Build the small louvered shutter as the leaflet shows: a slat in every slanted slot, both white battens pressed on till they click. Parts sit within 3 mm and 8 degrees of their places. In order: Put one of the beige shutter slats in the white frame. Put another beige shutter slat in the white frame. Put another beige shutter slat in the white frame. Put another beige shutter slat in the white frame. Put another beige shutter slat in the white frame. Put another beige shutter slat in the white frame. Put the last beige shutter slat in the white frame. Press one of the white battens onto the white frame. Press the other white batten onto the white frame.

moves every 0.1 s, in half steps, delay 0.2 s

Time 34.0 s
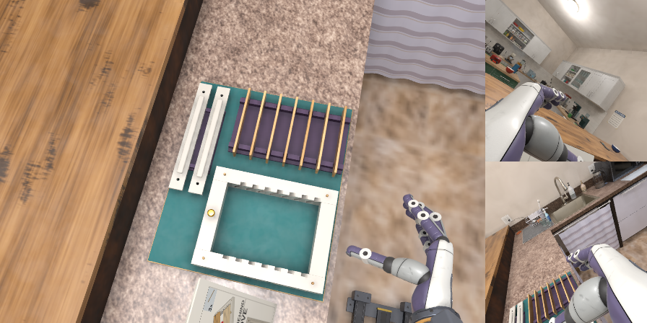C570 R553654280444548568579504562096t515488623i521606624m504606625r487607622l472604602e630607259 L494661161505498600592538496096t515512623i521394624m504394625r487393622l472396602e543738069

hold
R500496500 L500496500
R500486500e500486500 L500486500e500486500
R500472500e500470500 L500472500e501472499
R500460500e500458500 L500460500e501460499
R501450499e503456497 L500450500e494454503
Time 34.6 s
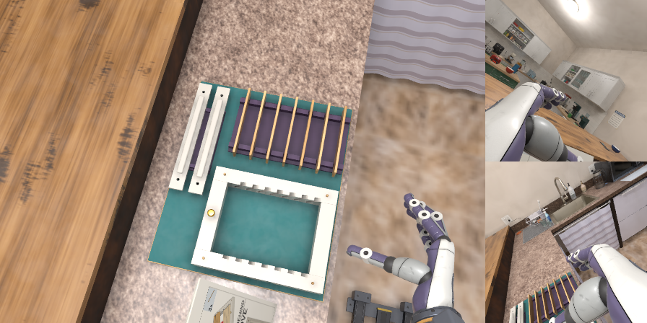C570 R552651280444548568579504562096t515488623i521606624m504606625r487607622l472604602e630604259 L494658161505498600592538496096t515512623i521394624m504394625r487393622l472396602e542735069

R500444500e504456498 L500446500e492452506
R500450500e503456500 L500450500e496454502
R500458500e500456500 L500456500e500456500
R500460500e500456500 L500458500e501458499
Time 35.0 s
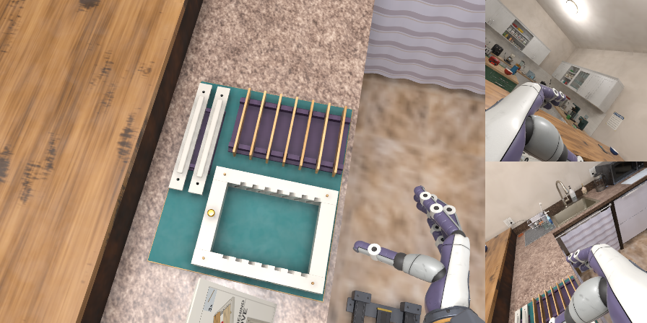C570 R553640279444548568579504562096t515488623i521606624m504606625r487607622l472604602e630595259 L494647160505498600592538496096t515512623i521394624m504394625r487393622l472396602e541725070

R500458500e500458500 L500458500e500458500
R500458500e500458500 L500458500e500458500
R500458500e500458500 L500460500e501458499
R500458500e500458500 L500458500e500458500
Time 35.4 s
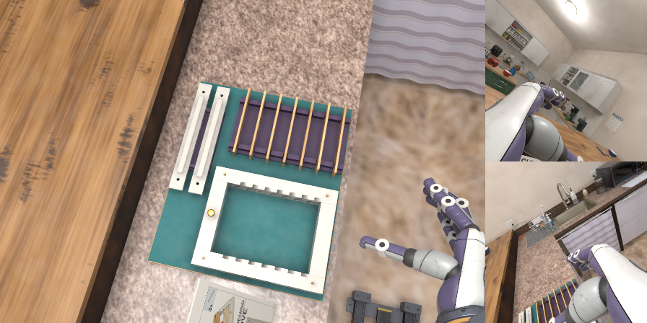C570 R553632279444548568579504562096t515488623i521606624m504606625r487607622l472604602e630586259 L494638160505498600592538496096t515512623i521394624m504394625r487393622l472396602e541716070

R500458500e500458500 L500458500e501458501
R500458500e499458501 L500458500e501458501
R500460500e499458501 L500460500e504458498
R500466500e496456502 L500466500e507460496
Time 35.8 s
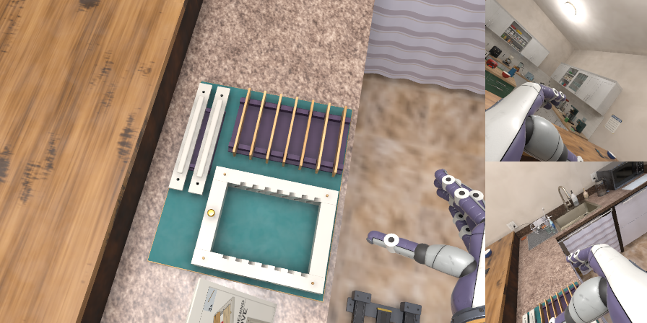C570 R553623279444548568579504562096t515488623i521606624m504606625r487607622l472604602e630577259 L494630160505498600592538496096t515512623i521394624m504394625r487393622l472396602e541707070

R500476500e494464503 L500476500e510468495
hold
hold
hold
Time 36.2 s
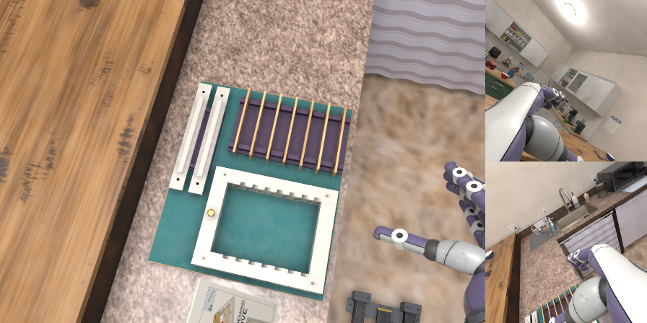C570 R553618279444548568579504562096t515488623i521606624m504606625r487607622l472604602e629570259 L495624160505498600592538496096t515512623i521394624m504394625r487393622l472396602e543701069

hold
hold
hold
B500496502
B500487509
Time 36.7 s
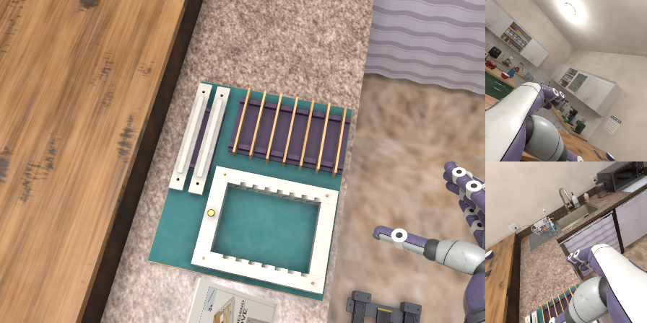C570 R553618280444548568579504562096t515488623i521606624m504606625r487607622l472604602e630570259 L494625161505498600592538496096t515512623i521394624m504394625r487393622l472396602e543701069

B500474518
B500462526
B499452532
B497444538
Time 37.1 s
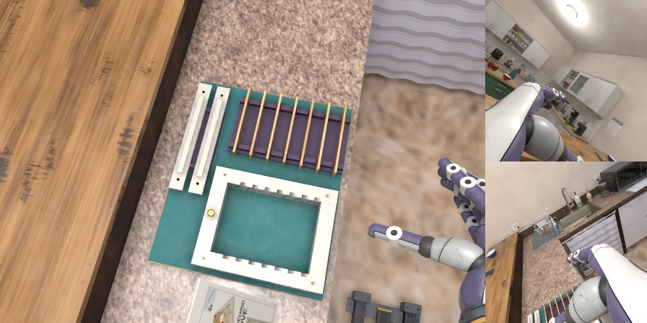C570 R549617283442548566576503564096t515488623i521606624m504606625r487607622l472604602e626570269 L495625161501498600592538499096t515512623i521394624m504394625r487393622l472396602e549701075

B495439541
B494437543
B492439542
B490442540
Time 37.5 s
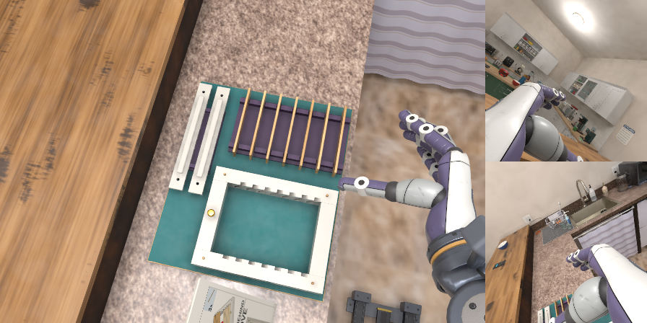C570 R541618300435548559569504573096t515488623i521606624m504606625r487607622l472604602e618570294 L501625173490498599592538510096t515512623i521394624m504394625r487393622l472396602e565701092

B490449535
B490459528
B492470521
B496483513
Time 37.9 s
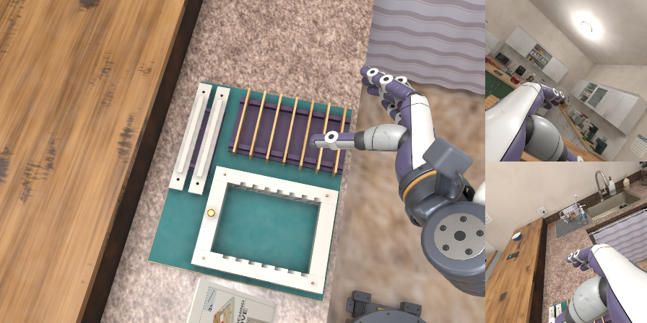C570 R533618314429548551560504580096t515488623i521606624m504606625r487607622l472604602e612570315 L508625183479499598590538520096t515512623i521394624m504394625r487393622l472396602e580701109

hold
hold
hold
hold
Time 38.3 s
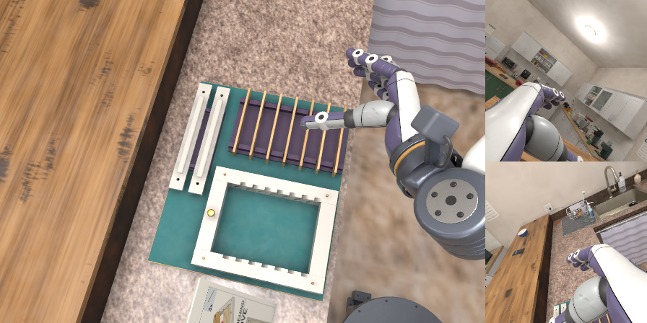C570 R531618317427548548557504582096t515488623i521606624m504606625r487607622l472604602e610570319 L510625186475499597589538523096t515512623i521394624m504394625r487393622l472396602e583701112

hold
hold
hold
hold
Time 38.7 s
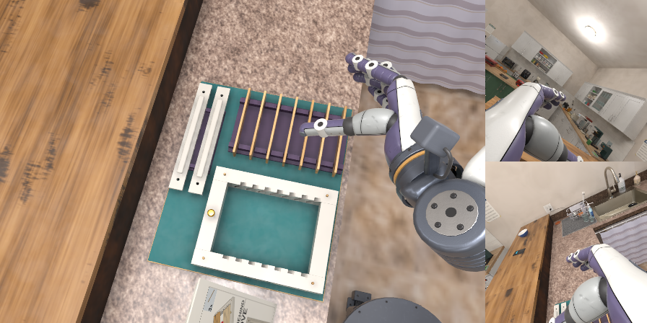C570 R531618316427548549557504582096t515488623i521606624m504606625r487607622l472604602e610570319 L510625185476498597589538523096t515512623i521394624m504394625r487393622l472396602e583701112

hold
hold
hold
hold
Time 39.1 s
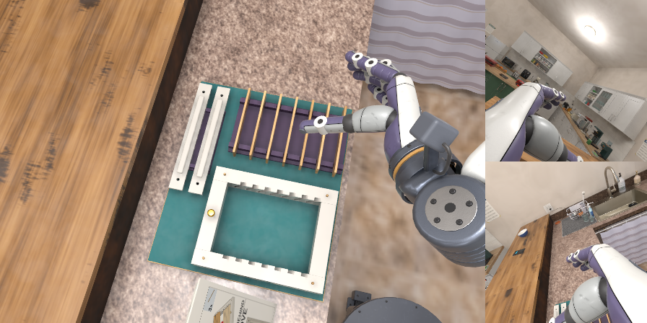C570 R530618315427548549557504582096t515488623i521606624m504606625r487607622l472604602e610570319 L510625185476498597589538523096t515512623i521394624m504394625r487393622l472396602e583701112

Ri501500500r500487501l500497502
Ri502500500m501500500r500460494l502476507
Rm502500500r502439468l506444494
Ri502500500m502500500r503448451l507438465
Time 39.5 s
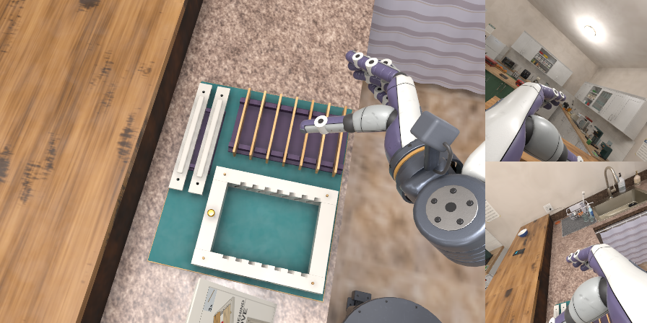C570 R531618316427548549557504582096t515488623i522605624m504606625r487600622l472603603e610570319 L510625185476498597589538523096t515512623i521394624m504394625r487393622l472396602e583701112

Rr502474452l504460454
Rr501494473l502489463
Rl501500487
Rt500502501i500497501m500498500r500500497l501501494
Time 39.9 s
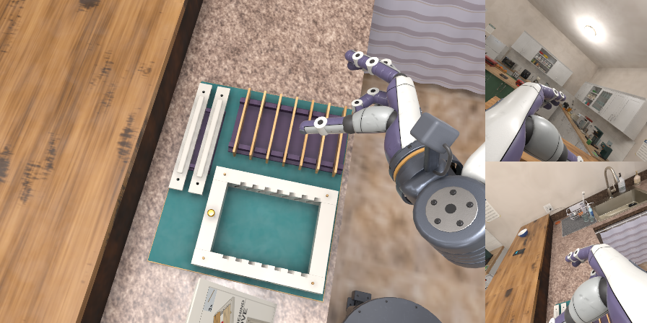C570 R531618316427548549557504582096t515488623i524605624m506606625r490540572l478537569e610570319 L510625185476498597589538523096t515512623i521394624m504394625r487393622l472396602e583701112

R497508503496504502500t500512501i500485501m500488500
R492518506486508503500l500501498
R485530513478514506500t500514501i500489500m500488500
R481540518471520508500t500512500i500490500m500488500
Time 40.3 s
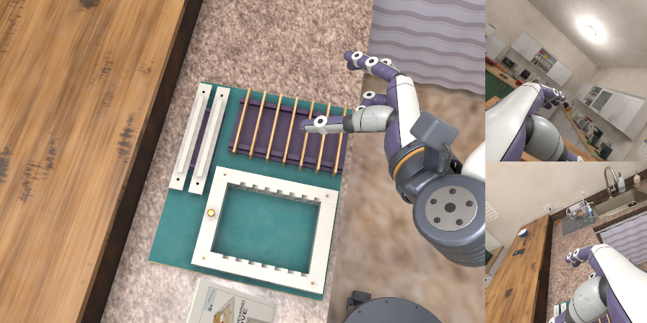C570 R530619316427548549558506581088t515495624i524596626m506600625r490540566l479539560e609571320 L510625185476498597589538523096t515512623i521394624m504394625r487393622l472396602e583701112

R479544519471522508500t500513500i500489500m500488500
R478546518468522508500t500512500i500489500m500488500
R479544516468522508500t500511500i500489500m500488500
R481544515469524509500t500510500i500488500m500488500
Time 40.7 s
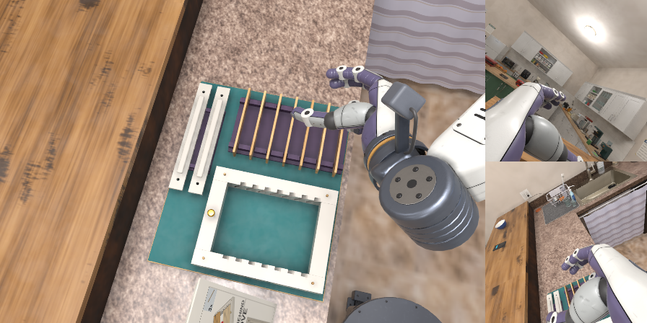C570 R527627319431554548568525569059t515510624i524582626m506585625r490540566l479539560e603576324 L510625185476498597589538523096t515512623i521394624m504394625r487393622l472396602e583701112

R481544515469524509500t500509500i500487500m500488500
R479544513469522509500t500509500i500494500m500488500
R478544512469524509500t500510500i500494500m500495500
R478544512471524511500t500504500m500495500
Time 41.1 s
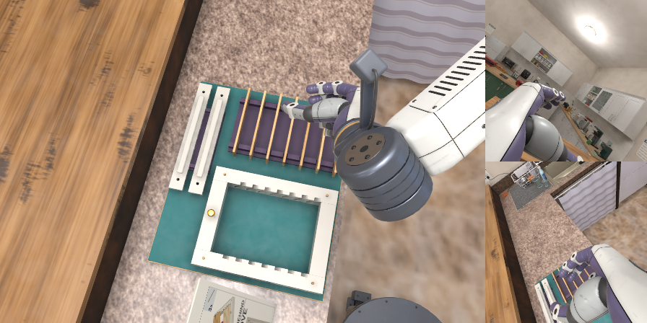C570 R523636322435561547576543549032t515522625i524568626m506570626r490540566l479539560e599582328 L510625185476498597589538523096t515512623i521394624m504394625r487393622l472396602e583701112

R478544509472524509500t500504500
R479546508471524508500t500503499i500497499m500497499
R478546509472526509500t500501500i500499500m500499500
R478546509471526511500t500502500
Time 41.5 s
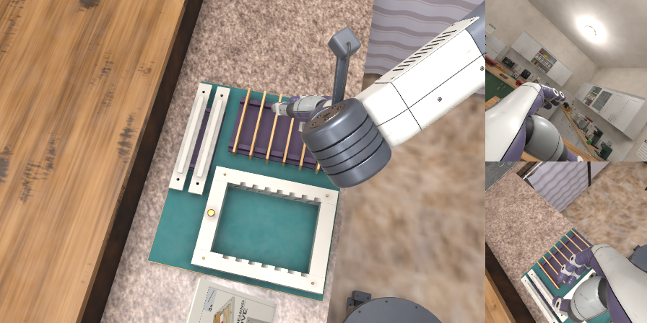C570 R518646325439566544579556525021t515528625i524564626m506564626r490540566l479539560e595588332 L510625185476498597589538523096t515512623i521394624m504394625r487393622l472396602e583701112

R479546508471526511500
R479544508472526509500t500501500
R479546508472526509500
R479546508473526511500
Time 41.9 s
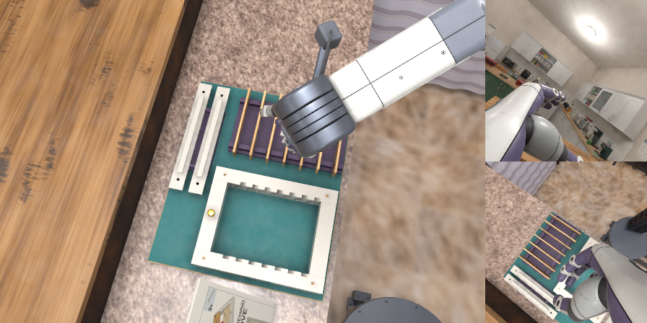C570 R514656326442571541577564497018t515531625i524563626m506563626r490540566l479539560e593595335 L510625185476498597589538523096t515512623i521394624m504394625r487393622l472396602e583701112

R479546508472526512500
R479546508472526512500
R480546506473526511500
R479548505473526511500
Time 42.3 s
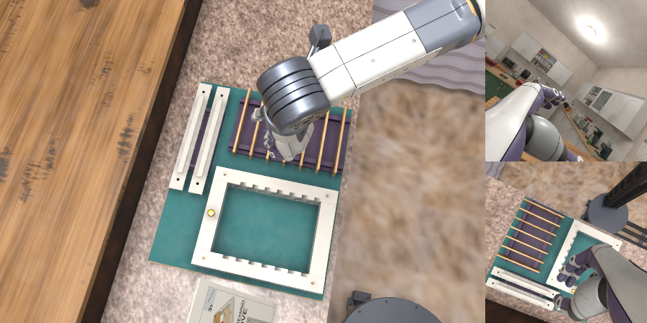C570 R509665328445574538568566470018t515531624i524563626m506563626r490540566l479539560e592602339 L510625185476498597589538523096t515512623i521394624m504394625r487393622l472396602e583701112

R479546505473526511500
R480546506473528511500
R480546506473528511500
R480546506475528512500
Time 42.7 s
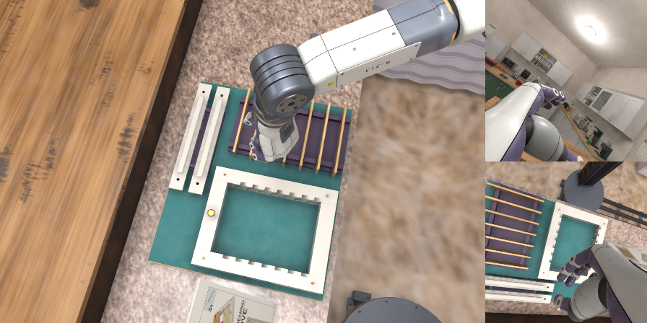C570 R505675329446577534555563445018t515531624i524563626m506563626r490540566l479539560e592610341 L510625185476498597589538523096t515512623i521394624m504394625r487393622l472396602e583701112

R482546505475528512500
R483546506475528512500
R483546506476528511500
R485546505476528511500
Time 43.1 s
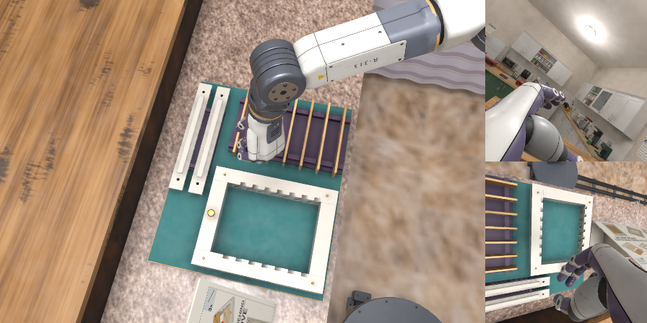C570 R501685330447579531537555425018t515531624i524563626m506563626r490540566l479539560e593617343 L510625185476498597589538523096t515512623i521394624m504394625r487393622l472396602e583701112

R485544505476528511500
R487544505475530512500
R487542505476530513500
R487542505478530512500
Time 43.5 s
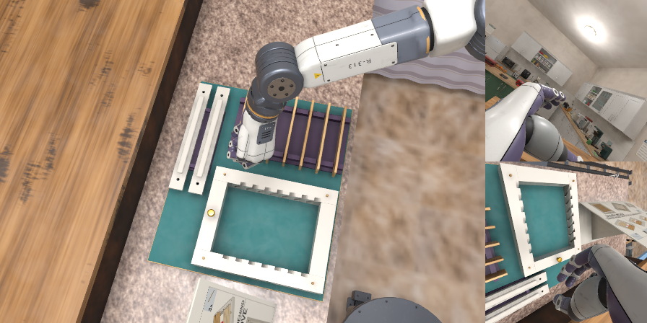C570 R498695331447580528516542411018t515531624i524563626m506563626r490540566l479539560e594623345 L510625185476498597589538523096t515512623i521394624m504394625r487393622l472396602e583701112

R490542505478530512500
R492540506478530512500
R493536504479530510500
R495534506479532510500
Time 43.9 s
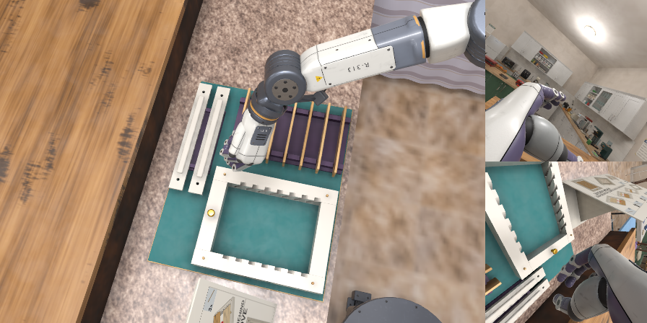C570 R495703332446580527492527404018t515531624i524563626m506563626r490540566l479539560e596628346 L510625185476498597589538523096t515512623i521394624m504394625r487393622l472396602e583701112

R496534504479532510500
R499534504479532510500
R500530506479532510500
R503526506478532509500
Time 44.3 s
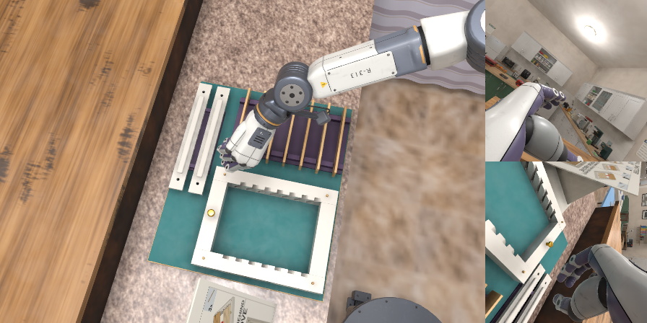C570 R494711333447580527469511406018t515531624i524563626m506563626r490540566l479539560e598632346 L510625185476498597589538523096t515512623i521394624m504394625r487393622l472396602e583701112

R506524505479532508500
R507522507479532508500
R512520508479532508500
R513516510480532506500
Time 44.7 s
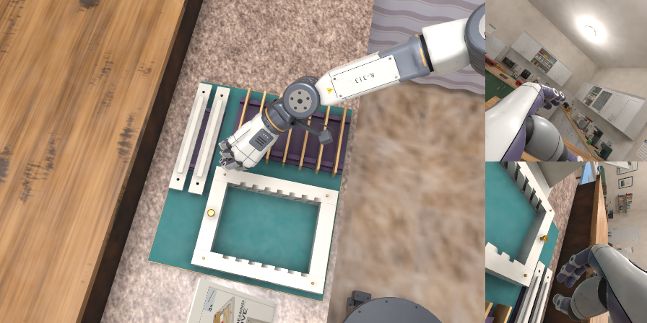C570 R495716334448581527447494415018t515531624i524563626m506563626r490540566l479539560e601636346 L510625185476498597589538523096t515512623i521394624m504394625r487393622l472396602e583701112

R514512508480534506500
R516508509480534506500
R520506511479532505500
R523502513480532503500
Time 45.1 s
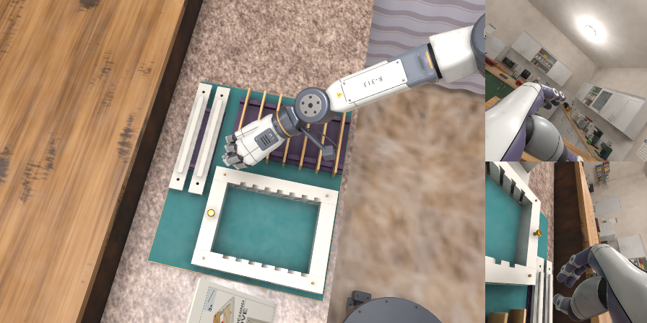C570 R498719336451583527429480432018t515531624i524563626m506563626r490540566l479539560e607641347 L510625185476498597589538523096t515512623i521394624m504394625r487393622l472396602e583701112

R526500513479534502500
R527498515479534502500
R530494518479532502500
R533490520477532501500
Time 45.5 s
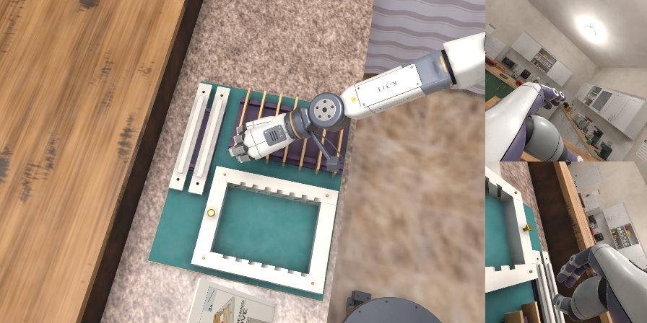C570 R503720339455586525416470455018t515531624i524563626m506563626r490540566l479539560e615643347 L510625185476498597589538523096t515512623i521394624m504394625r487393622l472396602e583701112

R536488520477532501500
R540486521477532501500
R543484524476532499500
R547482526474530498500
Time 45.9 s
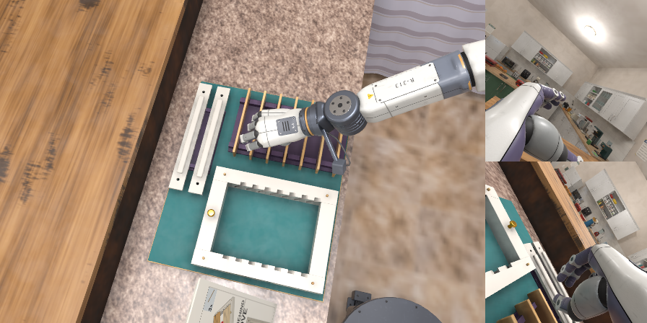C570 R510718343460589521409464481018t515531624i524563626m506563626r490540566l479539560e625646345 L510625185476498597589538523096t515512623i521394624m504394625r487393622l472396602e583701112

R552480527474530498500
R553478528474530498500e570530473
R545482523479526499500e554528474
R532486516484518499500e538520481
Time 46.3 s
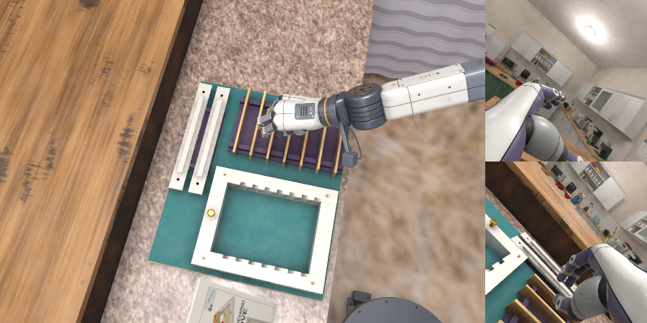C570 R520714348465593513407464508018t515531624i524563626m506563626r490540566l479539560e639651341 L510625185476498597589538523096t515512623i521394624m504394625r487393622l472396602e583701112

R517494511492510500500
hold
hold
hold
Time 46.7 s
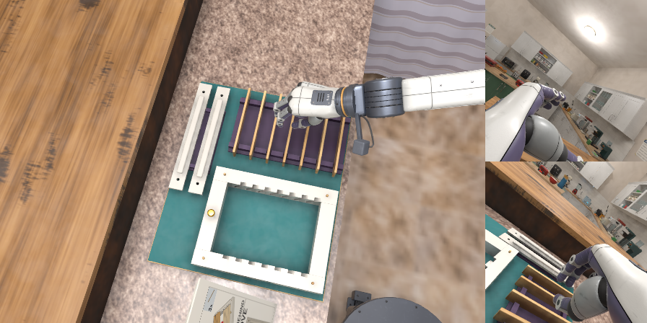C570 R527712351466594508409465522018t515531624i524563626m506563626r490540566l479539560e644654338 L510625185476498597589538523096t515512623i521394624m504394625r487393622l472396602e583701112

hold
hold
Re505524491
Re509546481
R500498500e511560474
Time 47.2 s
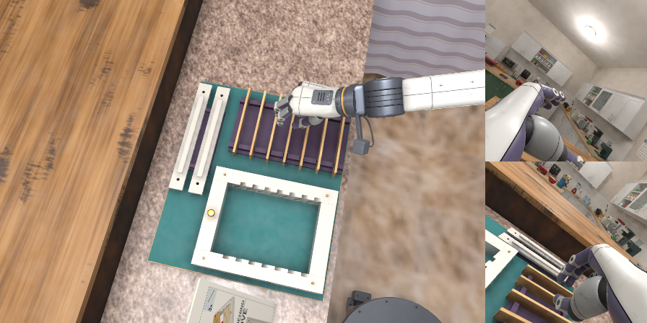C570 R526712351466594508409465522018t515531624i524563626m506563626r490540566l479539560e645656337 L510625185476498597589538523096t515512623i521394624m504394625r487393622l472396602e583701112

R500498500e505564472
Re500570467
Re498574462
Re493576458
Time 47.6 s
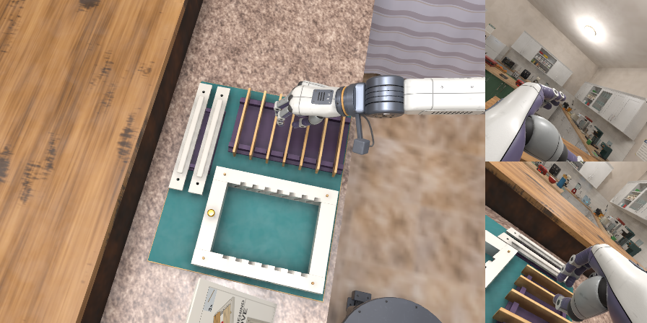C570 R526712351466594508409465522018t515531624i524563626m506563626r490540566l479539560e646669331 L510625185476498597589538523096t515512623i521394624m504394625r487393622l472396602e583701112

Re486578454
Re477578451
R496502502500500497500e469568457
R479514510498500493500e456536489
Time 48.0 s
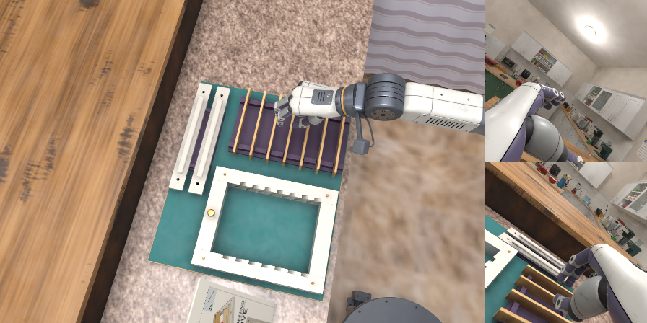C570 R526712351466594508409465522018t515531624i524563626m506563626r490540566l479539560e644685322 L510625185476498597589538523096t515512623i521394624m504394625r487393622l472396602e583701112

R458526524497500486500e441502524
R437540534495500479500
R425546542494500475500
R421550543494500475500
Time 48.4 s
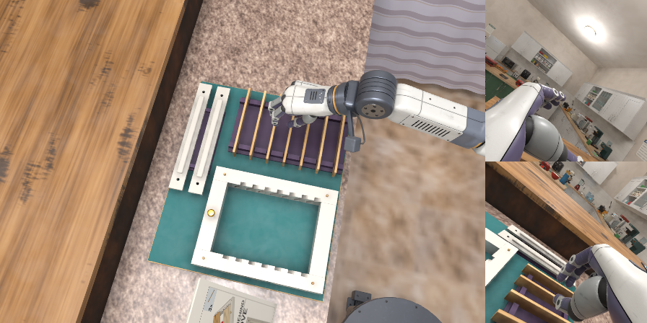C570 R521716354473596506407472522018t515531624i524563626m506563626r490540566l479539560e632688324 L510625185476498597589538523096t515512623i521394624m504394625r487393622l472396602e583701112

R421550543495500473500
R428552542496500475500
R436552539497500477500
R458548524497500486500
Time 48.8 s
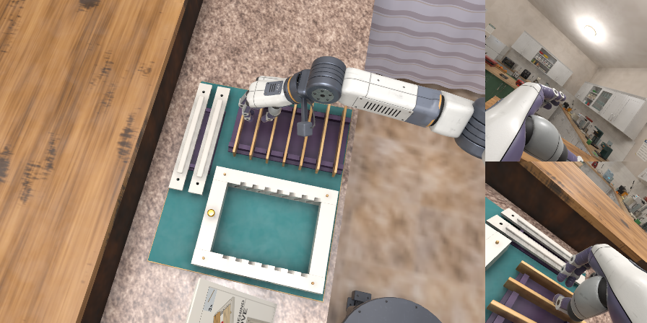C570 R505726362492600502403492522018t515531624i524563626m506563626r490540566l479539560e608681333 L510625185475498597589538523096t515512623i521394624m504394625r487393622l472396602e583701112

R480536509
R497522500
hold
hold
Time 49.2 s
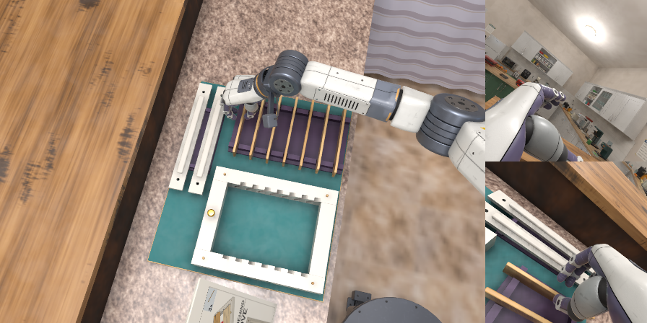C570 R498735367501600499403501523018t515531624i524563626m506563626r490540566l479539560e597681331 L510625185476498597590538523096t515512623i521394624m504394625r487393622l472396602e583701112

hold
hold
hold
R500516500t500505500i500494500m500495500
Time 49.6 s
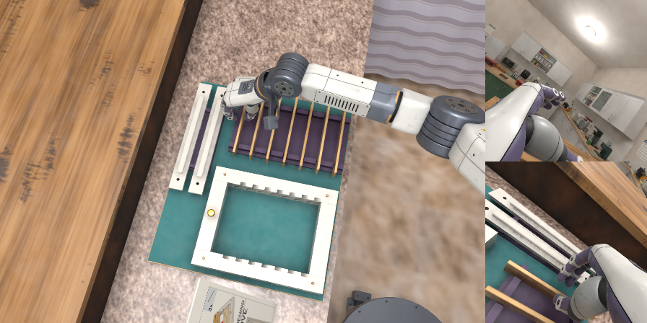C570 R499736367500600500403500523018t515531624i524563626m506563626r490540566l479539560e598681331 L510625185476498597589538523096t515512623i521394624m504394625r487393622l472396602e583701112

R500530500500502500500
R500530500t500505500i500493500m500494500
R500518500t500505500i500493500m500494500
R500510500t500504500i500493500m500494500
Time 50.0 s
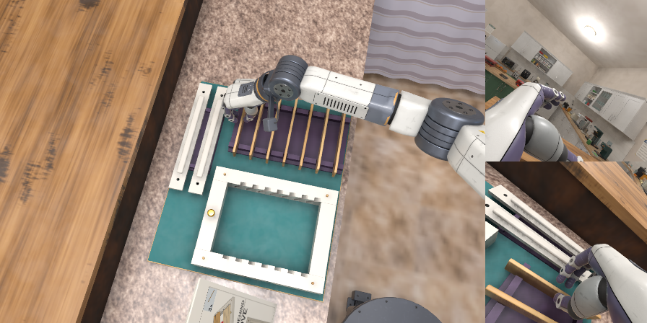C570 R499739367500600500403500523009t515535624i524558626m506559626r490540566l479539560e597683330 L510625185476498597589538523096t515512623i521394624m504394625r487393622l472396602e583701112

R500506500t500505500m500494500
Rt500503499i499496498m500499499
Rt501509497i498495498m500498498r500500498l500500498
R500502500t501515495i498493497m500496497r500500497l501500497
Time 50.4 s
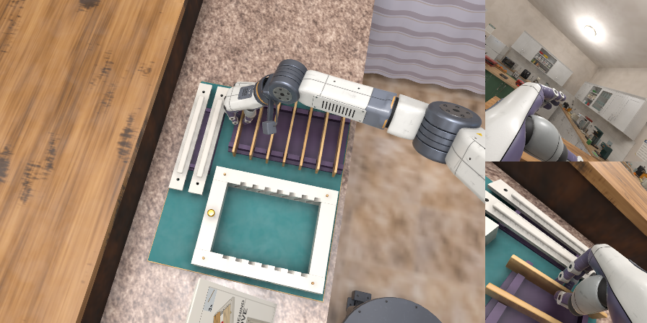C570 R498741367500600500403500523003t515536625i525553627m506554626r490540566l479539560e596683330 L510625185476498597589538523096t515512623i521394624m504394625r487393622l472396602e583701112

R500496500t501515494m500495497
R500486500i498491497m500494497r500500497l501501497
R499472501t501514495r500500497
R500456500l500500498
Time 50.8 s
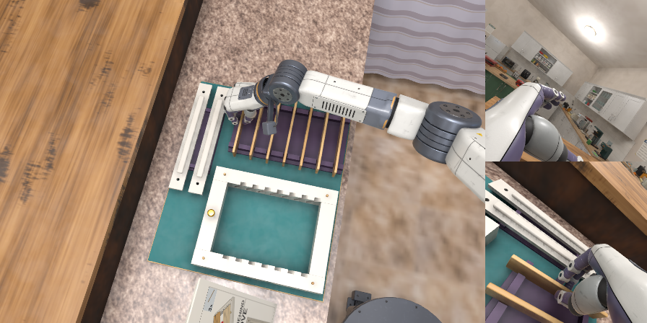C570 R499741366500600500403500523001t515538624i525554626m506554625r490540563l479539557e597683330 L510625185476498597589538523096t515512623i521394624m504394625r487393622l472396602e583701112

R501444493501500501500r500500497l500500498
R503446462503500511500
R505456425506498522500t502514496r500501497l500501498
R510476399508498529500e577546474
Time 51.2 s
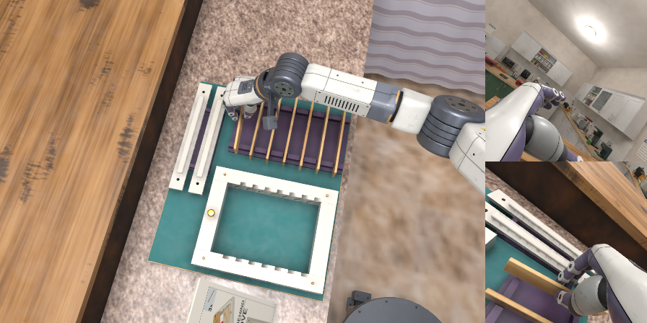C570 R498731366499600501403499524001t515537624i525553626m507554625r490540560l479540554e601680333 L510625185476498597589538523096t515512623i521394624m504394625r487393622l472396602e583701112

R510492391509500534500t502514495r500501498l500501498
R510502388508500535500
R508504389508500535500
R507504391509500534500r500501499l500501499
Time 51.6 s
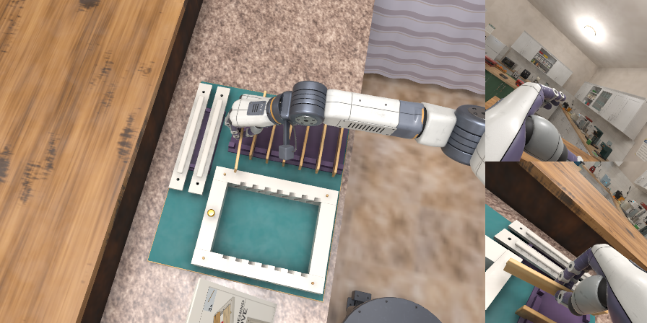C570 R499727345478597507405477522001t515537625i525553626m507554625r490541558l478541552e616692324 L510625185476498597589538523096t515512623i521394624m504394625r487393622l472396602e583701112

R507504388509500534500
R508504387509498534500
R508504389509498534500t503514495r500502499
R507504399508500532500
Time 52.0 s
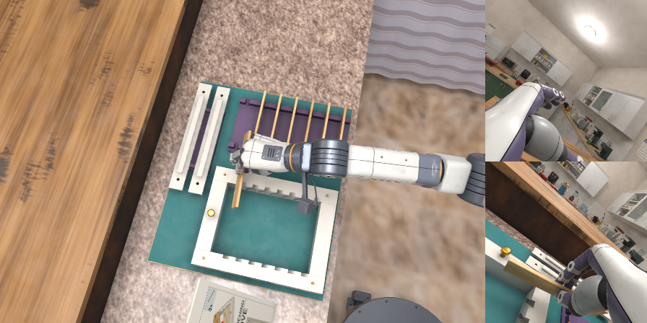C570 R500727323455588513414453520001t515537624i525553626m507554625r490542556l478542551e625708302 L510625185476498597589538523096t515512623i521394624m504394625r487393622l472396602e583701112

R505506414506500528500
R504512435506500520500
R502518458503500514500
R501518479
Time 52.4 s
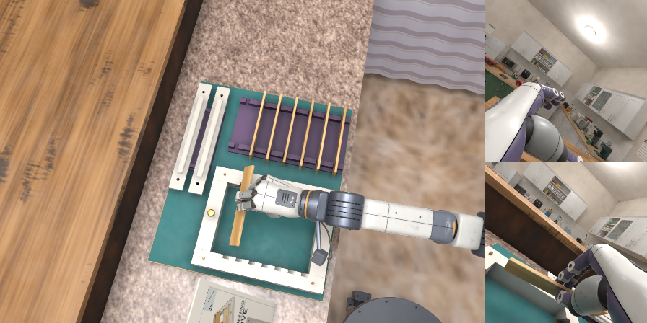C570 R501727303437576518426435516001t515537624i525553626m507554625r490543556l478542551e630715278 L510625185476498597589538523096t515512623i521394624m504394625r487393622l472396602e583701112

R500516494
hold
hold
hold
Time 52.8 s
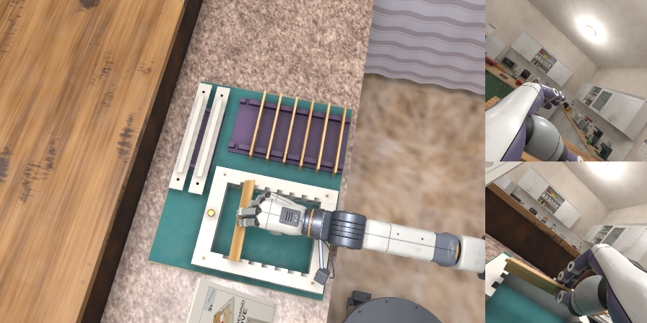C570 R501731300434573519429432516001t515537624i525553626m507554625r490543556l478542551e631716274 L510625185476498597589538523096t515512623i521394624m504394625r487393622l472396602e583701112

hold
R500500500496504502500
R500502500493508504500
R499510504494508503500
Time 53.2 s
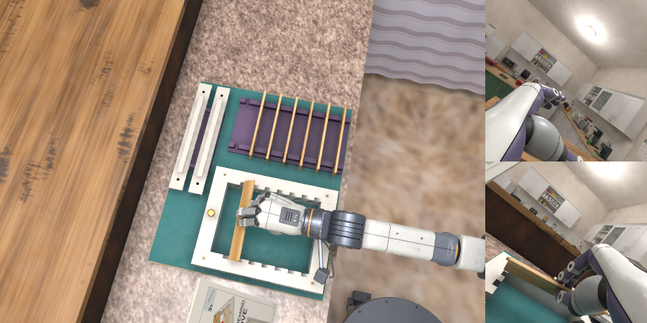C570 R501731300434573519429432517001t515537624i525553626m507554625r490543556l478542551e630716273 L510625185476498597589538523096t515512623i521394624m504394625r487393622l472396602e583701112

R497518509
R495520509500502500500
R493520504500502500500
R492514500
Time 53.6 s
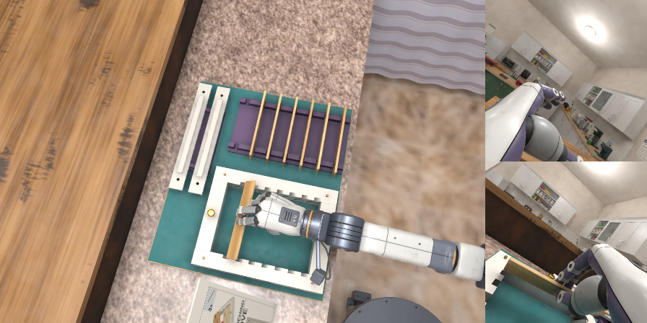C570 R500734301434572519431431521001t515537624i525553626m507554625r490543556l478542551e629717269 L510625185476498597589538523096t515512623i521394624m504394625r487393622l472396602e583701112

R491510497
R493508499
R494512500
R493512502499500501500
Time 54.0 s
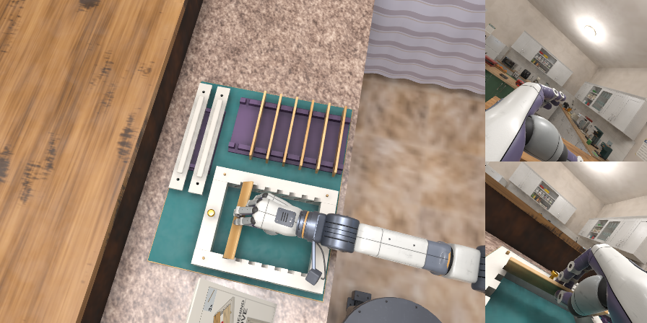C570 R498736301434572520431431522001t515537624i525553626m507554625r490543556l478542551e627717268 L510625185476498597589538523096t515512623i521394624m504394625r487393622l472396602e583701112

R492512503497500500500
R489512503497498500500
R486514506497498500500t504514495
R485518505496498502500
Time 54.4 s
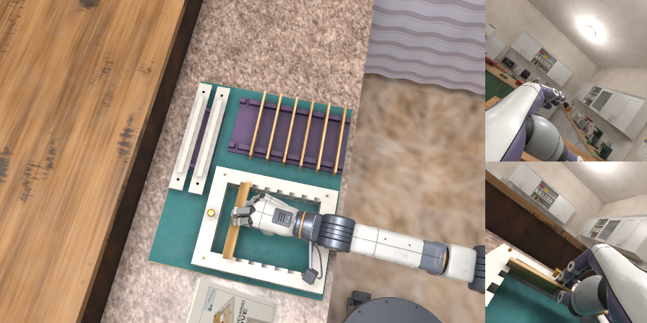C570 R497739301434572518431431522001t515537624i525553626m507554625r490543556l478542551e625717269 L510625185476498597589538523096t515512623i521394624m504394625r487393622l472396602e583701112

R486516503
R492510503
hold
hold
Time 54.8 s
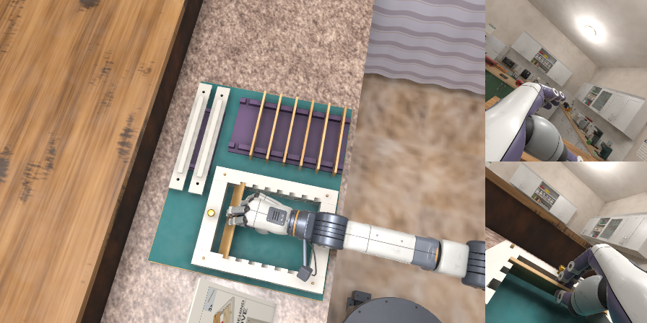C570 R494742302433572516431431523001t516537624i525553626m507554625r490543556l478542551e623718271 L510625185476498597589538523096t515512623i521394624m504394625r487393622l472396602e583701112

hold
Rt502507498i499496499m499497499
R501498499t501500500i500499500m500499500
Rt500498500i500502500m500502500
R504496498t500496500i500504500m500504500
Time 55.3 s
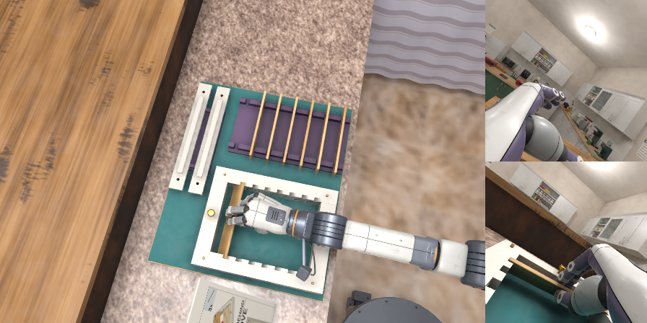C570 R494742302433572517431431523003t516537625i525553627m507555626r490543556l478542551e623718271 L510625185476498597589538523096t515512623i521394624m504394625r487393622l472396602e583701112

R507492498t500492499i500511499m500509499r500499502l500499501
R514484497t500492499i499514498r500496504l501498505
R524474495t500497500i499509499m500505500r500499505l500499503
R528464499500498497500i500504499r500499503l501498504
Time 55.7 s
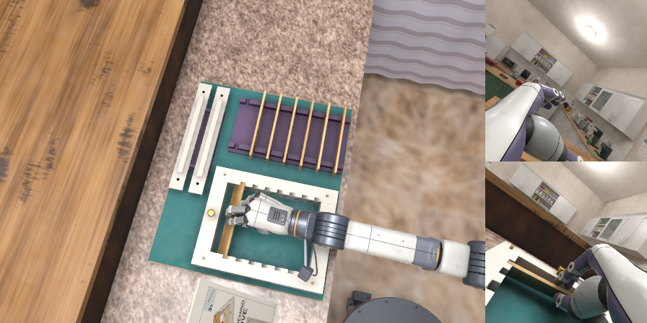C570 R495740302433572517431431523017t516529624i524560626m507562625r490542558l478541552e624717271 L510625185476498597589538523096t515512623i521394624m504394625r487393622l472396602e583701112

R523460525498498490500t500503500i500499500r499501505l501498503
R514460555495498482500
R508472585494498472500l500500502
R509486602493496466500r500500502
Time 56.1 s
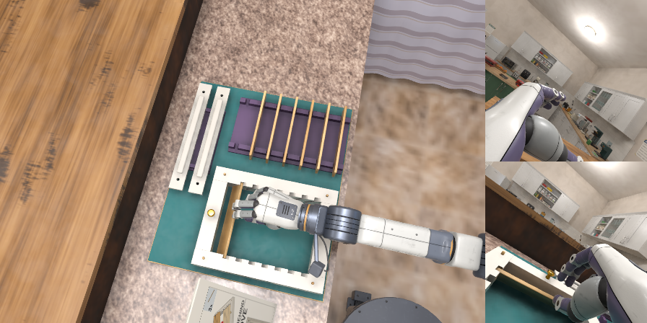C570 R500732306438577515427436523019t516530624i524564625m507564625r490541563l479538557e629715279 L510625184476498597589538523096t515512623i521394624m504394625r487393622l472396602e583701112

R510496609493496463500l500500501
R512498607493498463500l500500502
R512496607493498463500r500499501
R512496607493498463500
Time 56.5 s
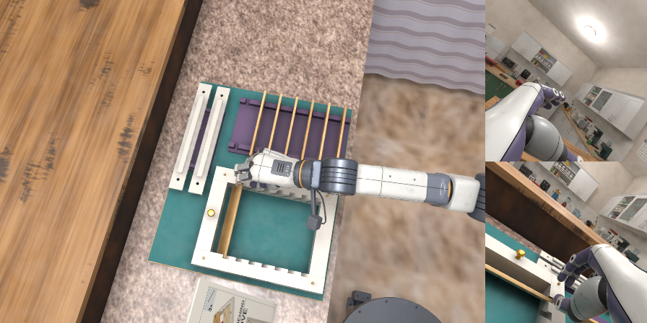C570 R503731328459591510413457524018t515531624i524563625m507564625r490541565l478538559e627703310 L510625185476498597589538523096t515512623i521394624m504394625r487393622l472396602e583701112

R510496609493496463500e463404600
R510500609492496462500e454410581
R509504607492498465500e447420562
R510510600493498466500
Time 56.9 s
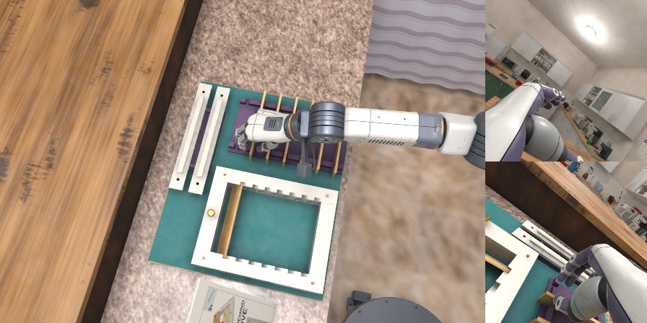C570 R507731350484599504404483523018t515531624i524563625m507564625r490540566l478539560e619683331 L510625185476498597589538523096t515512623i521394624m504394625r487393622l472396602e583701112

R508518568497498477500
R502524530498500490500
R502520504
R500508500
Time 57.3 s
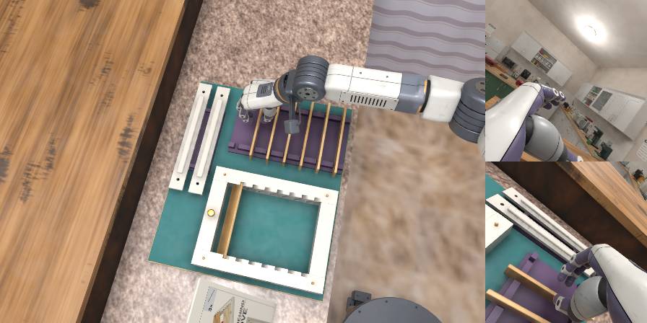C570 R509735364500600500403500523018t515531624i524563625m507564625r490540566l478539560e610675336 L510625185476498597589538523096t515512623i521394624m504394625r487393622l472396602e583701112

hold
hold
hold
R500516500t500504500i500496500m500495500
R500528500
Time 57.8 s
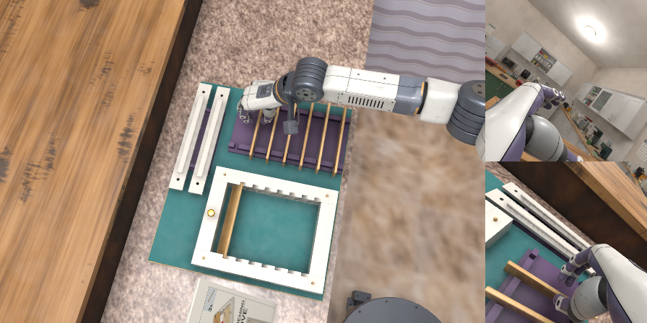C570 R509736364500600500403500523018t515531624i524563625m507564625r490540566l478539560e610676336 L510625185476498597589538523096t515512623i521394624m504394625r487393622l472396602e583701112

R501528499i500496500m500495500
R500518500t499503500i500495500m500495500
R500510500t499503500m500495500
R500506500i500495500m500494500
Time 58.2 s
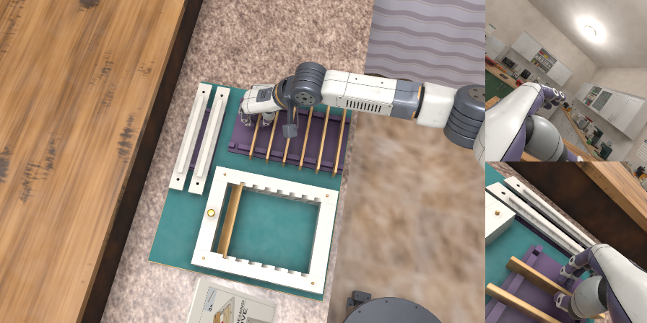C570 R509741364500600500403500523009t515535624i524559625m507558625r490540566l478539560e609678335 L510625185476498597589538523096t515512623i521394624m504394625r487393622l472396602e583701112

Rt500503500i500495500m500494500
Rt500499500i500495500m500499499
R500500500t501503499i500499499m499498498
R500496500t501509497i499498498m499497497r500500498l501501498
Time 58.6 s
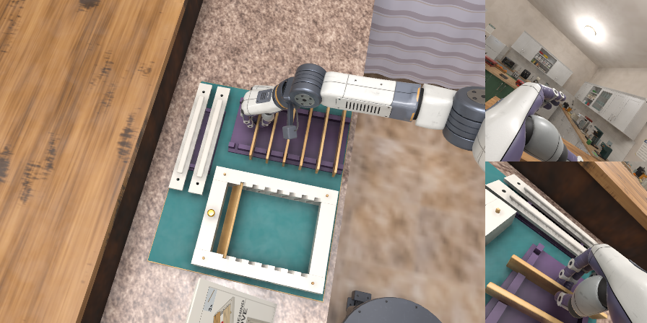C570 R509741364500600500403500523003t515535625i524554626m507553626r490540566l478539560e609678334 L510625185476498597589538523096t515512623i521394624m504394625r487393622l472396602e583701112

R500486500t502515496i499497498m499494498r500500497
R500472500t501514496l501501497
R500456500t501512496i499495498m500494497r500500497l501500497
R500444494500500503500i498494498m500493496r500500497
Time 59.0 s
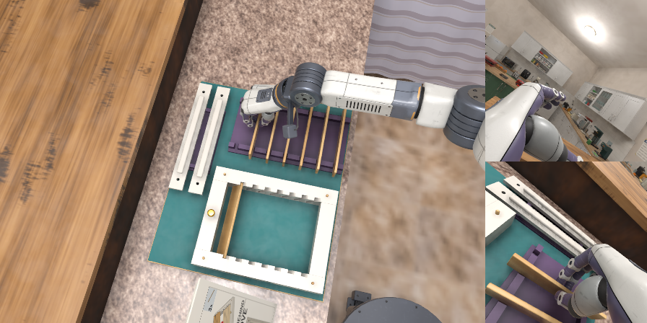C570 R509739364500600500403500523002t515538624i524554625m506554626r490540563l479540558e610677335 L510625185476498597589538523096t515512623i521394624m504394625r487393622l472396602e583701112

R500446462503500511500l500500498
R504458426505500521500r500500497l500500498
R506476401508500529500
R506492395509500534500m499494497r500501497l500501498
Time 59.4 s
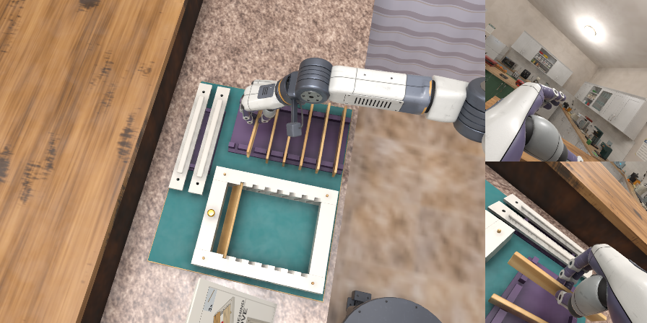C570 R509728357492600502403492523002t515537624i523554625m507553625r490540560l479540555e617676336 L510625185476498597589538523096t515512623i521394624m504394625r487393622l472396602e583701112

R504500391509498534500
R504504391509498534500r500501498l500501498
R503504390508500535500
R503504390508500535500
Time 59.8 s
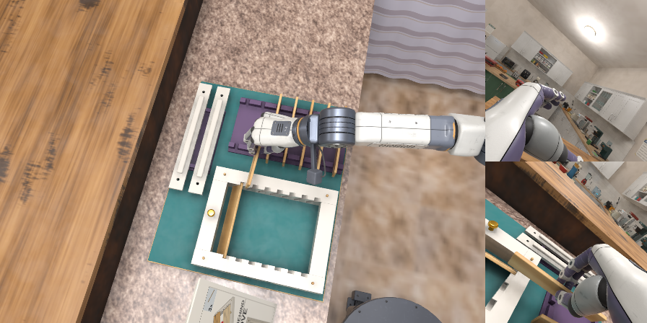C570 R509727335469595510408468521002t515537624i523554625m507553625r490541558l478541553e629692322 L510625185476498597589538523096t515512623i521394624m504394625r487393622l472396602e583701112

R503502390509500534500r500501499l500501499
R503504390509500534500
R501504402509500531500
R502506416508498527500r500501499
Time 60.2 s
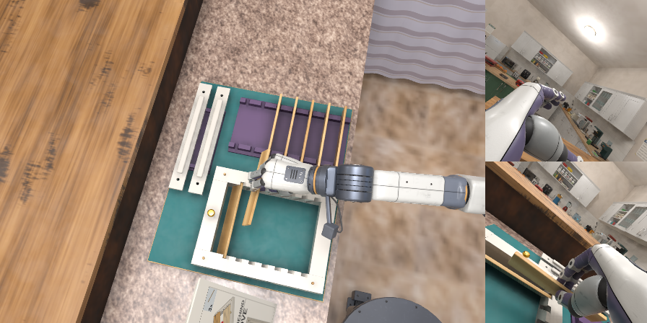C570 R508727313447583516419445518001t515537624i523554625m507553625r490542557l478542551e636709295 L510625185476498597589538523096t515512623i521394624m504394625r487393622l472396602e583701112

R501512438505498521500
R502518458503500514500
R501520479
R500516494
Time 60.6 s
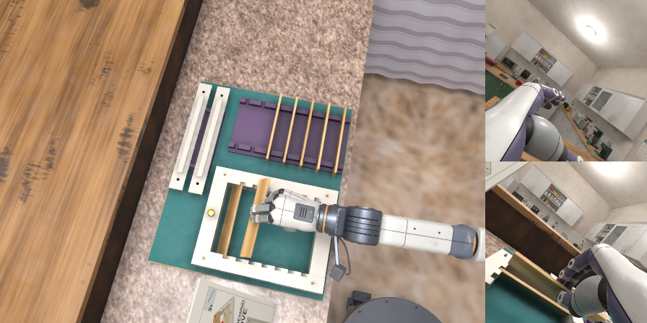C570 R508729299435573519428432515001t515537624i523554625m507553625r490543556l478542551e638713274 L510625185476498597589538523096t515512623i521394624m504394625r487393622l472396602e583701112

hold
hold
R500500500
hold
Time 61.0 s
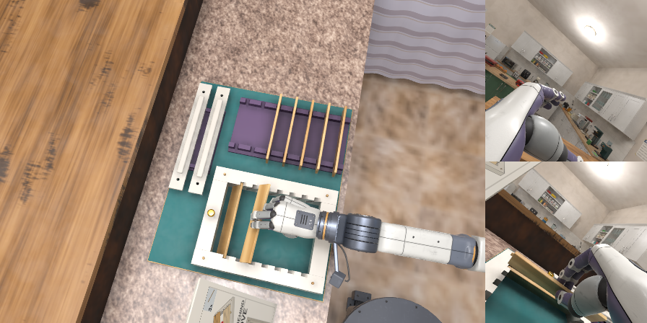C570 R508731298434573519429432515001t515537624i523554625m507553625r490543556l478542551e638714273 L510625185476498597589538523096t515512623i521394624m504394625r487393622l472396602e583701112

hold
R499500499504498498500
R499502499508496497500
R497510503508496497500t500511496m499494498
R497518509
R493518507501502501500
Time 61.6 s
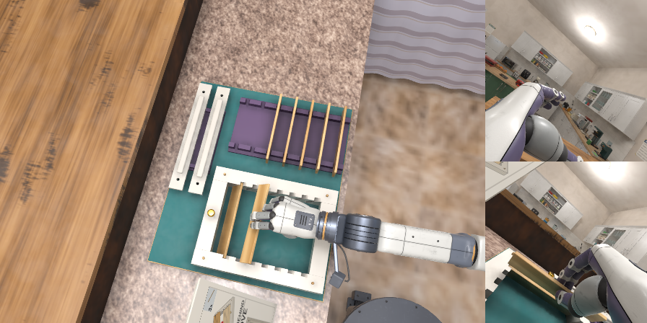C570 R508731298435573521428432511001t515537624i523554625m507553625r490543556l478542551e638714274 L510625185476498597589538523096t515512623i521394624m504394625r487393622l472396602e583701112

R490518505500504500500
R490514499
R494512497
R494508497
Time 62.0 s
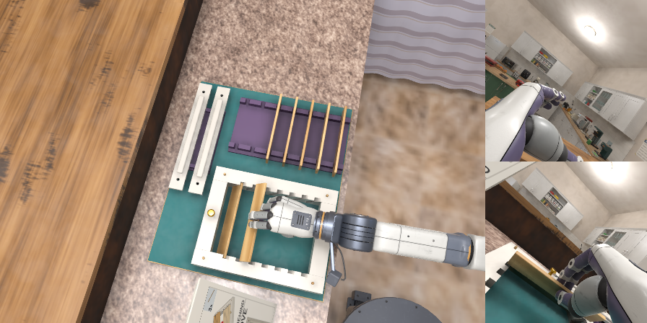C570 R506735299435573522428432511002t515537624i523554625m506553626r490543556l478542551e636714273 L510625185476498597589538523096t515512623i521394624m504394625r487393622l472396602e583701112

R493510502
R492512503499500501500
R490512502
R489514500497498500500
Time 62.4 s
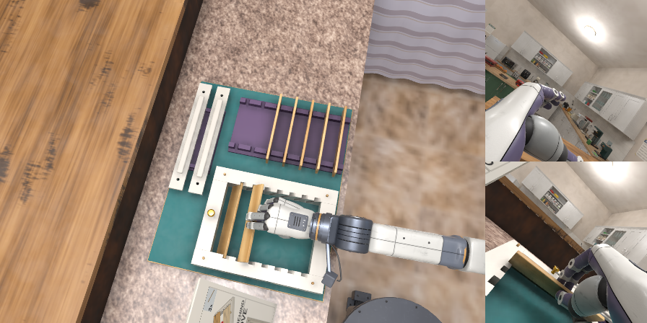C570 R505737299435573522428432512002t514537624i523554625m506553626r490543556l478542551e635715272 L510624185476498597589538523096t515512623i521394624m504394625r487393622l472396602e583701112

R486516503496496502500
R485520505
R482522505497498500500
hold
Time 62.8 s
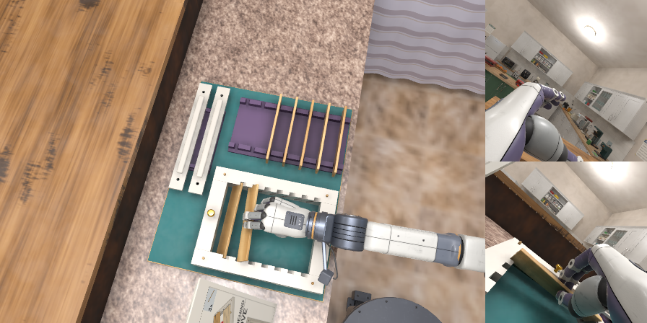C570 R503739300434572519428431512001t513537624i523554625m506553626r490543556l478542551e633715275 L511624185476498597589538523096t515512623i521394624m504394625r487393622l472396602e583701112

hold
R494506503
hold
hold
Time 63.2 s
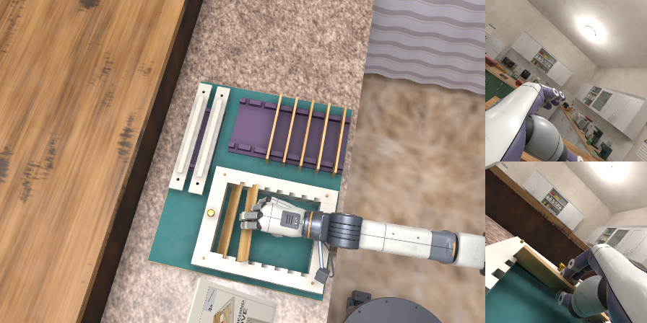C570 R502741300434573518428431512001t513537624i523553625m506553626r490543556l478542551e631715276 L510624185476498597589538523096t515512623i521394624m504394625r487393622l472396602e583701112

R499502501
R501496499501502501500
R504494498503504503500
R504492498504504501500
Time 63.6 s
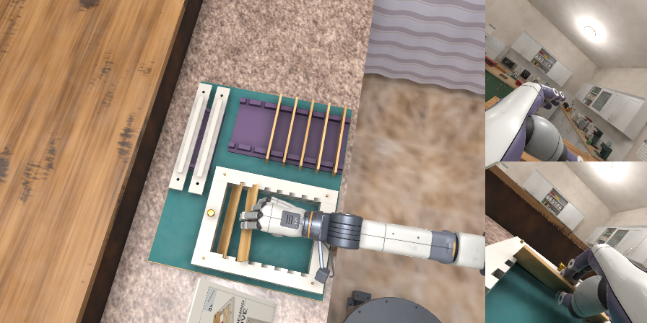C570 R502741300434573519428431512002t514537624i523554625m506553626r490543556l478542551e632715275 L510625185476498597589538523096t515512623i521394624m504394625r487393622l472396602e583701112

R504490498
R506488497503502500500
hold
Rt502514496i500497499
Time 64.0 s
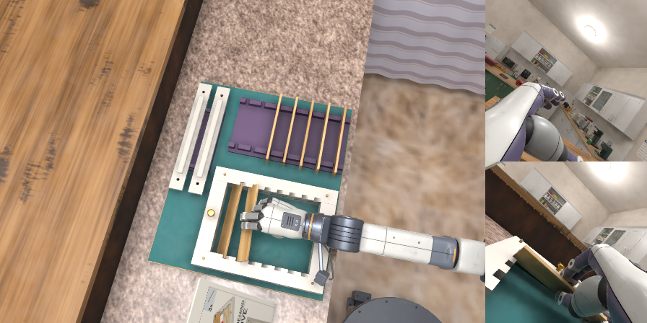C570 R502740300434572522429431512002t514536624i523553625m506552626r490543556l478542551e632716271 L510625185476498597590538523096t515512623i521394624m504394625r487393622l472396602e583701112

hold
hold
Rt501515495
Rt501513496i499498499m500497498
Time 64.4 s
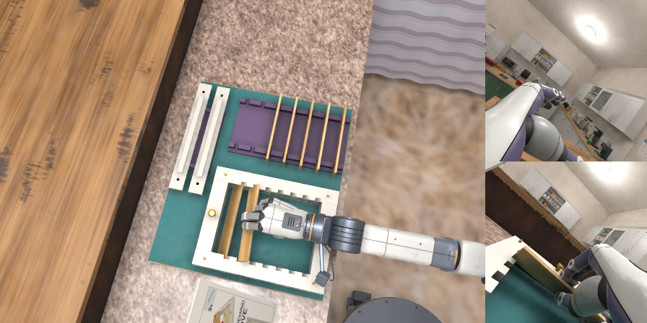C570 R503740300434572522429431512002t514535625i524553625m506552626r490543556l478542551e632716271 L510625185476498597589538523096t515512623i521394624m504394625r487393622l472396602e583701112

R501496499t500505498i500499499m500499499
R501498499t500499500i500501500m500501500
Rt500497500i500503500m500503500
R503498497t500496500i500506501m500505501
R515488495t501496499i500507500m500509500r500500503l501498502
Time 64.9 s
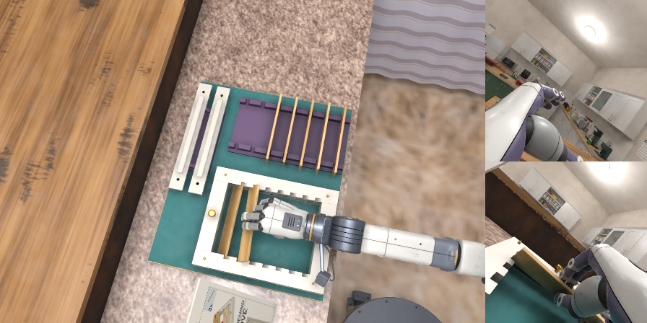C570 R503739300434571522429430512006t514532625i523553625m506553625r490543556l478542551e632716271 L510625185476498597589538523096t515512623i521394624m504394625r487393622l472396602e583701112

R529472492t501498499i500506500r500499504l500499503
R535466489t501501500r500498507l501498506
R534466488t500503500i500502501l500500504
R521480492r500500504
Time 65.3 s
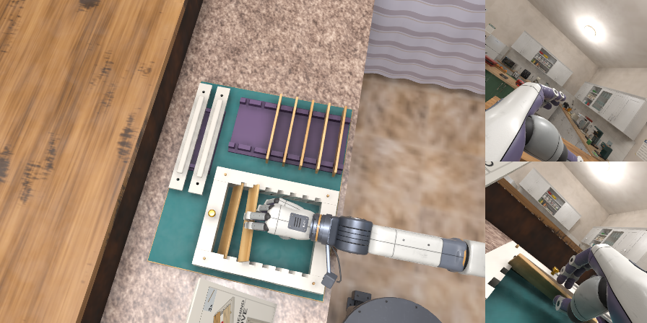C570 R507734298434572522429431512017t515529624i523561625m506561625r490541560l478540554e637714270 L510625185476498597589538523096t515512623i521394624m504394625r487393622l472396602e583701112

R507492498r500500502l500500502
Rr500500502
hold
Rr500500502l500500501
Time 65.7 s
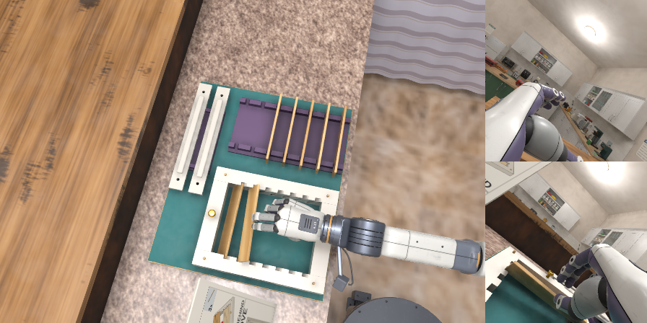C570 R510731297434572522429431512015t515532624i523561626m506562625r490541564l478540558e640713270 L510625185476498597589538523096t515512623i521394624m504394625r487393622l472396602e583701112

R500500494499500499500t500505500i500494500m500495500l501499501
R497500486497500497500
R492498476494500497500i500494500m500495500
R489500465493498496500t500504500i500493499m500495500
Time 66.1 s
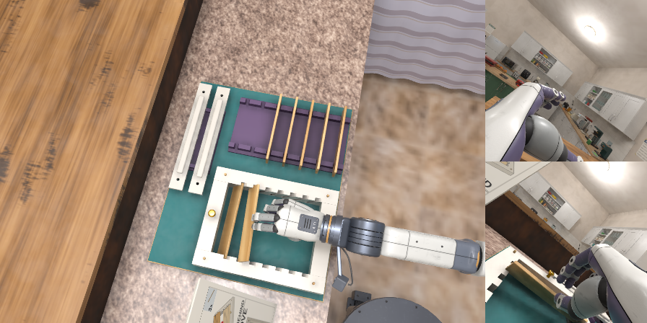C570 R510732296435573522428431513008t515535624i524558626m506558625r490541566l479539559e640714269 L510625185476498597589538523096t515512623i521394624m504394625r487393622l472396602e583701112

R487500458493498496500t500504500m500495500
R487502458491498495500t500504500m500495500
R488502464493500496500t500505500
R489506476494500497500t500502499i500499500m500499499
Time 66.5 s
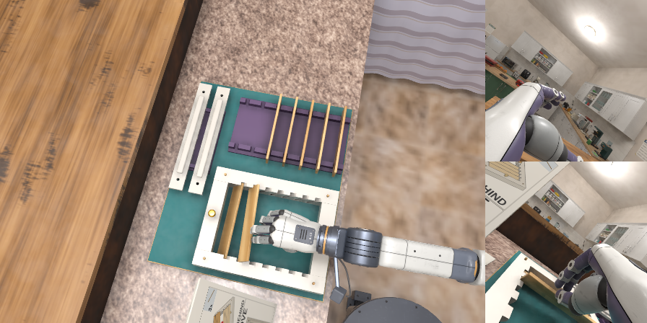C570 R508732288437575517426434516000t515539624i524551625m506552626r490541566l479539559e637715265 L510625185476498597589538523096t515512623i521394624m504394625r487393622l472396602e583701112

R490510488496500499500t501507498i499496499m500496498r500500498l500501499
R490512496t501511496i498494498m499494497r500500497l500500497
R490512502l501500497
R489512503t500503499i500498499m500498499r500500497l501500497
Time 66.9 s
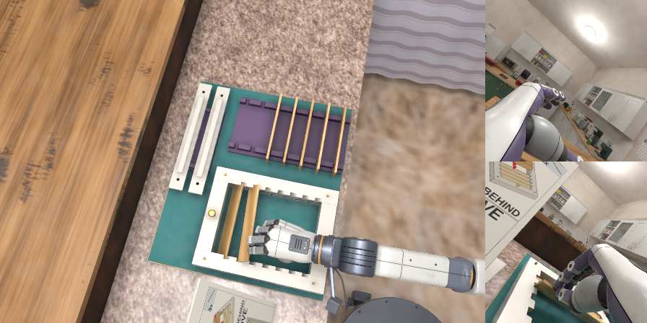C570 R505734284438577515425436518000t515542624i523550625m507550625r490541565l479539558e635716262 L510625185476498597589538523096t515512623i521394624m504394625r487393622l472396602e583701112

R492514503t501504499r500500497l500500498
R492512503t501509497i499496499m500497499
Rt501512496i498494498m499494498r499500497l500501498
Rl500501498
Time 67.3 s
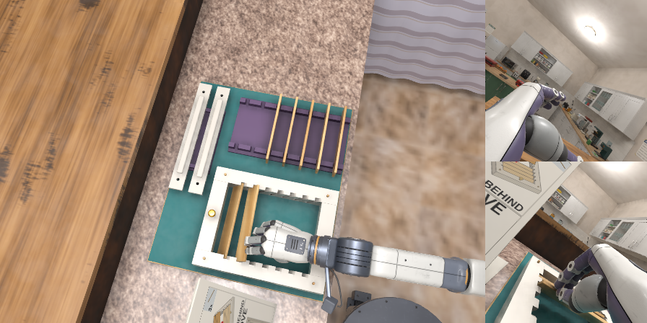C570 R504736285438577515425436518000t515542624i524550625m507550625r491540561l479539555e633716262 L510625185476498597589538523096t515512623i521394624m504394625r487393622l472396602e583701112

Rm499494497r500500497l501501498
Ri499495498m500495497r500501498l500501498
Rr500501498
hold
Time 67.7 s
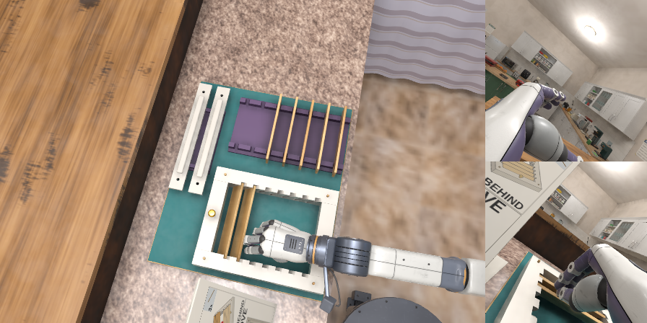C570 R504736285438577515425436518000t515543624i523550625m506549625r490541558l479540553e633716262 L510624185476498597589538523096t515512623i521394624m504394625r487393622l472396602e583701112

Rt501505498i499498499m500498499r500501498l500501499
Rt501502499i500499500m499500500r500501500l500500501
Rr500500502l500500502
Rl501499502
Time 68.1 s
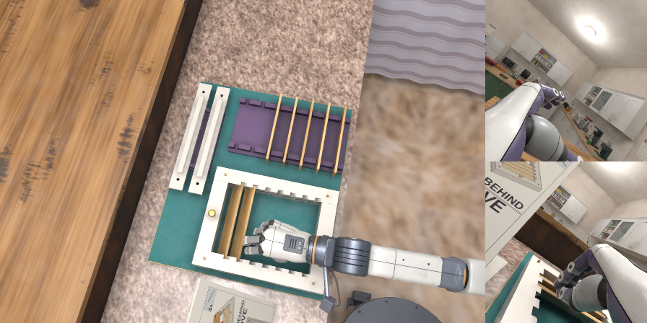C570 R503736285438577515425436518000t515542624i524550626m507550625r490542557l478541551e633716262 L510625185476498597589538523096t515512623i521394624m504394625r487393622l472396602e583701112

R503488514498500496500t500501499i499500499m500501499
R505472535498500490500t500495500i501507501m500507500r500498503l500500502
R510470568497500483500t500490500i501513501m501512500r500499507l501497503
R515482594494500478500t501490500i501513501m500512501r500499506l500499506e498478633
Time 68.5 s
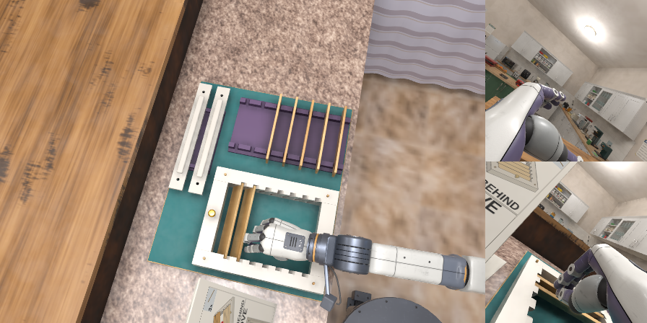C570 R504733288440579514423438518000t515540624i524550625m506552625r490541559l479541554e633716267 L510625185476498597589538523096t515512623i521394624m504394625r487393622l472396602e583701112

R517490613494500472500t500493500i499508498m500507500e499462653
R517496616494500472500i499504498r500500502e494450646
R519498617492500471500i499502499l500500501e494440635
R519498614493500469500
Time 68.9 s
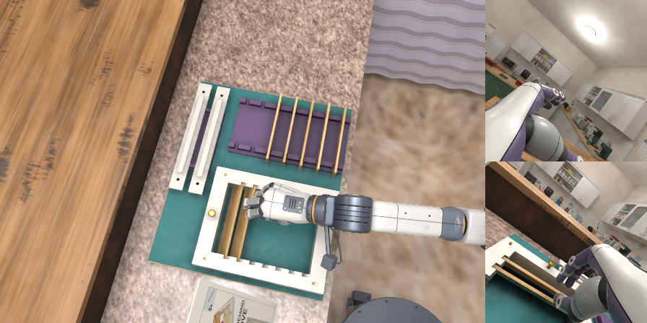C570 R508731309455589511414454521016t515531624i524561625m506563625r490540566l478539559e633709295 L510624185476498597589538523096t515512623i521394624m504394625r487393622l472396602e583701112

R520496613495500470500
R519496614494500472500
R519500614494500472500
R516498614494500472500
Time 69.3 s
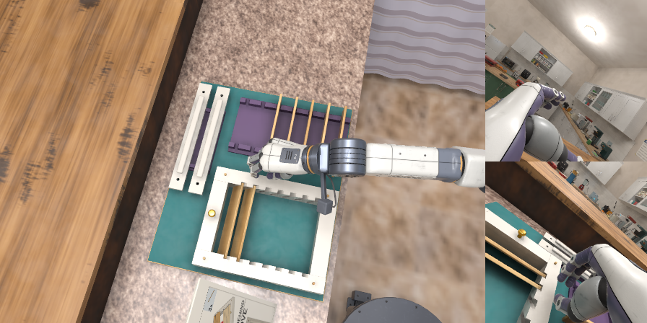C570 R513731333475597506406474522017t515531624i523563625m506563625r490540566l478539560e631694319 L510625185476498597589538523096t515512623i521394624m504394625r487393622l472396602e583701112

R517502616493500469500
R517508610494500472500
R514516582495500479500
R507526542
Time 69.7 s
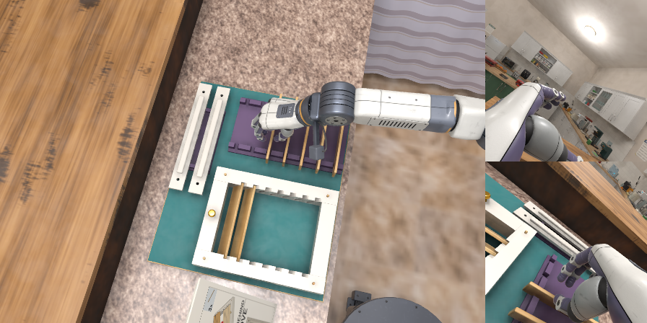C570 R518732356495600501403495523017t515531624i523563625m506563625r490540566l478539560e624678334 L510625185476498597589538523096t515512623i521394624m504394625r487393622l472396602e583701112

R502524513501500496500
R501512501
hold
hold
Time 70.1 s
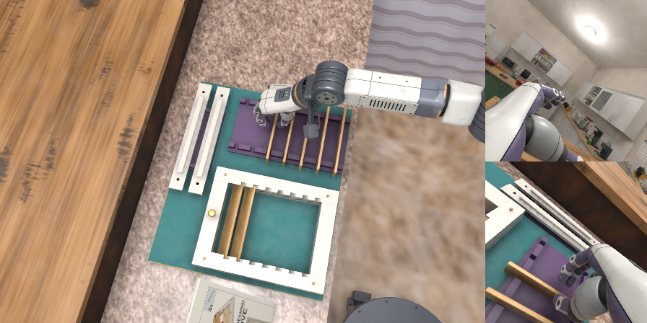C570 R519736362500600500403500523017t515531624i523563625m506563625r490540566l478539560e621676335 L510625185476498597589538523096t515512623i521394624m504394625r487393622l472396602e583701112

hold
R501516501t500504500i500496500m500496500
R501528501
R501528501m500496500
R500518500t500503500i500496500m500496500
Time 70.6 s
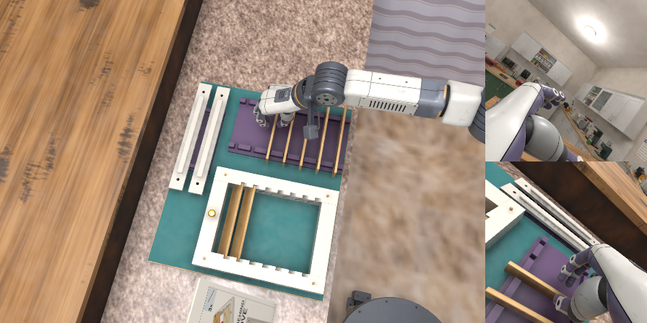C570 R519738362500600500403500523014t515532624i523561625m506561625r490540566l478539560e620677334 L510625185476498597589538523096t515512623i521394624m504394625r487393622l472396602e583701112

R500512500t500503500i500496500m500496500
R500506500i500496500m500496500
Rt500503500i500496500m500496500
Rt500498500i500495500m500495500
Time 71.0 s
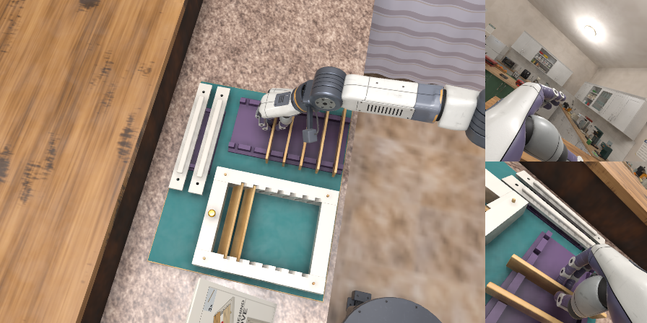C570 R519741362500600500403500523005t515536624i523556625m506556625r490540566l478539560e620679334 L510625185476498597589538523096t515512623i521394624m504394625r487393622l472396602e583701112

R500498500t499500500i500499500m501500500
R500496500t500506498i500499499m500499499r500500499l501500499
R500486500t501513496i499498498m500498498r500500497l501500497
R500474500t502514495i499496498m499495497
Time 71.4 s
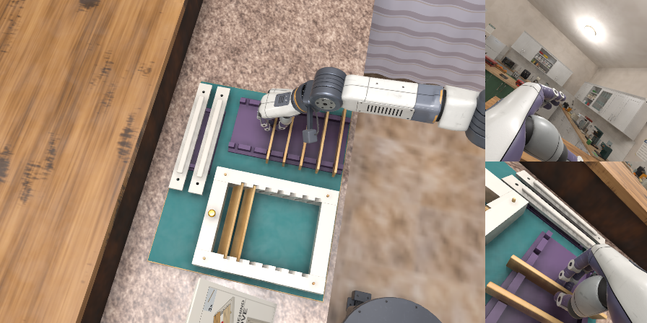C570 R519741362500600500403500523005t515534624i524554626m506554625r490540566l478539560e620678334 L510625185476498597589538523096t515512623i521394624m504394625r487393622l472396602e583701112

R500456500t501511496i499495498r500500497
R500444492499500501500i499494498m500494497r500500497l501500497
R499446463502500513500t501510497m500494497r500500497
R499458428506500522500r500500497
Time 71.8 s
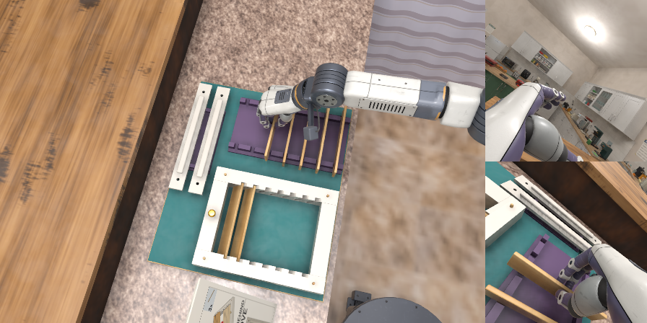C570 R519734362500600500403500523002t515538623i524555625m506554625r490540563l479539557e622676335 L510625185476498597589538523096t515512623i521394624m504394625r487393622l472396602e583701112

R503478404508500529500r500500497l500500498
R501490394509500534500
R501500391509500534500
R500502390509500534500r499501498l500501498
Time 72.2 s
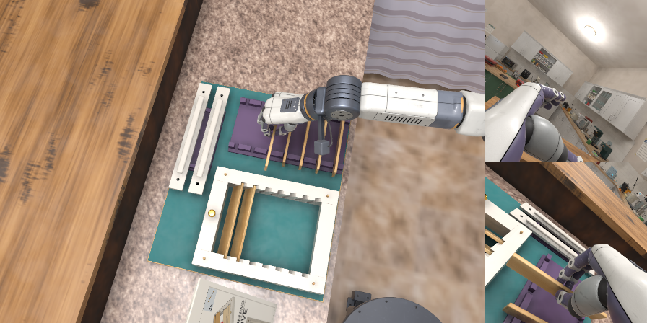C570 R518727347484599505404483523002t515538624i524554625m506554625r491540559l479539554e633685326 L510625185476498597589538523096t515512623i521394624m504394625r487393622l472396602e583701112

R498504391509500534500
R500504390508500535500
R498504391508498535500
R498504394509498534500r500502499l500501499
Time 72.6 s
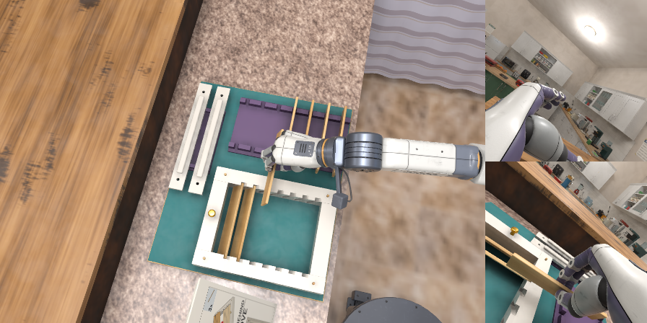C570 R517727324460591512411459521002t515538624i524554625m506554625r490540557l479540552e641702304 L510625185476498597589538523096t515512623i521394624m504394625r487393622l472396602e583701112

R499504402509500531500
R499506417508500527500
R500512436505500521500
R499518458503500514500
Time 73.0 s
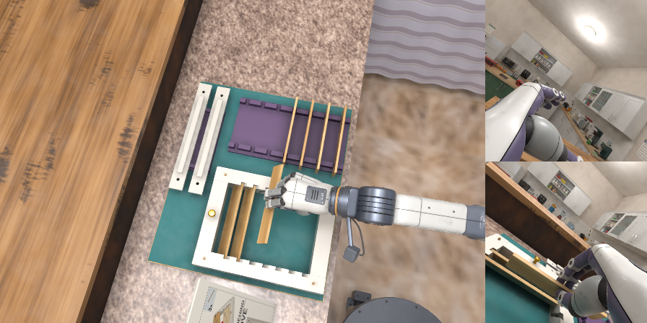C570 R516727303441579517423438517002t515538624i524554625m506554625r490542556l478541551e645710277 L510625185476498597589538523096t515512623i521394624m504394625r487393622l472396602e583701112

R499518480
R500514494
R500508500500498500500
hold
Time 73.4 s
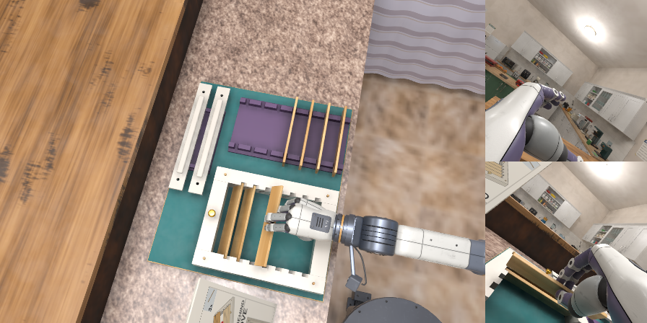C570 R516730296434573519429431515002t515538624i524554625m506554625r490542556l478541551e646711268 L510625185476498597589538523096t515512623i521394624m504394625r487393622l472396602e583701112

hold
hold
R497512506501502501500
R496520510
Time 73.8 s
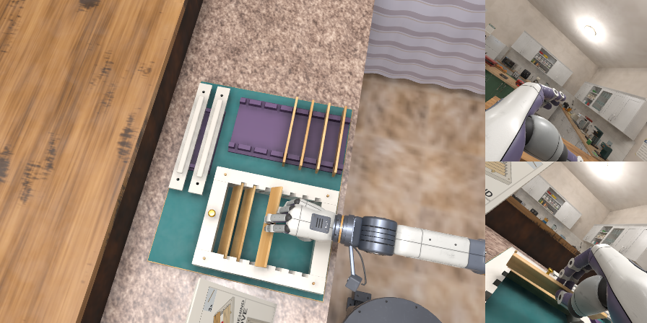C570 R516731296434573519429431515002t515538624i524554625m506554625r490542556l478541551e646711269 L510625185476498597589538523096t515512623i521394624m504394625r487393622l472396602e583701112

R493522507503502500500
R492520503501504499500
R492514500
R493510499
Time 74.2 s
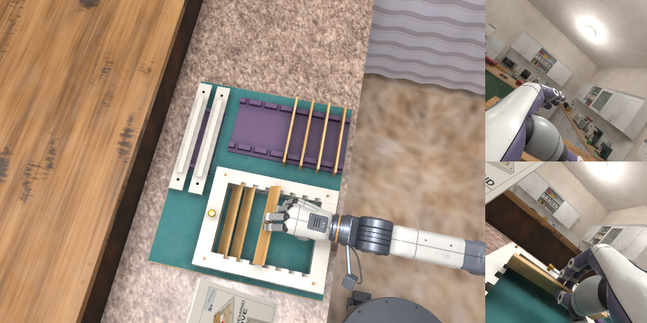C570 R515735297434572521429431515002t515538624i524554625m506554625r490542556l478541551e644712267 L510625185476498597589538523096t515512623i521394624m504394625r487393622l472396602e583701112

R493508499500498500500
R493512502
R493512504
R492512503499500501500
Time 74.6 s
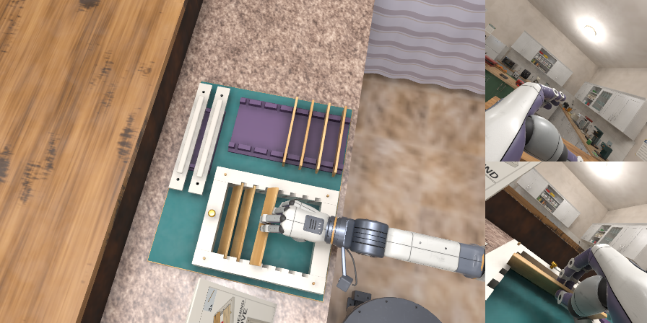C570 R513737297434572521429431515002t515538624i524554625m506554625r490542556l478541551e642713267 L510625185476498597589538523096t515512623i521394624m504394625r487393622l472396602e583701112

R489512503496500502500
R487514505496498502500
R486516506
R487518505
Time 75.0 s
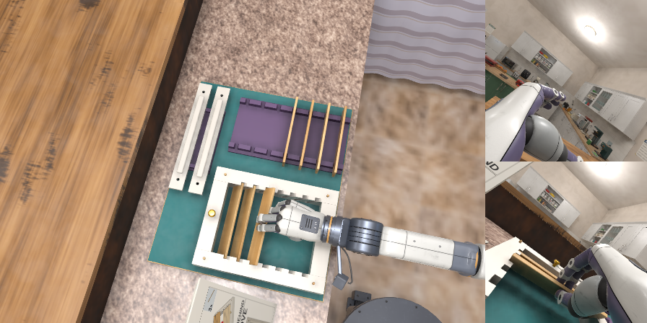C570 R511740298433572519430431516002t515538624i524554625m506554625r490542556l478541551e640714269 L510625185476498597589538523096t515512623i521394624m504394625r487393622l472396602e583701112

R492510503500498500500
hold
R500500500
Rt502511496i498494497m499495498r500501499
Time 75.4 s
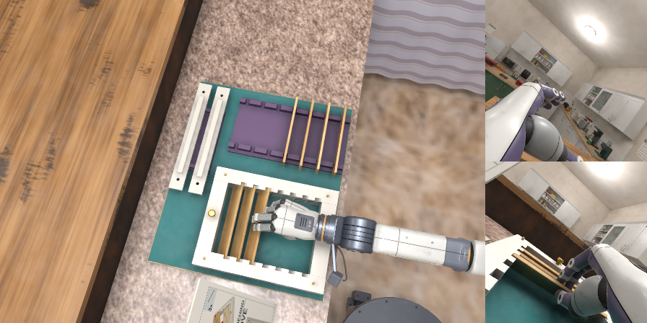C570 R509742299433572518429431515002t515538624i524554625m506554625r490542556l478541551e638714271 L510625185476498597589538523096t515512623i521394624m504394625r487393622l472396602e583701112

hold
Rt501506498i499497499m500498499
Rt500499500i501500500m501500500r500499500
R503498500t500498500i501502500m501502500
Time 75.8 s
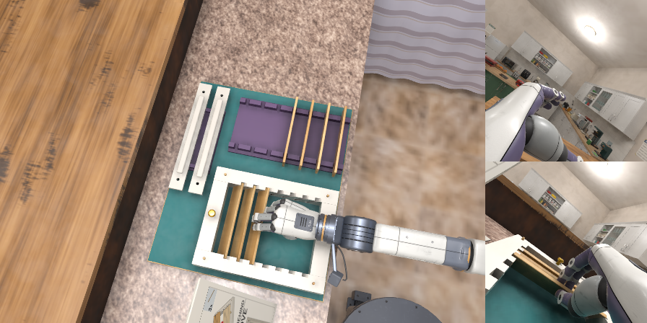C570 R509742299433572518429431515002t515538624i523554625m506554625r490543556l478541551e638714271 L510625185476498597589538523096t515512623i521394624m504394625r487393622l472396602e583701112

R503496500t500496500i500504500m500504500
R506494500t500494500i500508500m500508500r500499502l500499501
R508488497t500494500r500499503l500499503
R518478495t500497500r500499507l501498506
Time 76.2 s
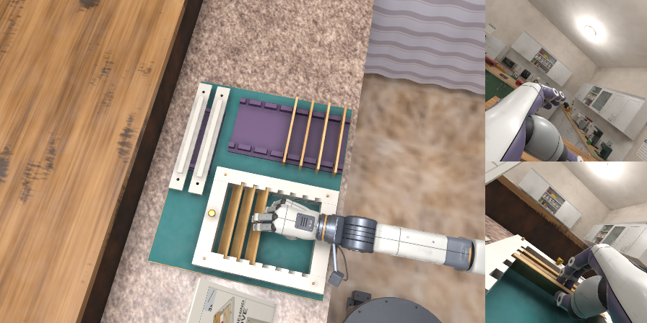C570 R510741299433572518429431515010t515534624i524559625m507559625r490541556l478541551e639714271 L510625185476498597589538523096t515512623i521394624m504394625r487393622l472396602e583701112

R527468492l501499505
R529462511497500494500
R521458539495500487500r500500502l500500502
R516466570494500478500r500500502l500500502
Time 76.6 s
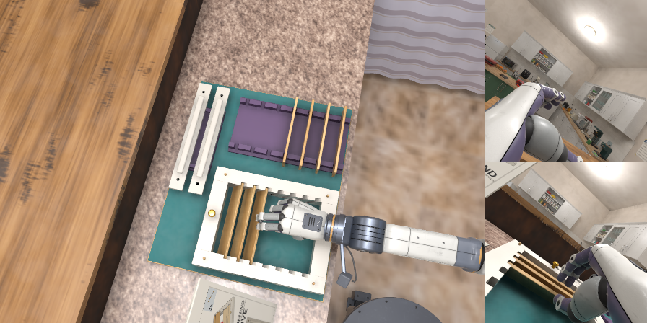C570 R514735298434573518428432516018t515530624i524563625m507563625r490540563l479539557e644712272 L510625185476498597589538523096t515512623i521394624m504394625r487393622l472396602e583701112

R518482591491500469500t500500501r500500502
R518492603490500463500r500500502l500500502
R519494606490500463500
R520496607492500465500
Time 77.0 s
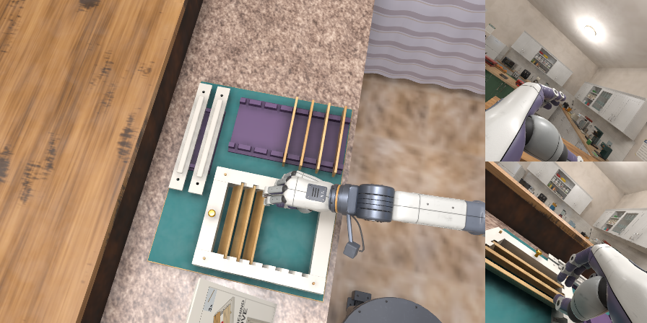C570 R519731315450586513416449520018t515530624i524563625m507563625r490540565l479539559e645704296 L510625185476498597589538523096t515512623i521394624m504394625r487393622l472396602e583701112

R521498606492500465500
R521498606490500463500e475402611
R519498606490500463500
R519500606490500463500
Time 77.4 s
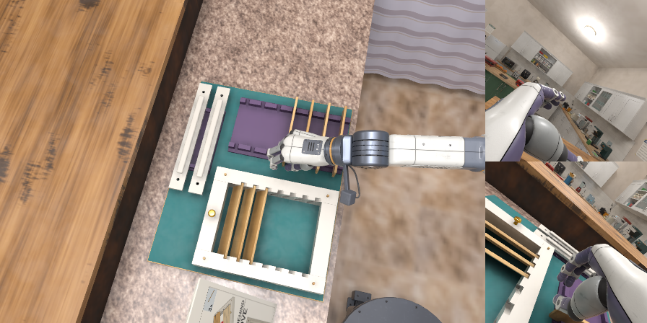C570 R524731337474596507406473522018t515530625i524563625m507563625r490540566l478539560e642685322 L510625185476498597589538523096t515512623i521394624m504394625r487393622l472396602e583701112

R519506606492500462500
R515514583494502472500
R508524546495502485500
R503526514
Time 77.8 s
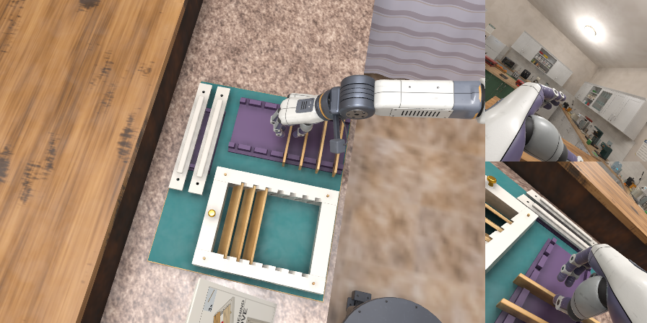C570 R529732358498600500403497523018t515530625i524563625m507563625r490540566l478539560e633668337 L510625185476498597589538523096t515512623i521394624m504394625r487393622l472396602e583701112

R500512503501500499500
hold
hold
hold
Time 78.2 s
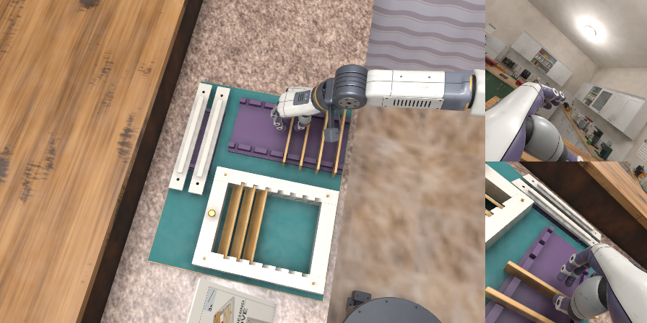C570 R529736359500600500403500523018t515530625i524563625m507563625r490540566l478539560e631668338 L510625185476498597589538523096t515512623i521394624m504394625r487393622l472396602e583701112

R500516500t500506500i500496500m499495500
R500528500
R500528500t500506500m500495500
R500516500t500506500i500496500m500495500
R500510500t500505500i500496500m500495500
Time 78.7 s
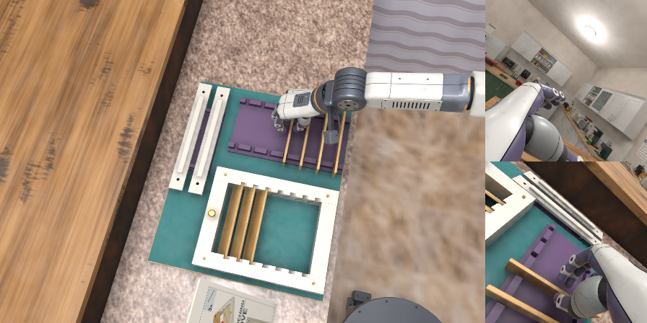C570 R529739359500600500403500523009t515535625i524560625m506559625r490540566l478539560e630669337 L510625185476498597589538523096t515512623i521394624m504394625r487393622l472396602e583701112

R500506500t500506500i500496501m500495500
Rt500500499i500495500m500500499
R500502500t500502499i500498500m500498499
R500500500t500509497i499498498m500496498
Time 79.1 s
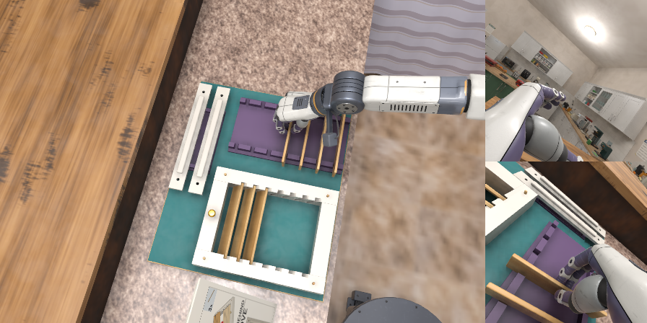C570 R529741359500600500403500523003t515538626i524557626m506556626r490540566l478539560e630670337 L510625185476498597589538523096t515512623i521394624m504394625r487393622l472396602e583701112

R500496500t501515496i498497498m500494498r500500497l501500497
R500486500t501518494i498495497m499493497
R500472500t502516495i499494498
R500456500i499493498m499492496r500500497l501500497
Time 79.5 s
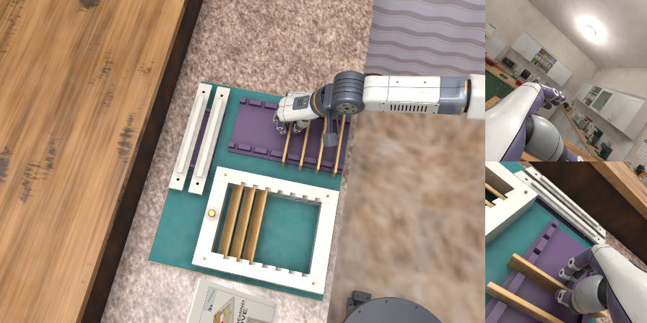C570 R529741359500600500403500523002t515539625i524556625m507556626r490540564l479539558e630669337 L510625185476498597589538523096t515512623i521394624m504394625r487393622l472396602e583701112

R500446492501498501500t502514495
R498448462503498511500t501514495r500500497
R497456428506500522500r500500497l500500498
R499476405508500529500
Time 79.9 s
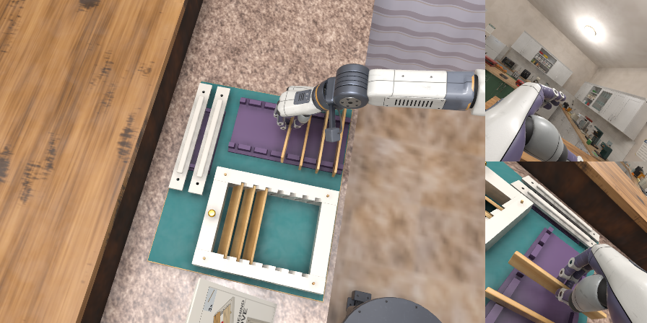C570 R529731358499600501403499523001t515540625i524556626m506556626r490540561l479539555e634668337 L510625185476498597589538523096t515512623i521394624m504394625r487393622l472396602e583701112

R497490395509500534500
R495500391508500535500r499501498l500501498
R494502393508500535500
R494504393509500534500
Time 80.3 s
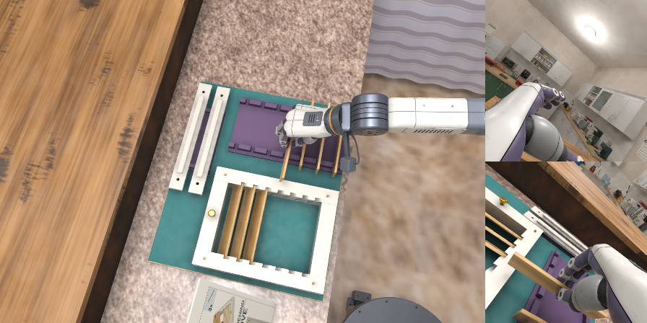C570 R528727339478597507405477522001t515540625i524556626m506556626r491540559l479539553e645683323 L510625185476498597589538523096t515512623i521394624m504394625r487393622l472396602e583701112

R493504391511500535500
R493504391511498535500r500501499l500501499
R494504393509498534500
R496504402508500532500
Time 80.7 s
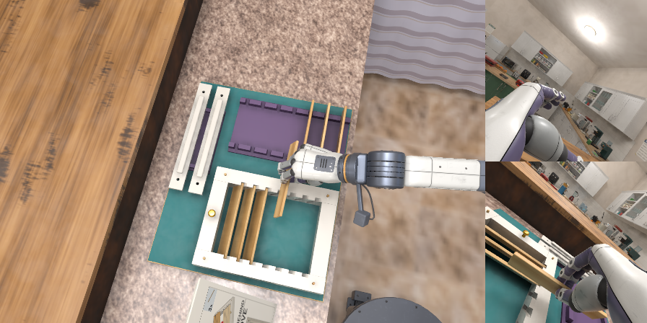C570 R525727317455588514414453520001t515540625i524556626m506556626r490541557l479540552e651701296 L510625185476498597589538523096t515512623i521394624m504394625r487393622l472396602e583701112

R496506417506500528500
R495512438505500518500r500502499
R497518459503498511500
R499518480502498507500
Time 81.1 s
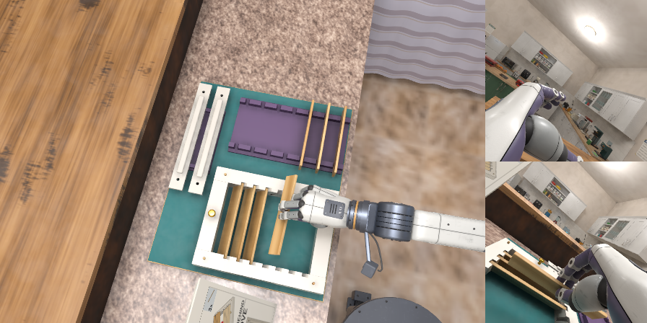C570 R524727298437576518426435516001t515540625i524556626m506556626r490542556l478541551e653707270 L510625185476498597589538523096t515512623i521394624m504394625r487393622l472396602e583701112

R500514494
R500508500
hold
hold
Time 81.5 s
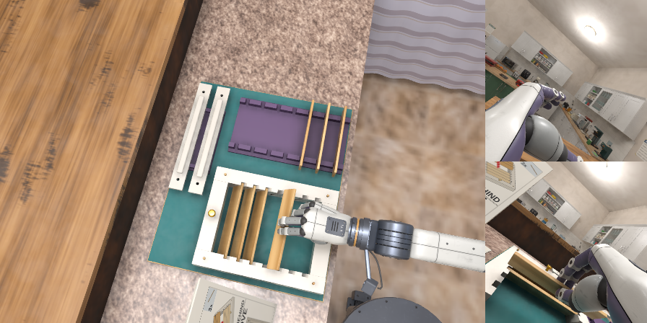C570 R523730294434573519429431515001t515540625i524556626m506556626r490543556l478541551e653708267 L510625185476498597589538523096t515512623i521394624m504394625r487393622l472396602e583701112

R500512506503500500500
R499522510
R495524509503500500500
R492520503501502499500
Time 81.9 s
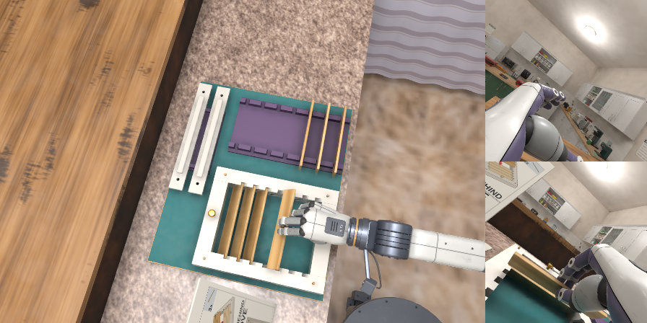C570 R523733295434572520429431514001t515540625i524556626m506556626r490543556l478541551e653708267 L510625185476498597589538523096t515512623i521394624m504394625r487393622l472396602e583701112

R491516497
R493510496
R493508499
R494510503500498500500
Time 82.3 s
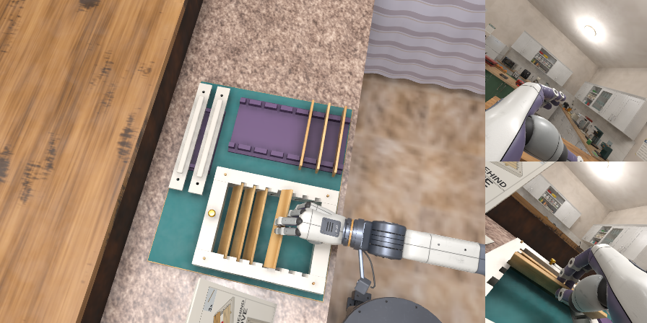C570 R522736295435573521428432514001t515540625i524556626m506556626r490543556l478541551e650709266 L510625185476498597589538523096t515512623i521394624m504394625r487393622l472396602e583701112

R493512504499498501500
R492512503497500500500
R489514503497500500500
R487514505497498500500
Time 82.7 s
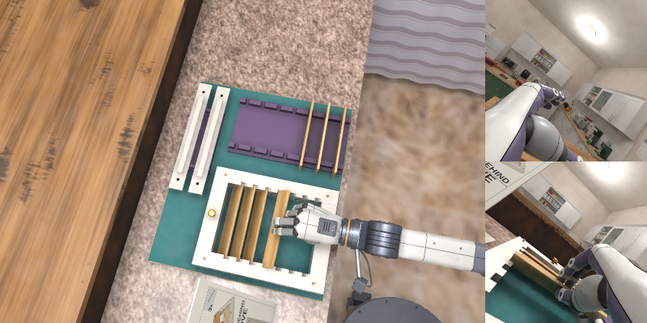C570 R520738296434573520429431514001t515540625i524556626m506556626r490543556l478541551e649710267 L510625185476498597589538523096t515512623i521394624m504394625r487393622l472396602e583701112

R486516506
R486516506499498501500
R490512502
hold
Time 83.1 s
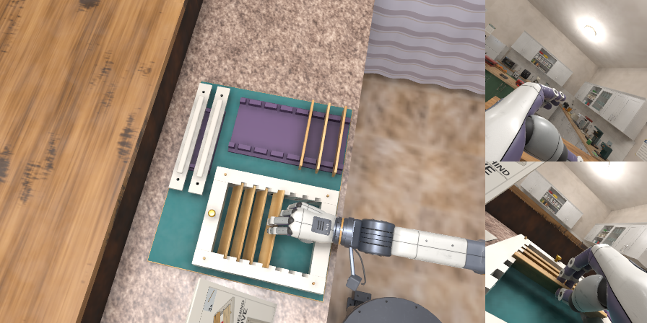C570 R517742297434573518429431514001t515540625i524556626m506556626r490543556l478541551e646711270 L510625185476498597589538523096t515512623i521394624m504394625r487393622l472396602e583701112

hold
hold
Rt501507498i499496499m500496499
R503498500t499500500i500499500m500499500
Rt500498500i500502500m500502500
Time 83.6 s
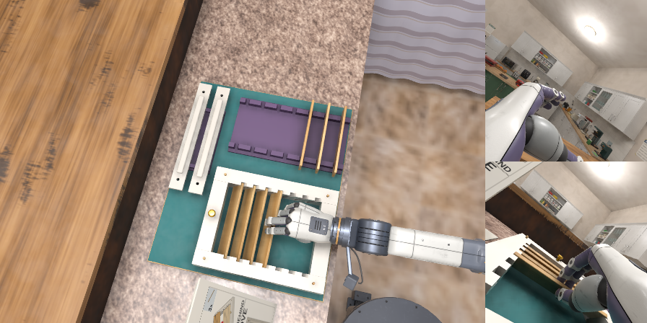C570 R517742297433572518429431514001t515540625i524556626m506556626r490543556l478541551e645711270 L510625185476498597589538523096t515512623i521394624m504394625r487393622l472396602e583701112

R503496500t500496500i500504500m500504500
R507490498t500491499i500509499m500509499r500499502l500499501
R514484497r500496504l500498505
R522472494t500495500i500503500m500503500r500499505
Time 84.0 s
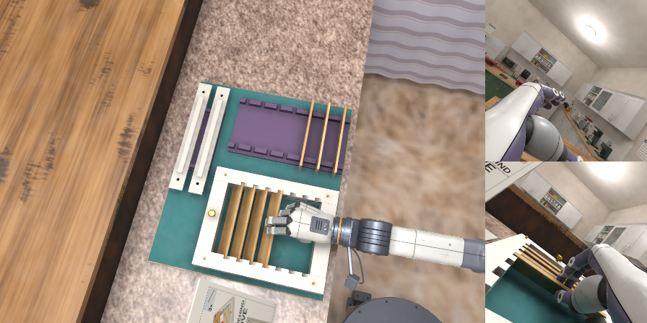C570 R518741296433573518429431514010t515535625i524560626m507560626r490543556l478541551e646711270 L510625185476498597589538523096t515512623i521394624m504394625r487393622l472396602e583701112

R530464498499500499500t500499500r500499503
R528458523497500492500m500499500r500501505
R521460553495500482500l501500502
R518470583492500473500
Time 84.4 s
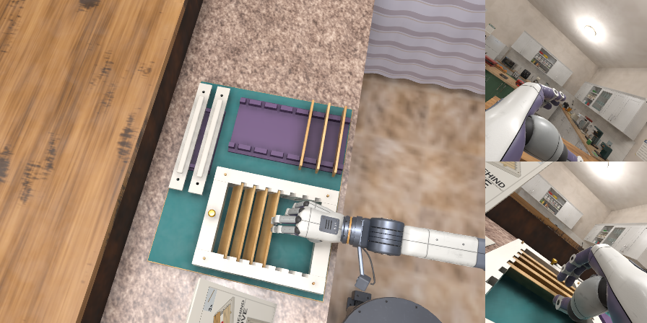C570 R523734297435574517427433515018t515530625i524564626m507563626r490541561l478539556e652707272 L510625185476498597589538523096t515512623i521394624m504394625r487393622l472396602e583701112

R520486598491500466500r500500502
R523496604490500463500l500500502
R526496604490502463500r500499501
R527496605490502463500r500499501l500500502
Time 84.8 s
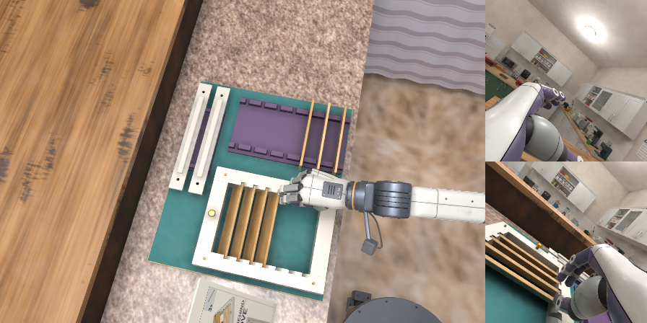C570 R528731316453587512414452518018t515530625i524563626m507564625r490541565l479539558e654697300 L510625185476498597589538523096t515512623i521394624m504394625r487393622l472396602e583701112

R526498607490502463500
R523498607492500465500
R521500606492500465500e464410582
R521504606492502465500e460454548
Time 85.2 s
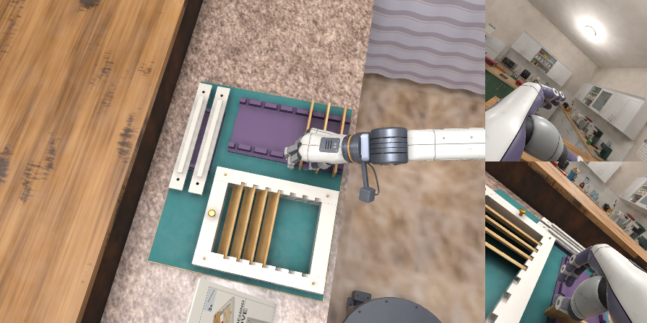C570 R534731338477597506405476522018t515530625i524563626m507564625r490540566l479539559e650675326 L510625185476498597589538523096t515512623i521394624m504394625r487393622l472396602e583701112

R521510597491502466500e460490525
R515518563494500478500e469502512
R506526525498500490500
R503520506
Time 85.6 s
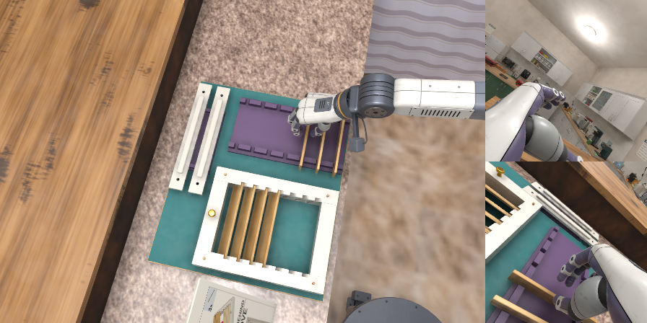C570 R539733356499600500403499523018t515530625i524563626m507564625r490540566l479539559e642669333 L510625185476498597589538523096t515512623i521394624m504394625r487393622l472396602e583701112

R501508501
R501500499500500500500
hold
R500500500
R500510500t500506500i500494500m500495500
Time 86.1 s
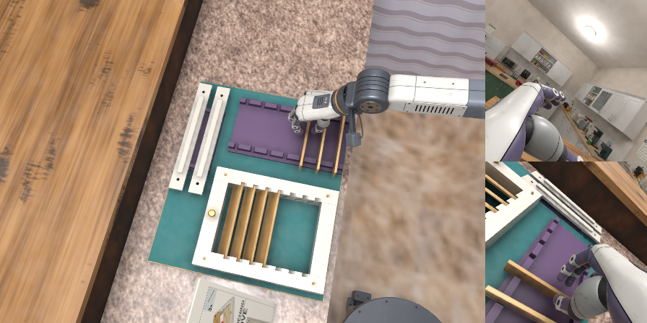C570 R540736357500600500403500523018t515530625i524563626m507564625r490540566l479539559e641669333 L510625185476498597589538523096t515512623i521394624m504394625r487393622l472396602e583701112

R499524499
R499528499t500506500i500494500m500495500
R499522501t500506500i500493500m500495500
R500514503t500505500i500494500m500495500
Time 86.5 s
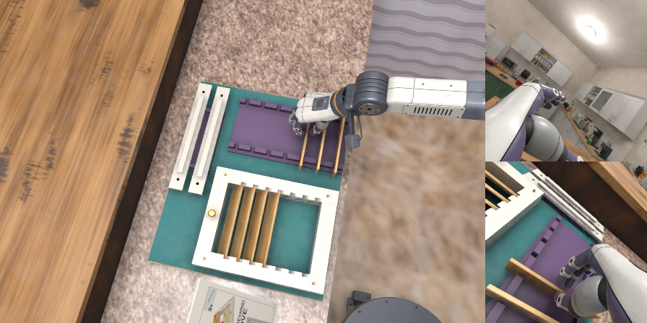C570 R540739357500600500403500523008t515536625i524558626m507559625r490540566l479539559e640671333 L510625185476498597589538523096t515512623i521394624m504394625r487393622l472396602e583701112

R500508500m500495500
Rt500503499i499497499m500499500
Rt501509497i499495498m499498499
Rt501515495i498493497m499496497r500500497l500500497
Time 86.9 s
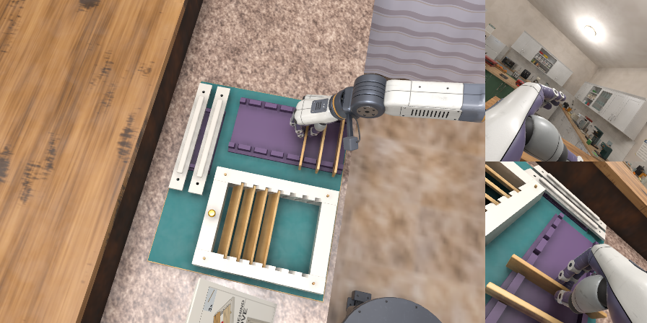C570 R539741357500600500403500523003t515537626i524554626m507555626r490540566l479539559e640671333 L510625185476498597589538523096t515512623i521394624m504394625r487393622l472396602e583701112

R500500500t502517494i498491497m499494497l501500497
R500492500r500500497
R500480500r500500497l501501498
R500464500r500500497l501501498
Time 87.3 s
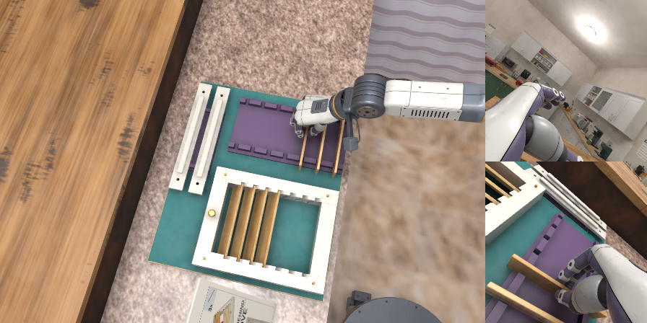C570 R540741357500600500403500523001t515539625i524554626m506555625r490540563l479539557e640671333 L510625185476498597589538523096t515512623i521394624m504394625r487393622l472396602e583701112

R500448500m500494497l500500498
R498444479502500507500r500500497l500500498
R494450445503500517500
R495468415506500525500r500501497l500501498
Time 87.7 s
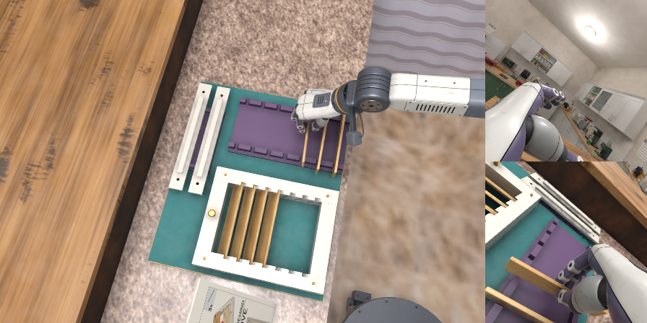C570 R539731356498600500403498523001t515539625i524554626m506555626r490540560l479540554e643669333 L510625185476498597589538523096t515512623i521394624m504394625r487393622l472396602e583701112

R492484401509500531500
R491498393509500534500
R490502391510500537500r499501499l500501499
R488502393508500535500
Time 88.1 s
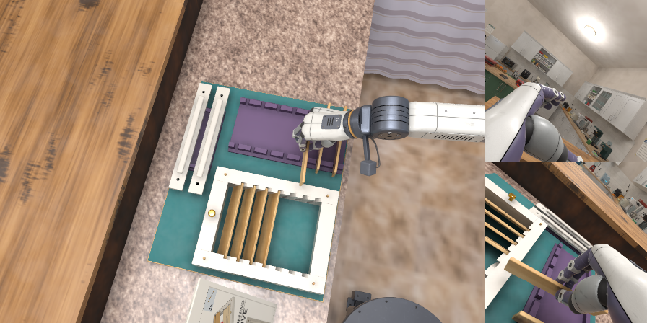C570 R537727337478597507405477522001t515539625i524554626m506555625r491541557l479541552e652681319 L510625185476498597589538523096t515512623i521394624m504394625r487393622l472396602e583701112

R489502396509498534500
R490504394509498534500r500501499l500501499
R490504394509500534500
R490504400509500534500
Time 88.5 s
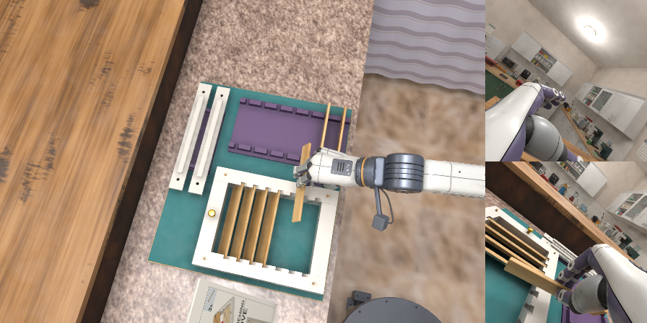C570 R534727315455588513414453519001t515539625i524554626m506555625r490542557l478542552e658697293 L510625185476498597589538523096t515512623i521394624m504394625r487393622l472396602e583701112

R490504408508500529500
R492510427506500522500
R494516451503498517500
R496518472502498510500
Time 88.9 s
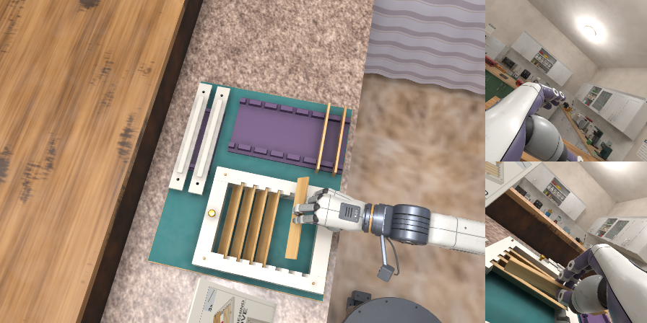C570 R531727296438576519426435516001t515539625i524554626m506555625r490542556l478542551e659704267 L510625185476498597589538523096t515512623i521394624m504394625r487393622l472396602e583701112

R500516489
R500512497
hold
hold
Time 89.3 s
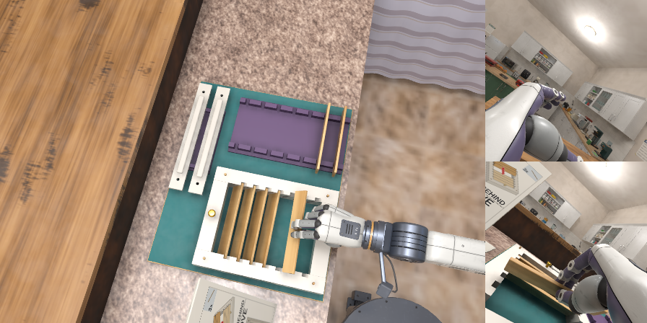C570 R531730292434573519429432515001t515539625i524554626m506555625r490542556l478542551e659704263 L510625185476498597589538523096t515512623i521394624m504394625r487393622l472396602e583701112

hold
hold
R501502501494506503500
R501504501490510505500e496504475
R499510504493508504500
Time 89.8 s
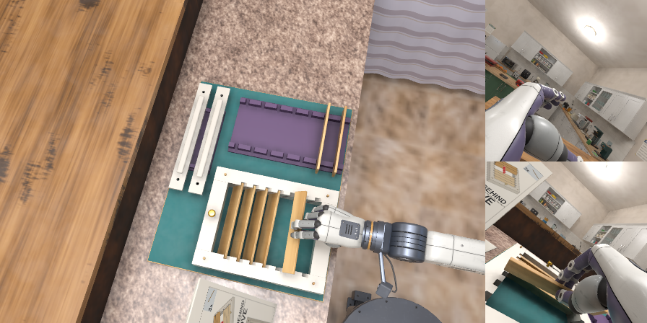C570 R531731293434573519429431517001t515539625i524554626m506555625r490542556l478542551e659704262 L510625185476498597589538523096t515512623i521394624m504394625r487393622l472396602e583701112

R496516507
R493520507499502501500
R492520503
R492514500500502500500
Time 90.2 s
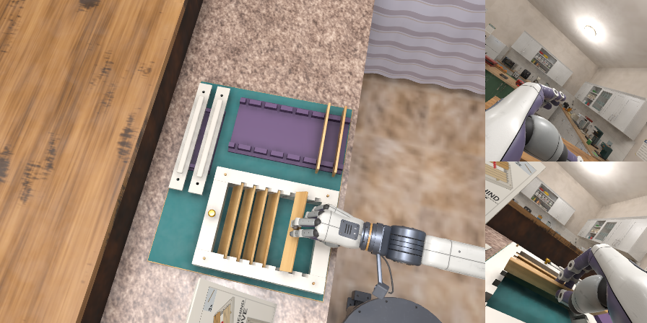C570 R530734294433572519432431522001t515539625i524554626m506555625r490542556l478542551e658705260 L510625185476498597589538523096t515512623i521394624m504394625r487393622l472396602e583701112

R493510499
R493508499
R493510502
R493512504499500499500
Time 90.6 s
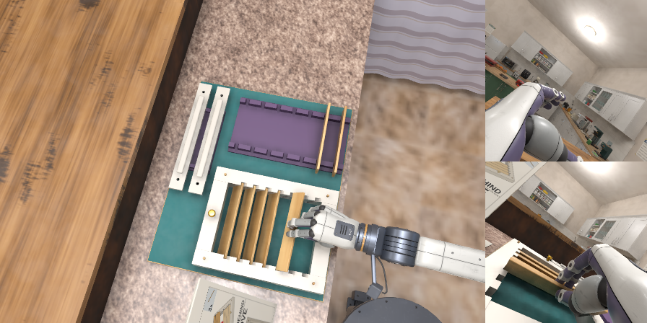C570 R528736293433572519432430523001t515539625i524554626m506555625r490542556l478542551e655707259 L510625185476498597589538523096t515512623i521394624m504394625r487393622l472396602e583701112

R492512503497500500500
R489514503497498500500
R487516505497498500500
R486516506497498500500
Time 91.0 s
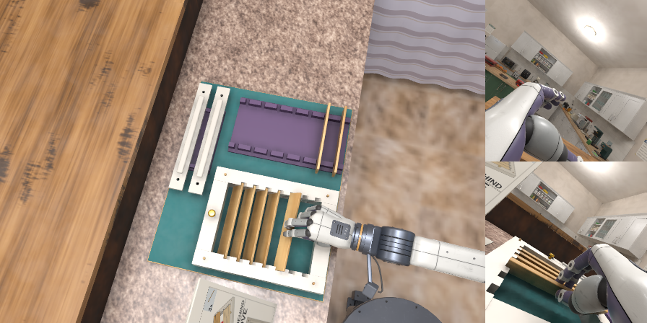C570 R526739294433572518432431523001t515539625i524554626m506555626r490542556l478542551e653708260 L510625185476498597589538523096t515512623i521394624m504394625r487393622l472396602e583701112

R487516505497498500500
R490510502499498501500t504515495r500501500
hold
hold
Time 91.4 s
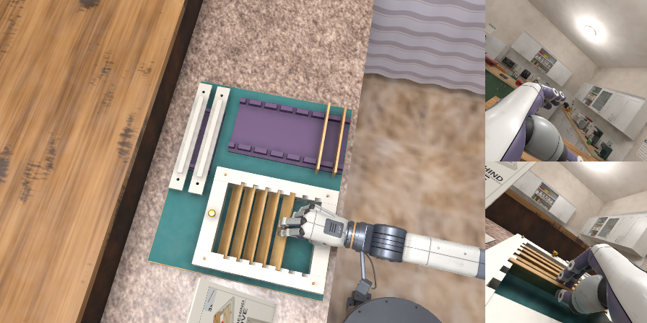C570 R524742295433572516431431523001t515539625i524554626m506555625r490542556l478542551e651709263 L510625185476498597589538523096t515512623i521394624m504394625r487393622l472396602e583701112

hold
R503498500t501508497i499495498m500497498
R503498500t499500500i499500500m500499500
R503498500t500498500i500502500m500502500
R503496500t500496500i500505500m500504500
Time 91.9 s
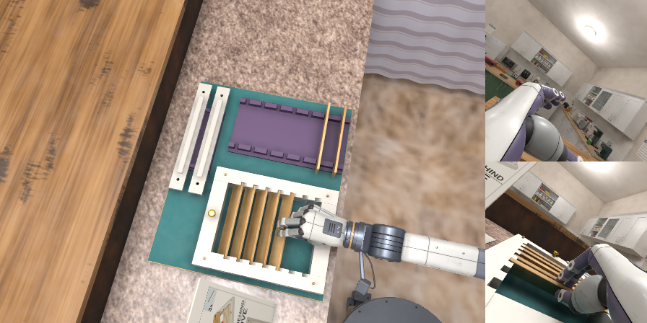C570 R524742295433572516432431523002t515538625i525554626m507556625r490543556l478542551e651709263 L510625185476498597589538523096t515512623i521394624m504394625r487393622l472396602e583701112

R507492498t501492499i500506498m500510499r500499502l500499501
R513484495i500510500m500508500r500500504l501498504
R522474494t500496500i499506500m500504500r500499504l500498503
R530462498r500497504l501498505
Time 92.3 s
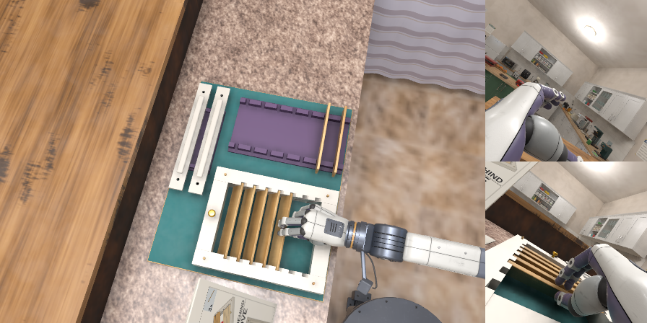C570 R525741295433572516432431523013t515532625i524559625m507562625r490543557l478542551e653708263 L510625185476498597589538523096t515512623i521394624m504394625r487393622l472396602e583701112

R528458523498500490500t500501500r500497504l500500503
R524460553497498480500m500499500r500498504l500500503e528472593
R524472583494496472500r500500502l500500502e524460638
R528488598493496466500r500500502
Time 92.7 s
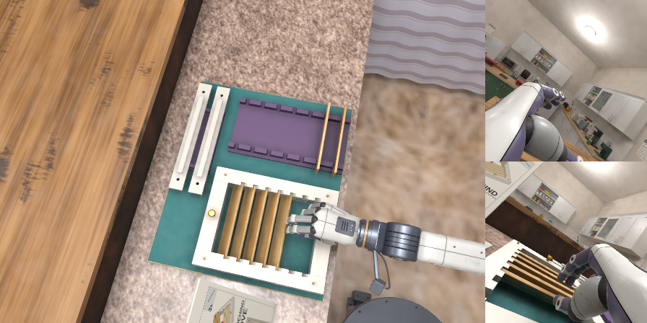C570 R530733297436575515429434524019t515530625i523564626m507564625r490540562l478540557e659704271 L510625184476498597589538523096t515512623i521394624m504394625r487393622l472396602e583701112

R530496605493498463500r500500502l500500501
R531496604493498463500l500500501
R530496602493498463500r500501501
R528496604493496463500l501499501
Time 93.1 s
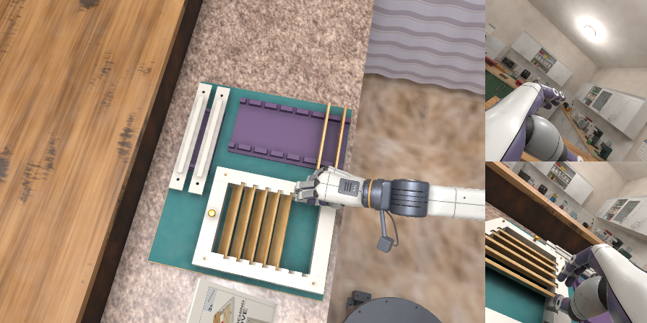C570 R537731317455589510415454525018t515531624i523564626m506563625r490539565l478540558e661689303 L510625185476498597589538523096t515512623i521394624m504394625r487393622l472396602e583701112

R528498604493496463500e472388611
R528500604495498462500e467414579
R528504601493498463500e465446552
R525508595493498466500e464474535
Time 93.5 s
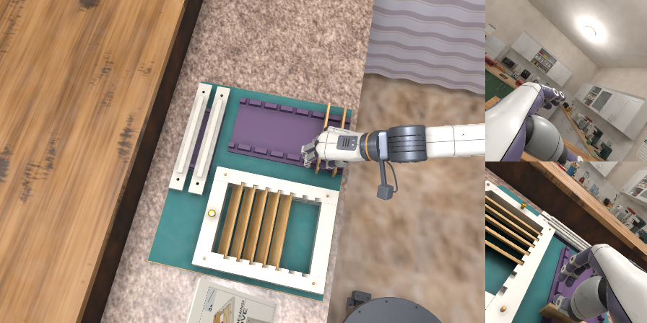C570 R545731338480598504405479524018t515531624i523564626m506563625r490540566l479539559e656667326 L510625185476498597589538523096t515512623i521394624m504394625r487393622l472396602e583701112

R517520563497498477500e475512509
R509526528498498490500e486534492
R503520506e497528489
hold
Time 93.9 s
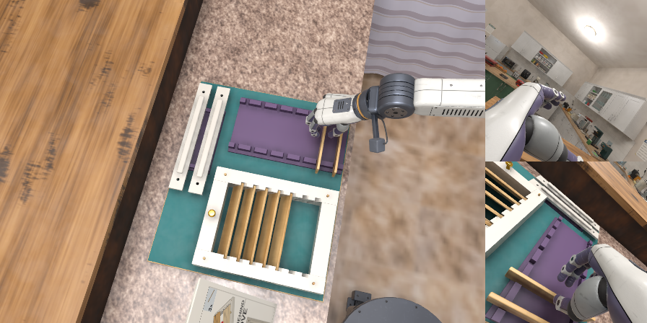C570 R550734354499600500403499523018t515531624i523564626m506563625r490540566l479539559e651666330 L510625185476498597589538523096t515512623i521394624m504394625r487393622l472396602e583701112

hold
hold
hold
R500514500t500505500i500494500m500495500e498520490
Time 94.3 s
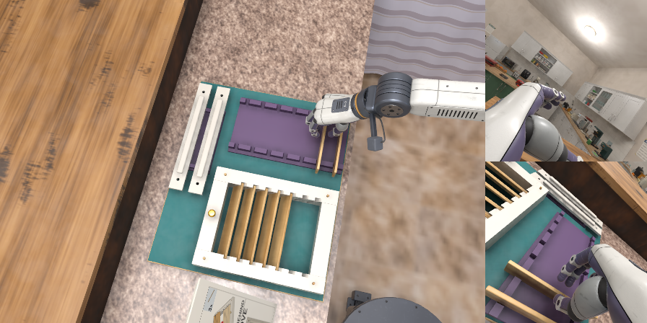C570 R550736354500600500403500523018t515531624i523564626m506563625r490540566l479539559e651668329 L510625185476498597589538523096t515512623i521394624m504394625r487393622l472396602e583701112

R499526501e495538482
R499526501i500493499m500495500e494534483
R500518500t500504500i500493499m500495500
R500510500t500504500i500494500m500495500
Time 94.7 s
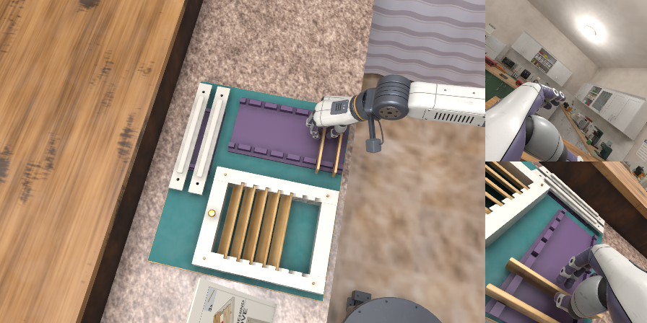C570 R550739355500600500403500523008t515535624i523558626m506559625r490540566l479539559e650673327 L510625185476498597589538523096t515512623i521394624m504394625r487393622l472396602e583701112

R500506500t500504500i500495500m500495500
Rt500501500i500499500
Rt500506498i499497499m500498499
R500500500t501512496i499496498m499497498r500500497l500500498
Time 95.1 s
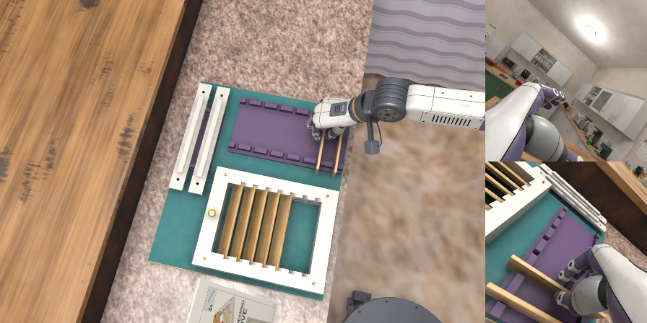C570 R550741355499600500403499523003t515536625i524554626m507554626r490540566l479539559e650674326 L510625185476498597589538523096t515512623i521394624m504394625r487393622l472396602e583701112

R500498500t501515495i498494497m499496497l501500497
R500486500t501513495m499495497
R500474500t501514495i498492497m500493497r500500497l501501497e504508493
R499456499t502513496e505514489
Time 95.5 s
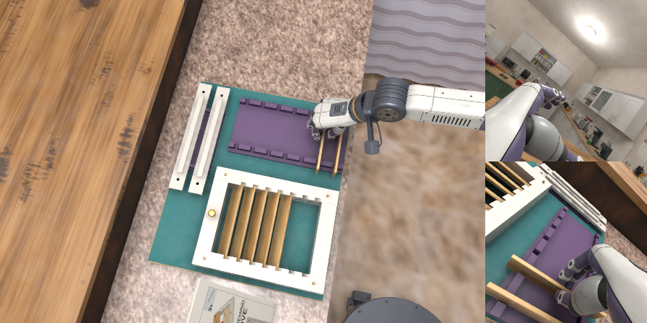C570 R550740355500600500403500523002t515538624i523554625m506555625r490540563l479539557e650673327 L510625185476498597589538523096t515512623i521394624m504394625r487393622l472396602e583701112

R498444493r500500497l500500498e510508490
R495444465503500511500r500500497l500500498e523508478
R491456431506500520500
R489476407509500528500r500501497l500501498
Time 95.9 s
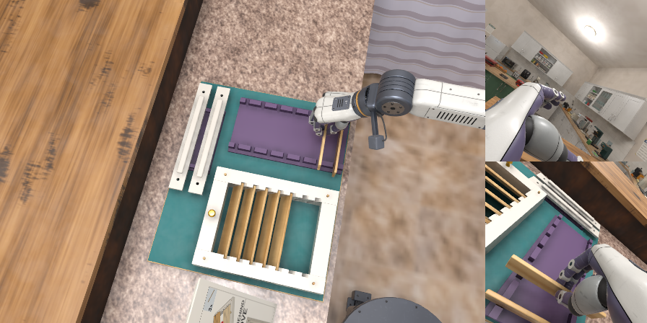C570 R549730352497600501403497523001t515538625i523554626m507554625r491540560l479539554e653676324 L510625185476498597589538523096t515512623i521394624m504394625r487393622l472396602e583701112

R487492397509500531500
R486500393508500532500
R484502394508500532500r499501499l500501499
R483502396508500532500
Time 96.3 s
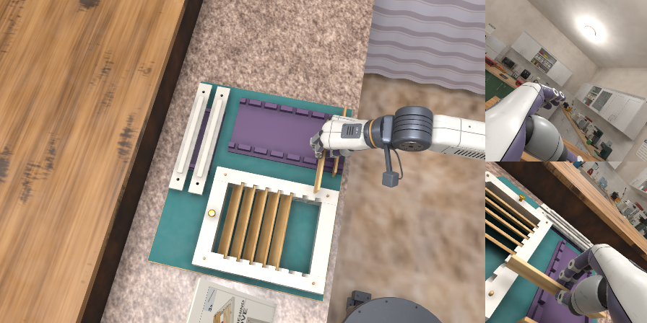C570 R546727332476597508406475522001t515538625i523554626m507554625r491541557l479540552e661687307 L510625185476498597589538523096t515512623i521394624m504394625r487393622l472396602e583701112

R484502394509500534500
R486502393509498534500r500501499l500501499
R486504396508498532500
R486504404508500529500
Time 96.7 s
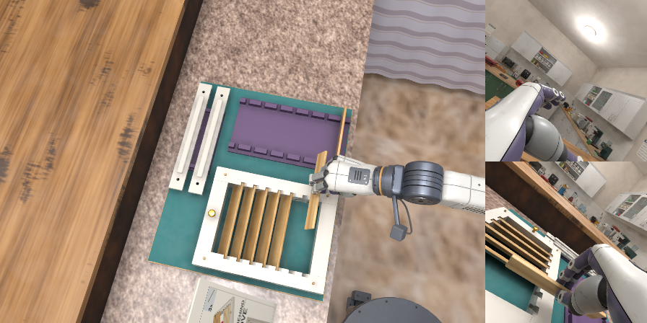C570 R542727310454588514414452519001t515538625i523554626m507554625r490542557l478541552e664697281 L510625185476498597589538523096t515512623i521394624m504394625r487393622l472396602e583701112

R488506420506500525500e506506418
R490512441503500520500e506500453
R495518459502498513500
R497518480502498507500
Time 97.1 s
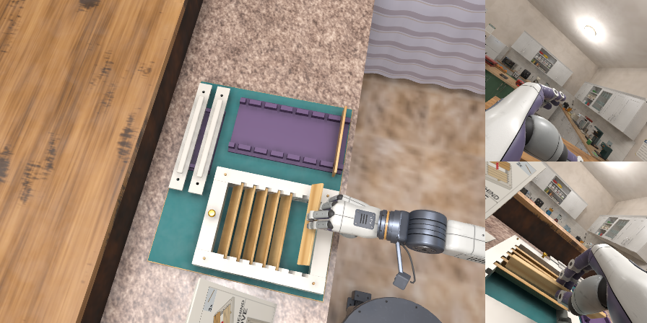C570 R538727293439577518425437517001t515538625i523554626m507554625r490542556l478542551e665699263 L510625185476498597589538523096t515512623i521394624m504394625r487393622l472396602e583701112

R500514494
R500508500
hold
hold
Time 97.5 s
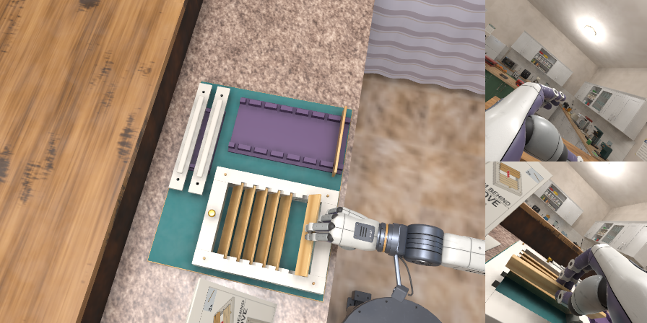C570 R538730291437575519426434516001t515538625i523554626m507554625r490542556l478542551e665699261 L510625185476498597589538523096t515512623i521394624m504394625r487393622l472396602e583701112

hold
R499510504500502500500
R499518507501504499500
R495522506501504499500
R492518503500504500500
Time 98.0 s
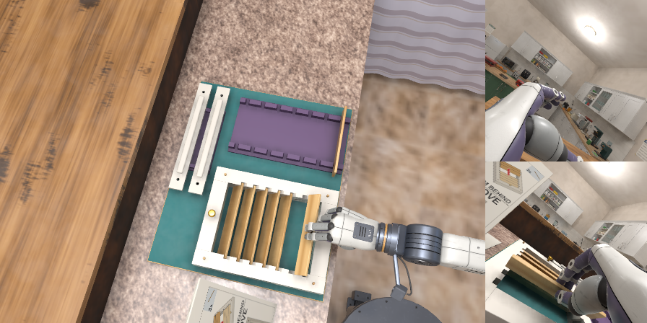C570 R538732292437575519426434517001t515538625i523554626m507554625r490542556l478542551e665700260 L510625185476498597589538523096t515512623i521394624m504394625r487393622l472396602e583701112

R492514500e490508493
R493510499e494504500
R493510499e495504506
R493510502e495504509
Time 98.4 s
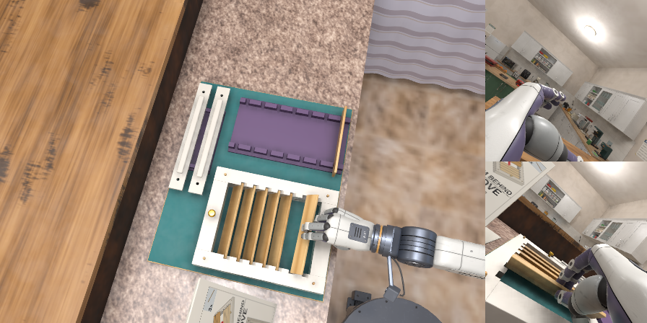C570 R536735292438575521427434518001t515538625i523554626m507554625r490542556l478542551e662702259 L510625185476498597589538523096t515512623i521394624m504394625r487393622l472396602e583701112

R494510503
R492512503
R487516505497498500500
R486516506496496502500
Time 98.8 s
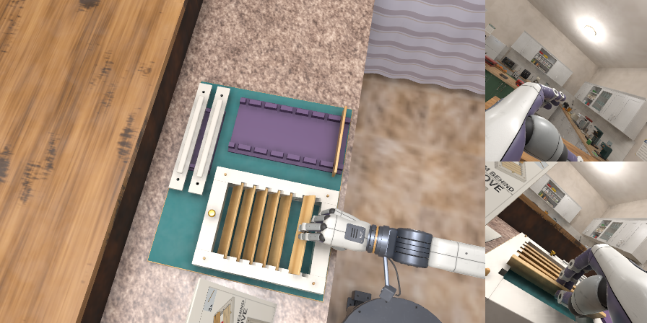C570 R535737292437575520427434518001t515538625i523554626m507554625r490542556l478542551e661703260 L510625185476498597589538523096t515512623i521394624m504394625r487393622l472396602e583701112

R490510505
R497504503
hold
hold
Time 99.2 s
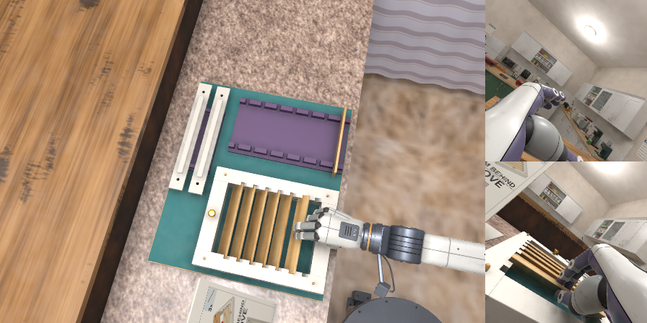C570 R532740293437575518427434518001t515538625i523554626m507554625r490542556l478542551e659704263 L510625185476498597589538523096t515512623i521394624m504394625r487393622l472396602e583701112

hold
R500498500t501507498i500496499m499497499
R501498499t501500500i500499500m500499500
R503498500t500498500i500502500m500502500
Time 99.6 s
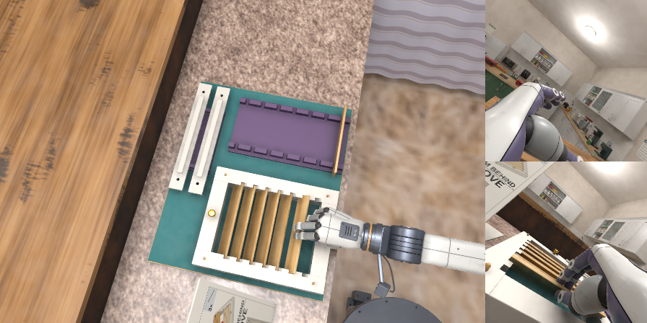C570 R533740293437575518427434518002t515537625i523554626m507554626r490542556l478542551e659704263 L510625185476498597589538523096t515512623i521394624m504394625r487393622l472396602e583701112

R504496498t500496500i499505500m500504500
R507490498t500493499i500510500m500510499r500499502l500499501
R511484497i500508500m500508500r500497503l501498505
R521474495t500497500m500505500r500498506l500499503e526482508
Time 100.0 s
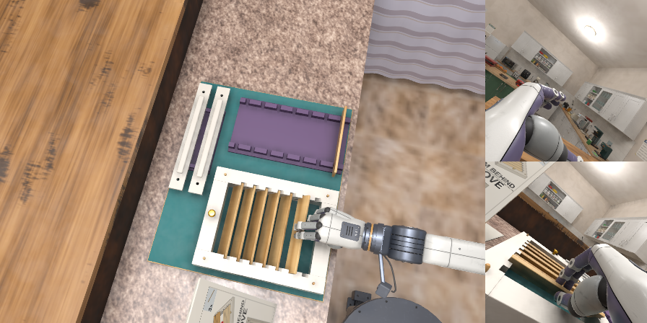C570 R534739293437575518427434518010t515533625i523559626m507559626r490542556l478542551e660703263 L510625185476498597589538523096t515512623i521394624m504394625r487393622l472396602e583701112

R531466499499500499500l501498506e536474517
R532466527495500490500r500500503e534468557
R529474560494500480500r500500502
R526486586494498472500i500499500r500500502l500500502
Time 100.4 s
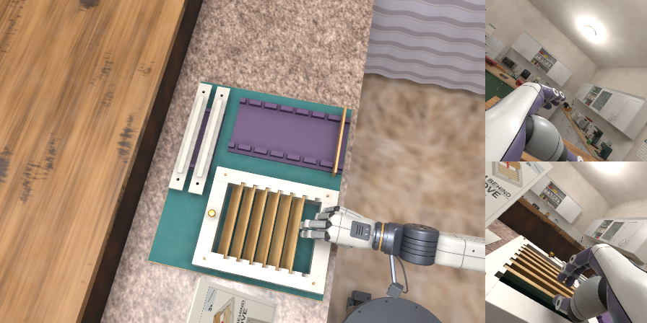C570 R539733294439577517425436519019t515530625i523564626m507564626r490540562l479539557e667698268 L510625185476498597589538523096t515512623i521394624m504394625r487393622l472396602e583701112

R530494600492498468500r500500502
R530496602491500466500r500500502e501416650
R531498601492500468500r500500502
R533498600492500468500
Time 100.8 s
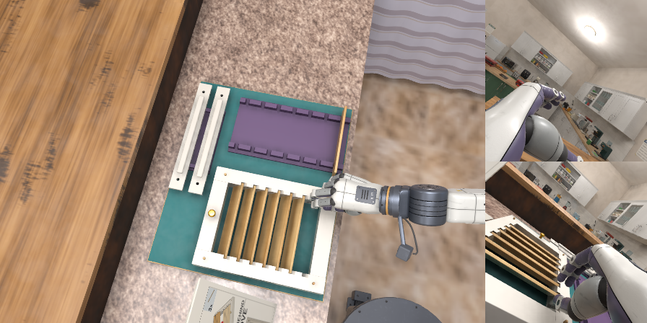C570 R546731313457589512413455521018t515530625i523563626m507564626r490540565l479539559e669684299 L510625185476498597589538523096t515512623i521394624m504394625r487393622l472396602e583701112

R533498600493500466500e475386614
R528498595492500468500e477424571
R528498595492500468500e478464537
R530502594492500468500e479484525
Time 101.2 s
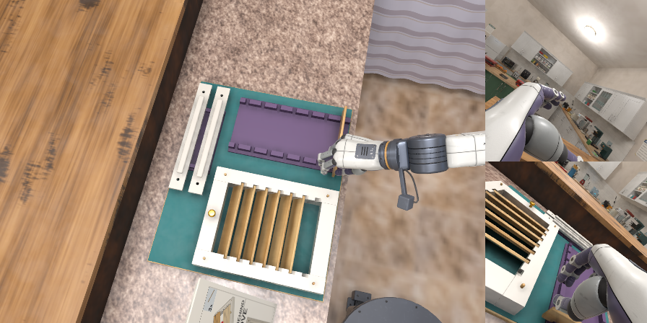C570 R553731333478597506405478523018t515530625i523563626m507564626r490540566l479539559e665663321 L510625185476498597589538523096t515512623i521394624m504394625r487393622l472396602e583701112

R531508592492500471500e475492523
R522518567494500478500e478514512
R509526534e486534495
R502522507e494532489
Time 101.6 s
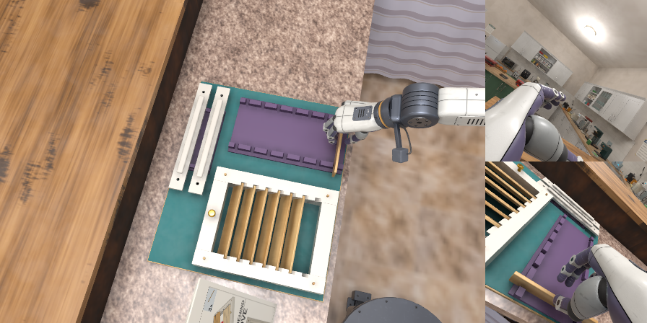C570 R560733351498600500403498523018t515530625i523563626m507564626r490540566l479539559e660662326 L510625185476498597589538523096t515512623i521394624m504394625r487393622l472396602e583701112

R500510500e498516493
R501502499e499504499
R501500499500500500500e500500500
hold
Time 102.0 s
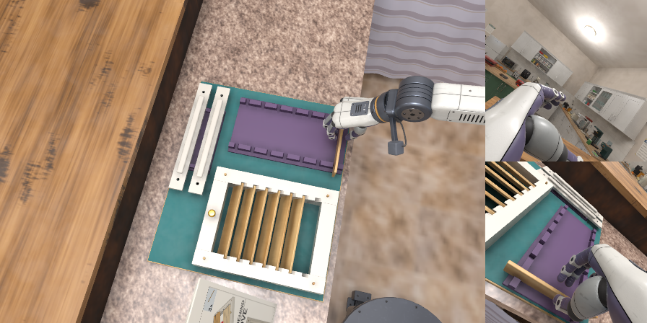C570 R560736352500600500403500523018t515530625i523563626m507564626r490540566l479539559e660666324 L510625185476498597589538523096t515512623i521394624m504394625r487393622l472396602e583701112

hold
R499514501t500506500i500494500m500494500e498522490
R500526500e494542480
R500526500t500506500i500493500m500494500e495542479
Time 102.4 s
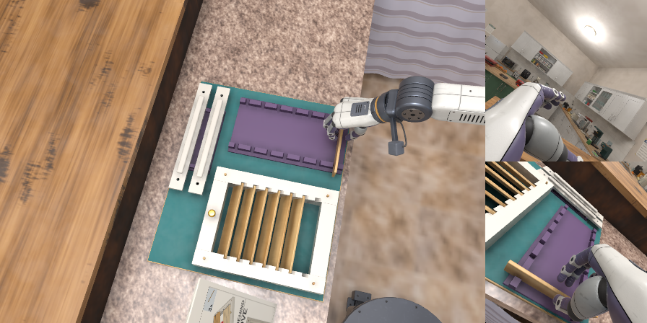C570 R560737352500600500403500523016t515531625i523562626m507563626r490540566l479539559e659667324 L510625185476498597589538523096t515512623i521394624m504394625r487393622l472396602e583701112

R499516499t500505500i500493500m500494500e495530485
R500510500t500505500i500493500m500494500e497524486
R500506500t500500499i500498499m500494499e497522486
Rt500505498i499496498m499499499e497522486
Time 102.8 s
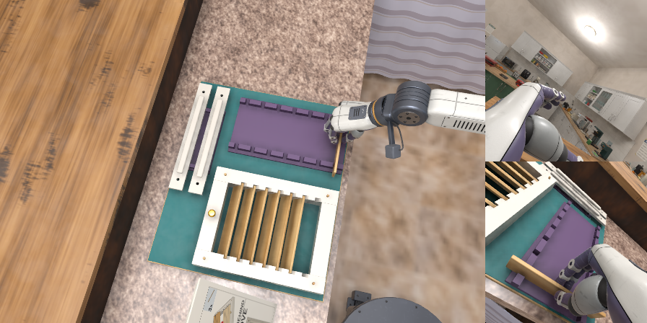C570 R560740352500600500403500523003t515536625i524555627m507555626r490540566l479539559e659674320 L510625185476498597589538523096t515512623i521394624m504394625r487393622l472396602e583701112

Rt501511496i499495498m499498498r500501498l500500499e497520486
Rt502517494i499493497m499497497r500500497l501500497e495520487
R500496500t502515495m500495497e497516489
R500486500i498492497r500500497e500506494
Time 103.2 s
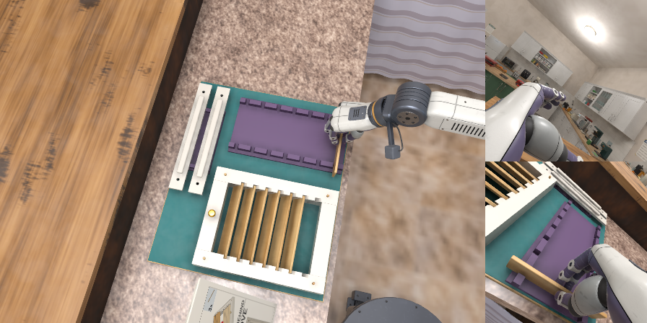C570 R560741352500600500403500523002t515537624i524554626m506554625r490540564l479539558e658679317 L510625185476498597589538523096t515512623i521394624m504394625r487393622l472396602e583701112

R500474500r500500497l501500498e503498500
R500458500l500500498e501508493
R498444493r500500497l500500498e501514487
R492444465503500508500l500500498
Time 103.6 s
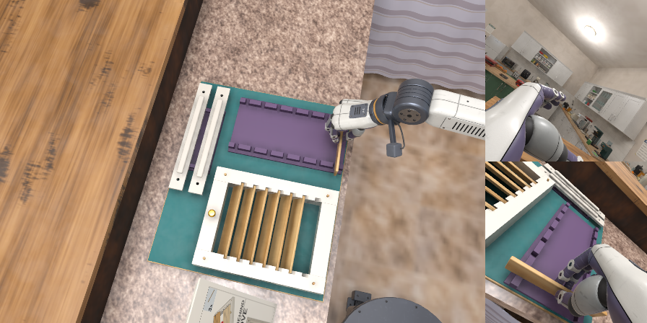C570 R560736352500600500403500523001t515538624i524554626m507555625r490540561l479539555e659680316 L510625185476498597589538523096t515512623i521394624m504394625r487393622l472396602e583701112

R485454431505498518500
R482474409508498524500r500501498l500501498
R482492400508500527500
R479500394506500528500
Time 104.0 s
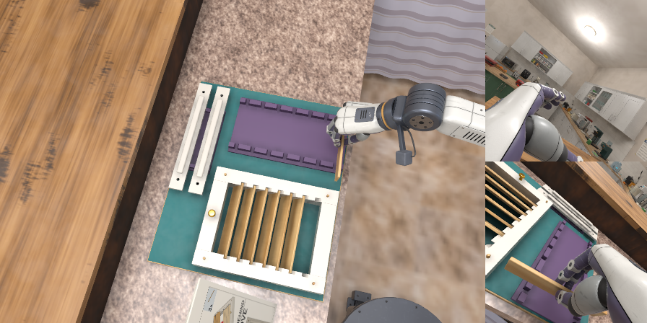C570 R557727340490599504403489522001t515538624i524553626m507555625r491540559l479540553e663684307 L510625185476498597589538523096t515512623i521394624m504394625r487393622l472396602e583701112

R477502396506500528500r499501499l500501499
R477502396506500528500e517536398
R479502397508500527500e515528393
R480500396509500528500r500501499l500501499e511522384
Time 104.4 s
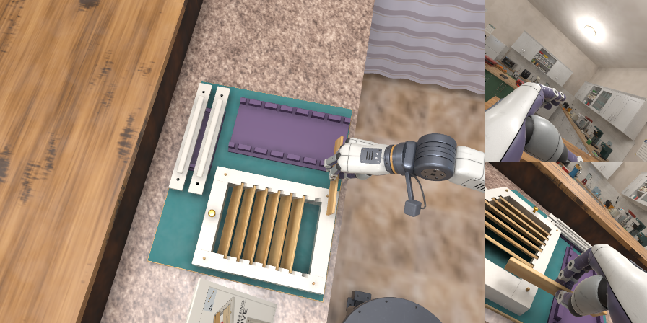C570 R552727319470595509408469522001t515538624i524553626m507555625r490541557l478541552e667694286 L510625185476498597589538523096t515512623i521394624m504394625r487393622l472396602e583701112

R479500397509500528500e510512394
R480502407506500525500e512500420
R482506420505498521500e511492445
R487512441503498517500e508492466
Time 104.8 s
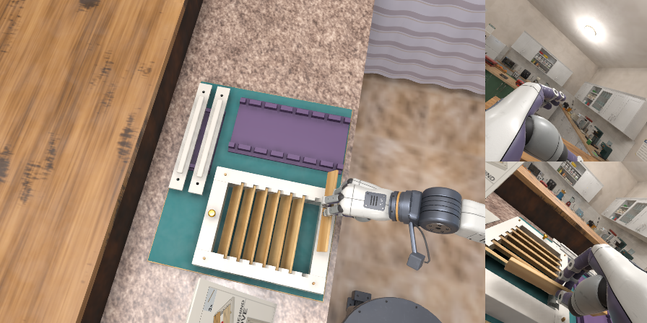C570 R547726298453587515415450519001t515538624i524553626m507555625r490542556l478542551e669697265 L510625185476498597589538523096t515512623i521394624m504394625r487393622l472396602e583701112

R493516461503498511500e505494480
R497516480500500506500e503498494
R498514493499500501500
R500508500
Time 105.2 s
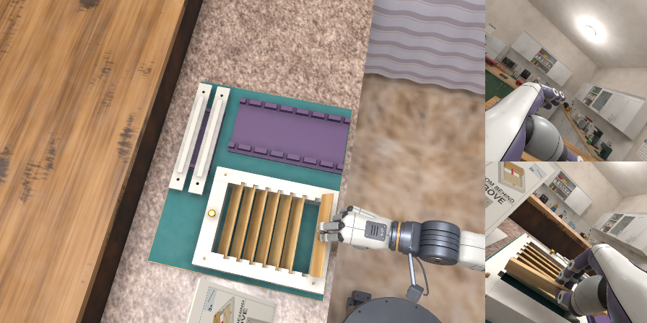C570 R545729289445582517420443518001t515538624i524553626m507555625r490542556l478542551e670695259 L510625185476498597589538523096t515512623i521394624m504394625r487393622l472396602e583701112

hold
hold
hold
R500502500496504502500
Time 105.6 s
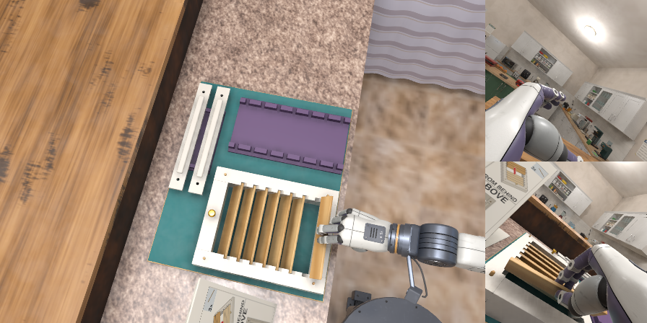C570 R545730289445582516420443518001t515538624i524553626m507555625r490542556l478542551e670695259 L510625185476498597589538523096t515512623i521394624m504394625r487393622l472396602e583701112

R500504500493508502500
R499512504e496504493
R496518510e496504513
R495520509500502500500e492508509
R493518504500504500500e489510495
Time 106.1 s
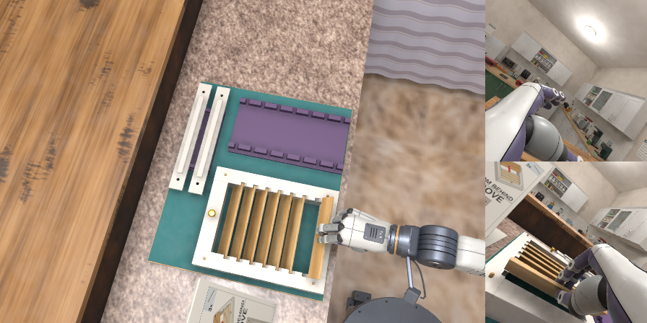C570 R544731290445582516421443522001t515538624i524553626m507555625r490542556l478542551e669696258 L510625185476498597589538523096t515512623i521394624m504394625r487393622l472396602e583701112

R491514497t503513496i497491497m499495498r500501499e490510493
R493510496e492506500
R493510499e495504509
R492510503
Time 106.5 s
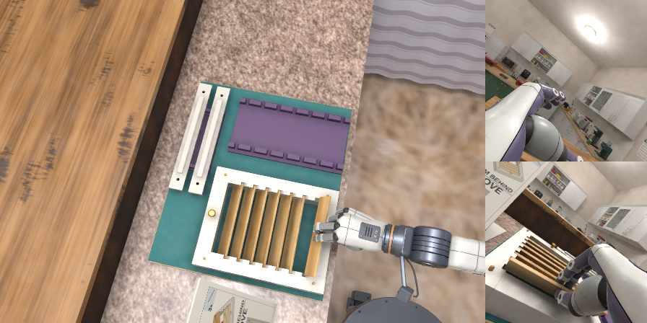C570 R543735290445582517422443524001t515538624i524553626m506555625r490543556l478542551e667698258 L510625185476498597589538523096t515512623i521394624m504394625r487393622l472396602e583701112

R493510504499498501500
R496508504
R499504501497500500500
hold
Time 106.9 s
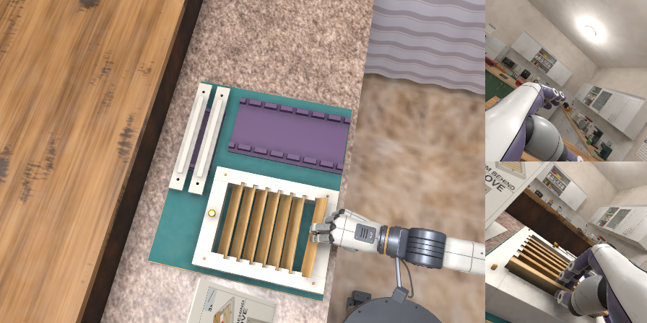C570 R541737291445582516422442523001t515538624i523553626m506555625r490543555l478542551e666699260 L510625185476498597589538523096t515512623i521394624m504394625r487393622l472396602e583701112

hold
hold
hold
R501498501500498500500
R501496501497496500500e506494528
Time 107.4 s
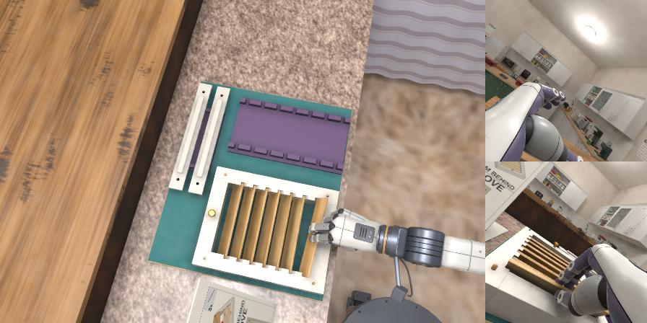C570 R541737291445582515422443524001t515538624i523553626m506555625r490543555l478542551e666699260 L510625185476498597589538523096t515512623i521394624m504394625r487393622l472396602e583701112

R501498501494494500500e508492541
R500500503493494502500
R500502503493496502500
R500502503493496502500
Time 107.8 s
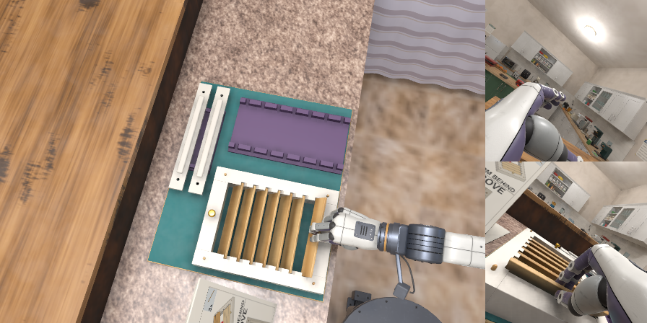C570 R541737291444582511421443523001t515538624i523553626m506555625r490543555l478542551e667698267 L510625185476498597589538523096t515512623i521394624m504394625r487393622l472396602e583701112

hold
R499502501496496502500
hold
hold
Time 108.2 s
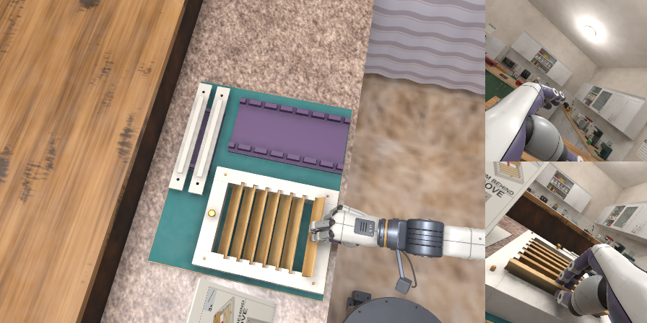C570 R541737291443582506421443523001t515538624i523553626m506555625r490543555l478542551e668697271 L510625185476498597589538523096t515512623i521394624m504394625r487393622l472396602e583701112

hold
hold
R501498499503502500500t502510497i499493497m500496498
R501496499504504498500t501503499i500498499m500499499
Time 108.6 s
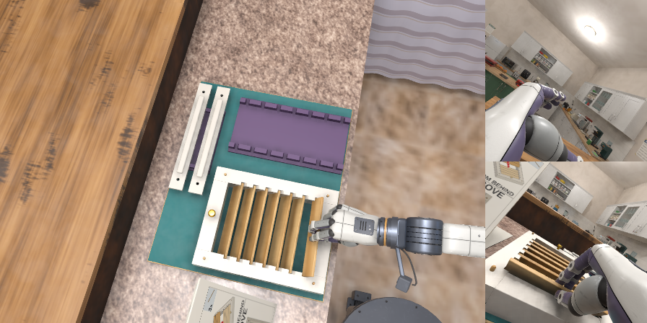C570 R541737291443582506421443523001t515538624i523553626m506555625r490543555l478542551e668696272 L510625185476498597589538523096t515512623i521394624m504394625r487393622l472396602e583701112

R500496500504504498500t500499500i500501500m500501500
R500494500t500497500i500503500m500503500
R504490498t500495500i500505500m500505500
R511482497t500489500i500514500m500511500r500498504l500498504
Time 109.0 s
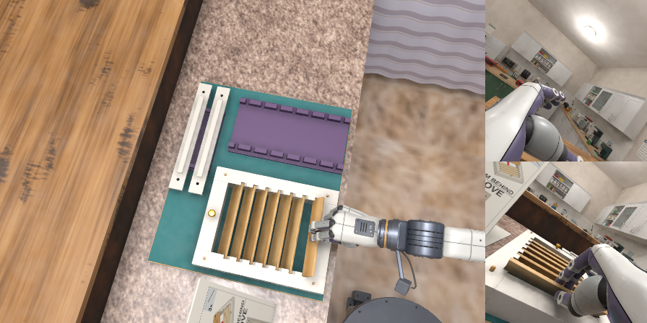C570 R541736291443582509421443523005t515536625i524555626m506556625r490543555l478542551e668697269 L510625185476498597589538523096t515512623i521394624m504394625r487393622l472396602e583701112

R517470497t500492500i500511500m500508500r500499503l500499503
R517460500t500496500i500507499r500498507l501498506e520478514
R489472523500500494500i500501499r500499504e492500550
R452490551498498487500l500500503e452526589
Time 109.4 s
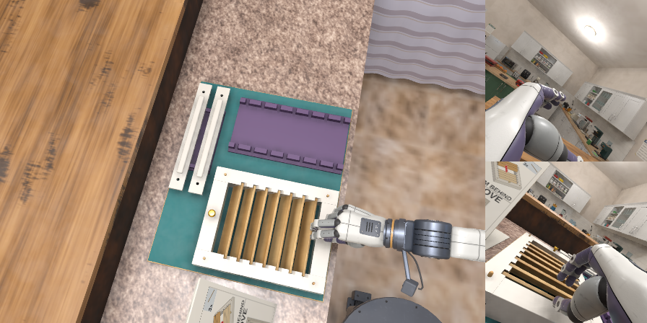C570 R544731291443582509421443524024t515527625i524566626m506565625r490541559l478540554e671694269 L510625185476498597589538523096t515512623i521394624m504394625r487393622l472396602e583701112

R423500573497498480500r500500502l500500502e420534617
R413502580497498477500r500500502l500500502e403524629
R412500582497500477500e396510627
R415500582498500479500r500500502
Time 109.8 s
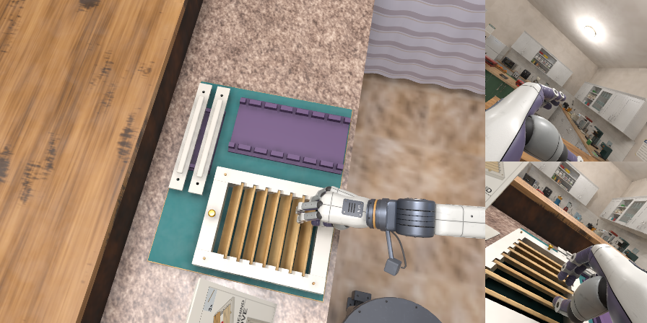C570 R531730303454588506415453523023t515528625i524566625m506565625r490540563l478540558e657699292 L510624185476498597589538523096t515512623i521394624m504394625r487393622l472396602e583701112

R415498582498500479500r500500502
R415500582498500479500l501499501
R413500583499498477500
R413500583499498477500
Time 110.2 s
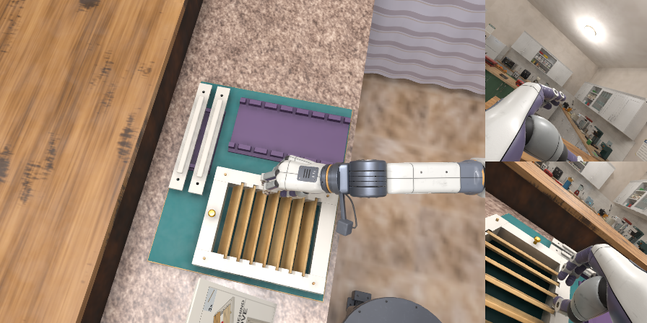C570 R514730320468595504408468524023t515528625i524566625m506565625r490540566l479539559e635696315 L510624185476498597589538523096t515512623i521394624m504394625r487393622l472396602e583701112

R415500582498500479500
R413500580497500477500
R415500582497500477500
R413502583498500479500
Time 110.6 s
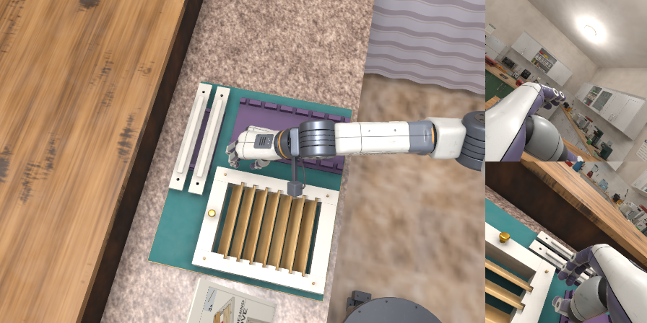C570 R497731337484599502404484524023t515528625i524566625m506565625r490540566l479539560e611686329 L510625185475498597589538523096t515512623i521394624m504394625r487393622l472396602e583701112

R416514580498500482500
R424524571500498483500
R452534542500498489500
R481538512
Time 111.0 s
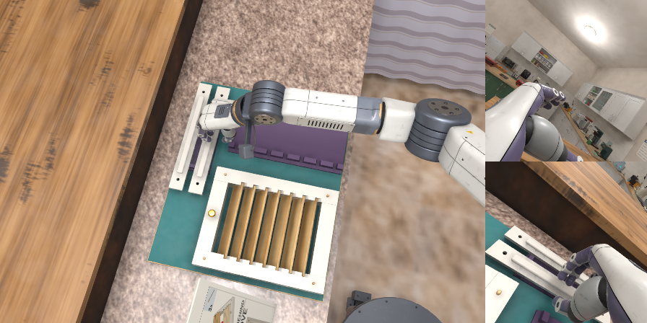C570 R481733354498600500403498524023t515528625i524566625m506565625r490540566l479539560e584680328 L510625185475498597589538523096t515512623i521394624m504394625r487393622l472396602e583701112

R498530496
R501512496
hold
hold
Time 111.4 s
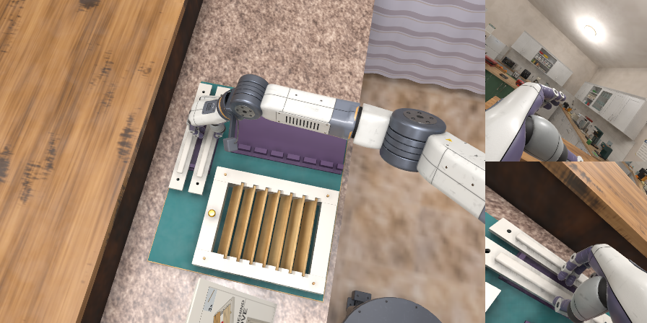C570 R479738356500600500403500523023t515528625i524566625m506565625r490540566l479539560e579681325 L510624185476498597589538523096t515512623i521394624m504394625r487393622l472396602e583701112

hold
hold
R500514500t500506500i500496500m500495500
R501528501
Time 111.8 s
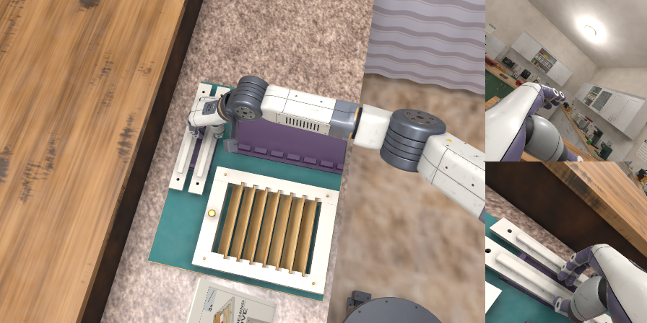C570 R478738356500600500403500523023t515528625i524566625m506565625r490540566l479539560e579681325 L510625185476498597589538523096t515512623i521394624m504394625r487393622l472396602e583701112

R501524501i500496500m500495500
R500512500t500505500i500495500m500495500
Rt500501500m500499500
Ri500495500
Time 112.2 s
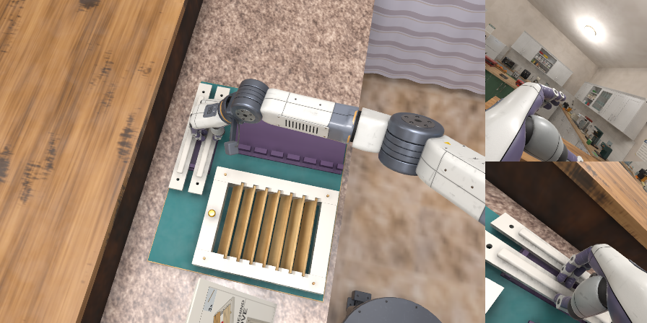C570 R478742356500600500403500523014t515532625i524562625m506561626r490540566l479539560e578682324 L510624185476498597589538523096t515512623i521394624m504394625r487393622l472396602e583701112

Rt501506498i499499499m500497498
Rt501513496i499496498m500494497r500500498l500501498
R501508501t502520493i498494497m500491496r500500497l500500497
R501506501i499492498l501500497
R500502500t501513496i499495499m499494498r500500497l501500497
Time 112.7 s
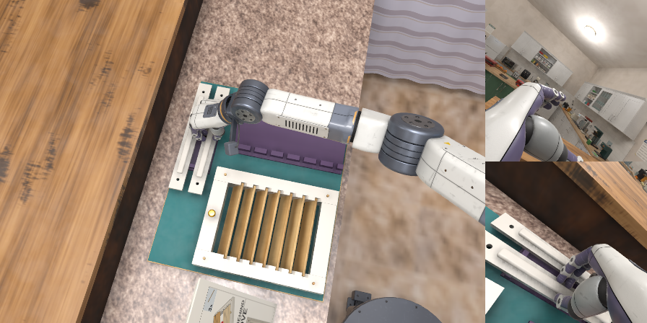C570 R478742356500600500403500523013t515533625i524560625m507560625r490540564l479539558e578682324 L510625185476498597589538523096t515512623i521394624m504394625r487393622l472396602e583701112

R499496501r500500497
R499482501t501513496i499494498m499493497l500500498
R501466501t502514496m500492497r500500497l500500498
R501446499t502515495i499492497
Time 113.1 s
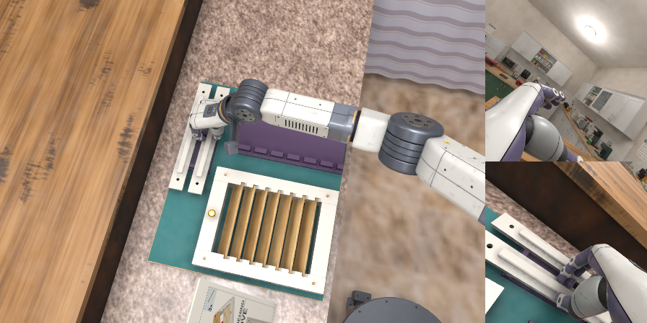C570 R478741356500600500403500523012t515534624i523560626m506560625r491540561l479539555e579681324 L510625185476498597589538523096t515512623i521394624m504394625r487393622l472396602e583701112

R504438493500496500500t502516495m499491496l500501498
R513444474500482500500t501518494m499491496r499501498
R523458453499468499500
R528478441499462499500l500501499
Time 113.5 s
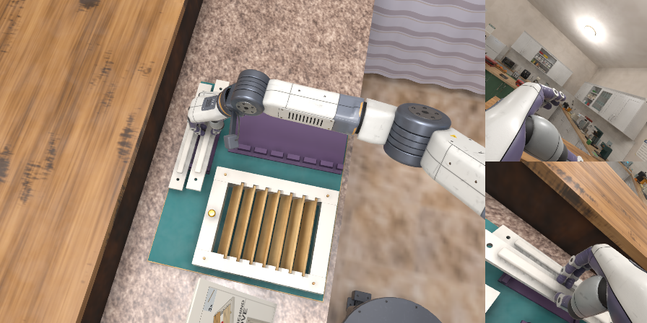C570 R479729354500600501402500518011t515534624i524560625m506560625r490540559l479540553e582678328 L510625185476498597589538523096t515512623i521394624m504394625r487393622l472396602e583701112

R528490438500460500500t502518494r500501498l500501499
R529498437500460500500
R528498438497460500500
R528498438497460500500
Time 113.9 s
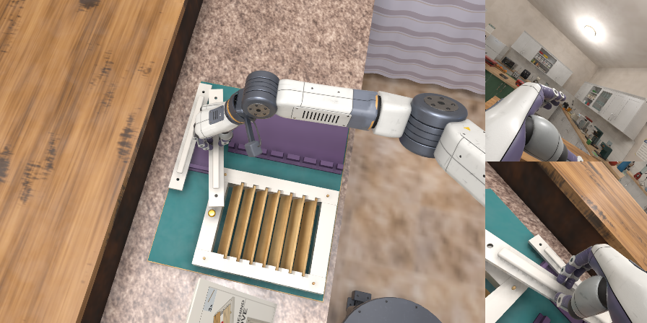C570 R485726341500600501400500490011t515534624i524560625m506560625r490541557l478541552e589678331 L510625185476498597589538523096t515512623i521394624m504394625r487393622l472396602e583701112

R528498438499460499500r500502499l500501499
R531498438499460499500
R528498438500460500500
R529500437500458500500
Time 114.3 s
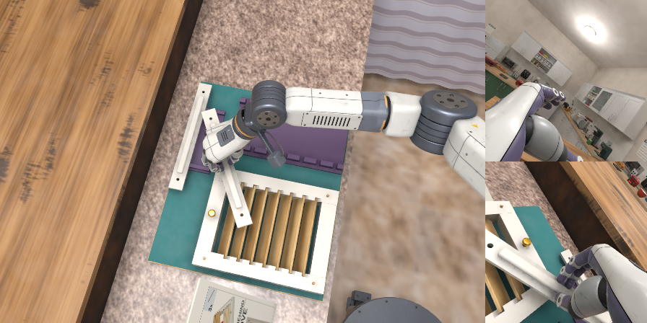C570 R491726329500600500407500463011t515534624i524560625m506560625r490543556l478542551e594677333 L510625185476498597589538523096t515512623i521394624m504394625r487393622l472396602e583701112

R528498438499460499500
R529498440499460499500
R529498440497460500500
R528498438497460500500
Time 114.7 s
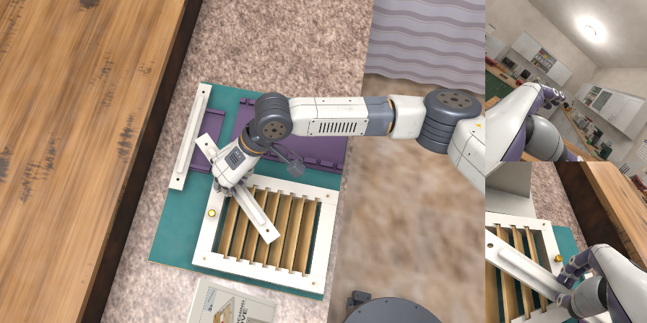C570 R497726316500600501422501438011t515534624i524560625m506560625r490543556l478542551e595678333 L510625185476498597589538523096t515512623i521394624m504394625r487393622l472396602e583701112

R528498438500460500500
R527498440500460500500
R528498438499460499500
R528498438499460499500
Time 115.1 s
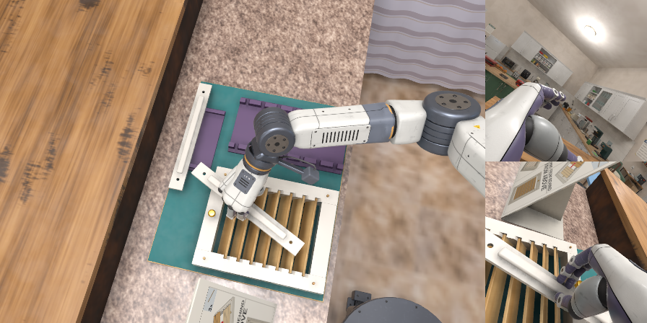C570 R503725303500600500443500418011t515534624i524560625m506560625r490543556l478542551e595679332 L510625185476498597589538523096t515512623i521394624m504394625r487393622l472396602e583701112

R529500440500462500500
R527506445500464500500
R521512454499470499500
R515524467499480499500
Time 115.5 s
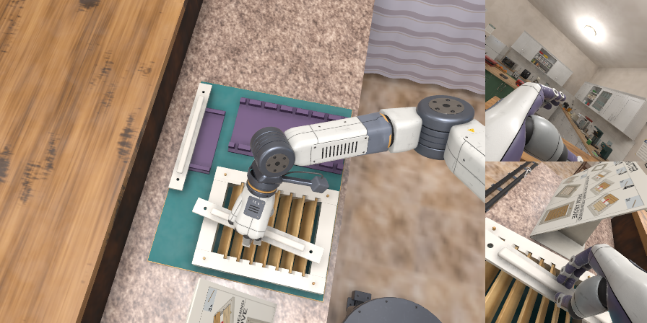C570 R509726291500600500467500405011t515534624i524560625m506560625r490543556l478542551e593680330 L510625185476498597589538523096t515512623i521394624m504394625r487393622l472396602e583701112

R508532483500490500500
R503530494500496500500
R500520500
R499508501
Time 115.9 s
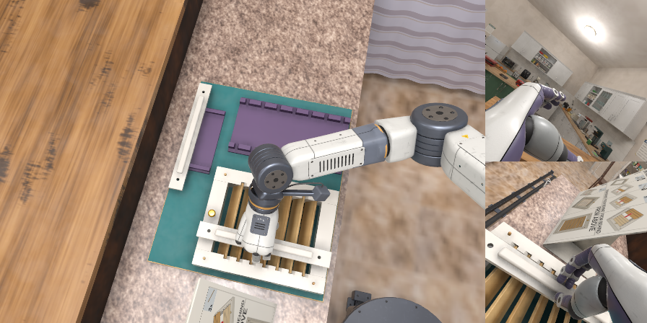C570 R511731286500600500477500403011t515534624i524560625m506560625r490543556l478542551e592683328 L510625185476498597589538523096t515512623i521394624m504394625r487393622l472396602e583701112

R500502500
hold
hold
R497500483501498499500t501517494
R492500465
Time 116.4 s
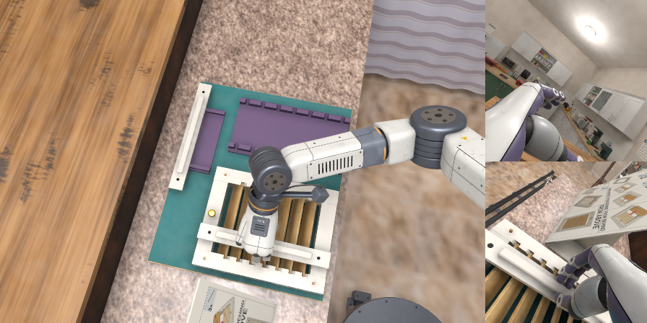C570 R511733286500600500477500403011t515534624i524560625m506560625r490543556l478542551e592684328 L510625185476498597589538523096t515512623i521394624m504394625r487393622l472396602e583701112

R487502447501498499500
R487504441
R489506451
R493506469
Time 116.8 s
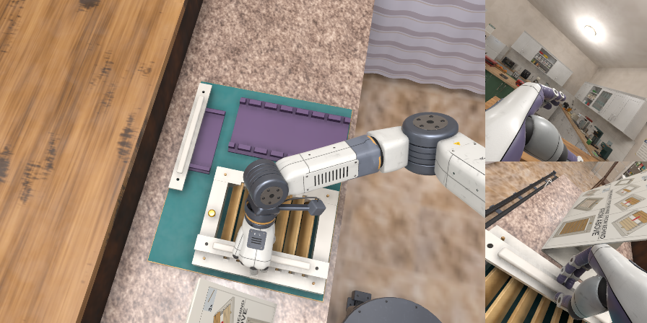C570 R509733277501600501479501402011t515534624i524560625m506560625r490543556l478542551e587687324 L510625185476498597589538523096t515512623i521394624m504394625r487393622l472396602e583701112

R498508484
R498508496
R500510500
R500510500
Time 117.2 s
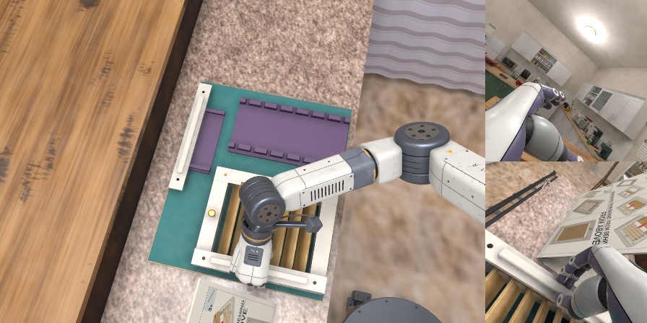C570 R508735273501600501478501402011t515534624i524560625m506560625r490543556l478542551e586689322 L510625185476498597589538523096t515512623i521394624m504394625r487393622l472396602e583701112

hold
hold
hold
R500510500
R500516500
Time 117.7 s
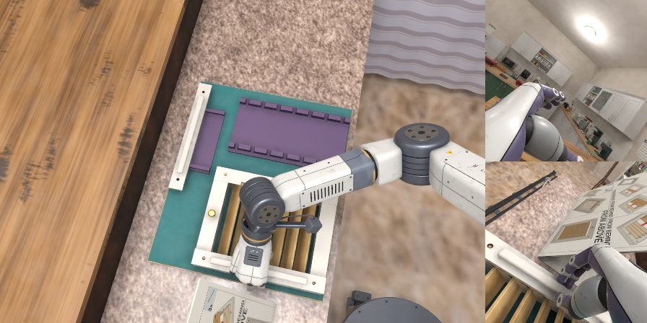C570 R507736273501600501478501402011t515534624i524560625m506560625r490543556l478542551e586689321 L510625185476498597589538523096t515512623i521394624m504394625r487393622l472396602e583701112

R501524501
R501530501
R501530501t502519494
hold
R500520500
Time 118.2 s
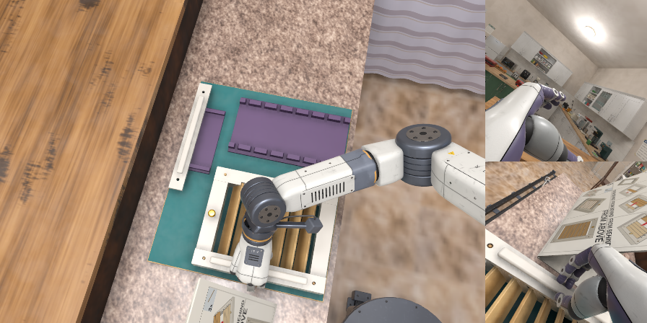C570 R508736273500600501478501402011t515533624i524559625m506559625r490543556l478542551e586689321 L511624184476498597589538523096t515512623i521394624m504394625r487393622l472396602e583701112

R500510500
R500502500
R501496501
R501494501
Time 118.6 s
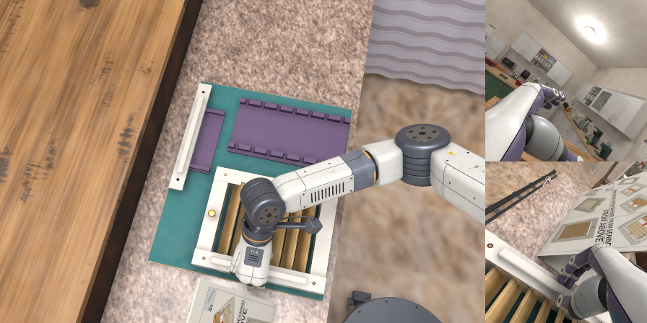C570 R507736273501600501478501402011t515534624i524559625m506559625r490543556l478542551e586689321 L510625185476498597589538523096t515512623i521394624m504394625r487393622l472396602e583701112

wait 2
R501498499t501509497i499496498m500495498
R501500499t500499500i500499500m500499500
R500498500t500498500i500502500m500502500
R500496500t500496500i500504500m500504500
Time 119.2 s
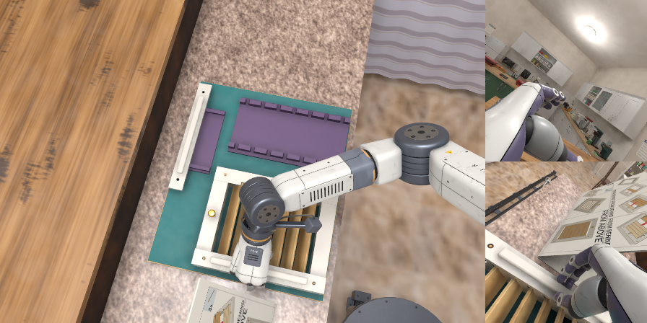C570 R508736273501600501478501402012t515533625i524561625m506560626r490543556l478542551e586689321 L510625185476498597589538523096t515512623i521394624m504394625r487393622l472396602e583701112

R500490500t500495500i500506500m500506500r500499502l500499501
R500482500i500504500m500504500r500496504l501497503
R500468500t500498500r500499505l500498504
R499458504r500499503l501498506
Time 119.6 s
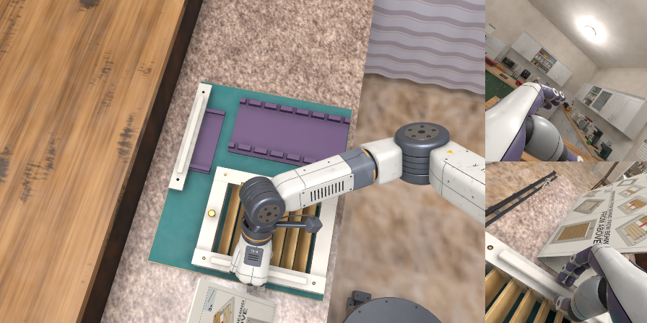C570 R508734273501600501478501402023t515528625i524566625m506566626r490542557l478541552e586688322 L510625185476498597589538523096t515512623i521394624m504394625r487393622l472396602e583701112

R489466523499512504500r500500506
R480484544497524509500l501500504
R476496560497530511500r500499505l500500502
R471496569498534514500r500500502l500500502
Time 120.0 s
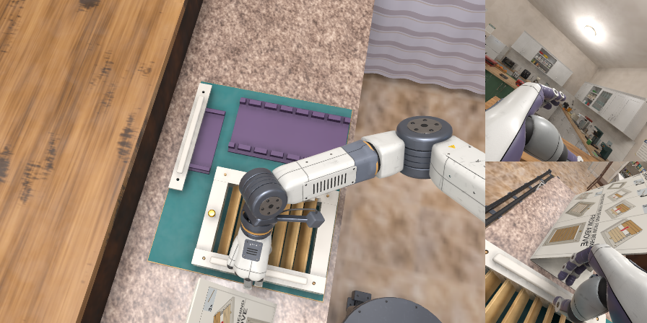C570 R505728277498600500471500404023t515528625i524566625m506566626r490540564l479539558e587686325 L510625185476498597589538523096t515512623i521394624m504394625r487393622l472396602e583701112

R469494570499536516500
R468494569499536516500
R469496567498536514500
R468496569498538514500
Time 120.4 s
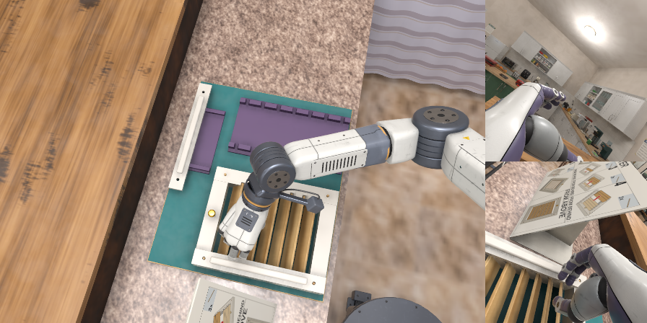C570 R499726291488599500448494415023t515528625i524566625m506566626r490540566l479539560e594684328 L510625185476498597589538523096t515512623i521394624m504394625r487393622l472396602e583701112

R468496569497538511500
R467498570497538509500
R467500570499538507500
R465502572497538506500
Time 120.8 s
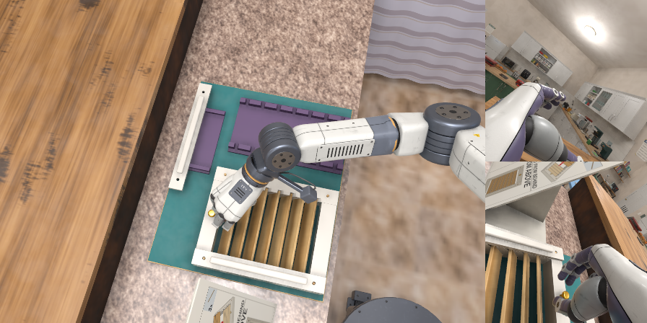C570 R492726306481598502428487432023t515528625i524566625m506566626r490540566l479539560e598684329 L510625185476498597589538523096t515512623i521394624m504394625r487393622l472396602e583701112

R465502572497538503500
R464502573497538500500
R464504570496538499500
R464506570496538496500
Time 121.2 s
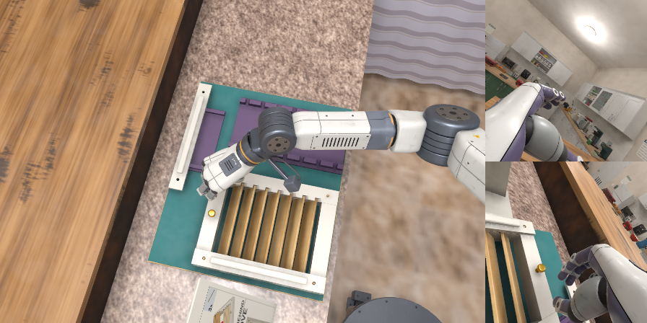C570 R485726321480598506412485454023t515528625i524566625m506566626r490540566l479539560e596684329 L510625185476498597589538523096t515512623i521394624m504394625r487393622l472396602e583701112

R464508570496538493500
R464508570494538492500
R464510570493538490500
R464510570493538490500
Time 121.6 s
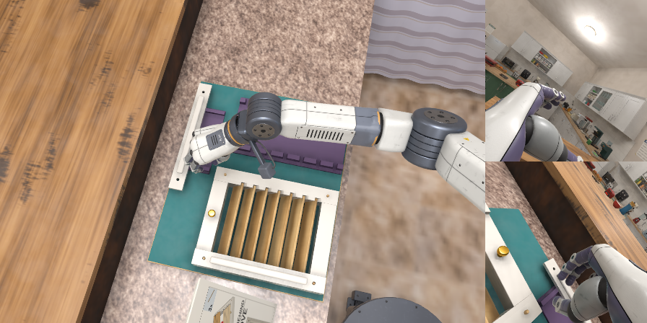C570 R478727336486599506403487480023t515528625i524566625m506566626r490540566l479539560e588684326 L510625185476498597589538523096t515512623i521394624m504394625r487393622l472396602e583701112

R464512568494536489500
R465516569494536489500
R464524570494536489500
R466532565494534489500
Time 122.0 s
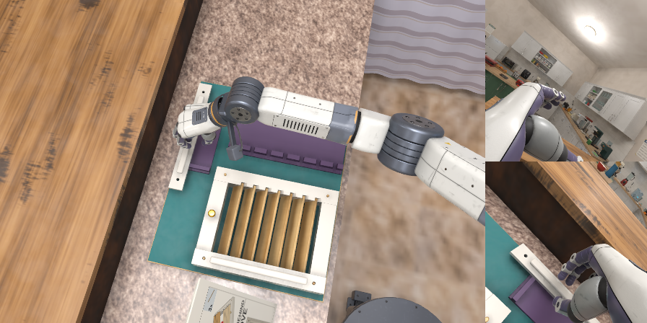C570 R471730350495600503400495507023t515528625i524566625m506566626r490540566l479539560e574681322 L510625185476498597589538523096t515512623i521394624m504394625r487393622l472396602e583701112

R478536537496520493500
R490536513500508497500
R500524503
hold
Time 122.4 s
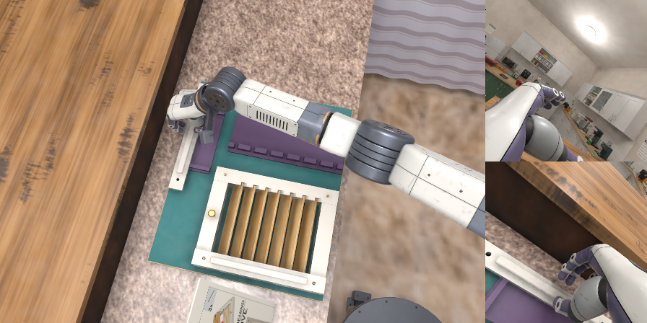C570 R466737359500600499403501523023t515528625i524566625m506566626r490540566l479539560e560674316 L510625185476498597590538523096t515512623i521394624m504394625r487393622l472396602e583701112

hold
hold
R499502499
hold
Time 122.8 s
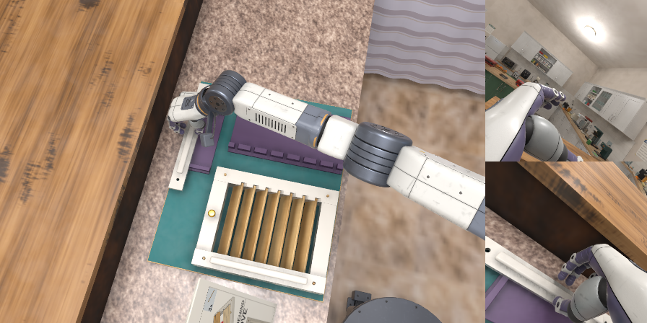C570 R466738359500600500403500523023t515528625i524566625m506566626r490540566l479539560e560674316 L510625185476498597589538523096t515512623i521394624m504394625r487393622l472396602e583701112

hold
hold
hold
R500516500t500506500i500496500m500494500
R500528500
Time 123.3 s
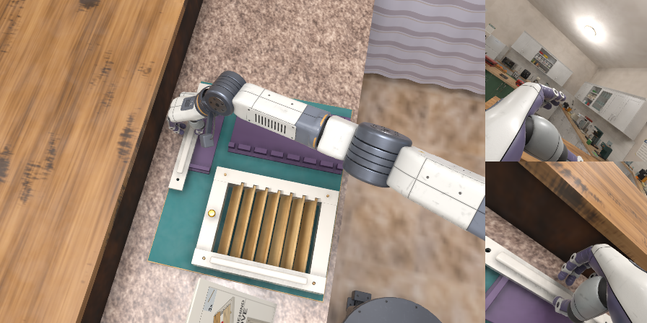C570 R466738359500600500403500523023t515528625i524566625m506566626r490540566l479539560e560674316 L510625185476498597589538523096t515512623i521394624m504394625r487393622l472396602e583701112

R499524499i500496500m500494500
R499510501t500505499i500495500m500494499
Rt500501499m500500499
Ri500495500
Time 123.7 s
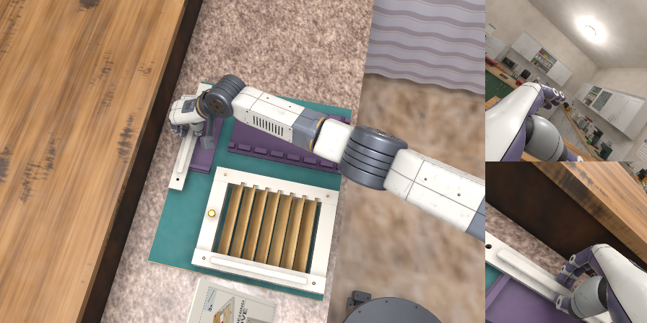C570 R466742359500600500403500523014t515531625i524561625m506560626r490540566l479539560e557673314 L510624185476498597589538523096t515512623i521394624m504394625r487393622l472396602e583701112

Rt501505499i500499500m500497499
Rt501512497i499497498m500494498r500500498l500500498
Rt502519494i499494497m499491497r500500497l501500497
R501506499t502520494i498493497
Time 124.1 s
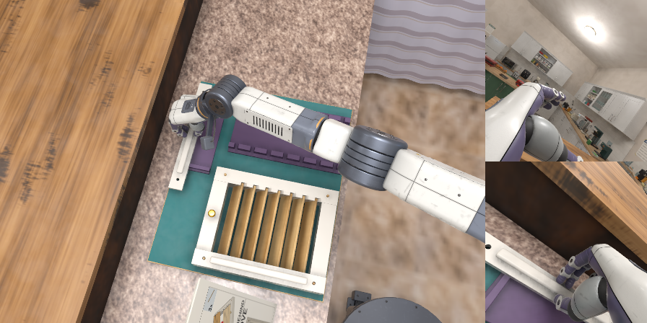C570 R466742359500600500403500523013t515532625i524560625m507559625r490540566l479539559e557673314 L510625185476498597589538523096t515512623i521394624m504394625r487393622l472396602e583701112

R500502500t502518494m499491496r500500497l501501497
R500496500r500500497
R500482500l500500498
R500466500r500500497l500500498
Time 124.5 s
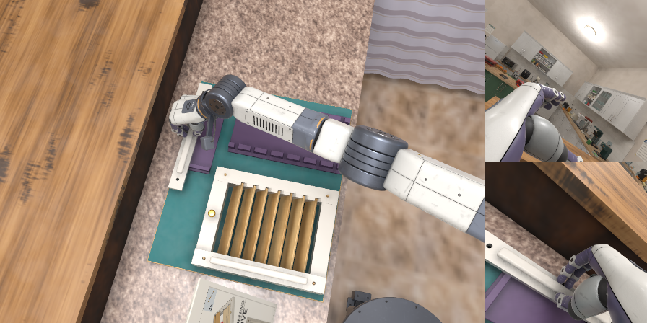C570 R466742359500600500403500523011t515534624i523560625m506559625r490540562l479540556e558674315 L510625185476498597589538523096t515512623i521394624m504394625r487393622l472396602e583701112

R503448500
R508440497500496500500r500501497l500501498
R522444491500482500500
R538460486499468501500
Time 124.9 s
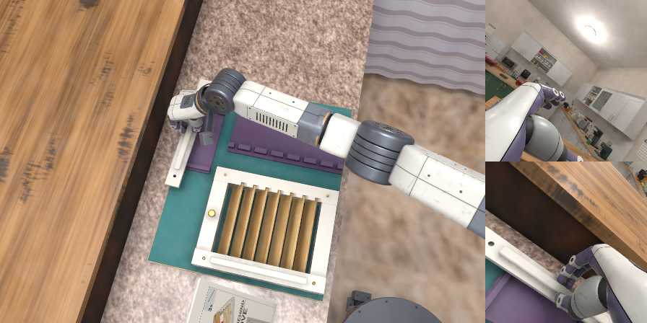C570 R467732359500600500402500522011t515534624i523560625m506559625r491540559l479540553e563675318 L510625185476498597589538523096t515512623i521394624m504394625r487393622l472396602e583701112

R548478482499462501500t501517494r499501498l500501498
R550488482499460499500
R550496479499460499500
R549498480500460500500r500502499
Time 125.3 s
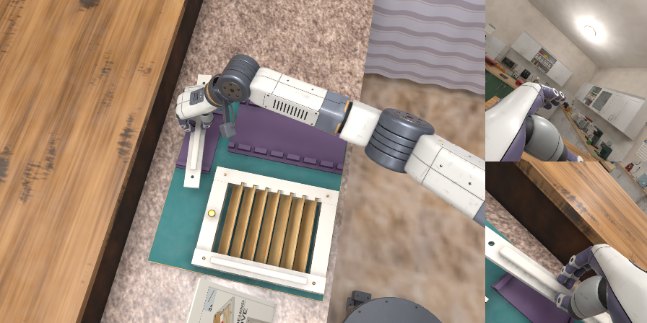C570 R476727355500600500400500498011t515534624i523560625m506559625r490541556l478541551e574677325 L510625185476498597589538523096t515512623i521394624m504394625r487393622l472396602e583701112

R549500480500460500500
R550496482497460500500
R550498479497460500500
R550498482500460500500
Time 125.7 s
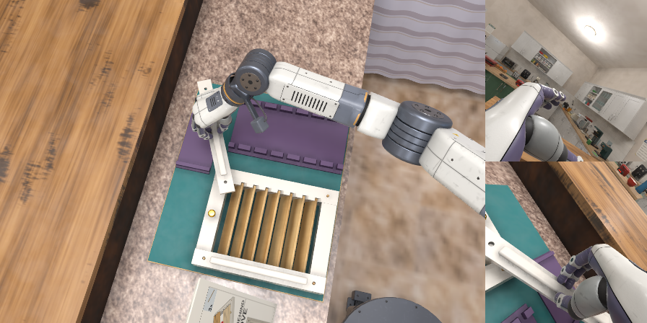C570 R486726351500600500405500469011t515534624i523560625m506559625r490543556l478541551e582678328 L510625185476498597589538523096t515512623i521394624m504394625r487393622l472396602e583701112

R549500480500460500500
R549498480499460499500
R549498480499460499500
R548498482499460499500t500516495m500490496
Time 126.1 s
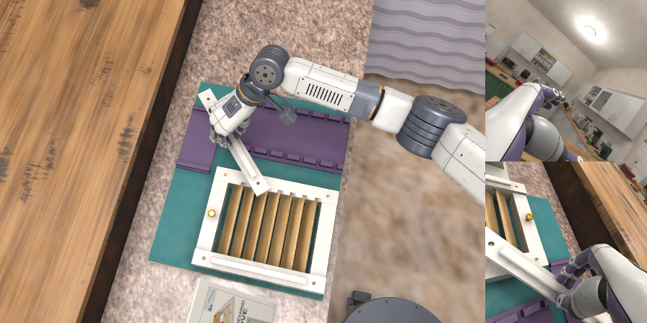C570 R496726347500600500417500444011t515534624i523560625m506559625r490543556l478541551e589678331 L510625185476498597589538523096t515512623i521394624m504394625r487393622l472396602e583701112

R549498480499460499500
R550498482499460499500
R550498482500460500500
R549498480500460500500
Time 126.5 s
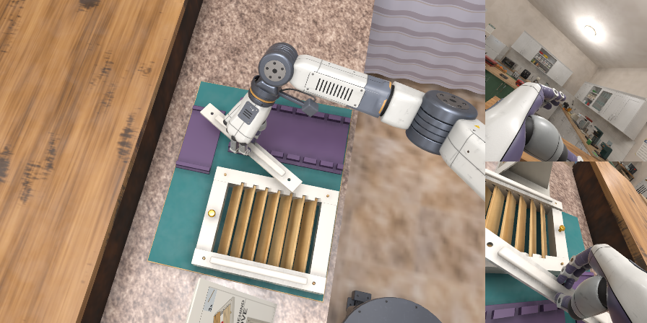C570 R506726343500600500437500423011t514533624i523560625m507559625r490543556l478541551e593677333 L510625185476498597589538523096t515512623i521394624m504394625r487393622l472396602e583701112

R550498479499460499500
R549502480499462499500
R543508483499464499500
R536512485500470500500
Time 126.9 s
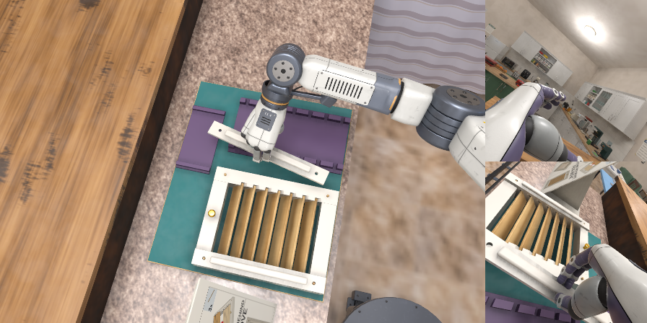C570 R517725338500600500461500408011t514533624i523559625m507559625r490543556l478541551e598676334 L510625185476498597589538523096t515512623i521394624m504394625r487393622l472396602e583701112

R527524489500480500500
R514532494499490499500
R506528497499496499500
R500518500
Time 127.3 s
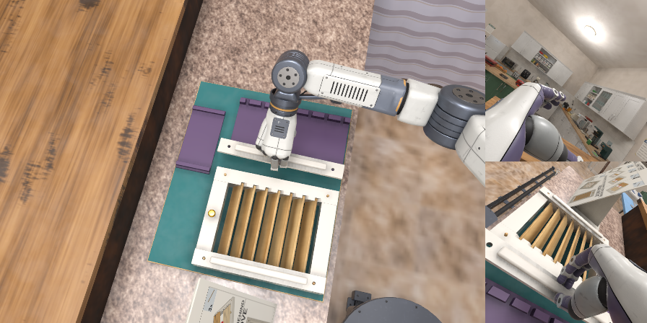C570 R522730336500600500476500403011t514533624i523559625m507559625r490543556l478541551e600677334 L510625185476498597589538523096t515512623i521394624m504394625r487393622l472396602e583701112

hold
hold
Rm498490495
hold
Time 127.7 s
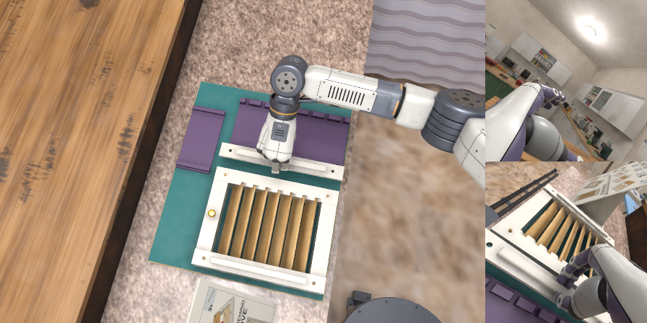C570 R522732336500600500477500403011t514533624i523559625m507559625r490543556l478541551e599678333 L510625185476498597589538523096t515512623i521394624m504394625r487393622l472396602e583701112

R500500500
hold
hold
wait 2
R503498500503494500500
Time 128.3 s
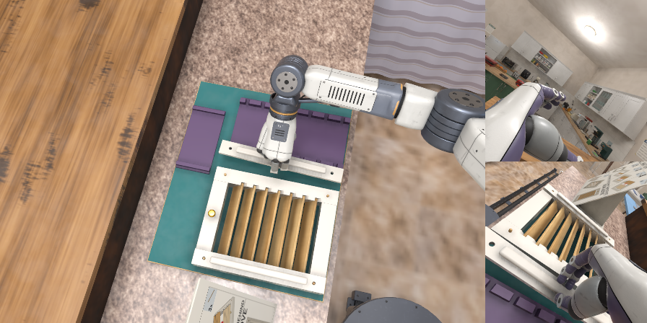C570 R522733336500600500477500403011t514533624i523560625m505559625r490543556l478541551e599678333 L510625185476498597589538523096t515512623i521394624m504394625r487393622l472396602e583701112

R501496496506490500500
R497498480
R492502465
R489504448
R487504441
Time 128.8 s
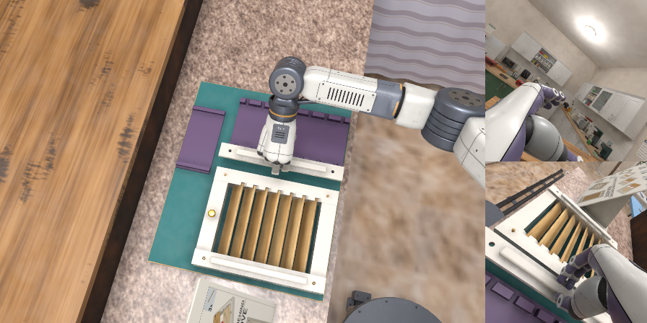C570 R522732334500600502481502402011t514533624i523560625m505559625r490543556l478541551e599679333 L510625185476498597589538523096t515512623i521394624m504394625r487393622l472396602e583701112

R489506451
R493506469
R497508486i500494498
R498508496
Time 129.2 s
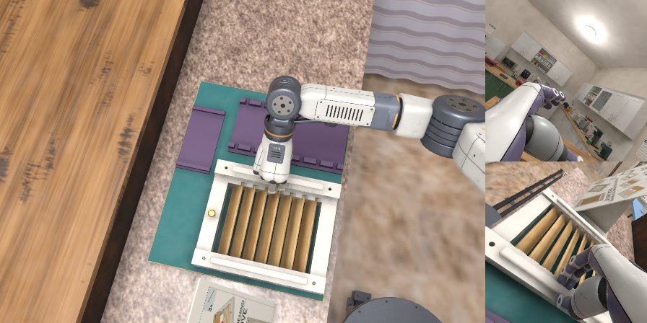C570 R520733323500600502481502402011t514533624i523560625m505559625r490543556l478541551e599682331 L510625185476498597589538523096t515512623i521394624m504394625r487393622l472396602e583701112

R500510500
R500510500
hold
hold
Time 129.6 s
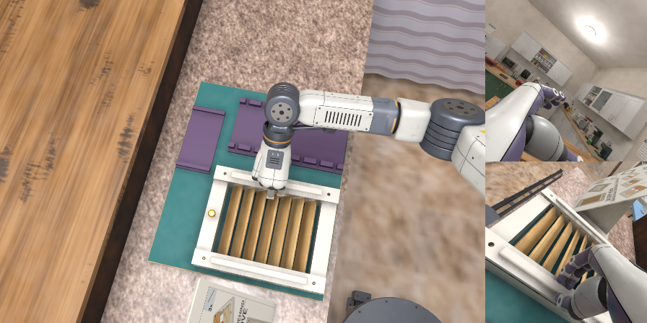C570 R519735322500600502481502402011t514533624i524559625m505559625r490543556l478541551e599683330 L510625185476498597589538523096t515512623i521394624m504394625r487393622l472396602e583701112

hold
R500508500
R500516500
R500522500
R501528501
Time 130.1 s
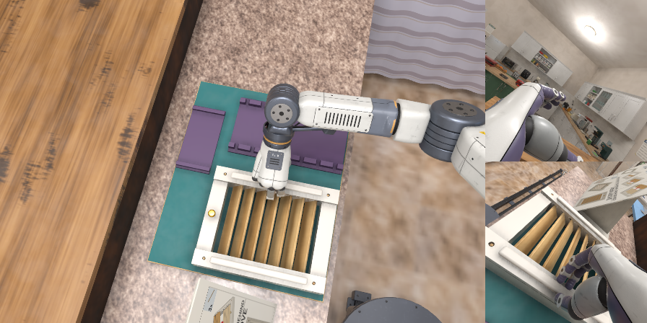C570 R519736322500600502481502402011t514533624i524559625m505558625r490543556l478541551e599683330 L510624185476498597589538523096t515512623i521394624m504394625r487393622l472396602e583701112

R501530501t502518494i499493498m500492497
R501528501
R501518501
R501508501
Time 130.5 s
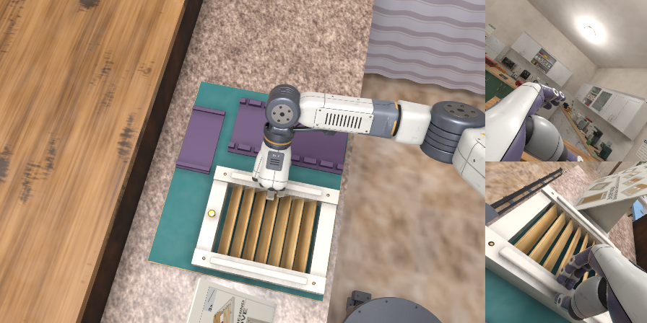C570 R519736322499600503481502402011t514533624i524559625m505558625r490543556l478541551e598683330 L511624184476498597589538523096t515512623i521394624m504394625r487393622l472396602e583701112

R501500501
R501494501
hold
R501494499
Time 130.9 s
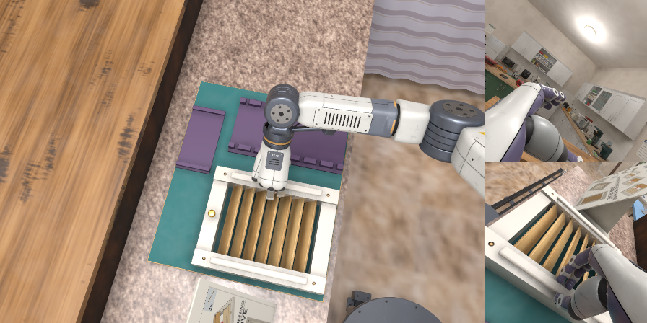C570 R519736322500600502481502402011t515533624i524560625m505559625r490543556l478541551e599683330 L510625185476498597590538523096t515512623i521394624m504394625r487393622l472396602e583701112

hold
hold
R500498500t501513496i499494498m500493497
Rt500504499i500498499m500498499
Rt500499500i500501500m500501500
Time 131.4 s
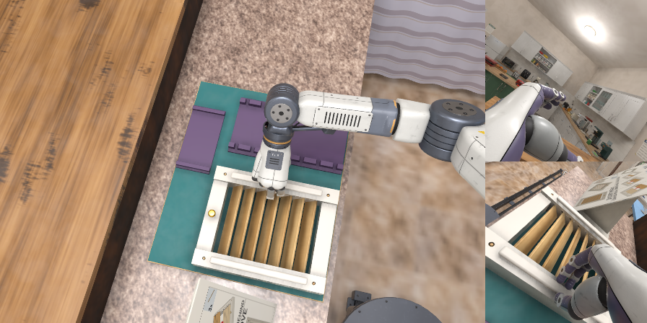C570 R519736322500600502481502402011t515533624i524560625m506559625r490543556l478541551e599683330 L510625185476498597589538523096t515512623i521394624m504394625r487393622l472396602e583701112

R500496500t500497500i500503500m500503500
R500488500t500495500i500505500m500505500
R501482501t500484499i500516500m500517499r500498504l500500503
R503468500t500485500m500516500l500499503
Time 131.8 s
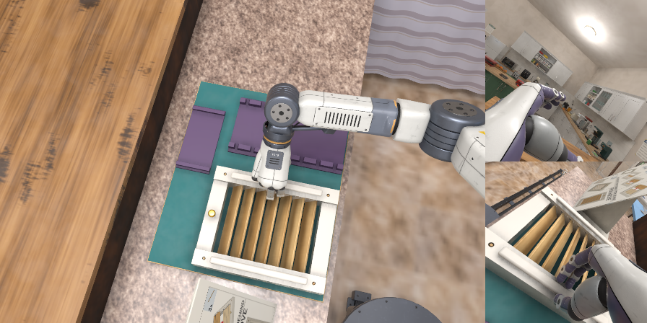C570 R519735322500600502481502402017t515530624i524563625m506562626r490543556l478541551e599682331 L510625185476498597589538523096t515512623i521394624m504394625r487393622l472396602e583701112

R503454500r500498507l501498506
R504440504497504500500t500496500r500500504l500499503
R509434511493510502500m501501500r500500503
R518442519487518505500r500500502l500500502
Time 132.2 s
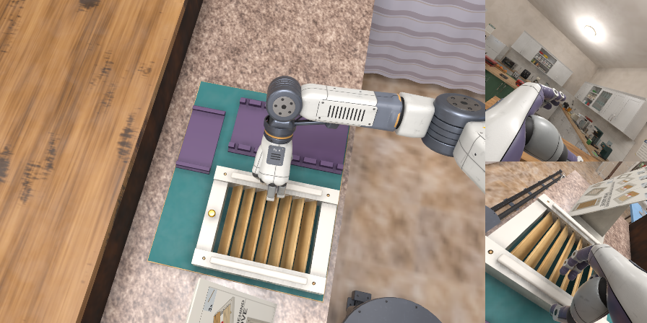C570 R520726323500600502480502402046t515516624i524577625m506578625r490541562l479540556e600679333 L510625185476498597589538523096t515512623i521394624m504394625r487393622l472396602e583701112

R526452528485526508500r500500502
R529460533482528508500r500500502
R529464533480530509500r500500502l500500502
R528468532480530509500
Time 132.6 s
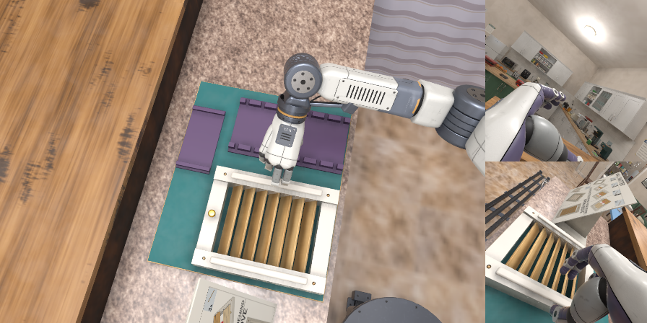C570 R524715327494600492464490407047t515516624i524577625m507578625r490541564l478540558e609678335 L510625185476498597589538523096t515512623i521394624m504394625r487393622l472396602e583701112

R529468530482528508500r500499501l501500501e548514490
R529468530482528508500
R528470529482528508500
R522476523486522506500
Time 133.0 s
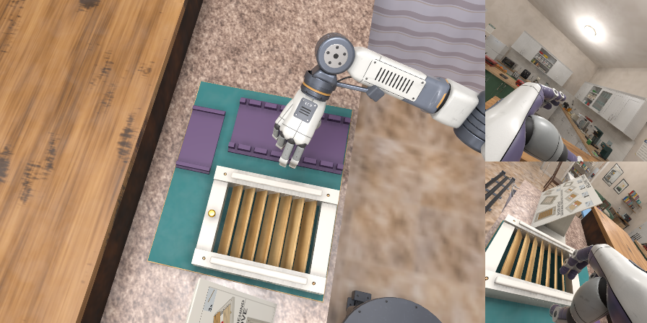C570 R530708334485597480447475419047t515516624i524577625m507578625r490540566l479540559e619681332 L510625185476498597590538523096t515512623i521394624m504394625r487393622l472396602e583701112

R515484517492514503500
R506492508496508502500
hold
R500502500
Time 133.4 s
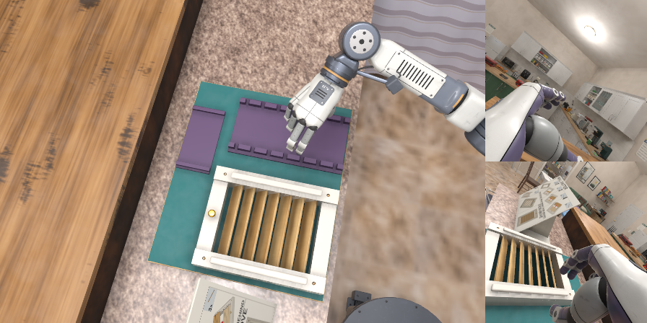C570 R533704337479595475439468428047t515516624i524577625m507578625r490540566l479540559e623684330 L510624185476498597589538523096t515512623i521394624m504394625r487393622l472396602e583701112

hold
hold
hold
hold
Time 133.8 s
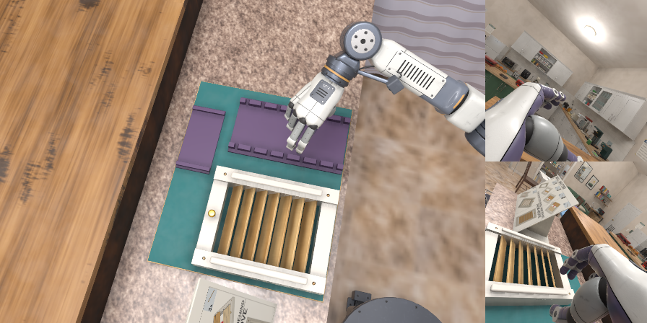C570 R533704337479595475439468428047t515516624i524577625m507578625r490540566l479540559e623684330 L510625185476498597589538523096t515512623i521394624m504394625r487393622l472396602e583701112

hold
hold
hold
hold
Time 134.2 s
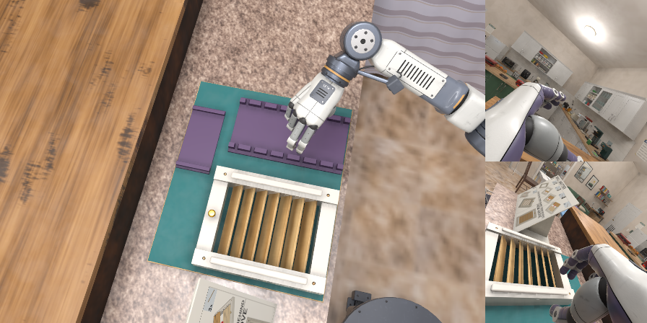C570 R533704337479595475439468428047t515516624i524577625m507578625r490540566l479540559e623684330 L510625185476498597589538523096t515512623i521394624m504394625r487393622l472396602e583701112

done
